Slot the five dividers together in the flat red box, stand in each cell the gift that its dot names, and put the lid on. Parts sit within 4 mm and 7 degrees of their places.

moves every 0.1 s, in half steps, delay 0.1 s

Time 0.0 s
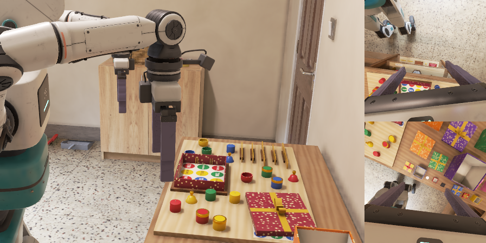C519 R491595450500600500515500401128e426536414 L452617621500600500485500599128e384547654

hold
B500500504
B500500515
B500500529
R500500503 L499500501 B500500543
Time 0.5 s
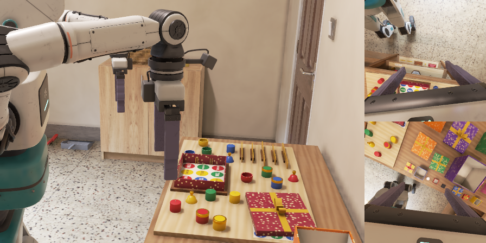C519 R493595454500600500518500402128e428536415 L449617623500600500482500598128e382547654

B500500555
R500500503 L499500501 B500500564
L499500501 B500500569
R501498501 B500500572
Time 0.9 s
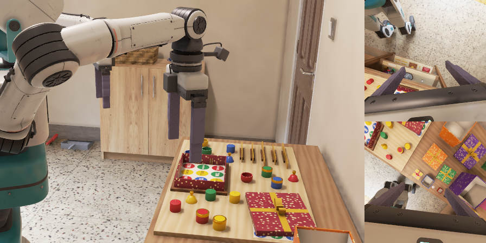C519 R503595475500600500534500406128e444536424 L431617635500600500466500594128e361547653

B500500572
R500500500 B500500569
B500500563
B500500553
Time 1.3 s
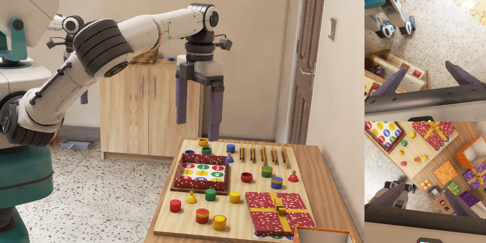C519 R511595504500600500554500416128e464536442 L406617644500600500447500585128e334547647

B500500541
B500500528
R500500497 L501500499 B500500514
L503500500 B503500506
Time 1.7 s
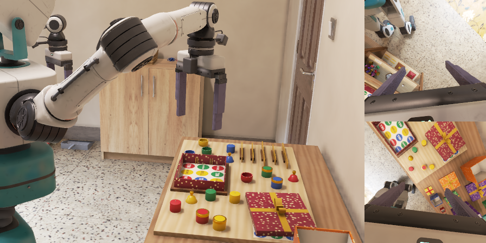C519 R512595519500600500563500422128e474536454 L392617647500600500437500578128e318547641

B509500507
R503502500 B518500515
B526501524
R502502504 B534501531
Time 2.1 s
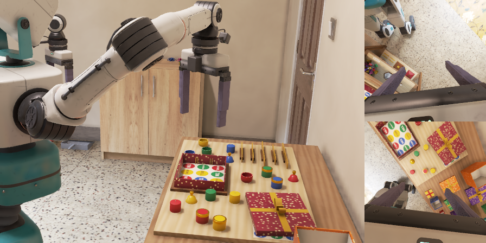C519 R516595526500600500565500424128e479536459 L392617650500600500435500576128e318547641

L499502501 B542501538
B549502544
B554503549
R500500503 B559503553
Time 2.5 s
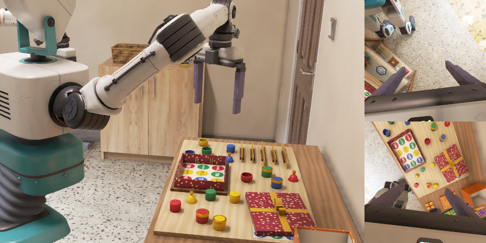C519 R529595556500600500574500433128e499536483 L391617664500600500426500567128e318547646

B563503557
B566503560
R500500503 B569504563
B570504564
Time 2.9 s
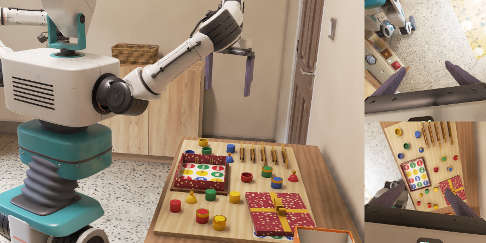C519 R542595602500600500585500447128e524536523 L387617684500600500416500553128e318547653

B570505564
B569504563
B568504561
B565504559
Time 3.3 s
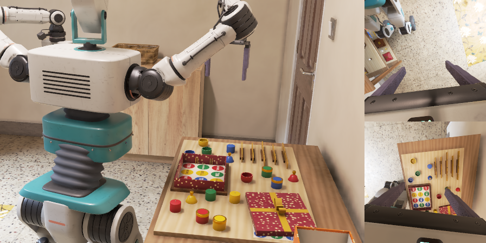C519 R545595655500600500593500464128e543536574 L377617705500600500407500536128e316547661

B561503555
B556502551
B551502546
B544502540
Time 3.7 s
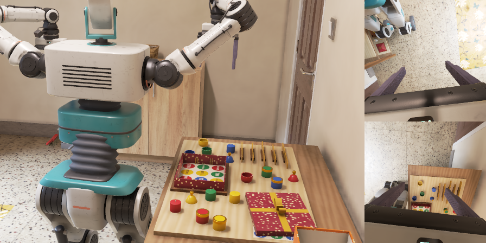C519 R541595699500600500598500480128e552536620 L367617721500600500402500520128e313547668

B537502534
B530501527
R501498496 B522500520
B513500513
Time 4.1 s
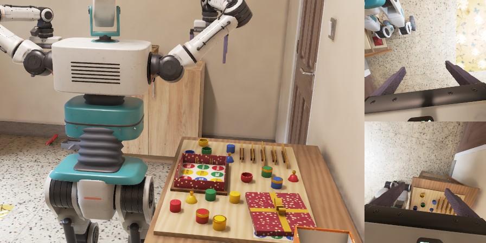C519 R534595724500600500599500489128e553536650 L359617729500600500401500511128e311547671

R503500494 L501498499 B505500505
L501498499 B501500498
B500500492
B500500487
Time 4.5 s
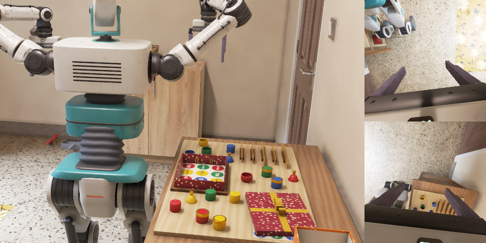C519 R534595727500600500600500490128e553536655 L359617731500600500400500510128e310547673

B500500482
B500500476
B500500471
B501500466
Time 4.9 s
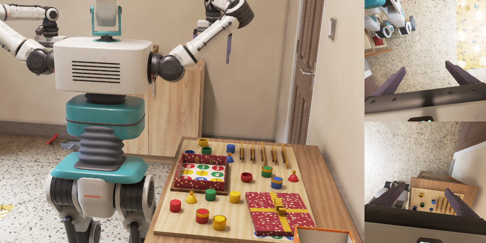C519 R539595720500600500599500484128e554537649 L365617735500600500401500516128e313547679

L501500501 B501500462
B500500457
R501500499 B500500452
B500500447
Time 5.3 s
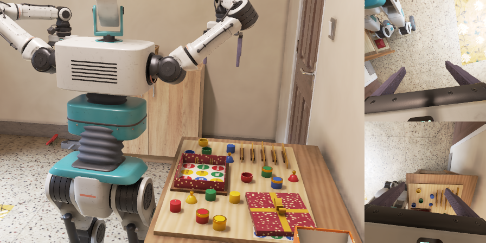C519 R549595707500600500596500472128e555537635 L378617743500600500404500528128e319547693

B500500444
B500500440
B500500436
R501500499 B500500432
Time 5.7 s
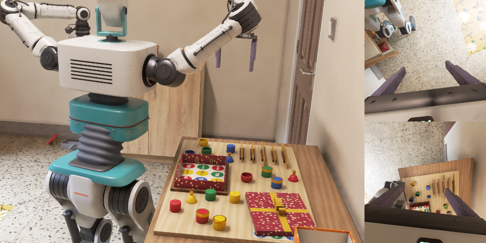C519 R560595685500600500590500456128e554537614 L398617751500600500410500544128e331547711

B500500429
L501500499 B500500426
B500500424
B500500421
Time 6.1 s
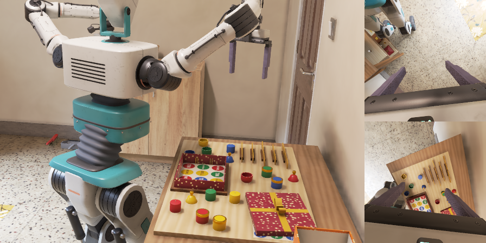C519 R569595656500600500578500437128e547537589 L425617756500600500422500563128e350547732

L501500501 B500500419
B500500417
B500500416
B500500415
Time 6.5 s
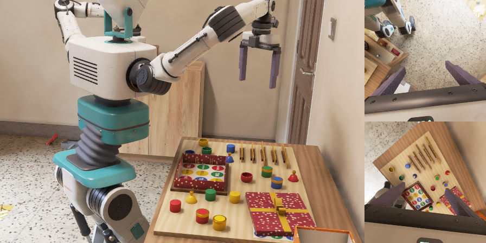C519 R570595622500600500560500420128e533537562 L455617755500600500440500580128e377546749

B500500415
B500500414
B500500414
B500500414
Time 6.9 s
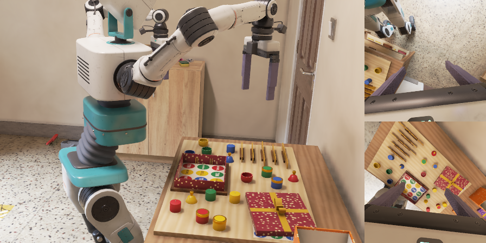C519 R563595587500600500538500407128e511537539 L486617745500600500463500593128e408546760

B500500415
B500500416
B500500417
B500500418
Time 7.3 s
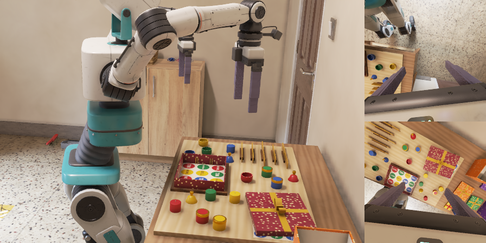C519 R547595556500600500513500401128e484537522 L513617728500600500488500599128e442546762

B500500420
B500500423
B500500426
B500500428
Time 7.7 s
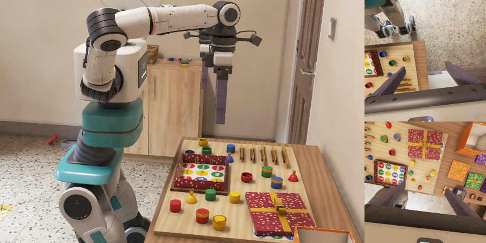C519 R525595531500600500489500401128e456537513 L533617706500600500512500599128e473546756

B500500431
L499500501 B500500435
B500500439
B500500442
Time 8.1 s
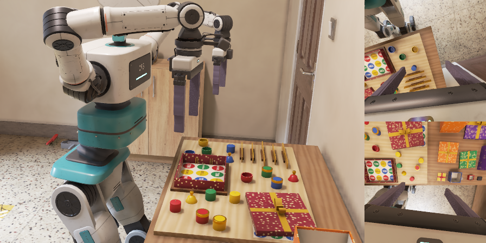C519 R502595515500600500468500405128e430537511 L546617684500600500532500595128e497547745

B500500446
B500500451
R501500501 B500500456
B500500460
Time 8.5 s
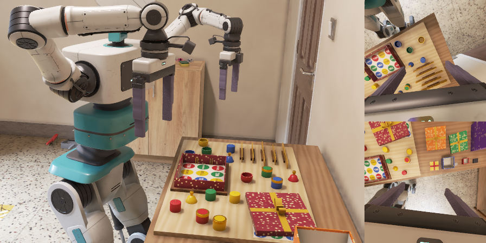C519 R482595505500600500454500411128e410537514 L552617666500600500546500589128e515547733

B500500465
B500500470
B500500475
L499500501 B500500480
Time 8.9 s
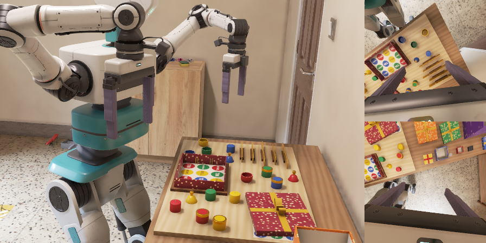C519 R469595501500600500445500417128e398537517 L555617654500600500555500583128e525547724

B500500485
R501500501 L500500503 B500500491
hold
hold
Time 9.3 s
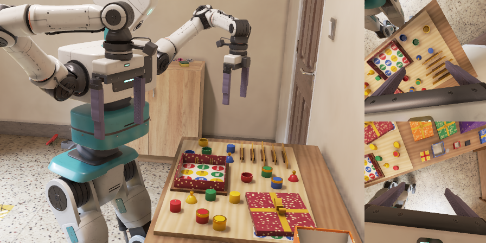C519 R464595500500600500442500419128e392537519 L555617649500600500558500581128e529547720

hold
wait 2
L501500501
L504500504
L507500510499500499500
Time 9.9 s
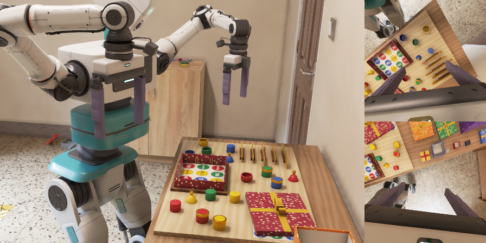C519 R464595500500600500442500419128e392537519 L556617650500600500558500581128e529547720

L513498515499498499500e492506514
L517498522496498499500e486504517
L520500525496498499500e485508522
L522502529496498499500e486516523
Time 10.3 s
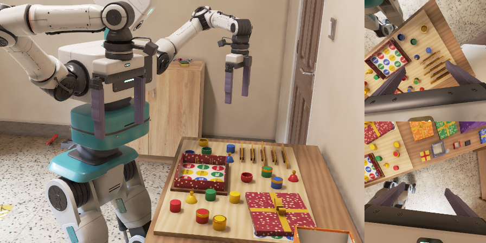C519 R464595500500600500442500419128e392536519 L558616653501600498558501582128e528549723

L526504533496500499500e486520526
L526506536493500499500e485526530
L526508539493500499500e484528531
L525514538493502499500e485532530
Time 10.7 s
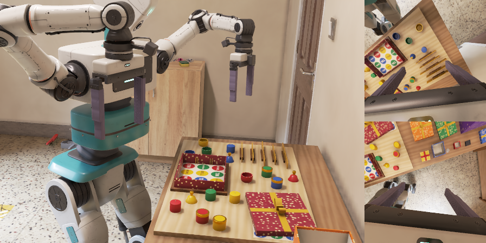C519 R464595500500600500442500419128e392537519 L564617660502600494557504582128e525553729

L523518536492504500500e488538527
L522524535493506502500e489540526
L520530531493508502500e495544520
L519534524490510502500e496548518
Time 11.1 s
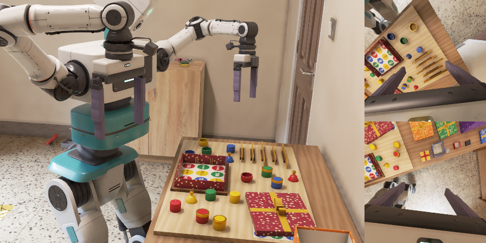C519 R464595500500600500442500419128e392536519 L569621668501599487559510580128e522562735

L516538515490514502500e500550514
L513542507493518502500e507552507
L511546500493522502500e513554501
L511544491493524502500e517552497
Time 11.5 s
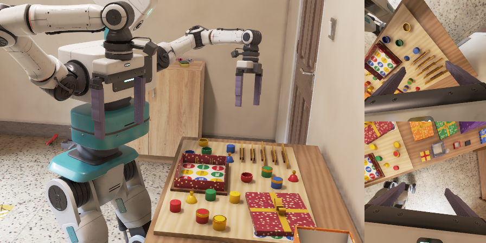C519 R464595500500600500442500419128e392537519 L573629671498598480567517572128e522573738

L511544483494526500500e524544490
L509542476496528499500e528540482
L509540470497530497500e529540478
Re500500500 L511536466500532497500e532532472
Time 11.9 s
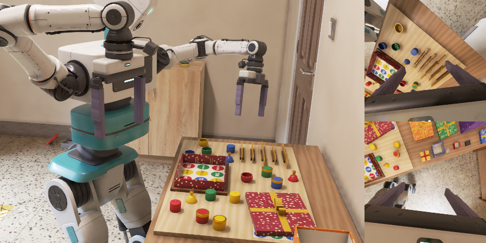C519 R464595500500600500442500419128e392537519 L575639668492597476580520556128e527583736

L512530464500534497500e535522470
L516524460501538493500e539516465
L515522461504536493500e537508464
L515516470507532493500e533502465
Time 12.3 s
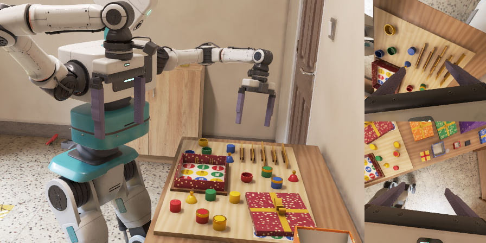C519 R464595500500600500442500419128e392536519 L577646660489597478592518534128e534589730

L516510474507532490500e530492468
L516506477507530490500e526490470
L518500481510528490500e525486471
L519498485511524491500e522488471
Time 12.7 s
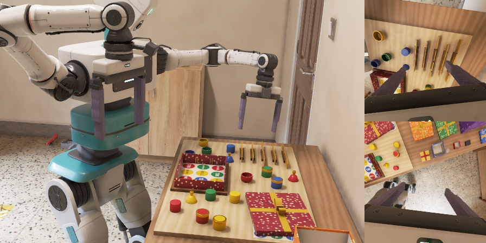C519 R464595500500600500442500419128e392537519 L581648654491599486599511512128e540588722

L520496488510522490500e519486474
Re500496500 L520494491508520491500e515482478
L518494495507518493500e510482481
L514492497507514493500e508486486
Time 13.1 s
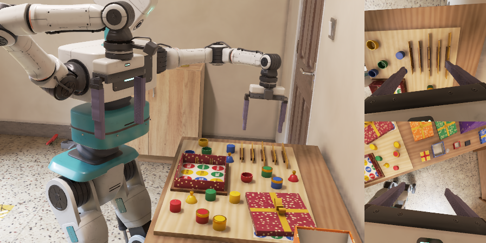C519 R464595500500600500442500419128e392536519 L585647652496600494600504495128e545584716

L513492498506510494500e507486487
L510494498506508497500e507488487
L507496498503504497500
L503498500501502499500
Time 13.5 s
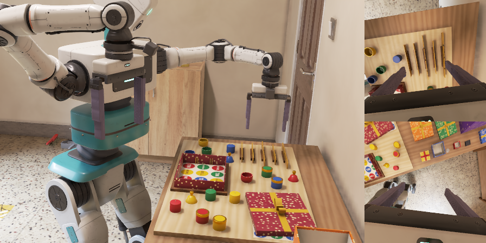C519 R464595500500600500442500419128e392536519 L588646651499600499599501486128e546581713

hold
hold
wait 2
R497500497
R493498496499504499500
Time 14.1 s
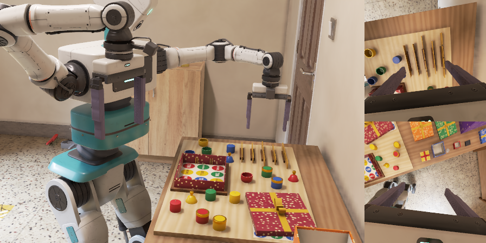C519 R464595500500600500442500419128e392536519 L588646651500600500599500485128e546581713

R487496490500506497500
R483496486500508497500 L500500500
R476496482498512496500e473506505
R471496481498514493500e465506508
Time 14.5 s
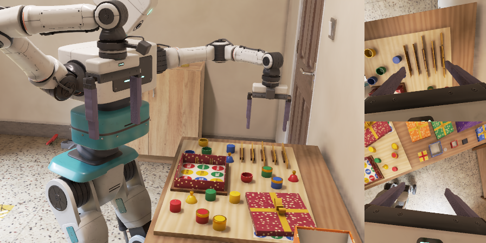C519 R461594497502600499438501422128e389538519 L588646651500600500599500485128e546581713

R467496479500514492500e462510508
R466498478501516493500e461514507
R463502478501516493500e456520505
R461504480501518490500e453526505
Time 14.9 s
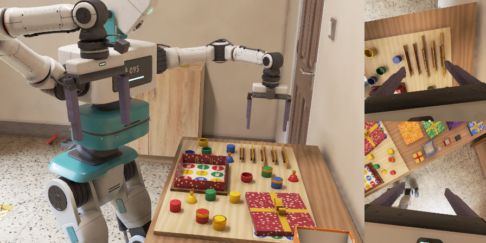C519 R454594493508600499429505430128e381540520 L588646651500600500599500485128e546581713

R461508480503518489500e452530507
R463512481505518489500e455534504
R467518485505518489500e456540502
R471522489507516487500e458546501
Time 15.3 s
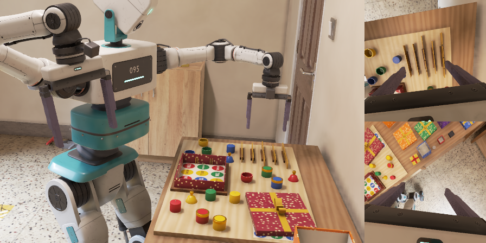C519 R446596489517599500421514440128e371547521 L588646651500600500599500485128e546581713

R479526493510514487500e463550498
R487530499510514487500
R497532503510510487500
R509532508510508487500e484556490
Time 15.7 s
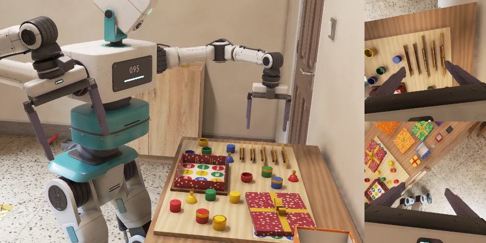C519 R442602488528596504417526450128e362558521 L588646651499600500599500485128e546581713

R519532512511504488500e493562485
R529530516511502488500e500560483
R536530520510498490500e507556481
R540528525508494491500e516552477
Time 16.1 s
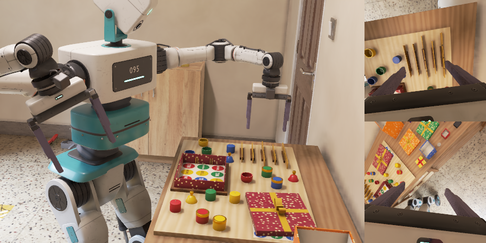C519 R447608491537592511419538455128e360571518 L588646651500600500599500485128e546581713

R540530525507492496500e522548474
R536534523504488501500e531540474
R529536522503484506500
R524538521500482508500e536526477
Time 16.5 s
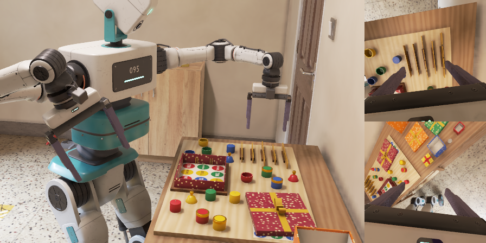C519 R455615496538591518424541451128e365581513 L588646651500600500599500485128e546581713

R523536519497482511500
R523530519493482513500
R520524517493482513500e545516476
R517518514490480513500
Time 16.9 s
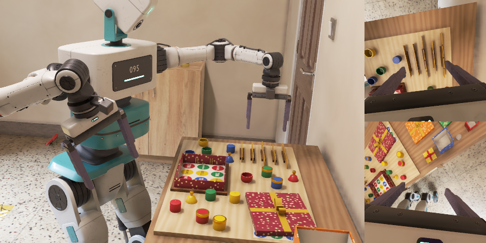C519 R460623500527594520428534439128e374588507 L588646651500600500599500485128e546581713

R516512510489482512500
R513512507488484513500
R511508503488486513500e532484487
R508504500488488513500
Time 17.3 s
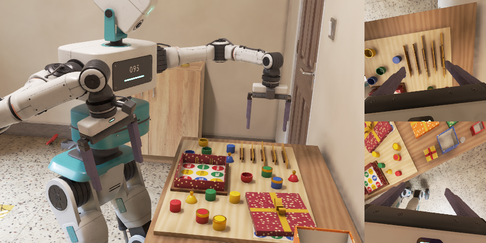C519 R463626502515598515434521428128e384591504 L588646651500600500599500485128e546581713

R503498497489490512500
R503500497489490512500
R503500494489492509500
R501498493490492507500
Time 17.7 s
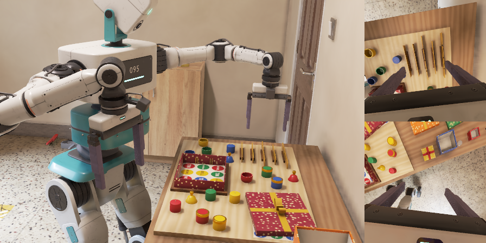C519 R464626501505600507439509422128e391588501 L588646651500600500599500485128e546581713

R500496494492494506500
R498496496492496506500
R500498497
R500500497497498503500
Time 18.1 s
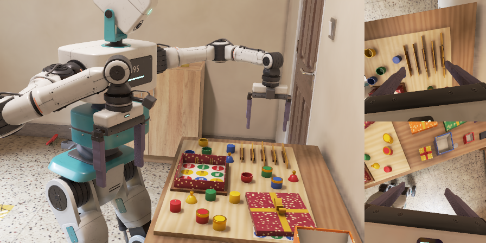C519 R464625500501600501442501419128e395588501 L588646651500600500599500485128e546581713

hold
R500500500
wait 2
L500508500501500499460
L500520500501500499460
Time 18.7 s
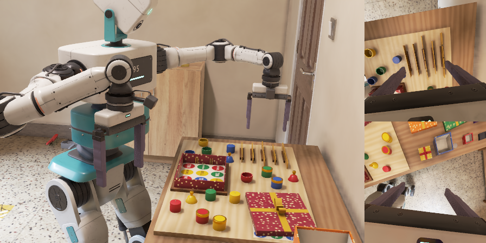C519 R464625500500600500442500418128e396588501 L588646651500600500599500485128e546581713

L500542497500500500460
L500560497
L500560497500500500460
L499546499499500499460
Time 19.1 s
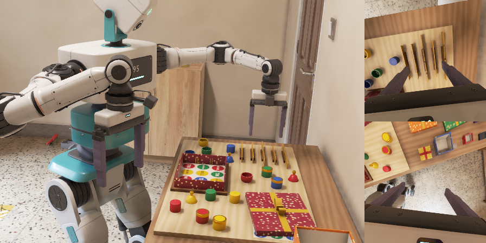C519 R464625500500600500442500418128e396588501 L588654651500600500599500485094e547583713

L500524500499500499460
L500506500500500500460
L500500500
hold
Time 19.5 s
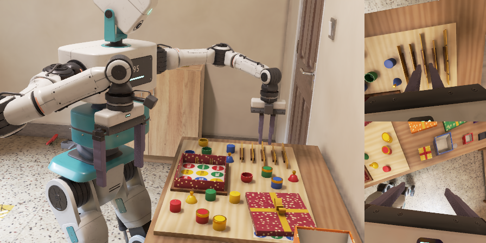C519 R464625500500600500442500418128e396588501 L588660651500600500599500485015e547585713

hold
hold
L500510500
L500522500
L497534500
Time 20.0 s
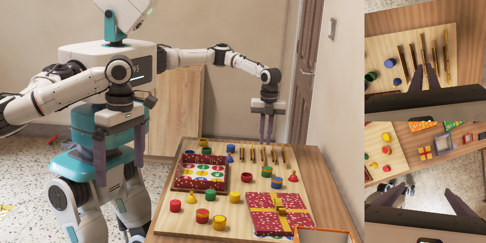C519 R464625500500600500442500418128e396588501 L588661651500600500599500485015e547585713

L497538500
L499534501
L500526500
L500518500
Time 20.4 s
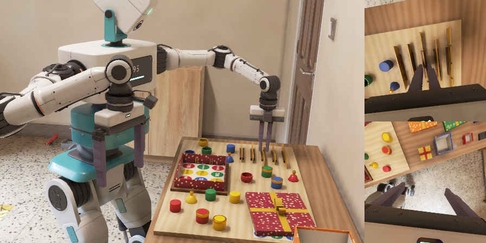C519 R464625500500600500442500418128e396588501 L588668651500600500599500485015e547588712

L500510500
hold
hold
L500500500500498500485
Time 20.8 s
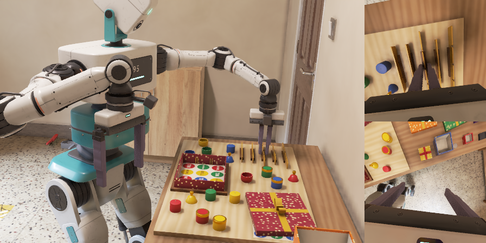C519 R464625500500600500442500418128e396588501 L588671651500600500599500485015e547588712

hold
hold
hold
L500498500
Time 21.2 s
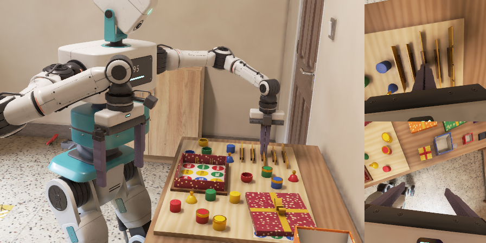C519 R464625500500600500442500418128e396588501 L588671651500600500599500486002e547588712

L500486500
L500470500
L500446500e499478507
L499432499
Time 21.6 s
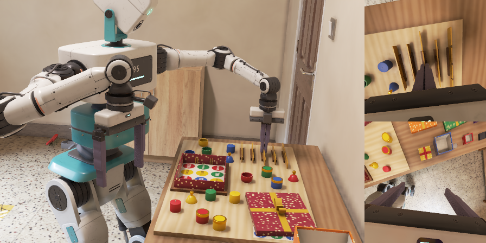C519 R464625500500600500442500418128e396588501 L588668651500600500599500486002e547588712

L490440493
L478462485
L457482470
L438496455
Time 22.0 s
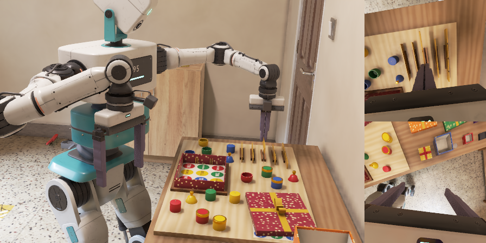C519 R464625500500600500442500418128e396588501 L585656649500600500599500486002e547584713

L422502445
L411504440
L407504436e516498466
L407504436e519494460
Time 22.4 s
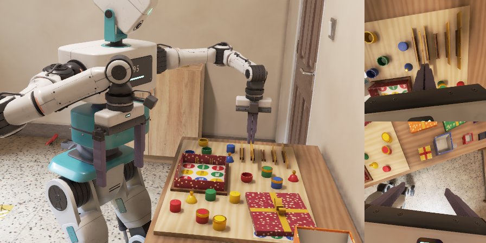C519 R464625500500600500442500418128e396588501 L569656638501600500599499486002e548584710

L407504436e521494446
L407504436
R500500500 L407504436499502501500
L408504434
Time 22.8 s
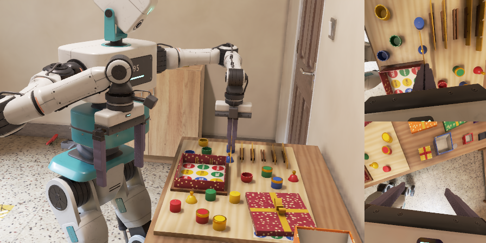C519 R464625500500600500442500418128e396587501 L549656624501600501599499486002e553583698

L408504434
L408504437e509500404
L417504442e505498411
L430504452e498502421
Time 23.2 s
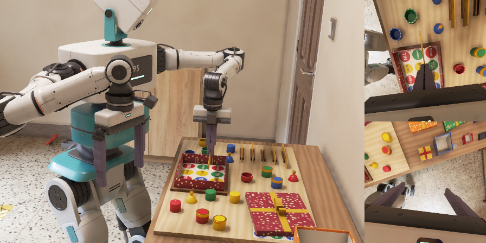C519 R464625500500600500442500418128e396588501 L529657610501600500599499485002e556584679

L450504466e497500445
L470502479e496500466
L487500490
hold
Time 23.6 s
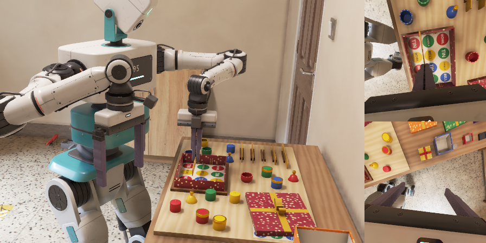C519 R464625500500600500442500418128e396588501 L517658602500600500599500485002e556584666

hold
hold
L500506497
L500514497
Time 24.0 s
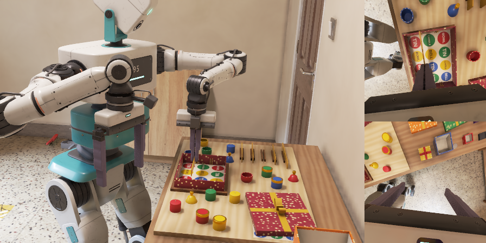C519 R464625500500600500442500418128e396588501 L517658602500600500599500485002e556584666

L501522499501498499500
L500528500
L500530500500500500500
L500530500
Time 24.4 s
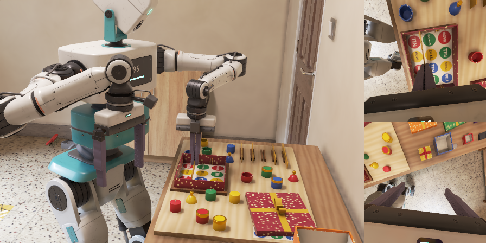C519 R464625500500600500442500418128e396588501 L517663601500600501599500486002e556586664

L500528500
L500524500
L500516500
L500512500
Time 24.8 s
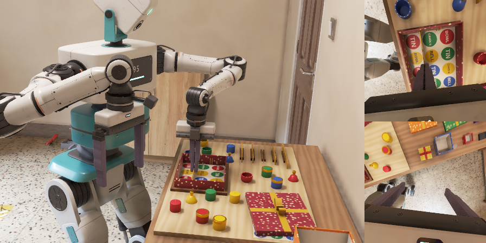C519 R464625500500600500442500418128e396588501 L517669601500600500599500486002e556590664

hold
L500504500500500500512
hold
hold
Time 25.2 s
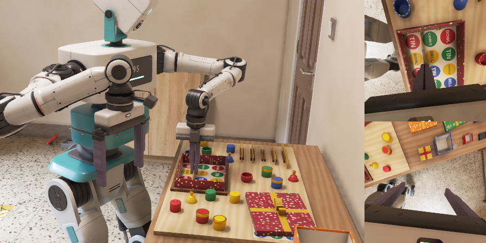C519 R464625500500600500442500418128e396588501 L517670601501600500599499486002e555590664

hold
L500502500
hold
L500496500
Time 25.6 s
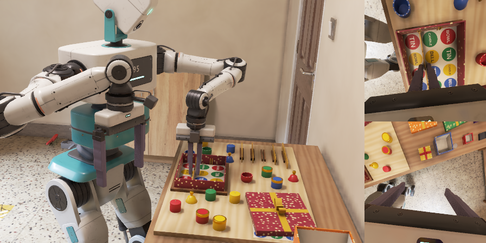C519 R464625500500600500442500418128e396588501 L517671601500600500599500486014e555591664

L500488500
L500478500
L500462500
L501450501
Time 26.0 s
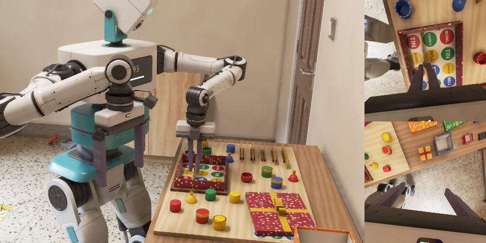C519 R464625500500600500442500418128e396588501 L517667601500600500599500486014e556589664

L510454504
L521470512
L543486522
L563496533e503492561
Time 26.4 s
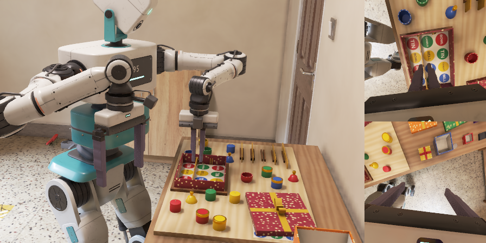C519 R464625500500600500442500418128e396588501 L520658603500600500599500486014e556585667

L580500541e500494572
L589502546e496498576
L593502548e493500574
L594502546e489500567
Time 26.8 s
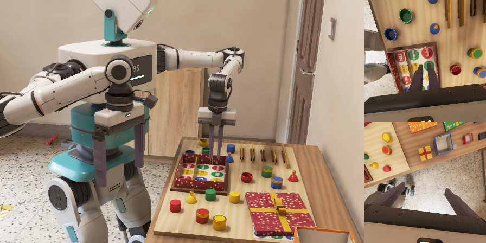C519 R464625500500600500442500418128e396588501 L538659612500600500599500486014e556584682

L594502546e489498558
L593502548
L593500548
L593502548
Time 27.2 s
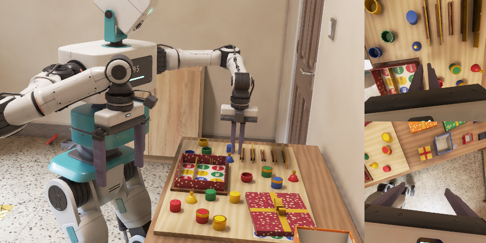C519 R464625500500600500442500418128e396588501 L558659622500600500599500486014e554584696

L594502546
L596502547
L593502548
L593502548e500498506
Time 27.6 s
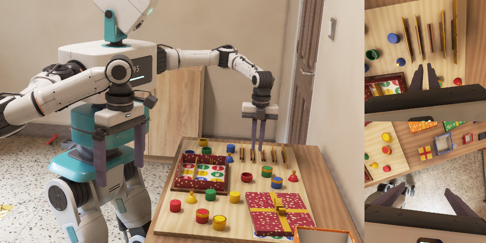C519 R464625500500600500442500418128e396588501 L579659633500600500599500486014e552585702

L593502548e503496497
L592502546e504500490
L583502541e507502484
L571502535e507500481
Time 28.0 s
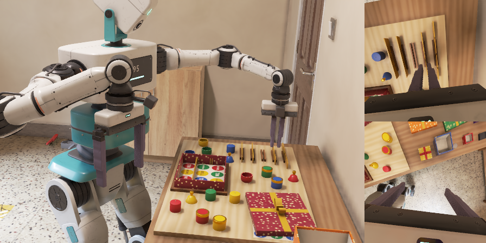C519 R464625500500600500442500418128e396588501 L599660643500600500599500486014e552585701

L551500524
L531500513
L514500505
hold
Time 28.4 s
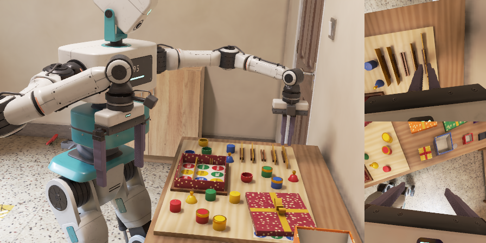C519 R464625500500600500442500418128e396588501 L609660648500600500599500486014e553585698

hold
L500510500
L500522500
L499534499
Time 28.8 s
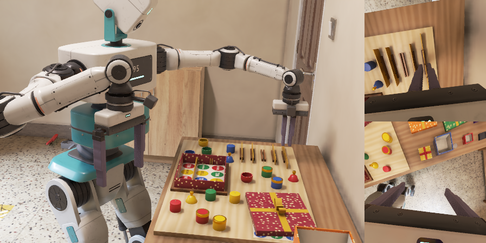C519 R464625500500600500442500418128e396588501 L609661648500600500599500486014e553585698

L499538499
L500536500
L500528500
L500518500
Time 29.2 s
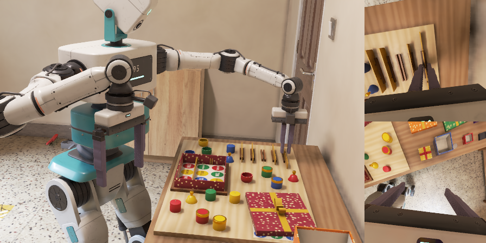C519 R464625500500600500442500418128e396588501 L609669647500600500599500486014e553588697

L500508500
hold
hold
L500500500500500500486
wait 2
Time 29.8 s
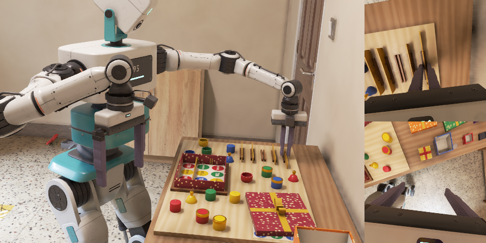C519 R464625500500600500442500418128e396588501 L609671647500600500599500486014e553590696

hold
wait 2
L500498500
L500486500
L500470500
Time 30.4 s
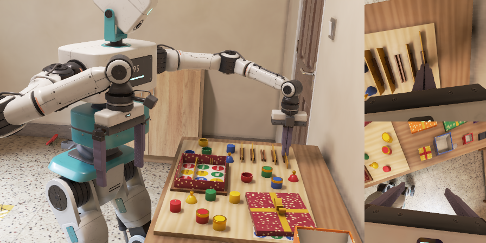C519 R464625500500600500442500418128e396588501 L609671647500600500599500486002e553589696

L500448500
L499432499
L490440496
Re500502500 L479460488e497480509
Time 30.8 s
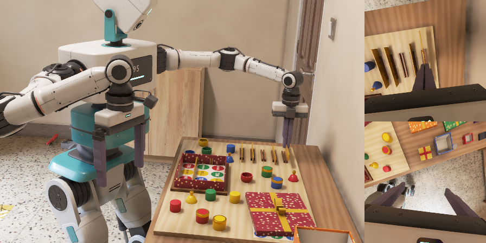C519 R464625500500600500442500418128e396588501 L609660647501600500599499486002e553586698

L460482475e496486510
L440496462e496494510
L423502454e497498509
L413502447
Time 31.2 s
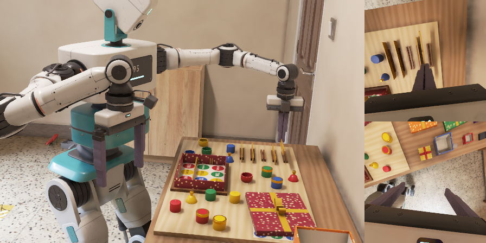C519 R464625500500600500442500418128e396589501 L600655642501600501599499486002e552583700

L410504444
L410504444
L411502445
L410504444e508498474
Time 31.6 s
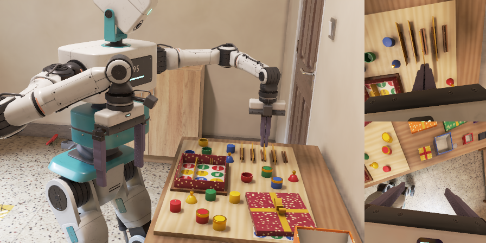C519 R464625500500600500442500418128e396588501 L581656631501600501599499486002e552583700

L410504444e509492467
L410504444
L411504445
L411504445
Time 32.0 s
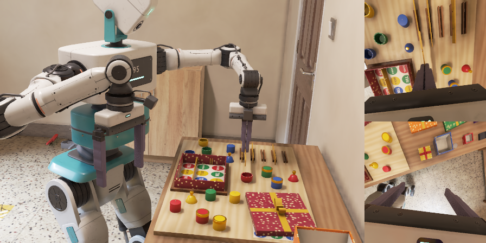C519 R464625500500600500442500418128e396589501 L561656618501600500599499486002e554583693

L411504445
L411504445
L420504451e504500438
L433504458e502498446
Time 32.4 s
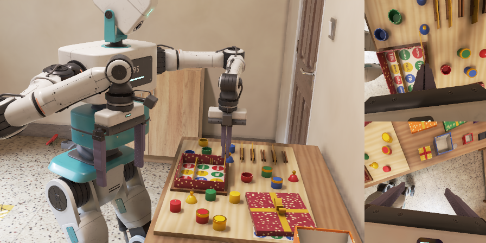C519 R464625500500600500442500418128e396589500 L542657607501600501599499486002e556584679

L451504470499500501500e499498458
L470502482
L487500490
hold
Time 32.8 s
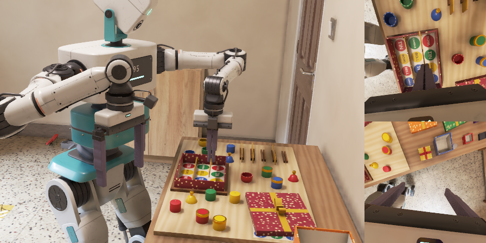C519 R464625500500600500442500418128e396588501 L531658600501600500599499486002e556583670

hold
hold
L500506500
L500514500
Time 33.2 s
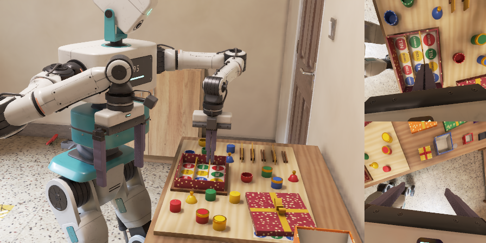C519 R464625500500600500442500418128e396588501 L530658599500600500599500486002e556583669

L500522500
L500528500
L500530500
L500530500
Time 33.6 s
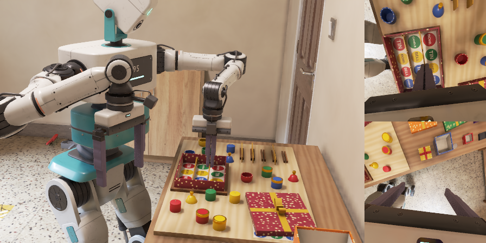C519 R464625500500600500442500418128e396588501 L530663599500600500599500486002e556586669

L500528500
L500524500
L500516500
L500512500
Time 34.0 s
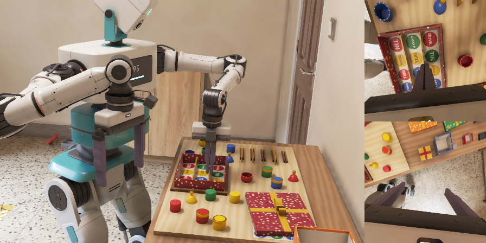C519 R464625500500600500442500418128e396588501 L530669599500600500599500486002e556589669

L500508500
L500504500500500500512
hold
hold
hold
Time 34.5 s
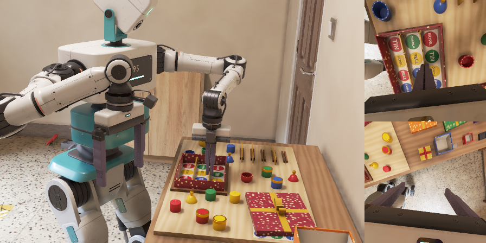C519 R464625500500600500442500418128e396588501 L530670599500600500599500486002e556589668

hold
hold
L500498500
L500490500
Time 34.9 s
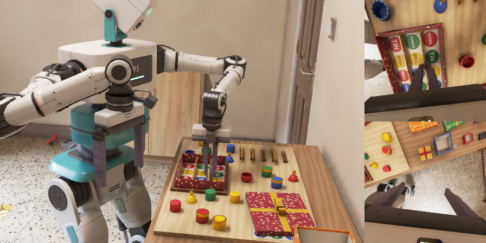C519 R464625500500600500442500418128e396588501 L530670599500600500599500486014e556590668

L500476500
L500460500
L501450501
L510456507
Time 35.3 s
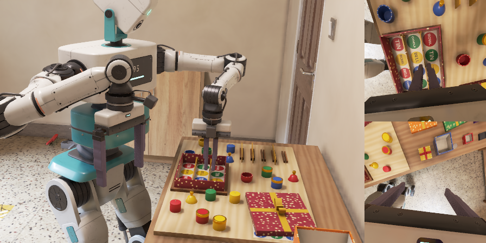C519 R464625500500600500442500418128e396588501 L530664599500600500599500486014e556588669

L522470515
L542486532e501486545
L559496545
L575502555
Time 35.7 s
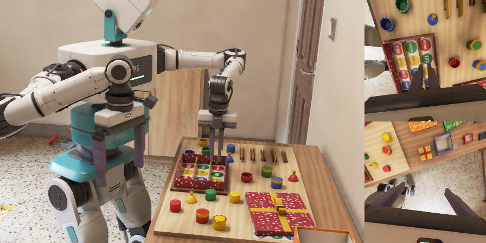C519 R464625500500600500442500418128e396588501 L537658604500600500599500486014e556584675

L585502562
L591502565
L591502565500500500500
L589502566
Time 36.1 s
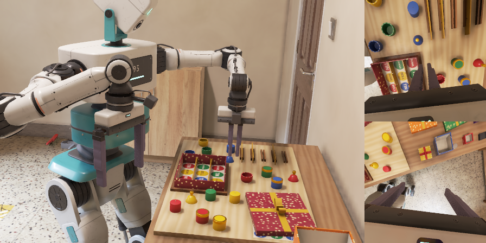C519 R464625500500600500442500418128e396588501 L555659618500600500599500486014e555584691

L589502566e486496550
L589502566e488496541
L589502566e488500533
L589504566e491502527
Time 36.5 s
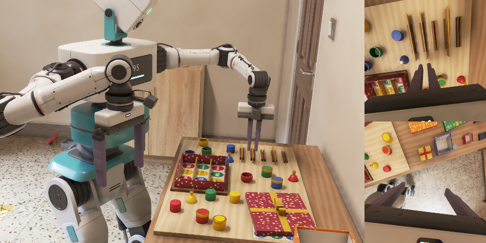C519 R464625500500600500442500418128e396588501 L575659632499600500599501486014e552584702

L589502563e492502517
L580502558e497502511
L568502551e499502504
L549500536e500500500
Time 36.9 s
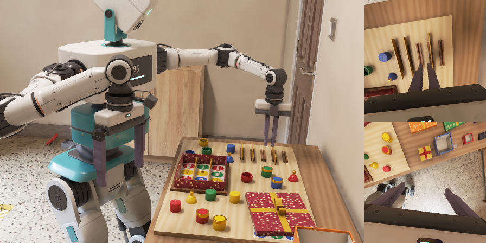C519 R464625500500600500442500418128e396588501 L593660645499600500599501486014e550585706

L530500521e501500499
L513500510e501500499
Le500500500
L500500500
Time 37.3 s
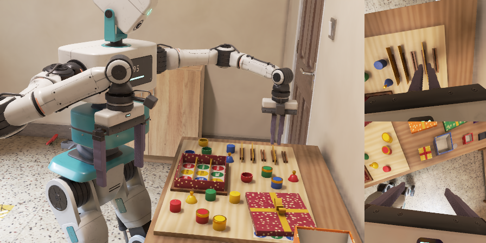C519 R464625500500600500442500418128e396588501 L598660649500600500599500486014e550585706

hold
L500502500
L499512499
L499522499
L499532499
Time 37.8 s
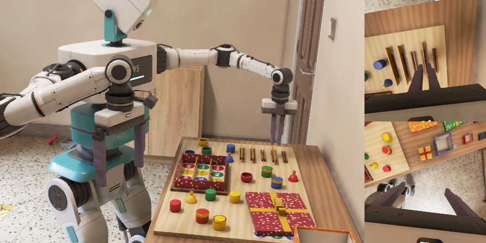C519 R464625500500600500442500418128e396588501 L598661649500600500599500486014e550585706

L499538499
L500536500
L500528500
L500518500
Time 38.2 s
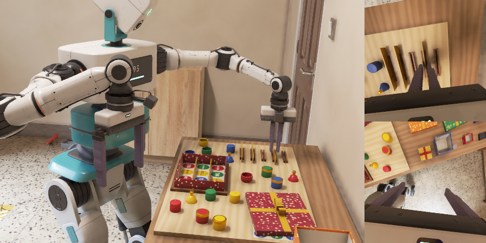C519 R464625500500600500442500418128e396588501 L598668649500600500599500486014e550588705

hold
L500502500
L499500499500500500486
hold
L500500500
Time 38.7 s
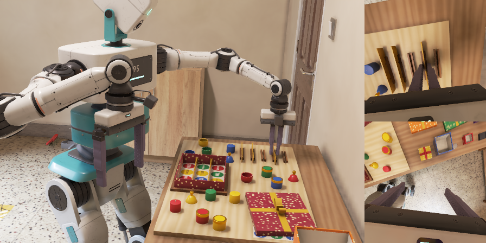C519 R464625500500600500442500418128e396588501 L598671649500600500599500486014e550589705

hold
hold
hold
L500498500
L500486500
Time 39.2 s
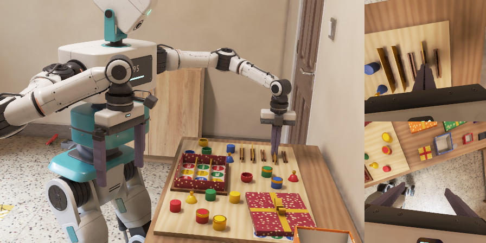C519 R464625500500600500442500418128e396588501 L598671649500600500599500486002e550589705

L500470500
L500448500
Re500502500 L499432499e499474504
L494440494500496500500
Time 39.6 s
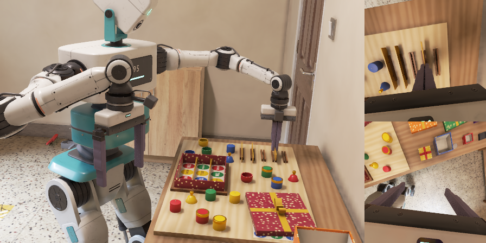C519 R464625500500600500442500418128e396588501 L598664649500600500599500486002e550587706

L484462488501492501500
L471482475501484501500
L458494466500474500500
L445502456500468500500
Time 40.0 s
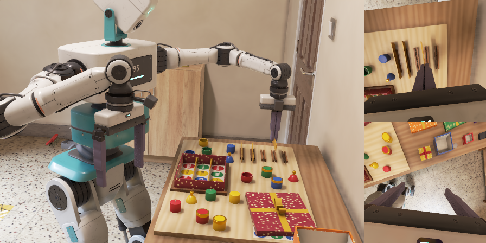C519 R464625500500600500442500418128e396589501 L595655646500600500600500492002e550583706

L438504452500464500500
L437502448499462501500e505496486
L437502448499462501500e507492481
Re497498500 L437502448499462501500
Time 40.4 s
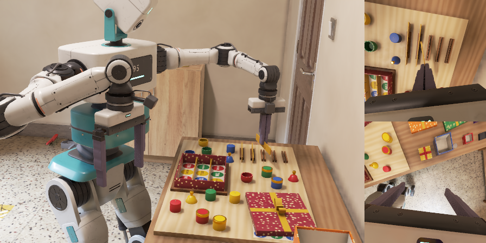C519 R464625500500600500442500418128e396588501 L582655636501600500598499518002e551583704

L437502448500462500500
L435502449501462501500
L435504449500462503500
L437502448499462501500
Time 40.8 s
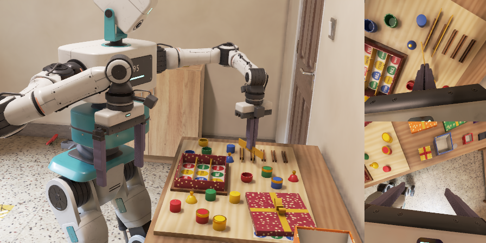C519 R464625500500600500442500418128e396588501 L568656625501600501589499545002e553582698

L437502448500462500500
L437502448500462500500
L437502448499462501500
L435502449499462501500e506496445
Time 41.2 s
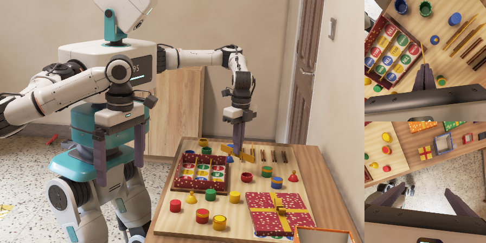C519 R464625500500600500442500418128e396588501 L554656613501600501573499568002e555583687

L435504449499462501500
L437502448500462500500
L437502448500462500500
L437504448499462501500
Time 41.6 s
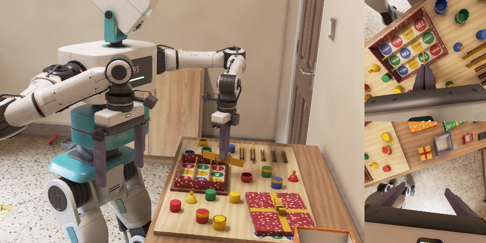C519 R464625500500600500442500418128e396589500 L540657602500600501551499586002e556583675

L438504449499462501500
L444504455500466500500
L452502460499470499500e489496445
Re494492500 L465502472497478500500
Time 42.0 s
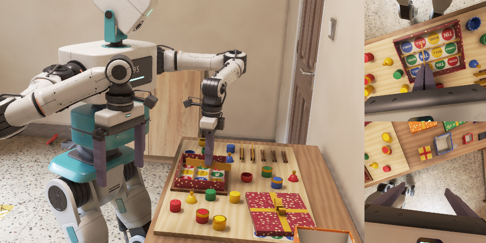C519 R464625500500600500442500418128e396589500 L527658591500600501526499597002e555584660

L480500483499488501500
L490500493
L497500497500498500500
hold
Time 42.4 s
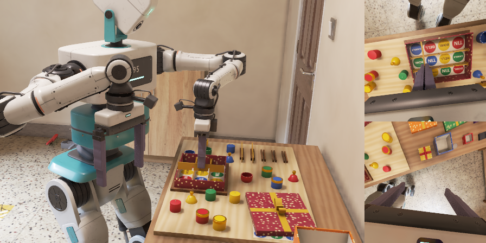C519 R464625500500600500442500418128e396588501 L522658587500600500515500599002e554583654

hold
L501506501
L503514503
L501524501
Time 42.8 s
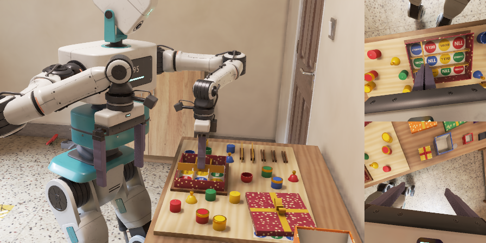C519 R464625500500600500442500418128e396588501 L522659587500600500514500599002e554583654

L501528501
L500530500
L500532500
L500528500
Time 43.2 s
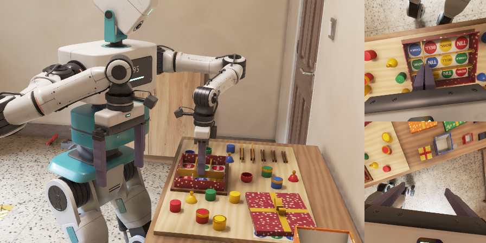C519 R464625500500600500442500418128e396588501 L522665587500600500514500599002e554586654

L500524500
L500520500
L500516500
L501510501
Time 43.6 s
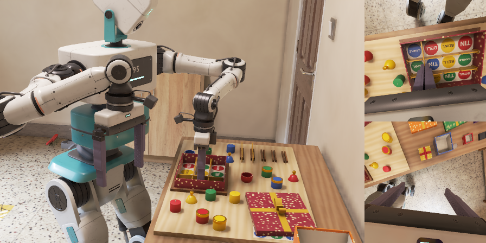C519 R464625500500600500442500418128e396588501 L522669587500600500514500599002e553589654

L500506500500500500512
hold
hold
hold
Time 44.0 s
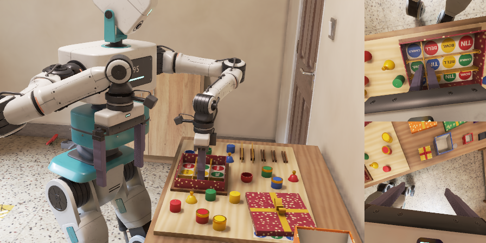C519 R464625500500600500442500418128e396588501 L522670587500600500514500599014e553590654

L500496500
L500488500
L500478500
L500460500
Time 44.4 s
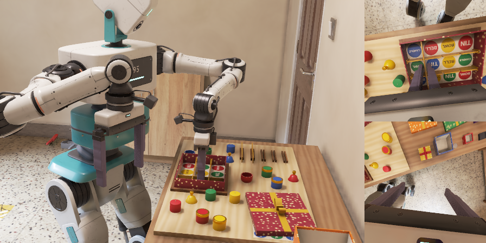C519 R464625500500600500442500418128e396588501 L522669587500600500514500599014e553589654

L501448501
L504456507500504500500
L509472514500510500500
L518486525501518501500e506488528
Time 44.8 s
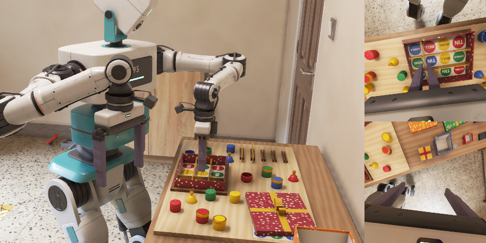C519 R464625500500600500442500418128e396588501 L522660588500600500517500599014e554585655

L526496536500526500500e509492545
L532502547500532500500e510496556
Re500506500 L535502553500536500500e508500563
L538500556500536500500e504498565
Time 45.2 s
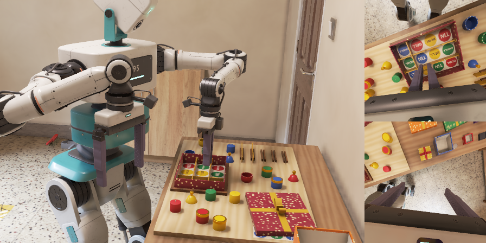C519 R464625500500600500442500418128e395587501 L528659597500600500536500593014e556583664

L538500556500536500500e501498565
L538502556503538500500e500498566
L537502557503538500500e496498560
L537502557500538500500
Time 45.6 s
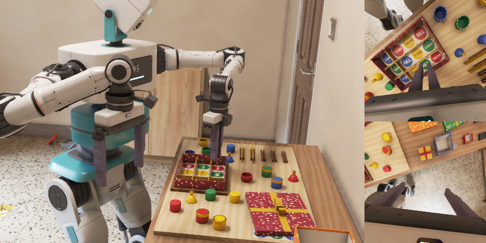C519 R464625500500600500442500418128e396588501 L537659609500600500561500579014e556583679

L537500554500538500500
L539500554501538499500
L538502556501538499500
L538502556500538500500
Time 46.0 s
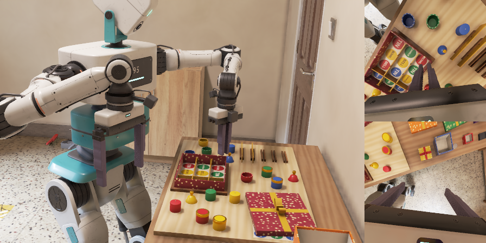C519 R464625500500600500442500418128e396589500 L545659621500600500581500559014e554584694

L537502554500538500500
L537500554501538499500e480496550
L538500556503538500500e478494549
L538502556503538500500e478500546
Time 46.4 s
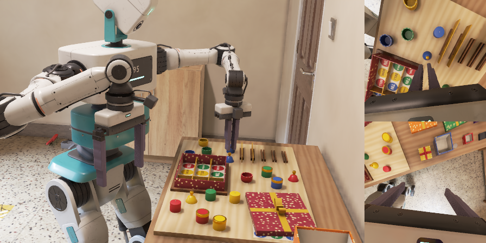C519 R464625500500600500442500418128e396588501 L553659633500600500594500534014e550584706

L538504556500538500500e474500544
L538502556500538500500e474500544
L537500554500536500500
L532502550501534499500
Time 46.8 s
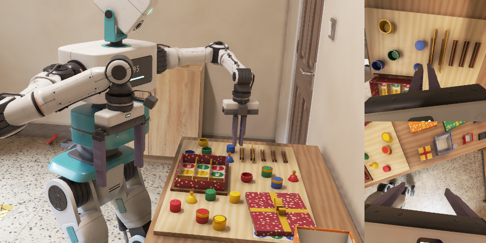C519 R464625500500600500442500418128e396588501 L561660645499600500600501506014e544584717

L529502542501530499500
L520500531500520500500
L513500518500512500500
hold
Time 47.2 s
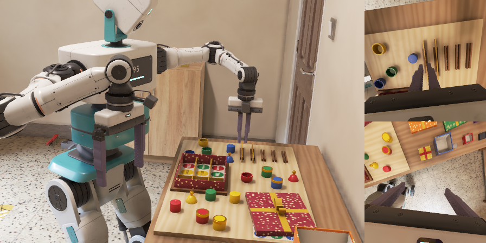C519 R464625500500600500442500418128e396588501 L567660653499600500599500487014e540585723

hold
hold
L500500500
L500502500
L500510500
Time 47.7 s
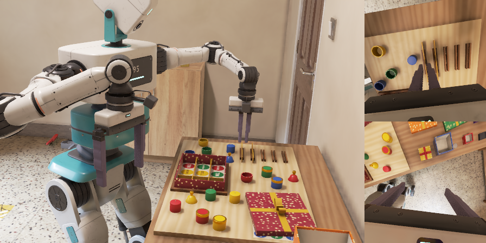C519 R464625500500600500442500418128e396588501 L567660654500600500599500486014e540585723

L500522500
L500532500
L499538499
L497536500500502500500
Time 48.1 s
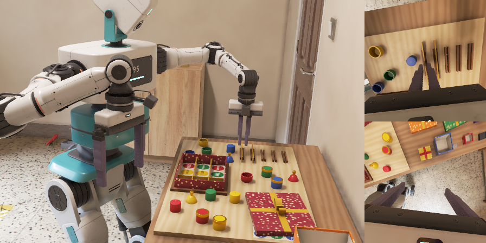C519 R464625500500600500442500418128e396588501 L567664654500600500599500486014e540585723

L499528501
L501516501
L501508499
hold
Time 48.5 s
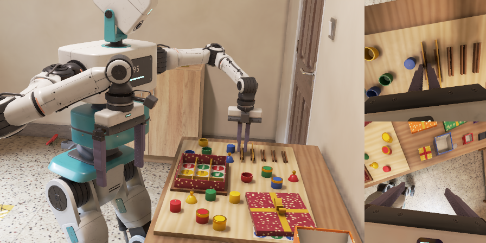C519 R464625500500600500442500418128e396588501 L567670654500600500599500485014e541587722

L500500500
L500500500500500500486
hold
L500500500
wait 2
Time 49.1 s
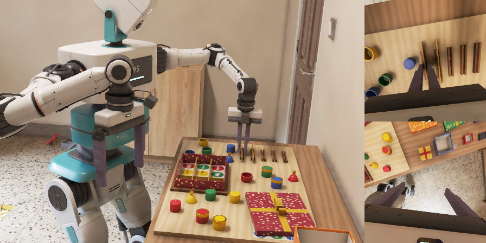C519 R464625500500600500442500418128e396588501 L567671654500600500599500485014e541587722

hold
L500498500
L500486500
L500470500
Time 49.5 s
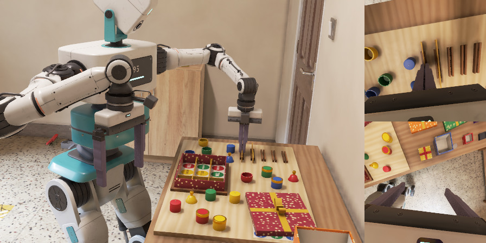C519 R464625500500600500442500418128e396588501 L567670654500600500599500485002e541587722

L500448500
L500432500
L496440496500504500500
L491460489500508500500
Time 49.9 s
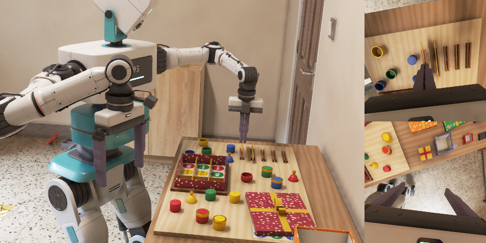C519 R464625500500600500442500418128e396588501 L567658654500600500599500485002e540585723

L484482479500516500500
L477496469500526500500e511490483
L468502464500532500500
L465502458500536500500
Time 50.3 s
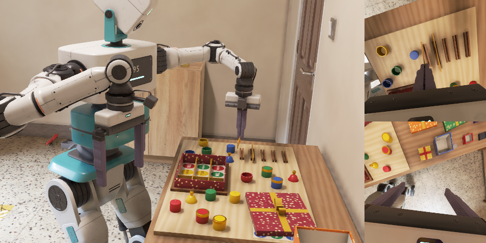C519 R464625500500600500442500418128e396588501 L563655649500600500595500470002e541584721

L462504456500538500500
L464502454500538500500
L464502454499538501500
L465502455499536501500
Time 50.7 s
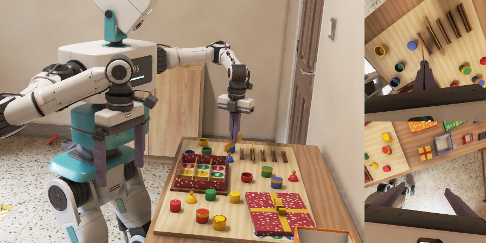C519 R464625500500600500442500418128e396588501 L555655639500600500583500445002e546583714

L465502455500536500500
L464502457500538500500
L464502457499538501500e517494456
L465502455499538501500e517492450
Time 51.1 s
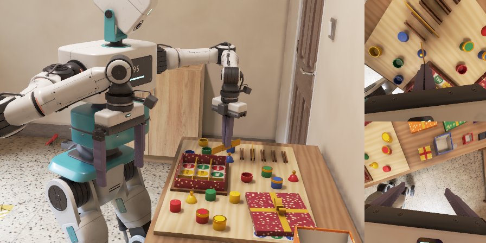C519 R464625500500600500442500418128e396588501 L547656629500600500564500423002e550583705

L465502455500536500500
L464504454500536500500
L462504456499538501500
L464502457497538500500
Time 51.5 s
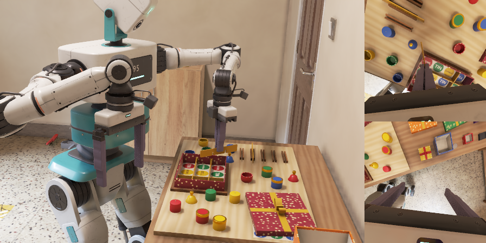C519 R464625500500600500442500418128e396588501 L539657620500600500540500408002e554582694

L465502455499536499500
L465504455500536500500
L465504455500538500500
L464502457499538501500e502496443
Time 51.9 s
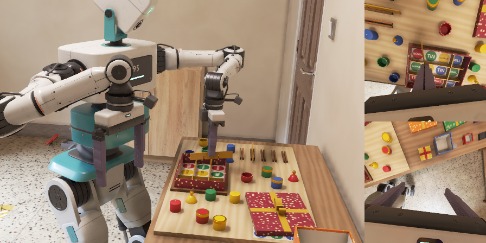C519 R464625500500600500442500418128e396588501 L531657610500600500513500401002e556583682

L467502460499534501500
L472502465500528500500
L480504478500520500500
L488502486499512501500
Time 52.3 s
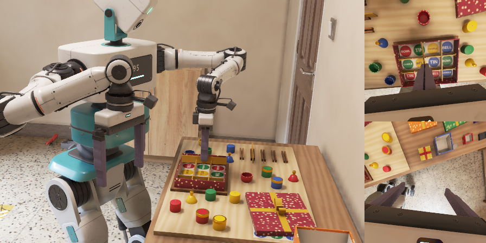C519 R464625500500600500442500418128e396588501 L524658602500600500489500401002e556582670

hold
L499500499
hold
L500500500501500499500
hold
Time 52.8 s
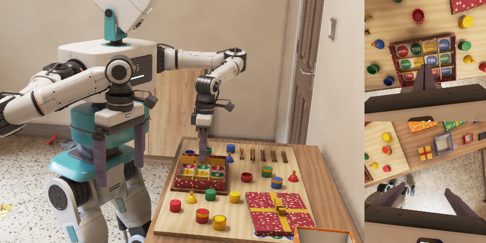C519 R464625500500600500442500418128e396588501 L523658601499600500486499401002e556583668

hold
L501506501
L501512501
L500522500
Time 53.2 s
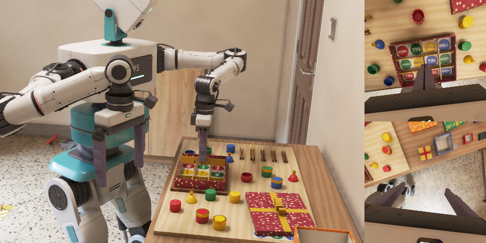C519 R464625500500600500442500418128e396588501 L523658601500600500485500401002e556583668

L500528500499500499500
L500532500
L500530500
L500526500
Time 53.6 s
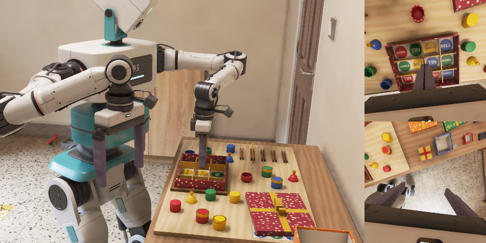C519 R464625500500600500442500418128e396588501 L523664601500600500486500401002e556586667

L500526500
L500522500
L500514500
L501508501
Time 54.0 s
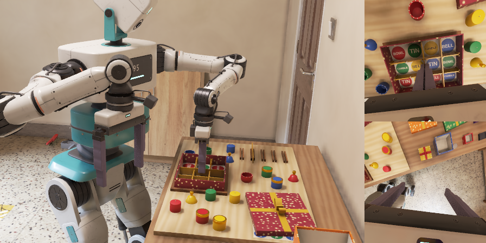C519 R464625500500600500442500418128e396588501 L523669601500600500486500401002e556588667

L501506501500500500512
hold
hold
hold
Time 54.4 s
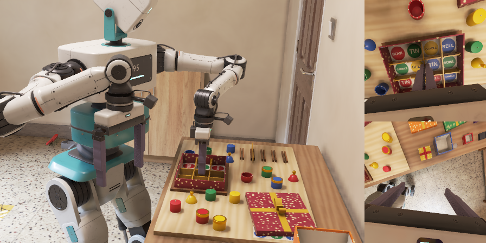C519 R464625500500600500442500418128e396588501 L523670601500600500485500401013e556589667

R500500500500500500460 L500498500
R503502506500500500460 L500488500
R510504513500500500460 L500476500
R519508524e513492498 L500460500e503474500
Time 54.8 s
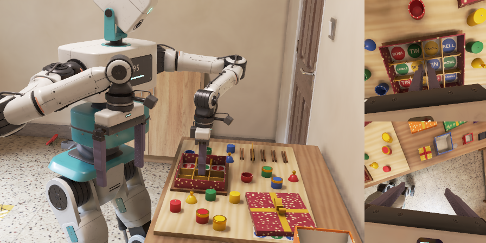C519 R465625501500600500442500419128e396588501 L524669601500600500485500401014e556589667

R528510532500500500460e518486495 L500450500e503468503
R533512540500500500460e527488495 L504456504500496500500
R538518544500500500460e532492495 L512470511501490501500
R542520549501498499463e537494496 L522486518501482501500
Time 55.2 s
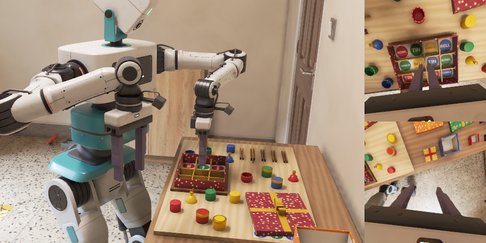C519 R470627507500600500442499419061e400586500 L524660601501600500487500401014e556583668

R541520550e537494496 L530496529500476500500
R539522549e541500498 L539502537500468500500
R541524547e542504499 L543502541500464500500
R541526547 L545502543500462500500
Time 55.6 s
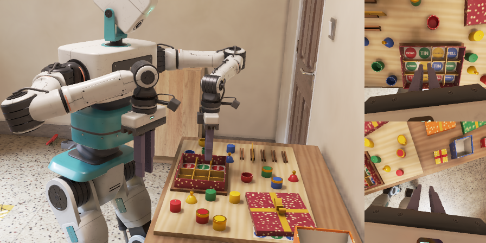C519 R479632518500600500443500418024e409585499 L530658607500600500505500400014e556582677

R541526547 L545500543500462500500
R538528547 L543500544500462500500
R539528549500498500500 L545502543501464499500
R541530547 L545502543501464499500
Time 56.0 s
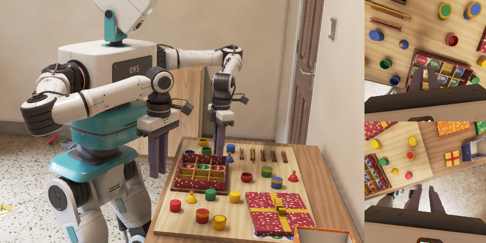C519 R488638528500600500443500418024e420587500 L540659616500600499533499406014e555583690

R541532547 L545502543500462500500
R539532549 L545500543500462500500
R539534549 L545500543500462500500
R539536546 L545502543500462500500e484494537
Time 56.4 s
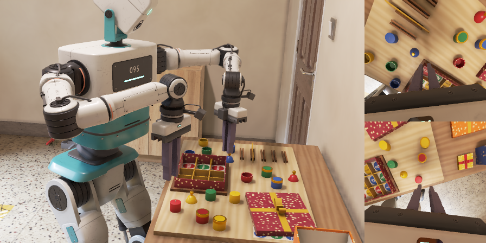C519 R496644538499600500443500418024e432590503 L550659626500600499558499418014e552584701

R541536547500498497500 L545502543503464500500
R541538547 L545500543501464499500
R538540547 L545502543500462500500
R536536543 L546502544500462500500
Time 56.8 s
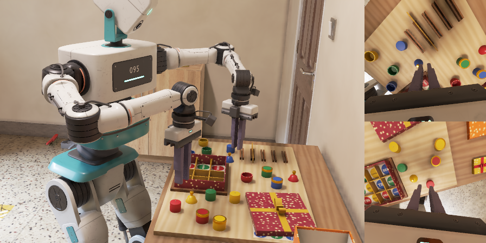C519 R505653549500600500444500417024e443594508 L559659635500600500578500438014e549583709

R531530538 L546502544500462500500
R520522525 L545502543501462499500
R513514515 L543502541501464499500
L540500539500468500500
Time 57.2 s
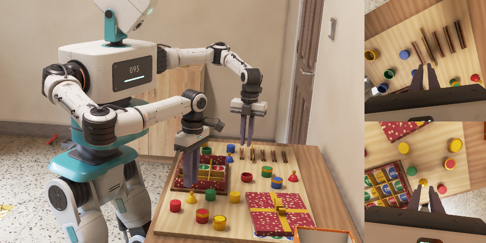C519 R512659556500600500444500417024e451597513 L569660645500600500593500463014e545584715

R501502501 L533500535500472500500
L525502524501480499500
L514502514501488499500
L506500506500494500500
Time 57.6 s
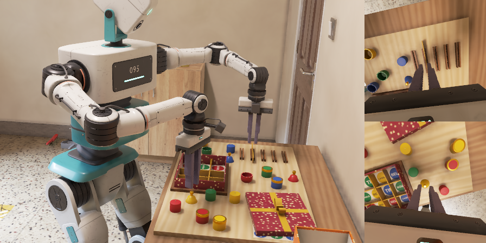C519 R512660557501600500444500417024e451598513 L577660652500600500599500483014e543585718

hold
hold
L501512499
L501524499
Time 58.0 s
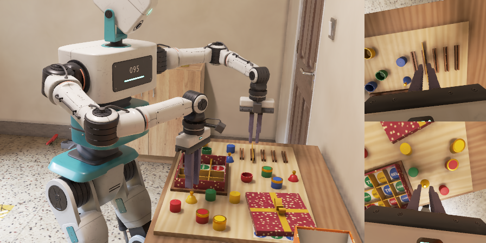C519 R512660557501600500444500417024e451598513 L578660652500600500599500486014e543585719

L499534499
L499536499
L499534499
L500528500
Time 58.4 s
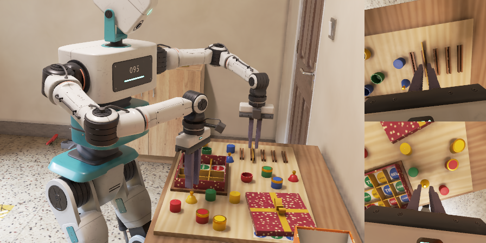C519 R512660557501600500444500417024e451598513 L577666652500600500599500486014e544586718

L500518500
L500508500e503494497
hold
hold
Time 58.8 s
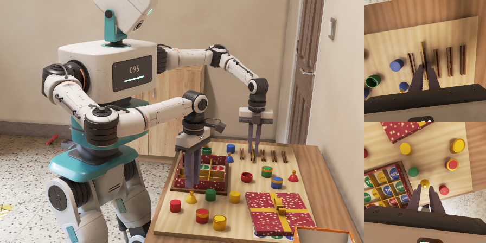C519 R512660557501600500444500417024e451597513 L577671652500600500599500486014e544587717

hold
L500500500500500500486
hold
hold
hold
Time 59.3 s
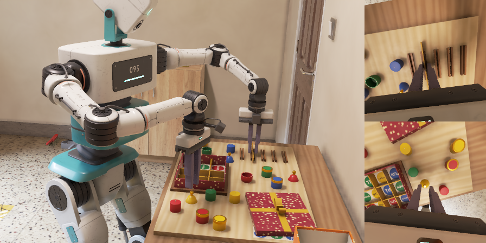C519 R512660557501600500444500417024e451597513 L578671652500600500599500486005e544586717

L500494500
L500480500
L499458499
L500436500
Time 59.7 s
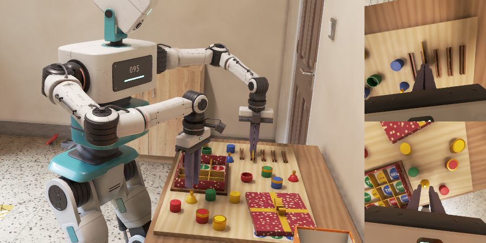C519 R512660557501600500444500417024e451597513 L578669652500600500599500486002e544586718

L499434499500502500500
L494450494500506500500
L486472489501514501500
L476490482501522501500
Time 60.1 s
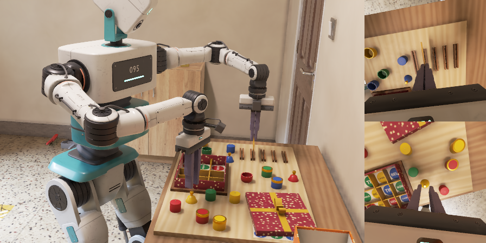C519 R512660557501600500444500417024e451597513 L577656652501600500599499484002e543584719

L466500475500528500500
L458502471500534500500
L458502468500536500500
L458502468500538500500
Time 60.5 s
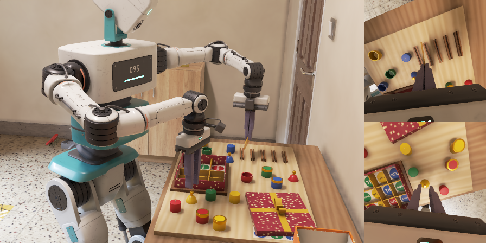C519 R512660557501600500444500417024e451597513 L570655647500600500593500464002e544583717

L458502468499538501500
L457502467499538501500e510492481
L457504467500536500500
L457502467500536500500
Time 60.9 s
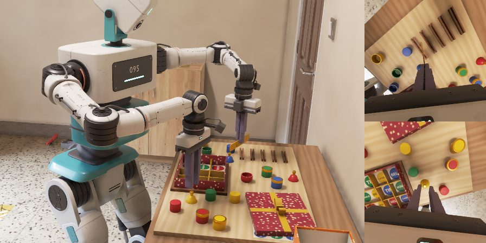C519 R512660557501600500444500417024e451598513 L561656640500600500579500439002e546583713

L455502468499538501500
L457502470499538501500
L457502470500538500500
L457502467500538500500
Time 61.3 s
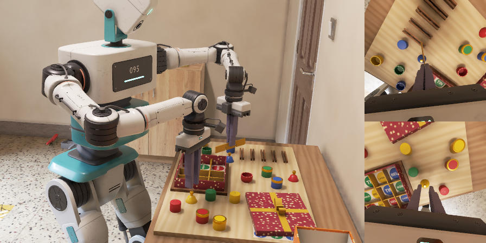C519 R512660557501600500444500417024e451598513 L551656633500600500559500419002e549583708

L457504467500536500500
L457504470499536501500
L457504470499538501500
L457502467500538500500e513494454
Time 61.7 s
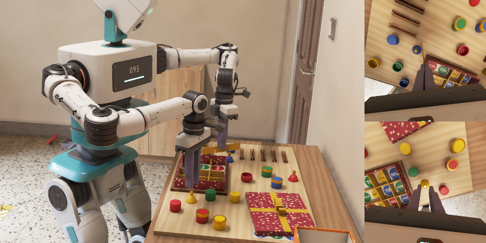C519 R512660557501600500444500417024e451598513 L542657626500600500534500406002e552583700

L457502467500536500500e512490450
L457504467500536500500e512496456
L458504471499536501500
L464502474499532501500
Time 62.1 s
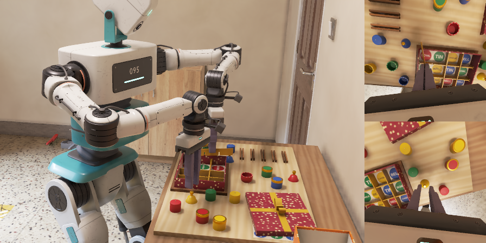C519 R512660557501600500444500417024e451598513 L532657619500600500506500400002e555582690

L473502479500524500500
L483502486500516500500
L490502493500508500500
hold
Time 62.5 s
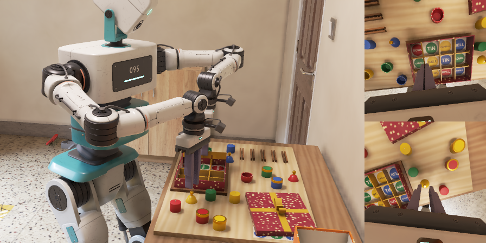C519 R512660557501600500444500417024e451598513 L526658614500600500487500401002e556582683

hold
hold
R500504500500498500500 L500506500
R501510501 L500512497
R501516501 L500522497
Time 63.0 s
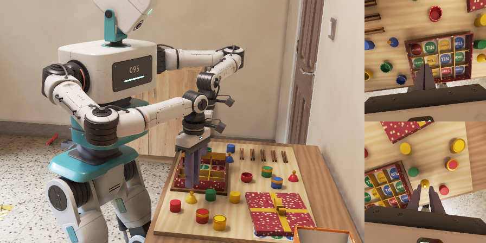C519 R512660557501600500445500417024e451598513 L525658614500600500486500401002e556583682

R500516500501500501500 L500528500
R500518500 L499532501
R501518501500498500500 L500530500
R500516503 L500528500
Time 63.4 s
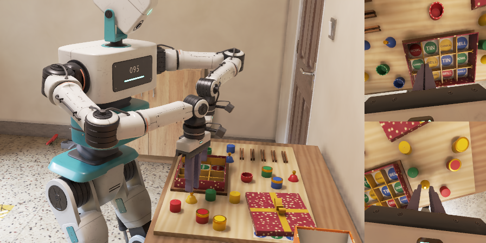C519 R513664557500600500445500417024e451599514 L525664614500600500486500401002e556586682

R499512501 L500524500
R500510500 L500520500
R501508499 L500516500
R500506500 L500510500
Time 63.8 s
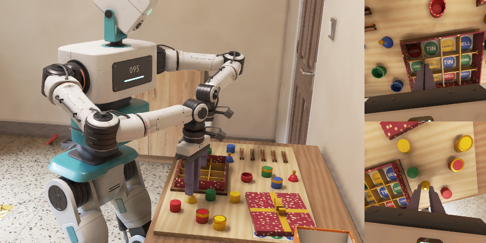C519 R513667558500600500446500416024e451601514 L525669614500600500486500401002e556588681

R500504500
hold
hold
R500500500500500500482 L500504500500500500512
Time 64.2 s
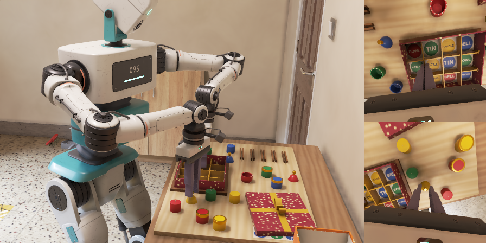C519 R513668558500600500446500416024e451601514 L525670614500600500486500401002e556589681

hold
hold
hold
hold
hold
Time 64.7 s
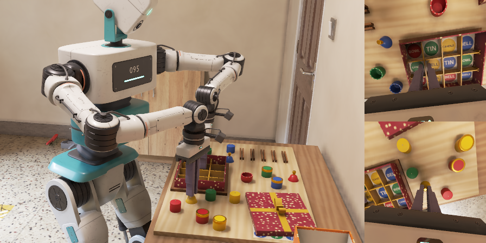C519 R513668558500600500446500416010e451601514 L525670614500600500486500401014e556589681

R500498500 L500498500
R500486500 L500490500
R500470500 L500478500
R500446500 L500460500
R500432500 L501448501
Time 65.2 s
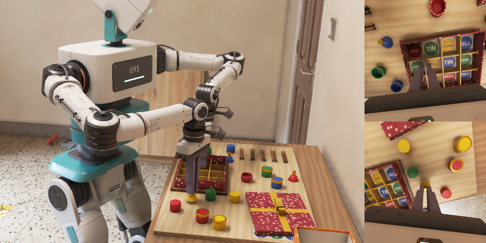C519 R513665558500600500446500416010e451600514 L525668614500600500486500401014e556588681

R500440500 L508456500
R500460500 L520472497501500501536
R500482500 L541486495501498501500e499486510
R501494501 L559496493
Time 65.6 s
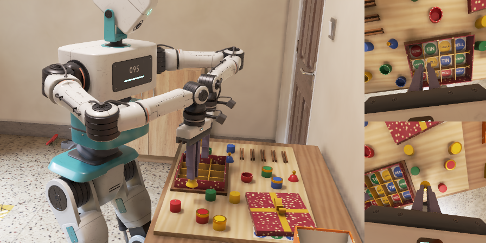C519 R513653558500600500446500416010e452594513 L528659614500600500486500401014e556584683

R503500511 L573502490500496500500
R506502522 L583502488
R509502542 L587502490499496499500
R514502561 L587504490499496499500
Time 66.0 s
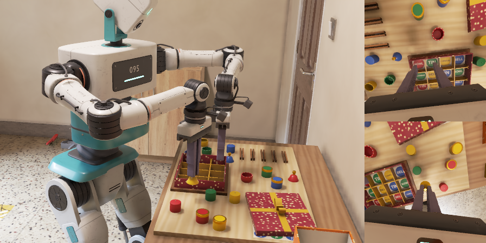C519 R513652560500600500446500416010e454593515 L543659612499600500488500401050e556583685

R517504577 L587504490501496499500
R520504586 L587502490501496499500e501494484
R522504590 L587502487499496499500
R520504592 L586502488
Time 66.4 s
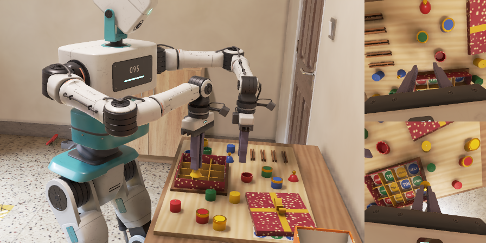C519 R517653576500600500446500416010e464594523 L562659609499600501491501400050e556583683

R522506593 L578502491500496497500
R522508590 L566502491
R519506582 L548502493
R514504569 L528502497
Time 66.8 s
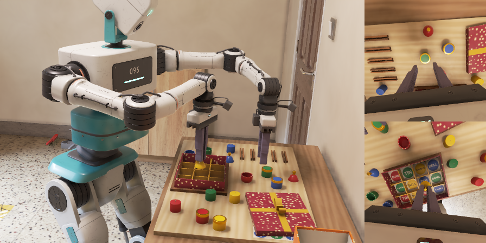C519 R522654596500600500446500416010e475595538 L579660607500600500494500400050e556584678

R511504549 L513500498499498499500
R508502530
R505500513 L500500500500500500500
R502500504 L500500500
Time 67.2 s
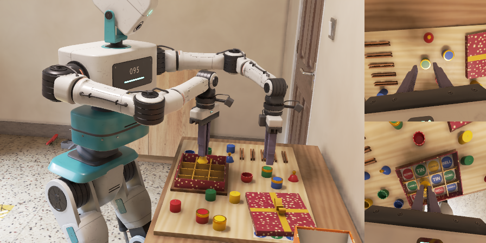C519 R524655607500600500445500416010e480595547 L583660607500600500495500400050e556585677

hold
hold
R499512499 L499508499
R499526499 L499516499
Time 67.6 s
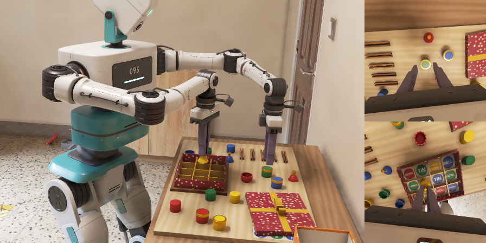C519 R525655607500600500446500416010e480595547 L583660607500600500494500400050e556585676

R499536499500502500500 L499524499
R500540500 L499528499
R500538500 L499526499
R500530500 L500520500
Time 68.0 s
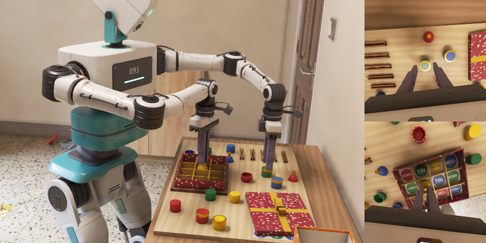C519 R524663607500600500445500417010e479598547 L582665606500600500494500400050e556587676

R501518499 L500512500
R500510500 L500508500
hold
hold
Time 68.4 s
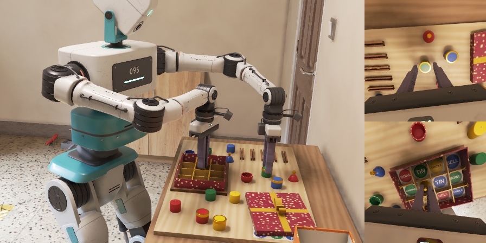C519 R524667607500600500445500417010e479600547 L582668606500600500494500400050e556588676

R500500500500500500510 L500498500500500500482
R500500500500500500506
hold
hold
hold
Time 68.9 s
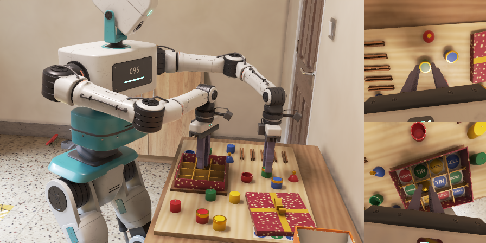C519 R524667607500600500445500417020e479600547 L582668606500600500494500400037e556588676

hold
R500498500 L500498500500500500492
R500484500 L500488500e500486500
R499468499 L500470500
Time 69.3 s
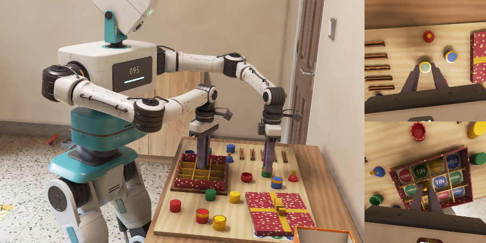C519 R524666607500600500445500417016e479600547 L582667606500600500494500400037e556588676

R500462497 L500446500
R501466493499500501529 L500434500
R502472480 L500440500
R501482462 L500460500
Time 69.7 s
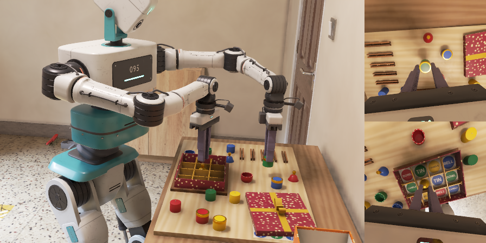C519 R525659606500600500445500417016e479596547 L582656606500600500494500400037e556583676

R503484439 L500480500
R505482425e475498451 L500494500
R507482418 L489500500500498500500
R504484415 L476502499
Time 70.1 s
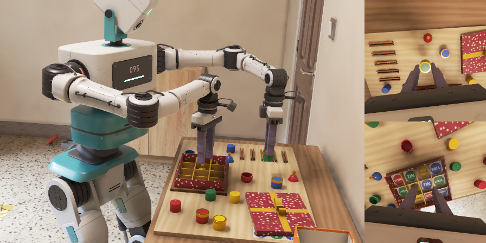C519 R525655592500600500445500417045e475594539 L582652606500600500494500400037e556581677

R505484414500500500500 L453502500500498500500e499490513
R505486414 L432504499500496500500
R505488414 L414504498500494500500
R507490415 L402506498501494501500
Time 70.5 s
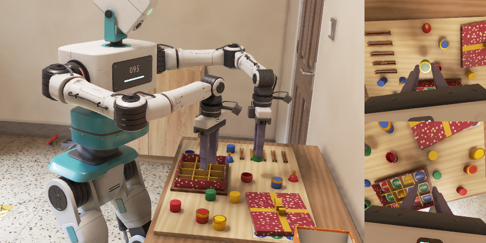C519 R526652574500600500445500417045e469592528 L570652606501600500497500400037e556580679

R507492415 L397506498501494501500
R507494415 L398508497
R504496424 L408508498500496503500
R503498433 L422506497500496503500e501498490
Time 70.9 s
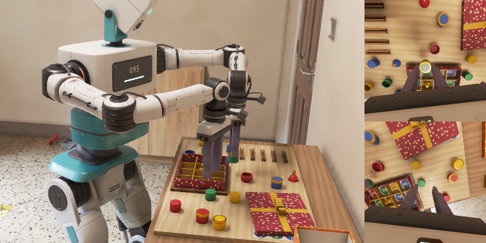C519 R527650555500600500445500417045e462591521 L548654606501600500501500400037e556581680

R503498453 L445504500500496503500e500494486
R502500472 L467504499
R501500487 L484502499
hold
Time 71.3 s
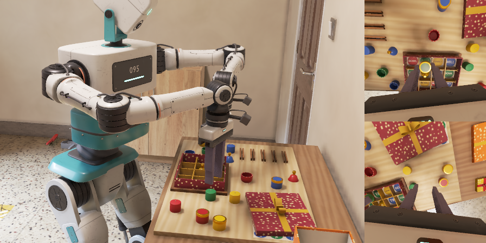C519 R528650546500600500445500417045e459590518 L538655605500600500503500400037e556580678

hold
hold
L500512500
L500526500499500499500
L500536500
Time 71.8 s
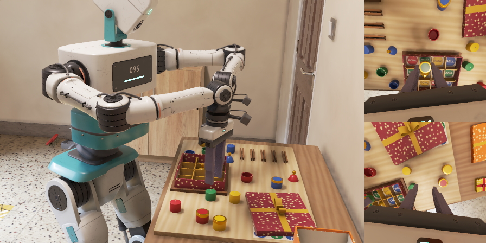C519 R528650546500600500445500417045e459590518 L538656605500600500503500400037e556581677

L500540503
L500536500
L500530500
L500518500
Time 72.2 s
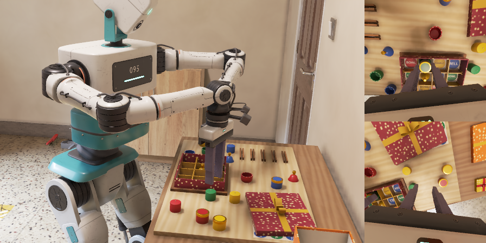C519 R528650546500600500445500417045e459590518 L538664605500600500503500400037e556585677

L500508500500500500510
L500502500500500500506
hold
hold
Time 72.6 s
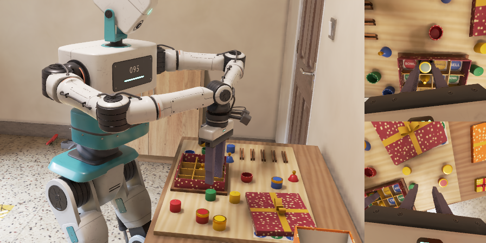C519 R528650546500600500445500417045e459590518 L538666605500600500503500400045e556586677

L500498500
L500486500
L501472499
L504468498
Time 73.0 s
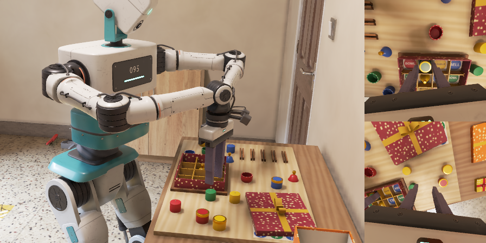C519 R528650546500600500445500417045e459590518 L538665605500600500503500400043e556586677

L507472498500500500460
L522482491501500499460
L539494482500500500460
L562500473e500496480
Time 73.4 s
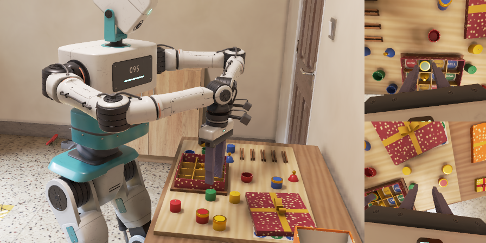C519 R528650546500600500445500417045e459590518 L540659604501600500503500400043e556583677

L577502469500500500477
L577502466
L567504470
L550502479
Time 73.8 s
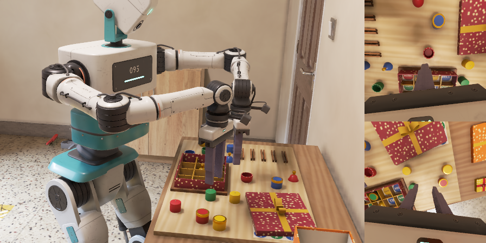C519 R528650546500600500445500417045e459590518 L555660598500600500503500400000e556583672

L531500488
L514500494
hold
hold
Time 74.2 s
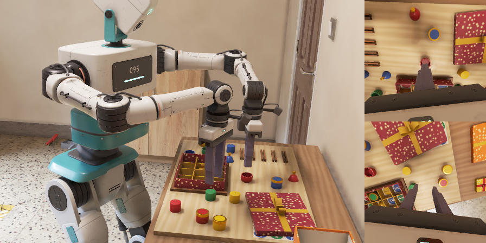C519 R528650546500600500445500417045e459590518 L562660595500600500503500400000e556584669

hold
L500510500
L499522501
L499532501
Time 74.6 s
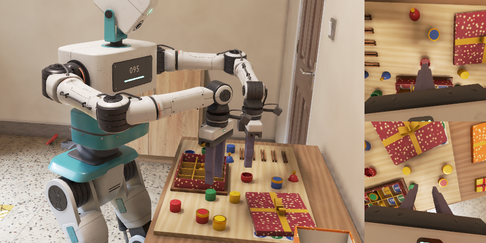C519 R528650546500600500445500417045e459590518 L562661595500600500503500400000e556585669

L500536500
L500534500e500506494
L499526499e500506494
L500516500
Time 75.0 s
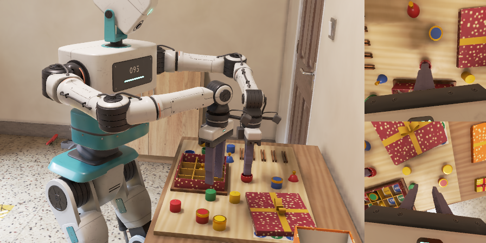C519 R528650546500600500445500417045e459590518 L562668595500600500503500400000e556587668

L500508500500500500510
L500502500500500500509
hold
hold
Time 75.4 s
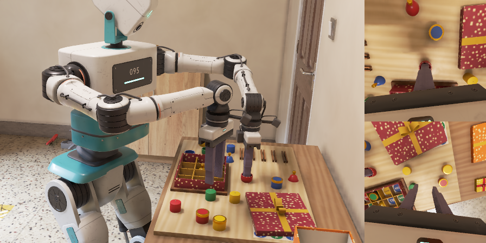C519 R528650546500600500445500417045e459591518 L562670595500600500503500400000e556588668

hold
hold
L500498500
L500486500
L501470499
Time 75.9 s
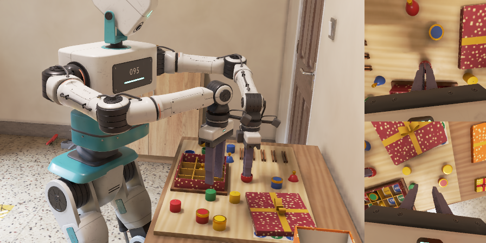C519 R528650546500600500445500417045e459591518 L562670595500600500503500400005e556588668

L501448499
L499434501
R506502503 L492442509
R514504508 L483462517
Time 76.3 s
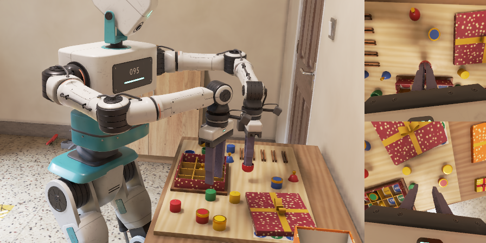C519 R528650546500600500445500417045e459591518 L562658595501600500503500400005e556584669

R527510518 L470484535e501484537
R539516526 L454500550
R549524533 L442506563
R555530536 L435510568
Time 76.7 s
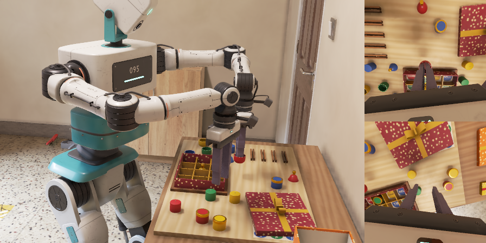C519 R535652550499600500445500417045e464591523 L554655604501600500503500400005e556581677

R552530533 L438508565
R544530529 L446508556
R530522521 L461506540
R520514514 L476504525e496496518
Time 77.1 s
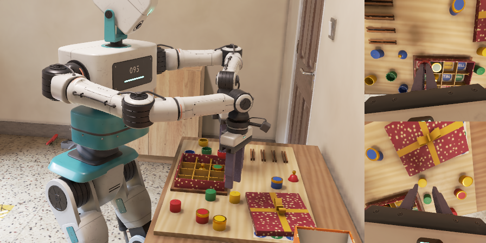C519 R545659557499600500445499417045e473593534 L542657617501600499503499400005e555582689

R510506504 L490502510
L497500503
hold
R500500500
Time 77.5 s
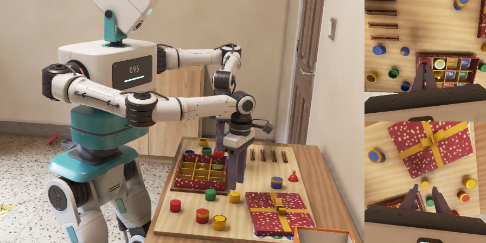C519 R547660558500600500445500417045e475593537 L540657619500600500503500400006e555582692

R500502500 L500502500
R500508500 L499512499
R500516500 L499524499
R500524500 L500536500
R500528500 L501542499
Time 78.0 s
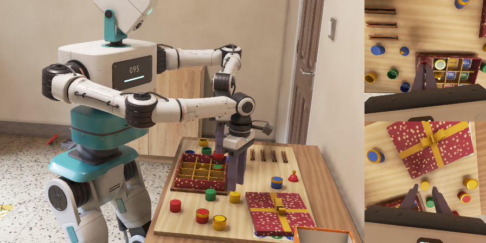C519 R547662558500600500445500417045e475594537 L539660619500600500503500400006e555583691

R500526500 L499538499
R500520500 L499530499
R501512501 L500518500
R501506501 L500508500
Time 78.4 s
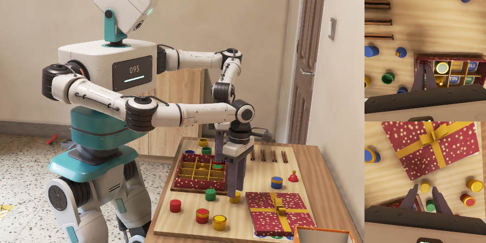C519 R547667558500600500445500417045e475597538 L539668619500600500503500400006e555587691

R500502500
hold
R500500500500500500482 L500500500500500500497
R500500500
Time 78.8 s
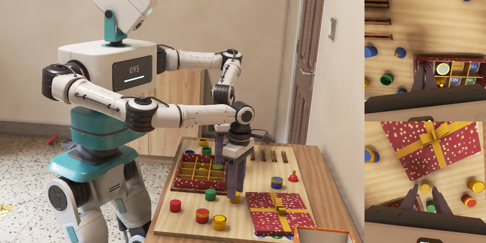C519 R547668558500600500445500417045e475597538 L539669619500600500503500400006e555587691

hold
L500500500500498500506
R500500500500500500492
L500500500500500500500
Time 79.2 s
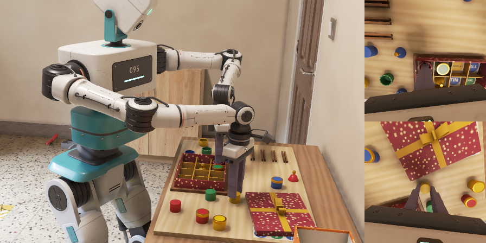C519 R547668558500600500445500417032e475597538 L539669619500600500504500400000e555587691

hold
hold
R500498500 L500500500500500500495
R500486500 L500492500
R500470500 L500480500
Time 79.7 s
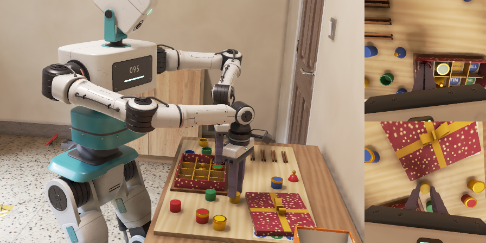C519 R547668558500600500445500417032e475597538 L539669619500600500504500400002e555587691

R500448500 L500464500
R499432501 L500454503
R496440507500498500500 L504458510
R493462519500496500500e503486500 L512472522500498500540e494482527
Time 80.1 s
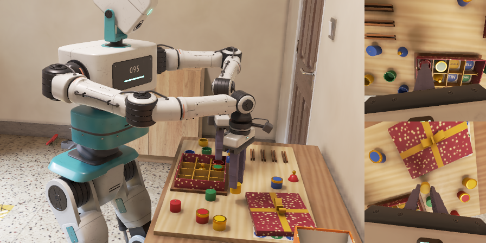C519 R547658558500600500445500417032e475592537 L539662619500600500504500400000e555585691

R489484537500492500500 L521488545500498500540
R483496553500488500500 L528498566500496500540
R479504566500486500500 L536502581500494500540
R475506573500484500500 L542504592501494501535
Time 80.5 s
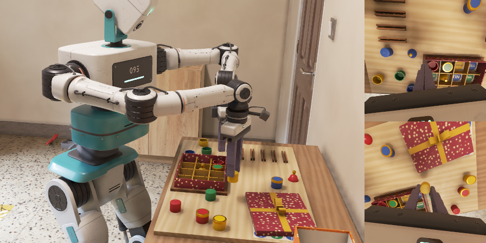C519 R544653566500600500450500414032e475590537 L544659628501600500505500400010e552583702

R473508577501482501500 L543504597501496501500
R473508577501482501500 L542504595500496500500
R477508570501484501500 L539504587501494499500
R480506558500488500500 L534504574501494499500
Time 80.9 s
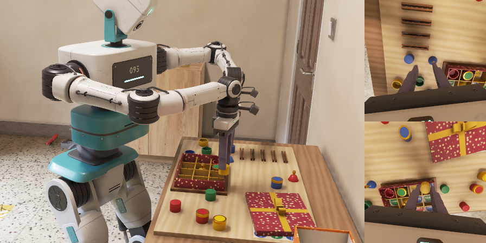C519 R539654582500600500461500408032e477592540 L553659648500600499509499400045e541585722

R485504541500492500500 L525502552
R492502526501494501500 L515502531
R497502511 L506502514
hold
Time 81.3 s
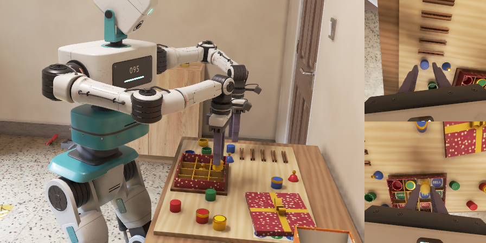C519 R536655592500600500468500405032e478592543 L558660660500600500512499401045e533585731

hold
hold
R500510500499500499500 L501508499
R500524500 L501516499
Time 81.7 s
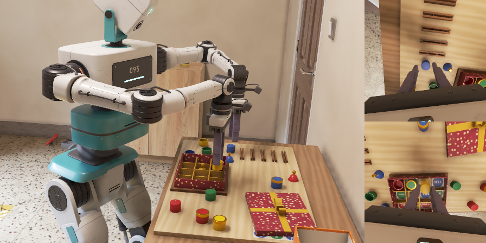C519 R536655592500600500468500405032e478593544 L559660661500600500512500401045e533586731

R500536500 L501524499
R501540499 L501526499
R501536499 L499524499
R499528499 L499520499
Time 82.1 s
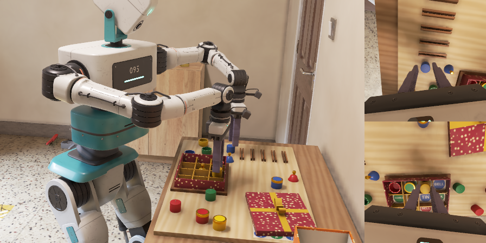C519 R536663592500600500468500405032e478596544 L559665660500600500512500401045e534586730

R500518500 L500512500500498500500
R500508500 L501506501
R500502500
hold
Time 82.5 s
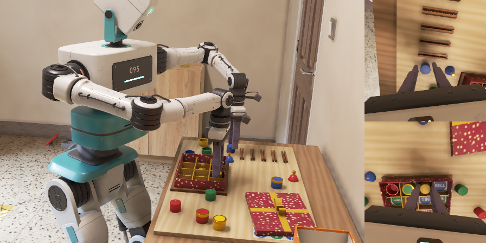C519 R536666592500600500468500405032e478598544 L559668660500600500513500401045e534586730

R500500500500500500510 L500500500500500500482
R500500500500500500506
hold
hold
L500500500500500500492
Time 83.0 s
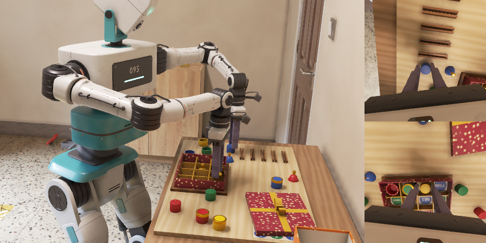C519 R536667592500600500468500405038e478598544 L559668660500600500513500401032e534587730

hold
R500498500 L500498500
R500484500 L500486500
R500470500 L500470500
R500462497 L500448500
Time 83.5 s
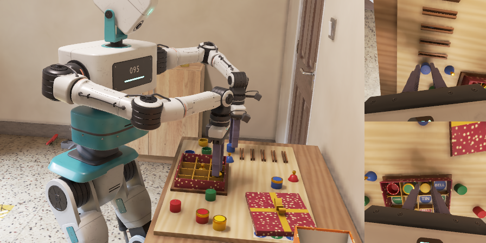C519 R536664592500600500468500405038e478597544 L559666660500600500513500401032e534586730

R500464494500502500512 L499432499
R498474482500506500500 L493440490
R497486469500512500500 L487460479501496501500
R498488451500518500500 L474482458501492501500
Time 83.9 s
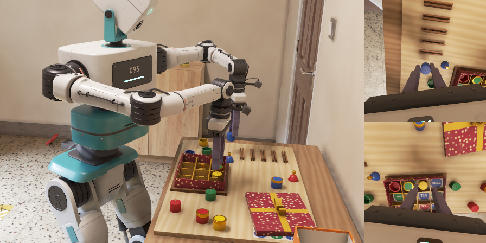C519 R536658589501600500465500406050e478594542 L558653659500600500513500401032e533585731

R497486436500522500500 L461496440500488500500
R494486431500524500500 L450502425500486500500
R496486429500524500500 L446502415499484501500
R497488428500524500500 L444504411499484501500
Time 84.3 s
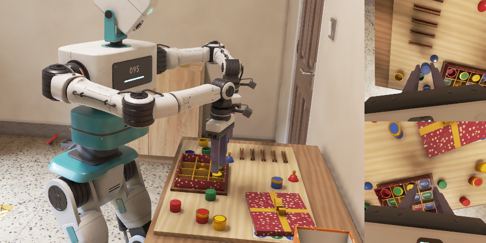C519 R535655576501600499450500413050e473592534 L549652645500600501522501403032e541584722

R496488427500524500500 L444504411500482500500e549472408
R494490428500526500500e474500469 L443504412500482500500e542468399
R494490428500526500500e475504471 L443502412497482500500e535482397
R494494428500524500500 L443504412499482501500
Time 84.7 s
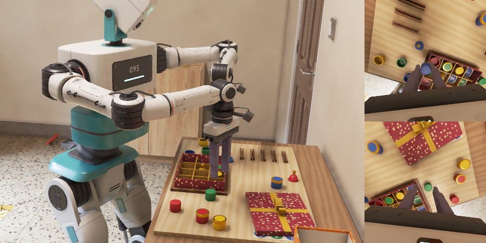C519 R534652560501600500435500424050e467591526 L536653626500600501535501406032e552580701

R497492428500524500500 L444502411499482501500
R497494428499526501500 L443504412499482501500
R496494429499526501500 L443504412497482500500
R496494429500524500500 L443504412499484499500e492494387
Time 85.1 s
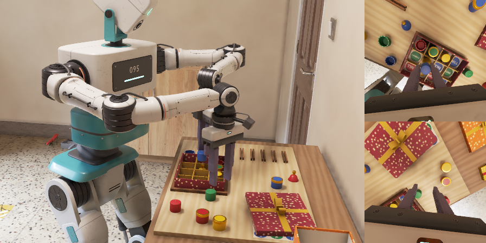C519 R533651544500600500421500438050e462591521 L524654607500600501547501412032e556580677

R494496428500524500500 L443504412500484500500
R496498435500522500500 L449502420499484501500
R497498445499520499500 L456502433497486500500
R499498463499514499500 L471502453497492500500
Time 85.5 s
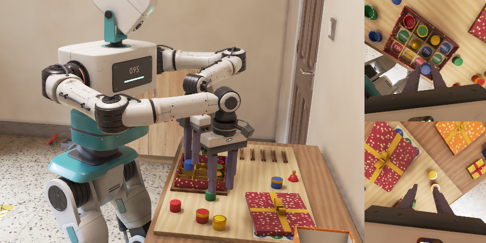C519 R531650529500600500412500453050e458590517 L512655589500600501557501418032e553580653

R498498476500508500500 L481502471499496501500
L493502487
hold
L500500500499500499500
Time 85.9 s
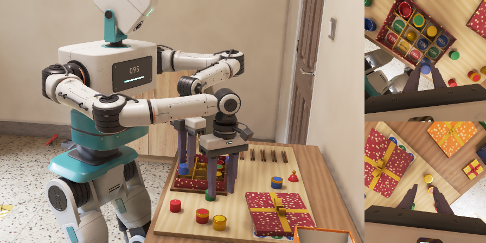C519 R531650525500600500410500457050e457590516 L509655583499600500560501420032e550581645

hold
hold
L501512501
L501524501
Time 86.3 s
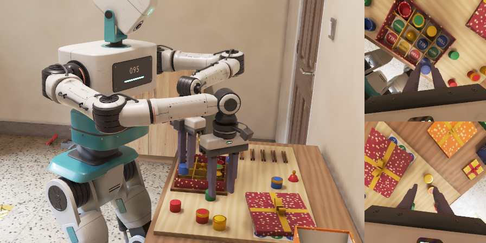C519 R531650525500600500410500457050e457590516 L509655583500600500560500420032e550581645

L501534501
L503538500
L500538500
L500530500500500500500
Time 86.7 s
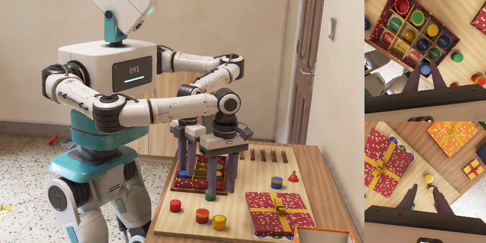C519 R531650525500600500410500457050e457590516 L509663584500600500560500420032e551584645

L500518500e497504494
L500508500500500500510
L500502500500500500506
hold
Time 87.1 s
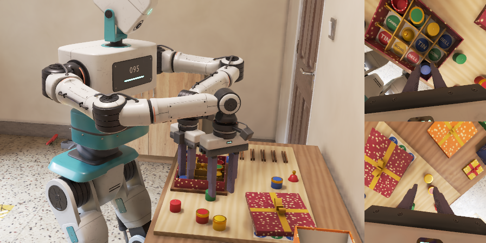C519 R531650525500600500410500457050e457590516 L509666584500600500560500420032e550586645

hold
hold
hold
L500496500
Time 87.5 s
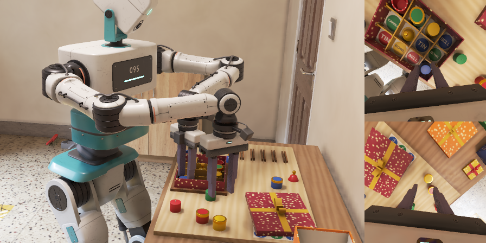C519 R531650525500600500410500457050e457590516 L509666584500600500560500420038e550586645

L500484500
L500472500
L503464500
L509466503500500500486
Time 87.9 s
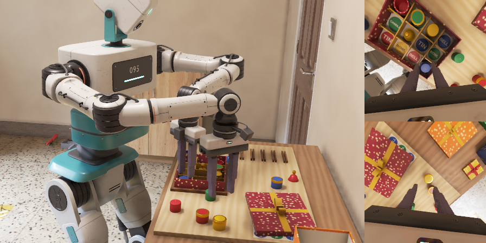C519 R531650525500600500410500457050e457590516 L509662584500600500560500420038e550585645

L526480505
L545494508
L571500510
L589502514
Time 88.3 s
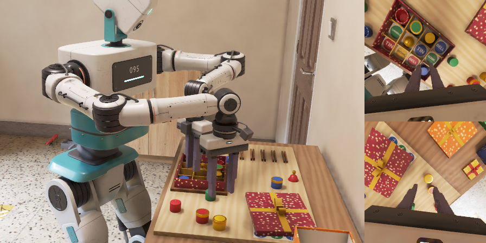C519 R531650525500600500410500457050e457590516 L516658585500600500560500420024e552582649

L599502518e514496552
L602502518
L604502516
L604502516
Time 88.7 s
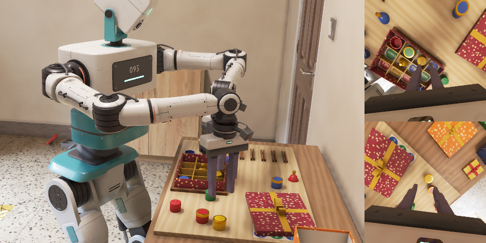C519 R531650525500600500410500457050e457589516 L538659588499600500560500420024e555582660

L604500516
L604502516
L604502516
L604502516e500500506
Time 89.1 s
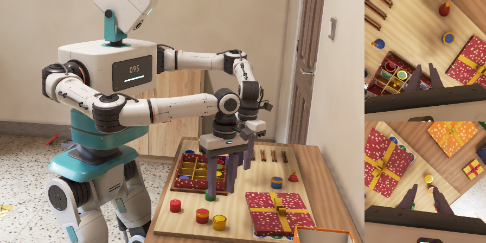C519 R531650525500600500410500457050e457590516 L561659592499600500560501420024e556584666

L604500516e500500497
L604500516e498498487
L604502516
L601502516
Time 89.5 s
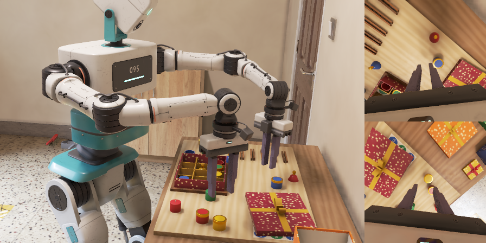C519 R531650525500600500410500457050e457590516 L583660595499600500560501420024e556584665

L592502514
L581502511
L557502507
L534500505
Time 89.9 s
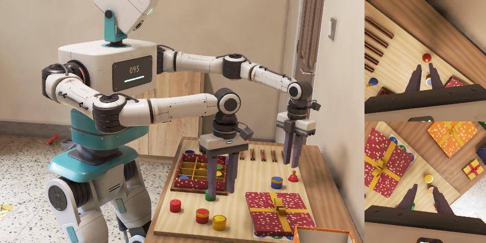C519 R531650525500600500410500457050e457590516 L602660599499600500560501420024e554586657

L516500501
hold
hold
hold
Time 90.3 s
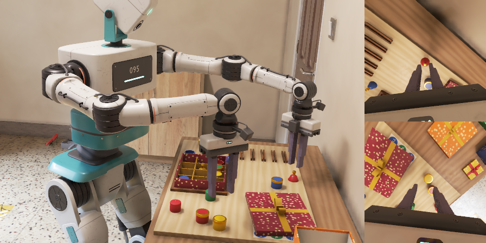C519 R531650525500600500410500457050e457590516 L605660599500600500560500420024e553587653

L500508500
L500516500
L500524500
L499526499
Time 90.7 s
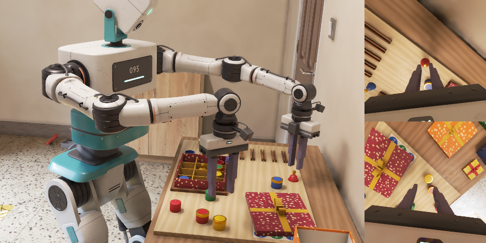C519 R531650525500600500410500457050e457590516 L605662599500600500560500420024e553588653

L499524499
L500520500
L500512500
L499506499
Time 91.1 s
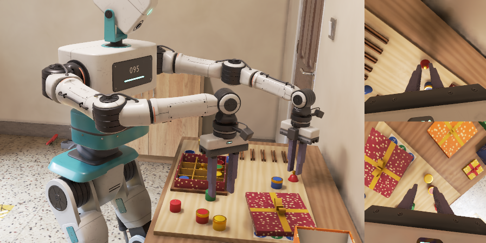C519 R531650525500600500410500457050e457590516 L605667599500600500560500420024e553590652

hold
hold
L501500501500500500483
hold
hold
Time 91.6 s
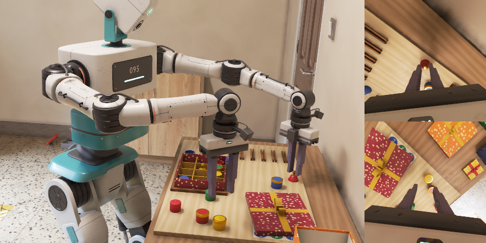C519 R531650525500600500410500457050e457590516 L605668599500600500560500420024e553591652

hold
hold
hold
L500498500
L500486500
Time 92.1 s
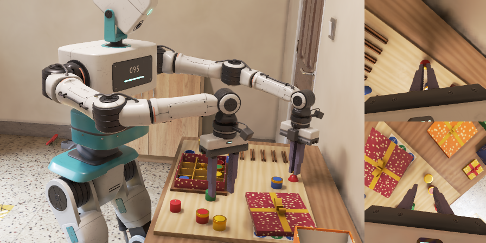C519 R531650525500600500410500457050e457590516 L605668599500600500560500420010e553591652

L500470500
L500446500
L497432500
Re500502500 L489440500e505462515
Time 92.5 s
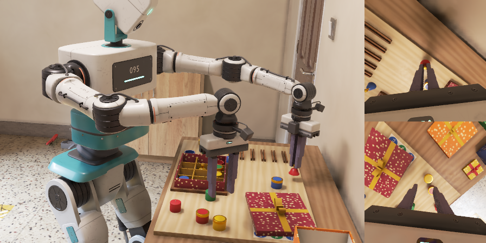C519 R531650525500600500410500457050e457590516 L605659599500600500560500420010e553588653

L473460499
L449482498
L426496499
L408502498
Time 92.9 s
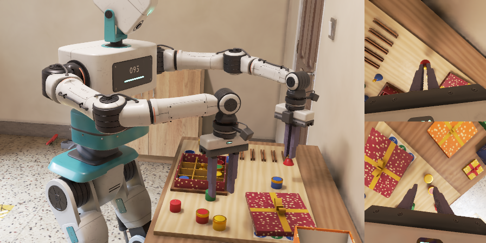C519 R531650525500600500410500457050e457590516 L597652599501600500560500420010e555582660

L395502497
L390502497
L388502495e502494521
L388504495e500490511
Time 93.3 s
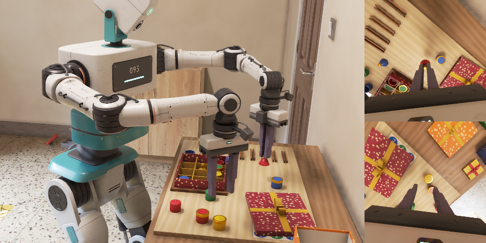C519 R531650525500600500410500457050e457590516 L574652598501600500560499420010e556581670

L390504494
L390504497
L390502497
R500500500 L390504497
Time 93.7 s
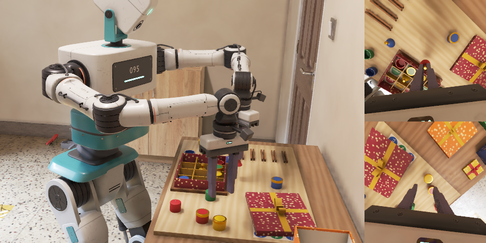C519 R531650525500600500410500457050e457590516 L550653597501600500560499420010e556580672

L390504494
L390506494e496496460
L391506495e495492456
L402504495
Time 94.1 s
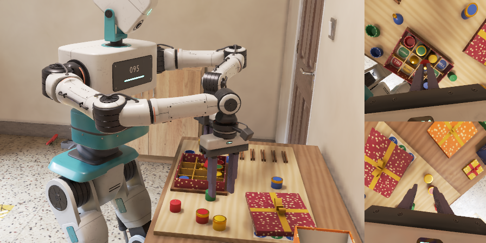C519 R531650525500600500410500457050e457590516 L526654596501600500560500420010e556580666

L416504498
L441502498
L465500499
L484500499
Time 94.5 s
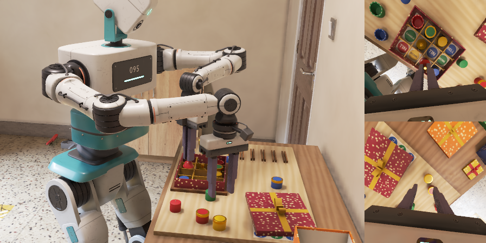C519 R531650525500600500410500457050e457590516 L510655596500600500560500420010e554579657

hold
hold
hold
L500512500
L500524500
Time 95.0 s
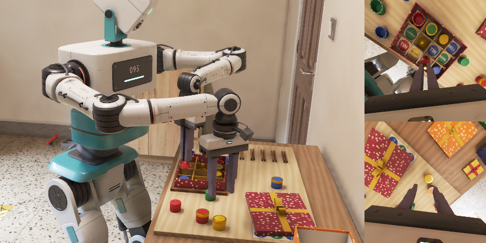C519 R531650525500600500410500457050e457590516 L509655596500600500560500420010e554579656

L503536500
L500542500
L500538500
L500530500
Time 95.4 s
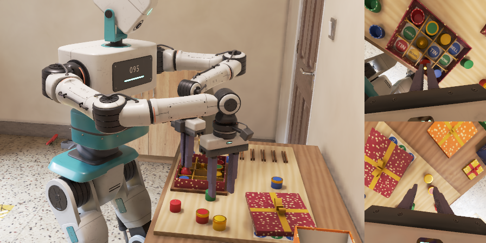C519 R531650525500600500410500457050e457590516 L509662596500600500560500420010e554583655

L500518500
L500508500500500500510
L500502500500500500506
hold
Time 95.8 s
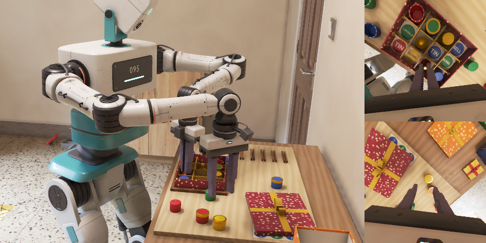C519 R531650525500600500410500457050e457590516 L509666596500600500560500420010e554586655

hold
hold
hold
R501500499 L500498500
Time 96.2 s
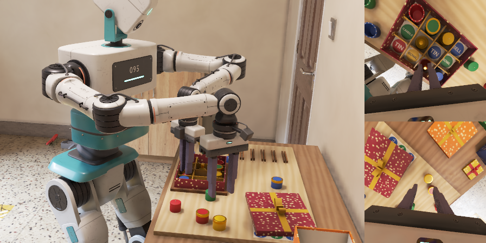C519 R531650525500600500410500457050e457590516 L509667596500600500560500420016e554586655

R501502496 L500486500
R501504490 L500472500
R500506480500502500500 L501464501
R499510472 L507466504500500500484e502474510
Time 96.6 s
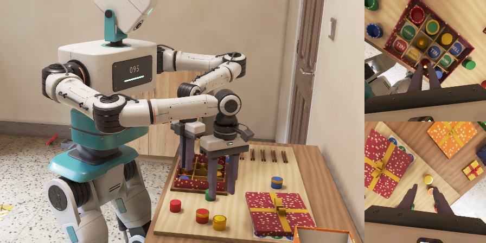C519 R531651524500600500410500457050e457590516 L509662596500600500560500420016e554585655

R501516465499502499500 L519480512
R502520460499504499500 L530496523
R502522460500504500500 L547502534
R502524460 L560504544
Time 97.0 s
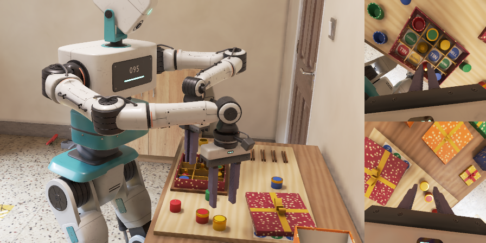C519 R532654516501600500409500460050e456591516 L514659599500600500560500420001e555581660

R502526463499502501500 L569504549500498500500
R502524469 L569504549
R504516479499502499500 L563502547501498499500
R501510487 L553502540
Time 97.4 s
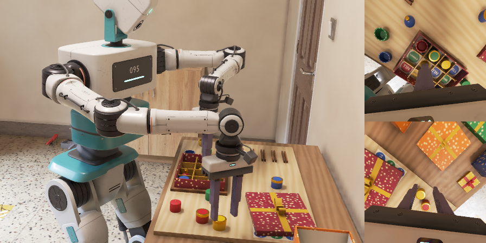C519 R532659509500600500408500461050e457593517 L529660610500600500561500421000e556582677

R498504493 L539502526
R500502497 L523502516e496494518
L511500508
hold
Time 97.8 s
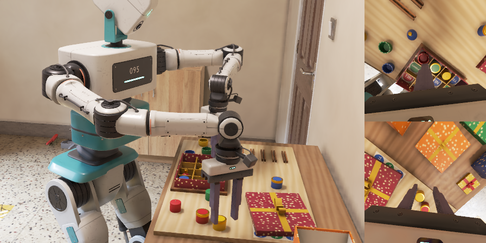C519 R532660507500600499408500461050e457593517 L536660615500600500561500421000e556582686

hold
hold
B500500501
B500500507
B500500519
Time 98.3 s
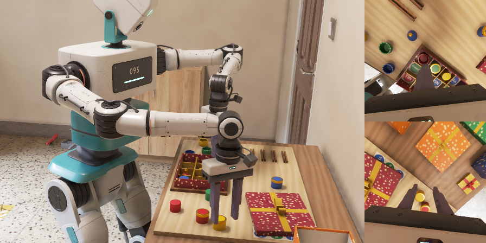C519 R532660507500600499408500461050e457594517 L536660615500600500561500421000e555582687

B500500533
B500500546
R503500503 L500500503 B500500556
L500500503500498500500 B500500564
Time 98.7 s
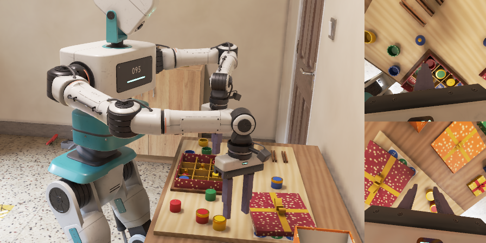C519 R543660517501600499412500453050e468594520 L538660625500600500568500427000e550582698

B500500570
B500500574
R500500500500500500500 B500500575
B500500572
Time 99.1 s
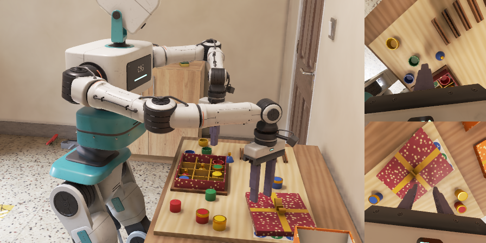C519 R565660542500600499423500436050e491594530 L537660647500600500582500443000e534582721

B500500567
B500500560
B500500551
B500500540
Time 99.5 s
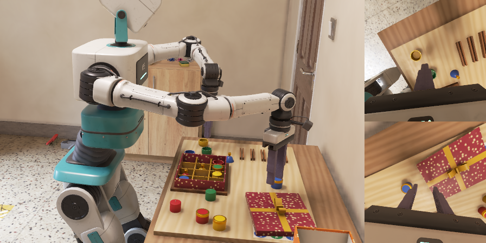C519 R581660571500600499438500421050e511594544 L532660668500600500592500461000e514582739

R499500499 B500500527
R500500497 L500500497 B500500513
R500500494
hold
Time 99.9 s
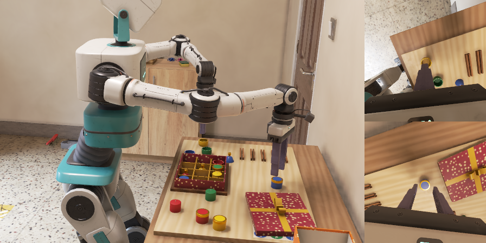C519 R586660585501600499446500416050e519594551 L529660676500600500595500470000e504582746

hold
hold
R501508501
R503516503500502500500
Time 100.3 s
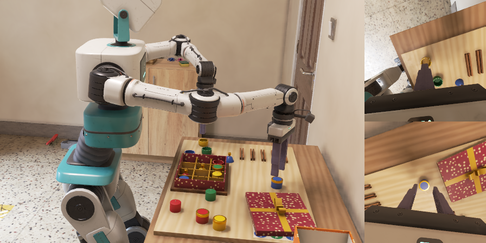C519 R586660584501600500445500416050e518594550 L529660676500600500595500470000e505582746

R502524504
R502528504501502501500
R501526501
R501520501
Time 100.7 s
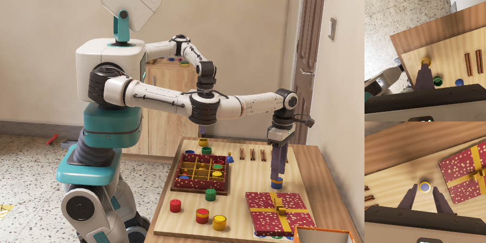C519 R586665584500600500444500417050e519596552 L529660676500600500595500470000e505582746

R501512501
R500506500
hold
hold
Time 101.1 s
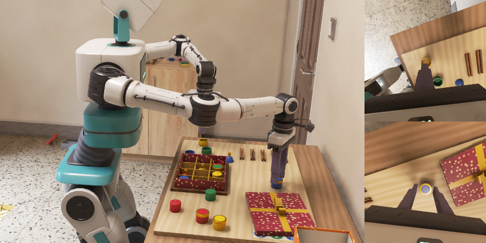C519 R586668585500600500444500417050e519597552 L529660676500600500595500470000e505582746

hold
R500500500500500500482
hold
hold
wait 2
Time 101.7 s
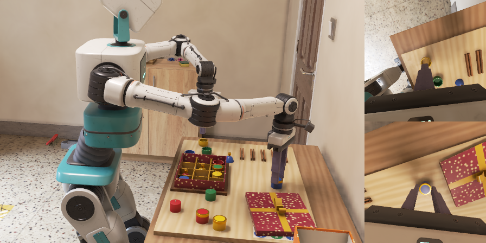C519 R586668585500600500444500417037e519597552 L529660676500600500595500470000e505582746

hold
R500492500500500500492
R500480500
R500458500
R500436500
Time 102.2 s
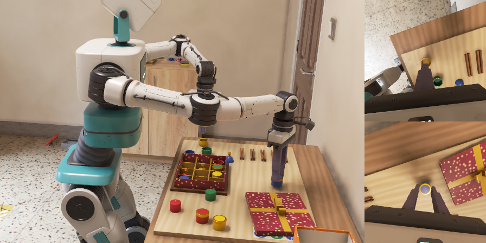C519 R586665584500600500444500417037e519596552 L529660676500600500595500470000e505582746

R494434503
R483450503
R466472504499502501500
R445490505
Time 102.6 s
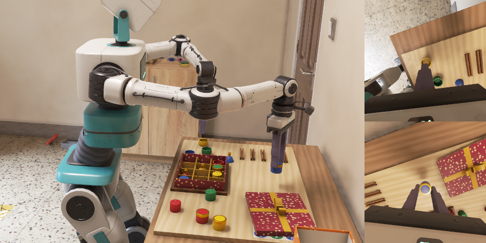C519 R584653585500600500444500417037e518591549 L529660676500600500595500470000e505582746

R425500509500504500500
R410504510
R401504511501504501500
R400506512502504504500
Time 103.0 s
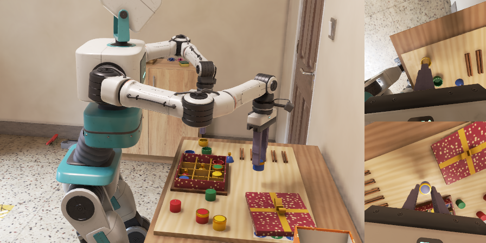C519 R567653587501600499442500418037e513592537 L529660676500600500595500470000e505582746

R401506513502504504500
R400506515500504503500
R400506512500504503500
R400506512500504503500
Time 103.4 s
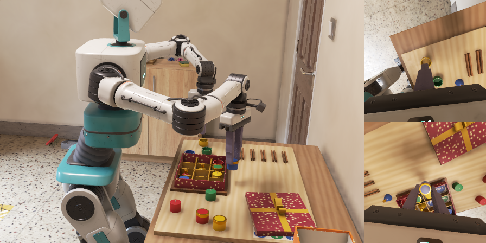C519 R546654590501600500440500420037e507594527 L529660676500600500595500470000e505582746

R405506512500504503500
R415506510
R434506509501502501500
R456504505
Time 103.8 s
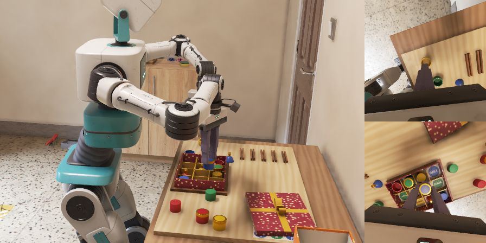C519 R526655592501600500438500422037e502596522 L529660676500600500595500470000e505582746

R477502503500502503500
hold
R499500501
hold
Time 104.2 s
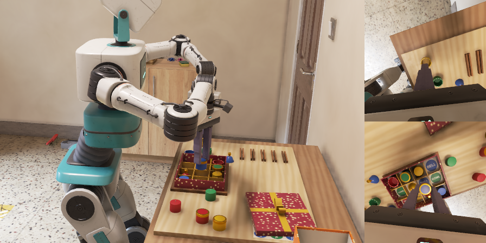C519 R522655593500600500437500422037e501597521 L529660676500600500595500470000e505582746

hold
R501500501 L501500501
R502502504500498500500 L504502501
R503512506 L506510503
R502522504500498497500 L504522501499502501500
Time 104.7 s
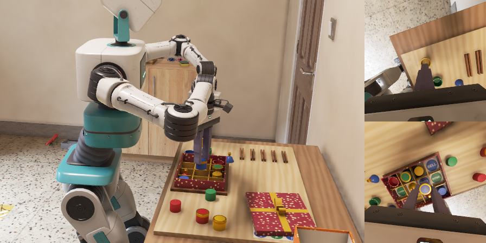C519 R522656593500600500438500422037e502597521 L529660676500600500595500470000e505582746

R501534501 L501532501
R500540500 L500536500
R500536500 L500532500
R500530500 L500526500
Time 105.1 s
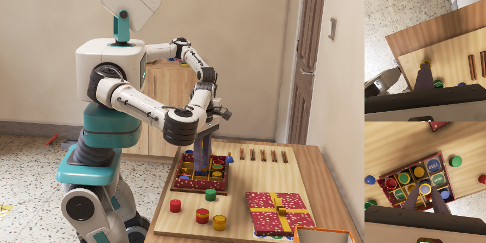C519 R522663594501600500438500422037e501600522 L530667676499600500595501469000e505585746

R500518500 L500516500
R500508500500500500510 L500508500500500500510
R500502500500500500505 L500502500501500499509
hold
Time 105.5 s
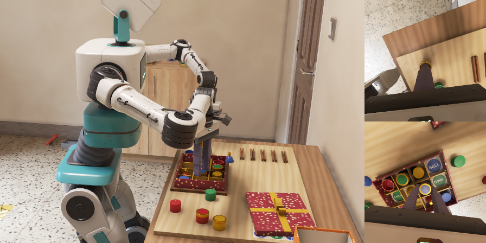C519 R522666594501600500438500422037e501602522 L530670676499600500595500469000e505587745

L500500500
hold
hold
R500498500 L500498500
R500486500 L500486500
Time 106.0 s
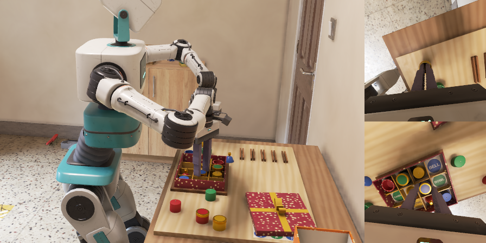C519 R522666594501600500438500422042e501602522 L530670676500600501595500469005e506587745

R500470500 L500470500
R500464497 L500448500
R500466492500500500508 L500432497
R498480476499502501500 L497440489e500468500
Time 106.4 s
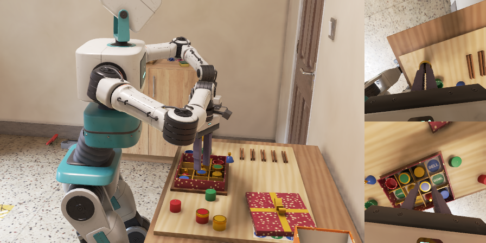C519 R522660593501600500438501422042e501600522 L530662676500600500595500469005e505584746

R499492458500506500500 L492462476e512476484
R500500436501508501500 L488482452e528486468
R500502419501508501500 L482496430e543496447
R498502410500510500500 L475502413e549496431
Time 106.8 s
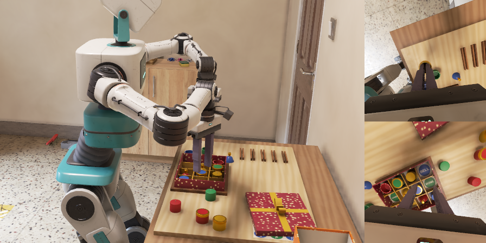C519 R522659583500600500435500424050e495597515 L528655669500600500595500469005e508579742

R498502407500510500500 L472504402e552496417
R497502405499510501500 L471504397
R497502405497512500500 L472504396
R498504407499512499500 L472506396497500500500
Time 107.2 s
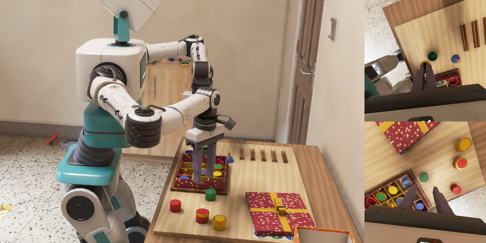C519 R522659562500600500429500430050e478594503 L522655648500600501595500469005e519578724

R498502407500510500500 L471504397
R497502405500510500500 L471506397e519502399
R498502407500510500500 L472506399e510500394
R498504415499510501500 L474506409e504502409
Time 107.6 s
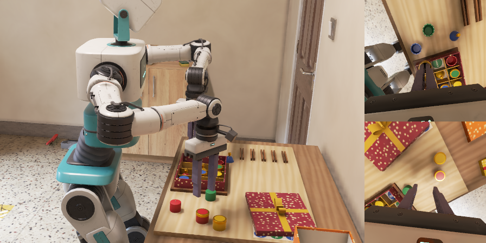C519 R521659542500600501423501436050e462590497 L515657625500600500595500469005e525580702

R498504429499508501500 L480504423
R499500449499506499500 L486502445
R499500469499504499500 L491502466
R500500486 L495500485
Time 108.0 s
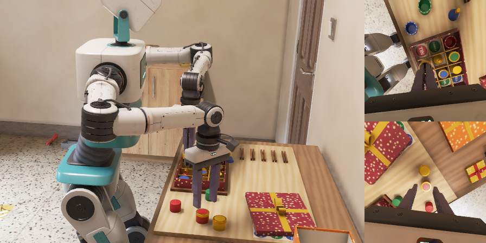C519 R520660528500600500420501440050e453588496 L511658610500600500595500469005e525580684

hold
hold
hold
R501508501 L501512501
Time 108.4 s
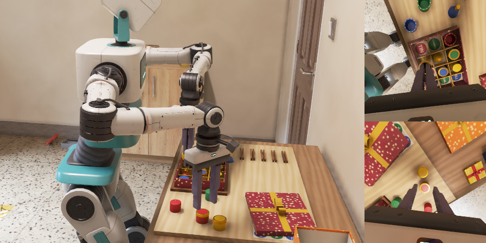C519 R520660527500600500420500440050e452588496 L511658609500600500595500469005e524581682

R500516503 L501526501
R499524501 L501536501
R500528500 L500540500
R500526500 L500538500
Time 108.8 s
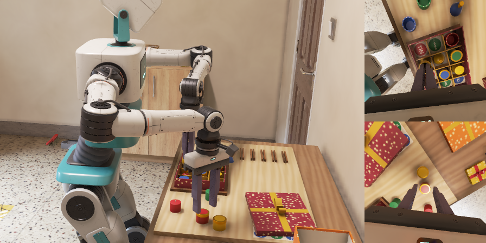C519 R520664527500600500420500440050e453588496 L511663609500600500595500469005e525583682

R500520500 L500530500
R500512500 L500518500
R500506500 L499510499
L500504500
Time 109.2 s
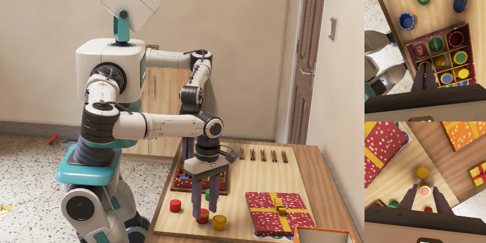C519 R521668527500600500420500440050e453589496 L511669609500600500595500469005e525587682

hold
R500500500500500500482 L500500500500500500497
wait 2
L500500500500500500505
L500500500500500500510
L500500500500500500506
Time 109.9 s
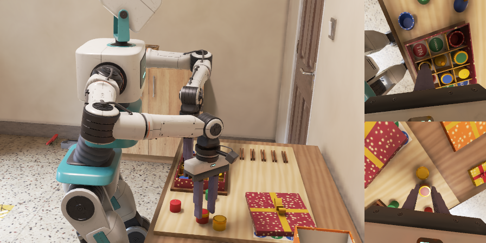C519 R520668527500600500420500440037e453589496 L511669609500600500595500469000e524587682

hold
R500500500500500500492
hold
hold
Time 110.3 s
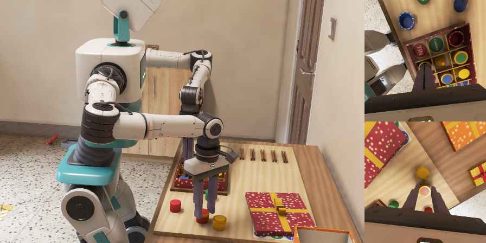C519 R520668527500600500420500440037e453589496 L511669609500600500595500469002e524587682

R500498500 L500498500500500500495
R500486500 L500490500
R500470500 L500480500
R499448501 L500464500
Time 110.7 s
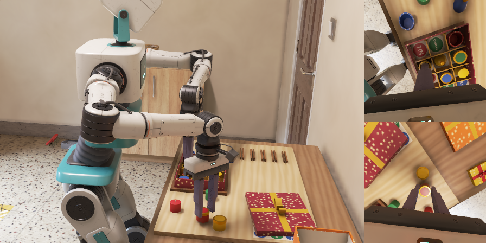C519 R521666527500600500420500440037e453589496 L511668609500600500595500469000e525587682

R500432503 L501454501
R499440510 L507458510e500468511
R499462521 L516468521500500500540e502476524
R497482544 L532478539500500500540e502484544
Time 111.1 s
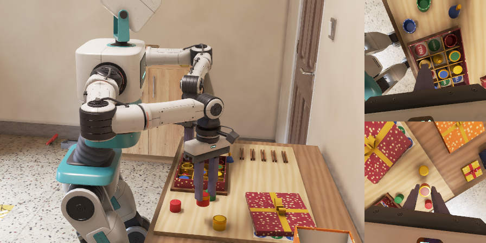C519 R520654529500600500420500440037e452588496 L512659611500600500595500469000e525582683

R496496565e534506505 L546484556500500500540e503494561
R496502582e545506508 L560484571500500500540e500496575
R495502592 L567484581500500500540e495488584
R492504595 L568486585500500500531
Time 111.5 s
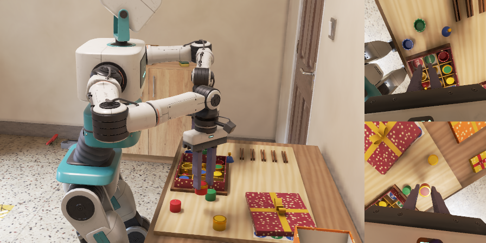C519 R520652544500600499420500440037e459588497 L523655623500600499595500469030e525580696

R492502595 L568484585
R494500596 L570484583
R494502596 L570486583
R492504595e580510544 L570488583
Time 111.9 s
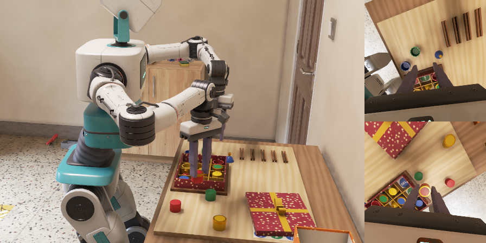C519 R518653564500600499420500440037e474592501 L538652642500600499595500469050e522579714

R492504595e579506548 L568490585
R495502595 L568492585
R495502595 L568492585
R492504595 L570494583
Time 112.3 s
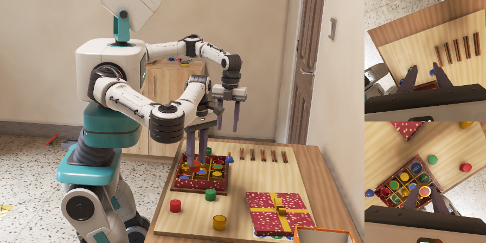C519 R517653585500600499420500440037e493595512 L553650660500600499595500469050e518579725

R492504595 L568494582e489494520
R494504596 L568496582
R494504593 L568496582501500499500
R493504585 L562498576
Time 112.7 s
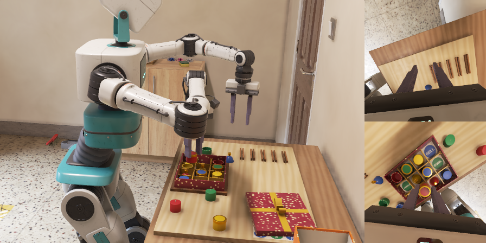C519 R515654606500600499420500440037e508597530 L568648678500600499595500469050e515579731

R494502572 L552498564
R495502551 L538498544
R498502531 L522500526
R500500514 L512500511
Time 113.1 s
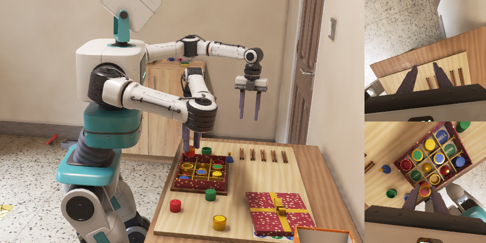C519 R514655620500600499420500440037e516599545 L578648691500600499595500469050e515580731

R500500503 L503500503
hold
hold
R500512500
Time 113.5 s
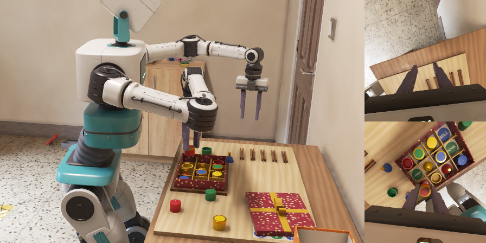C519 R514655621500600500420500440037e517599547 L579648691500600500595500469050e515580731

R500524500
R501536499
R501540499
R500536497
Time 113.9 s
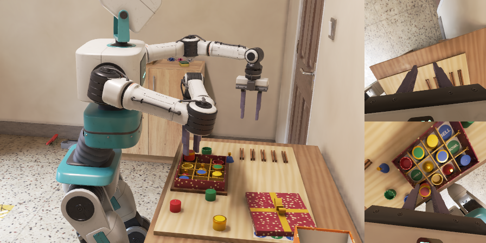C519 R514661621500600500420500440037e516601546 L579648691500600500595500469050e515580731

R499528499
R500518500
R501510501500502500510
R500502500500502500506
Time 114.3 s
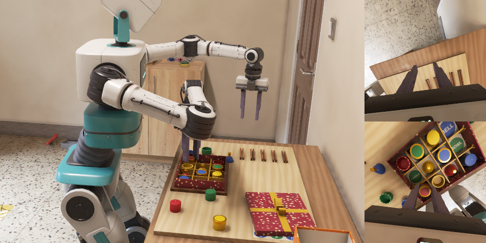C519 R514666621500600500420500440037e515604546 L579648691500600500595500469050e515580731

hold
R500500500
hold
hold
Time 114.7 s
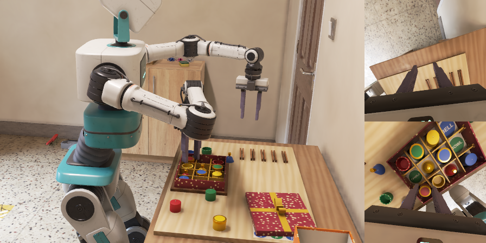C519 R514667621500600500419500441043e515605546 L579648691500600500595500469050e515580731

R500498500
R500484500
R500470500
R500464503
R504466507500500500460
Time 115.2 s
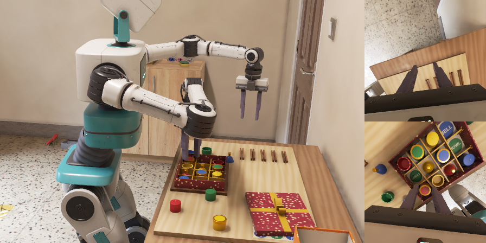C519 R514663621500600500419500441043e515603546 L579648691500600500595500469050e515580731

R513480521500502500460
R519496538499502501460
R531502557500504500500
R540502571501506499500
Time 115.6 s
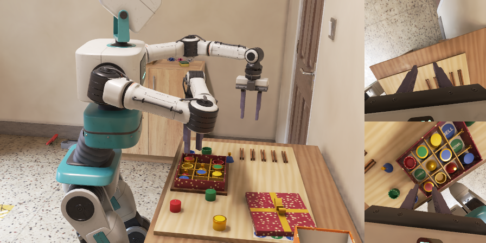C519 R517659625500600500419499441043e518601551 L579648691500600500595500469050e515580731

R543502580501506499476
R543504583500506500500
R540504577501506499500
R535504564501506499500
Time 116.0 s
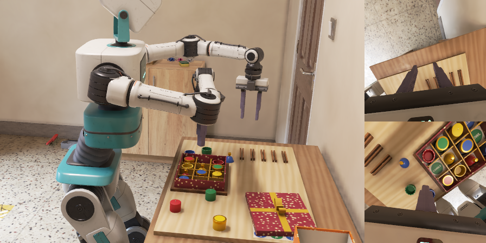C519 R526659642499600499416499445000e521600568 L579648691500600500595500469050e515580731

R526502545
R516502529
hold
R503500503
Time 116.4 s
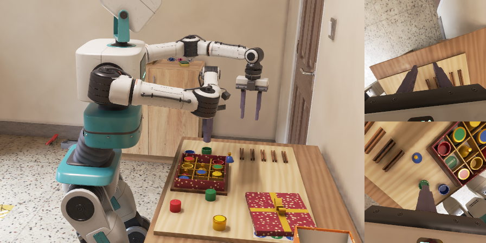C519 R532660652499600499415499448000e521599578 L579648691500600500595500469050e515580731

hold
hold
R499510501
R499522501
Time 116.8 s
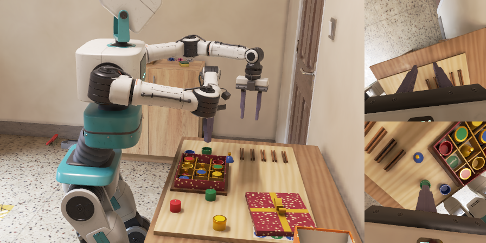C519 R532660652500600500415500447000e521599579 L579648691500600500595500469050e515580731

R499532501
R500536500
R500534500
R500526500
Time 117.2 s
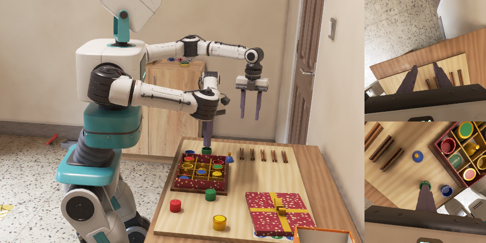C519 R532666653500600500415500447000e520602579 L579648691500600500595500469050e515580731

R500516500
R500508500501500499510
R500504500501502499509
hold
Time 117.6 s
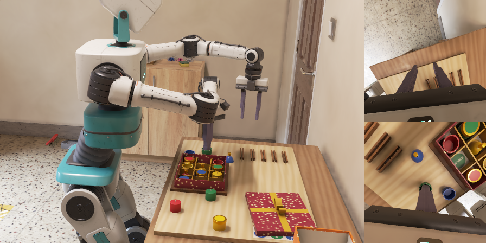C519 R532670653500600500415500447000e520604578 L579648691500600500595500469050e515580731

R500500500500500500500
R500496500
R500486500
R500470500
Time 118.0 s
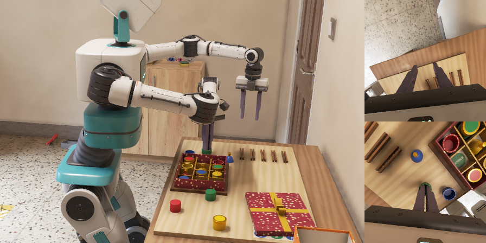C519 R532670653500600500415500448005e520604578 L579648691500600500595500469050e515580731

R500448500
R499432499
R500440489
R497462475
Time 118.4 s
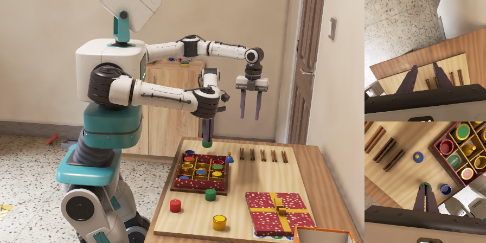C519 R532660653501600500415501448005e521598578 L579648691500600500595500469050e515580731

R492482448499502501500
R488496425
R487502407500504500500
R485504394
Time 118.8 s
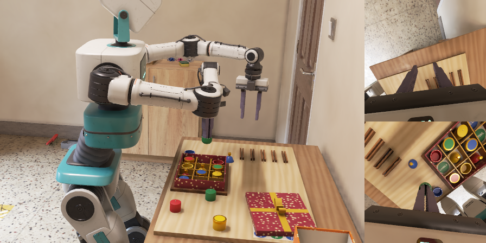C519 R530655642500600500414500449005e521596568 L579648691500600500595500469050e515580731

R482504389500504503500
R482506389500504503500
R482506389499504501500
R483506387497504500500
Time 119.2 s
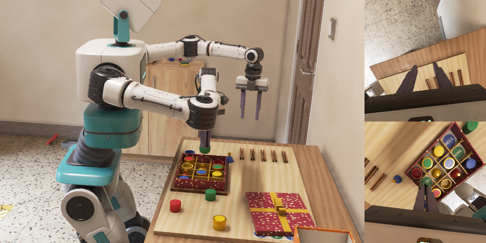C519 R526656619500600501413501451005e516598544 L579648691500600500595500469050e515580731

R485506389499504501500
R485506391499504501500
R485506400499504501500
R487504415
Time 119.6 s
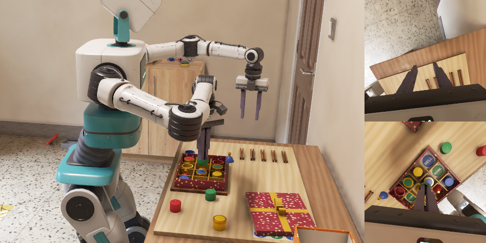C519 R523657595501600501411501454005e502598522 L579648691500600500595500469050e515580731

R490504441499502501500
R494502463
R498500484
hold
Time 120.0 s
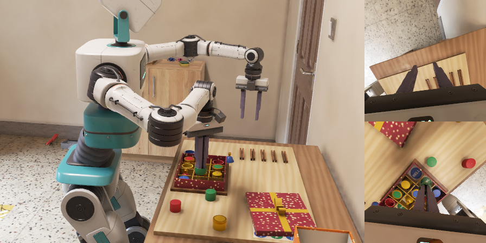C519 R521658581500600501411500455005e491597512 L579648691500600500595500469050e515580731

R500500500
hold
R500502500
R500512500
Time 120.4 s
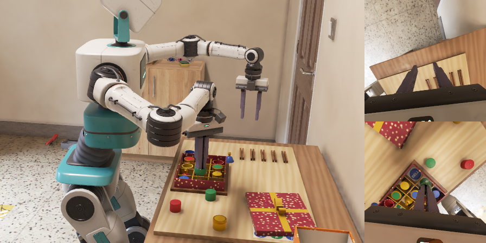C519 R520658580500600500411500455005e491596511 L579648691500600500595500469050e515580731

R500524500
R500536500
R500542500
R500538500
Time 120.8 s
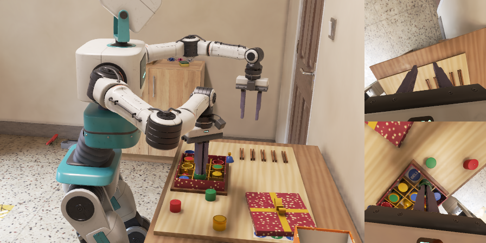C519 R520664580500600500411500455005e491599511 L579648691500600500595500469050e515580731

R500530500
R500518500
R500510500
hold
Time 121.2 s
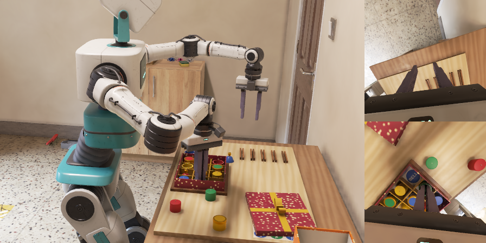C519 R521669580500600500411500455005e490601512 L579648691500600500595500469050e515580731

hold
R500500500500500500497
hold
hold
hold
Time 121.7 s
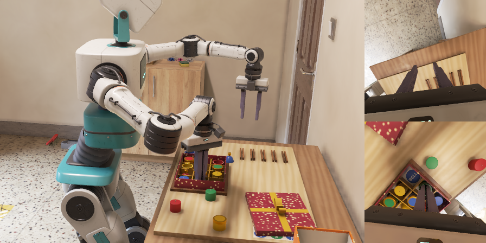C519 R520669580500600500411500455000e490601512 L579648691500600500595500469050e515580731

R500500500500500500506
hold
hold
hold
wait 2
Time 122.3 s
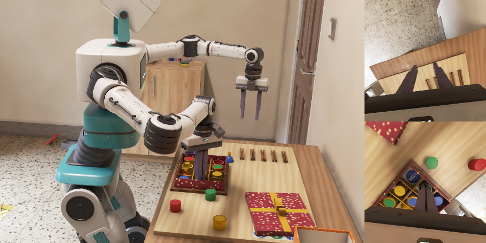C519 R520669580500600500411500455002e490601512 L579648691500600500595500469050e515580731

R500496500500500500495
R500482500
R500466500
R501458499
R503460494500502500540
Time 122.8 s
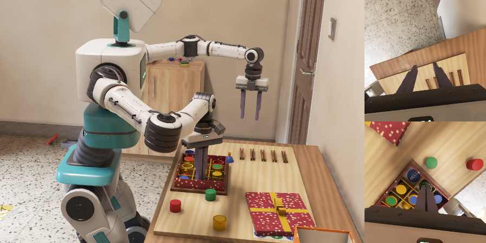C519 R520666580500600500411500455000e490600511 L579648691500600500595500469050e515580731

R507476481500504500540
R512492467499508501540
R520500453500512500540
R524500443500516500535
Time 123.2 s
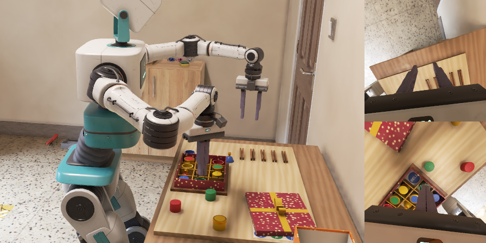C519 R522660576500600500409500458010e488597510 L579648691500600500595500469050e515580731

R524500443500516500500
R522502449500514500500
R516502463499510499500
R511500477499506499500
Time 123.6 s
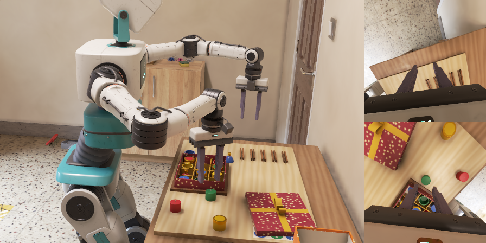C519 R527660565500600501405500469045e481596505 L579648691500600500595500469050e515580731

R505500489
hold
R500500500
hold
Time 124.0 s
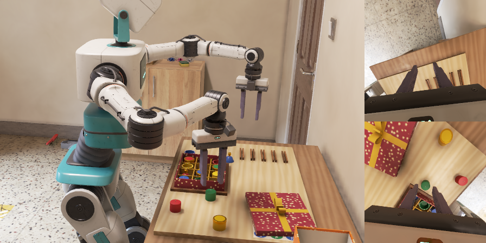C519 R528660561500600500404500471045e480596504 L579648691500600500595500469050e515580731

hold
R499508501
R499516501
R499524501
R497528500
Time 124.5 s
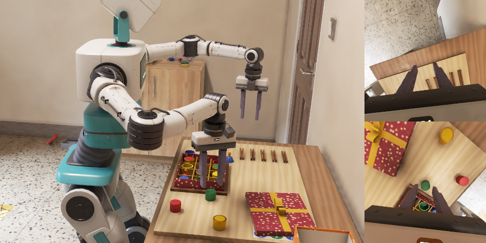C519 R528663562500600500404500471045e480596504 L579648691500600500595500469050e515580731

R497526500
R500520500
R500512500
R500506500
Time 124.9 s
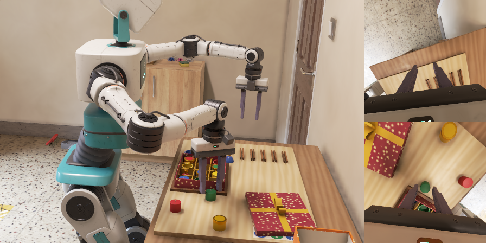C519 R528668562500600500404500471045e479598504 L579648691500600500595500469050e515580731

hold
hold
R500500500500500500482
hold
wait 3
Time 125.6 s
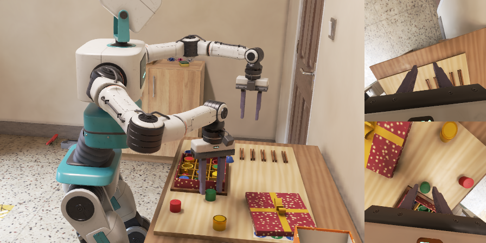C519 R528668562500600500404500471037e479598504 L579648691500600500595500469050e515580731

R500500500499500501492
R500498500
R500486500
R500470500501500499504
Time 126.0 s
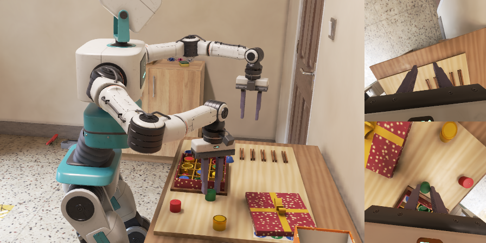C519 R528668562500600499404499471031e480598505 L579648691500600500595500469050e515580731

R500448500
R500432503e506472500
R500440511499502501500
R498462526
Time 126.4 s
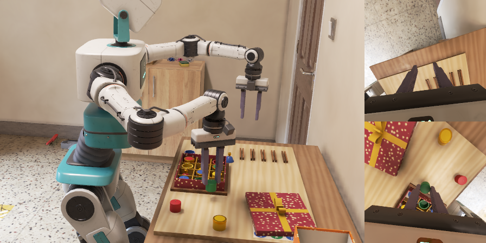C519 R528658562501600500404501471032e480594504 L579648691500600500595500469050e515580731

R498484548501506501500
R499496574501510501500
R498502592500512500500
R498504603500512500500
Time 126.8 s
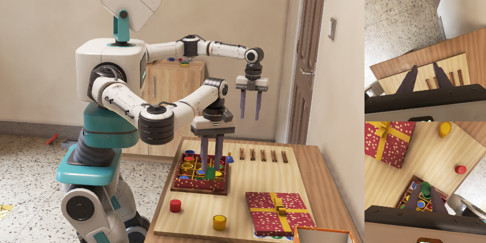C519 R527652572500600500403500476032e488594509 L579648691500600500595500469050e515580731

R497506608500514500500
R497506608501514499500
R497506608501514499500
R497506608501514499500e557502585
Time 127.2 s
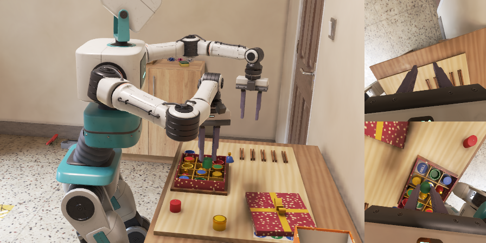C519 R527654595500600499401500486032e504597525 L579648691500600500595500469050e515580731

R496506596503512500500
R496504582503510500500
R497504558500508500500
R499502535
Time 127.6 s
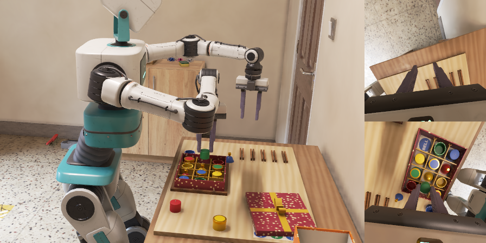C519 R526655616499600500400499495032e515598542 L579648691500600500595500469050e515580731

R502502516501502499500
R502500504
hold
hold
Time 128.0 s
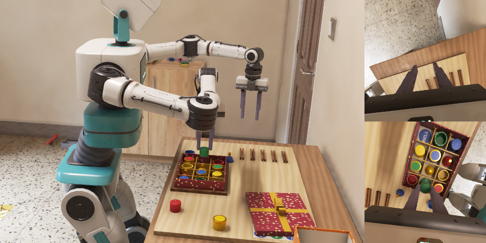C519 R526655621500600500400500497032e517598547 L579648691500600500595500469050e515580731

R499512499
R499524499
R500536500
R500540500
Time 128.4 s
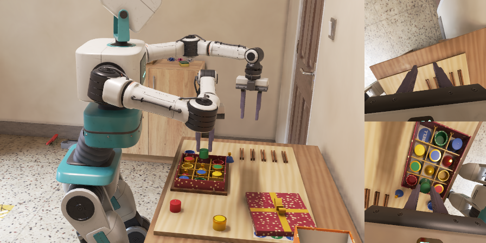C519 R526658620500600500400500497032e516599547 L579648691500600500595500469050e515580731

R500536500
R500530500
R500518500
R500508500500500500510
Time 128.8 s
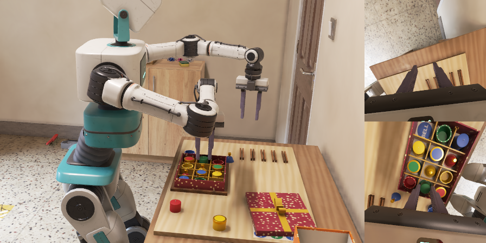C519 R526665621500600500400500497032e515603547 L579648691500600500595500469050e515580731

R500502500501500501505
hold
R500500500
R500498500
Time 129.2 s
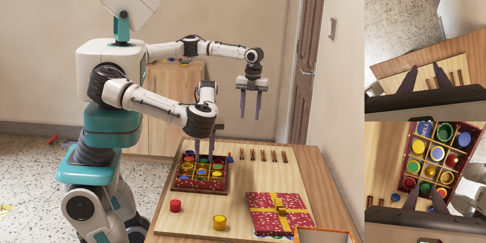C519 R526667621500600500400500497037e515604546 L579648691500600500595500469050e515580731

R500486500
R500472500
R501466501
R507468504499498499487
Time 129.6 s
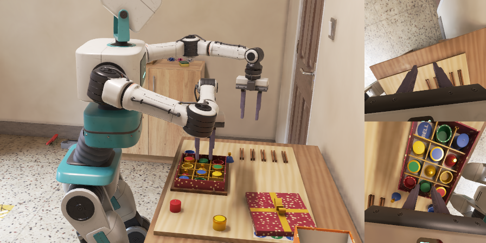C519 R526664621500600501400500497037e516602546 L579648691500600500595500469050e515580731

R524480515
R543494530
R566502544
R582504553500500500500
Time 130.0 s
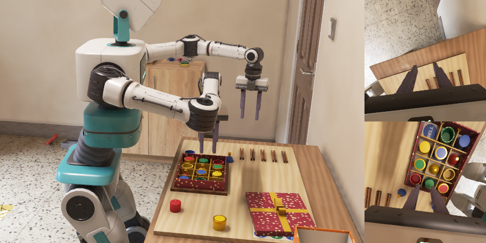C519 R531659624500600500400500496025e518600551 L579648691500600500595500469050e515580731

R582504553
R572504549
R552502536
R533502521
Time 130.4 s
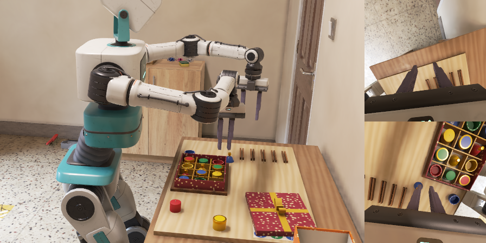C519 R548660635499600499400499497024e521598566 L579648691500600500595500469050e515580731

R517502508
R506500503
hold
hold
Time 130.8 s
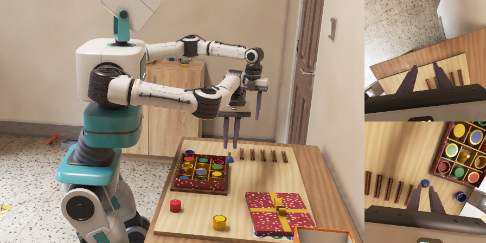C519 R552660638499600500400499496024e521597570 L579648691500600500595500469050e515580731

R501508501
R501516501
R500524500
R500528500500502500500
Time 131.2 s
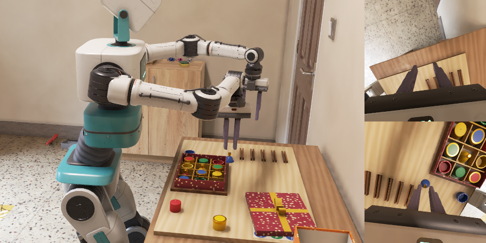C519 R552662638500600500400500496024e521598570 L579648691500600500595500469050e515580731

R500524500
R500518500
R500512500
R500506500
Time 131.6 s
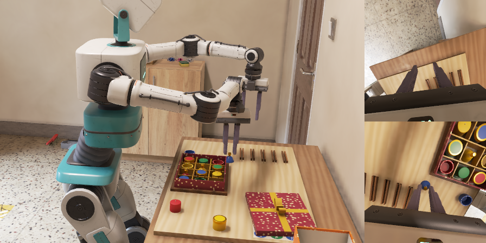C519 R552667638500600500400500497024e521600570 L579648691500600500595500469050e515580731

R500502500
R500500500501500499483
hold
R501500499500500500500
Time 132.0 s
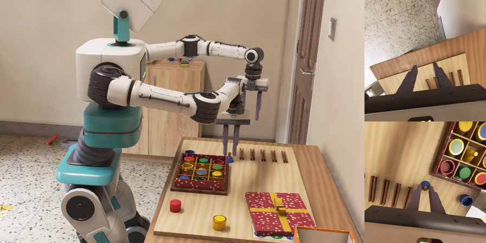C519 R552668638500600500400500497024e521601570 L579648691500600500595500469050e515580731

hold
hold
hold
hold
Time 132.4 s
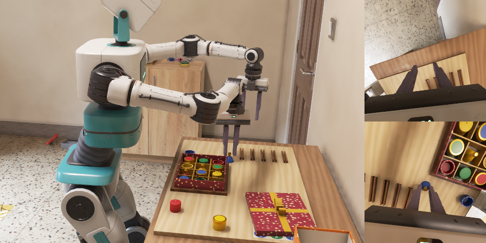C519 R553668638500600500400500497024e521601570 L579648691500600500595500469050e515580731

hold
R499498501
R500486500
R500470500
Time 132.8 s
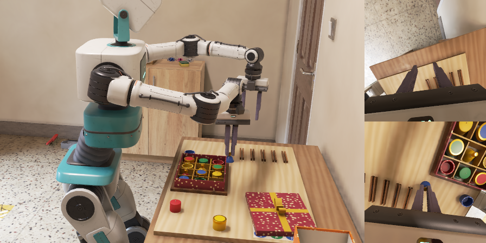C519 R552667638500600500400500497010e521601570 L579648691500600500595500469050e515580731

R500448500
R499432499
R496440490
R494460478
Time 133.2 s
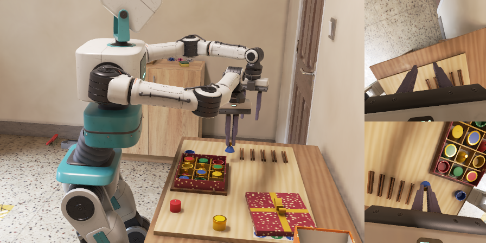C519 R552655637500600500400501497010e521596569 L579648691500600500595500469050e515580731

R488482458
R482496438
R476504424
R474504414
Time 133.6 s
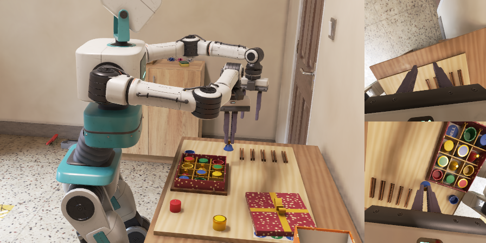C519 R549652627501600500400501497010e521594560 L579648691500600500595500469050e515580731

R471504409
R471504409
R471504409
R473506410
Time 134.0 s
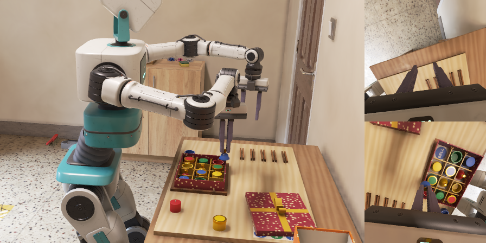C519 R543653607501600501400501497010e515595541 L579648691500600500595500469050e515580731

R473506410
R473506410
R473504419
R477504431
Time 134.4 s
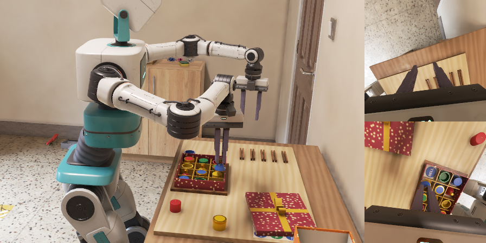C519 R537654588501600501400501497010e503596523 L579648691500600500595500469050e515580731

R485504452
R492502470
R497500486
hold
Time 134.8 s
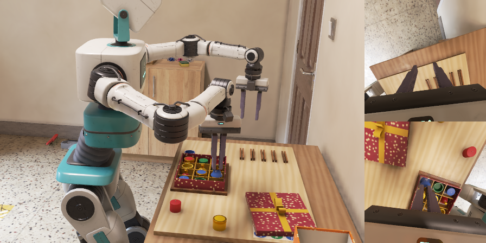C519 R534655578500600500400500497010e495595515 L579648691500600500595500469050e515580731

hold
hold
R501512501
R501526501
R499536501
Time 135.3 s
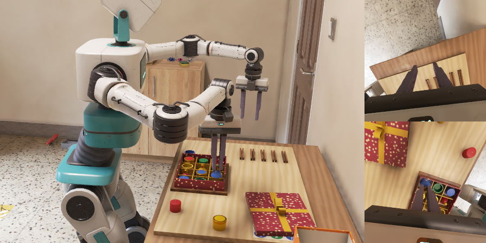C519 R534656578500600500400500497010e495596515 L579648691500600500595500469050e515580731

R499542501
R501538501
R500530500
R500518500
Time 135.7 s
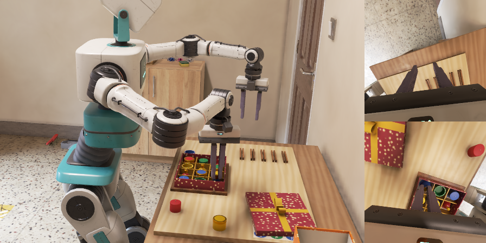C519 R534664579500600500400500497010e494599515 L579648691500600500595500469050e515580731

R500510500500500500510
R500504500500500500506
R500500500
hold
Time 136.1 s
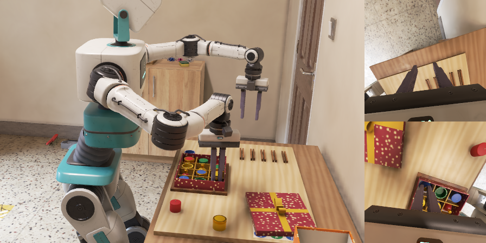C519 R534667579500600500400500497010e494600515 L579648691500600500595500469050e515580731

hold
hold
R500498500
R500484500
R500470500
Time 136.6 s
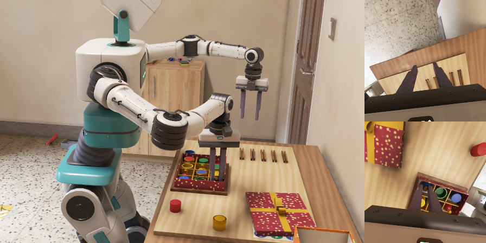C519 R534667579500600500400500497016e494600515 L579648691500600500595500469050e515580731

R501464499
R506466494500500500518
R519478483
R533492471
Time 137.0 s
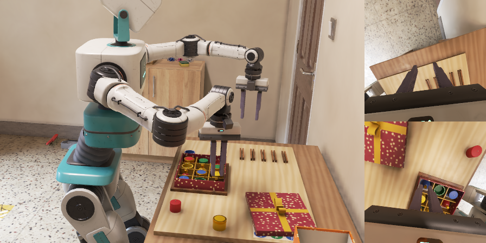C519 R534660578500600500400500497016e494597514 L579648691500600500595500469050e515580731

R550500454500502500500
R564500442
R571500435500502500500
R574500435500502500500
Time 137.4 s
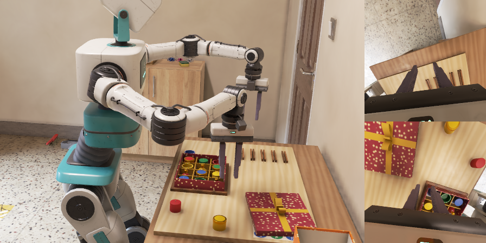C519 R545659569500600500400500498034e494596514 L579648691500600500595500469050e515580731

R575500433499502499500
R575500433499504499500
R574500435
R574500435499502499500
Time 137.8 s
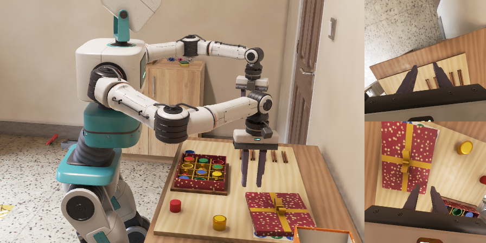C519 R560659554499600501400499500034e496596516 L579648691500600500595500469050e515580731

R567500439
R557500449499502499500
R540500464
R526500478
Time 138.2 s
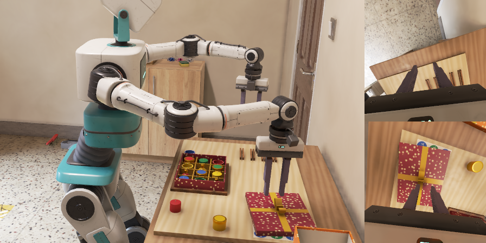C519 R574659541499600501400499502034e502594522 L579648691500600500595500469050e515580731

R513500490
hold
hold
R500510500
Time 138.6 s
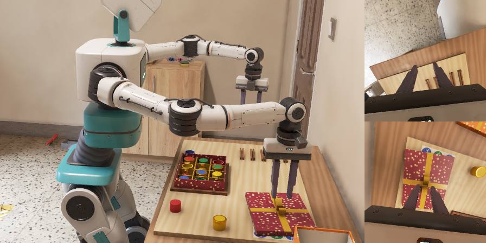C519 R578659538499600500400499502034e504594524 L579648691500600500595500469050e515580731

R500522500499502499500
R500532500
R499536499
R499532499
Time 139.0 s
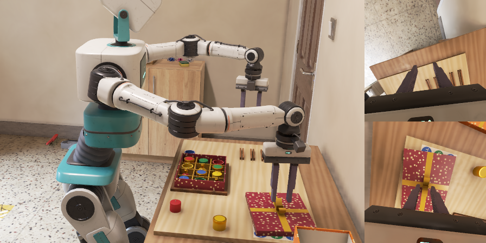C519 R578663538500600500400500503034e504596524 L579648691500600500595500469050e515580731

R500526500
R501516501
R500508500
hold
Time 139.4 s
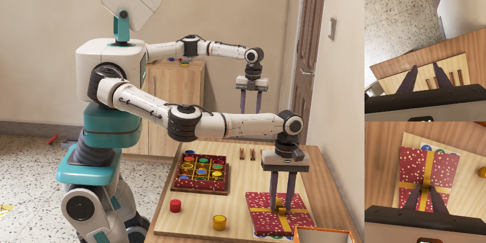C519 R578668538500600500400500503034e504598524 L579648691500600500595500469050e515580731

hold
R500500500501500499479
hold
hold
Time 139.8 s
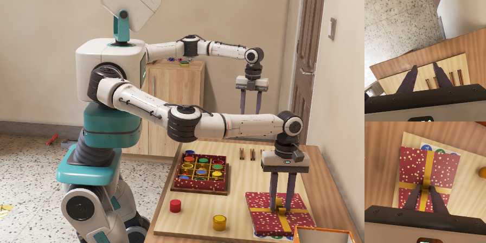C519 R578669538500600500400500503034e504598524 L579648691500600500595500469050e515580731

hold
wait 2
R500498500
R500486500500500500490
R500470500
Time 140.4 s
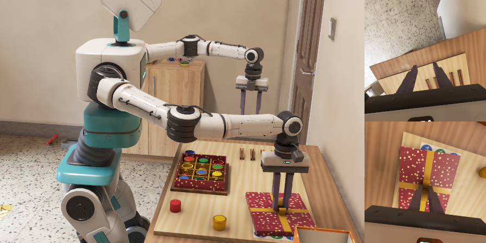C519 R578669538501600500400501503019e503598524 L579648691500600500595500469050e515580731

R500446500
R499430501
R493438510
R483460520499502501500
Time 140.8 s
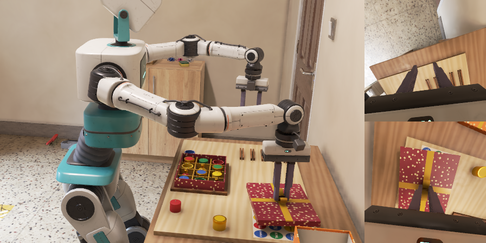C519 R577658538501600500400501503019e503594523 L579648691500600500595500469050e515580731

R467482537
R453496555501502501500
R439502569501504501500
R431502578501506501500
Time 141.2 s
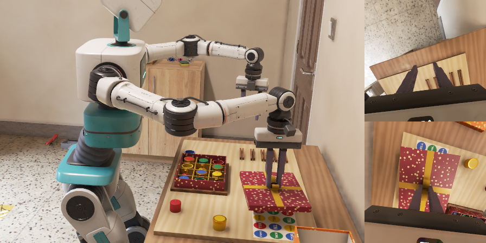C519 R571653546501600499400501504019e501593520 L579648691500600500595500469050e515580731

R428504581
R427504582501504501500
R427504582501504501500
R427504582501504501500
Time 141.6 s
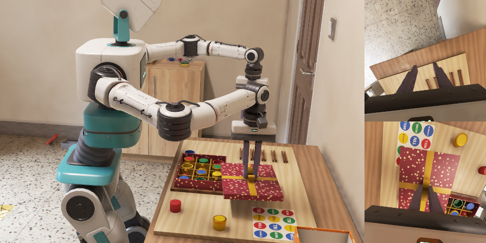C519 R556654563501600499400501507019e497595517 L579648691500600500595500469050e515580731

R428504584501504501500e510502510
R428504584501504501500
R430504582501504501500
R428506581500506503500
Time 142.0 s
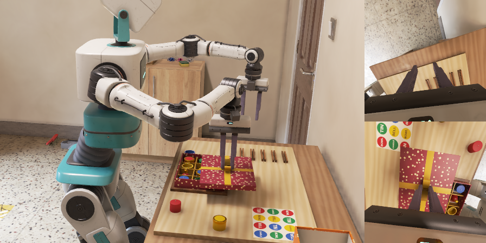C519 R540654581501600500401501511019e499596519 L579648691500600500595500469050e515580731

R435506574
R446504562501504501500
R463502545
R477502527
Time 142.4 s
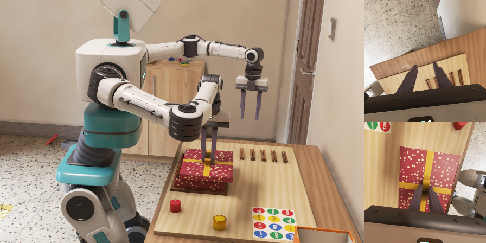C519 R527656597500600499401501514019e505598526 L579648691500600500595500469050e515580731

R489500512500500500500
hold
hold
hold
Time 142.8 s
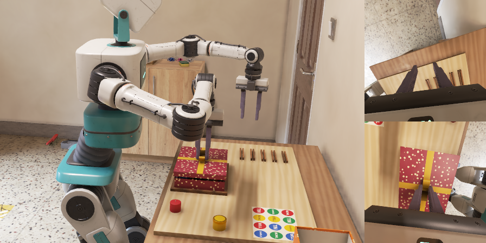C519 R523656601500600500401500514019e507599528 L579648691500600500595500469050e515580731

hold
R500504500
R500510500
R500514500
R500516500
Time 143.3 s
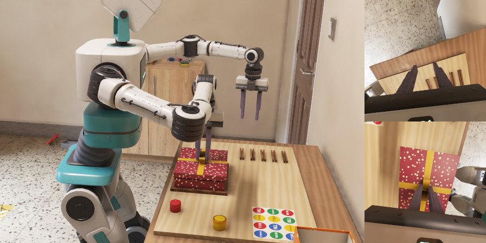C519 R523657601500600500401501514019e507599528 L579648691500600500595500469050e515580731

R500518500501500499500
R500516500
R500512500
R500510500
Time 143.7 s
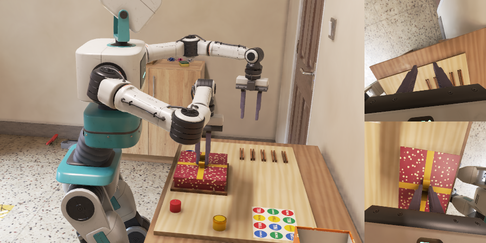C519 R523661600501600500401501514019e506601528 L579648691500600500595500469050e515580731

hold
R500504500500500500515
hold
hold
hold
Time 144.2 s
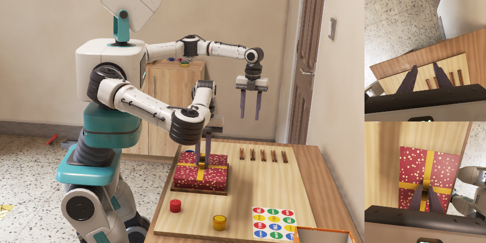C519 R523662600501600500401501515020e506602528 L579648691500600500595500469050e515580731

hold
hold
R499496501500500500526
R496486502
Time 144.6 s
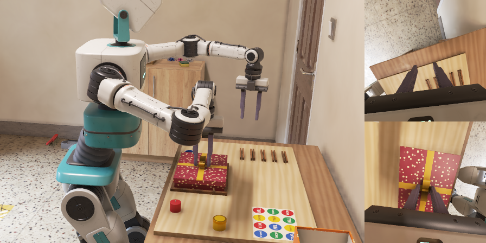C519 R523662600501600500401501515045e506602528 L579648691500600500595500469050e515580731

R487470502
R475446503
R465428505e510460504
R455424507e510438501
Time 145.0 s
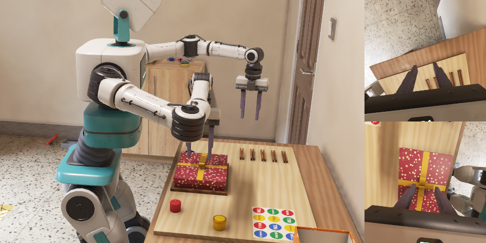C519 R520653601501600500401501515060e506599528 L579648691500600500595500469050e515580731

R449434507e509442503
R453452505e507464510
R459472505e506480508
R472486503
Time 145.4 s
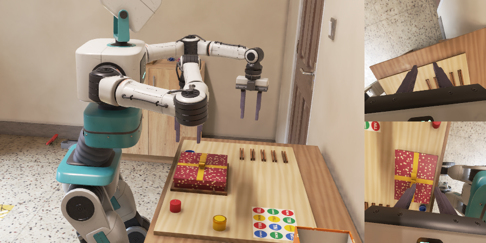C519 R510640603501600500401501515060e508588529 L579648691500600500595500469050e515580731

R482496502
hold
hold
hold
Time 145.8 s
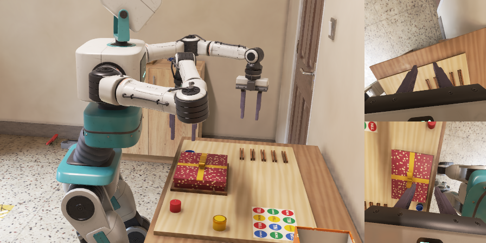C519 R506639603501600500401501515060e509587529 L579648691500600500595500469050e515580731

hold
hold
hold
hold
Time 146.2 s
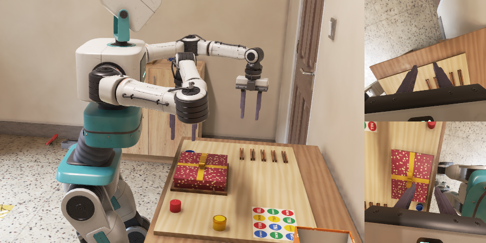C519 R506639603501600500401501515060e509587529 L579648691500600500595500469050e515580731

hold
hold
hold
hold
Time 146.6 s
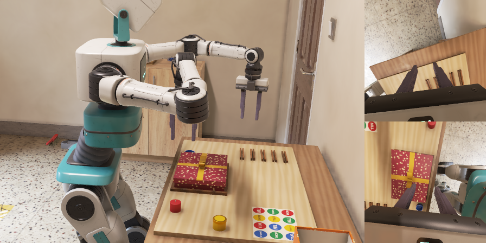C519 R506639603501600500401501515060e509587529 L579648691500600500595500469050e515580731

done
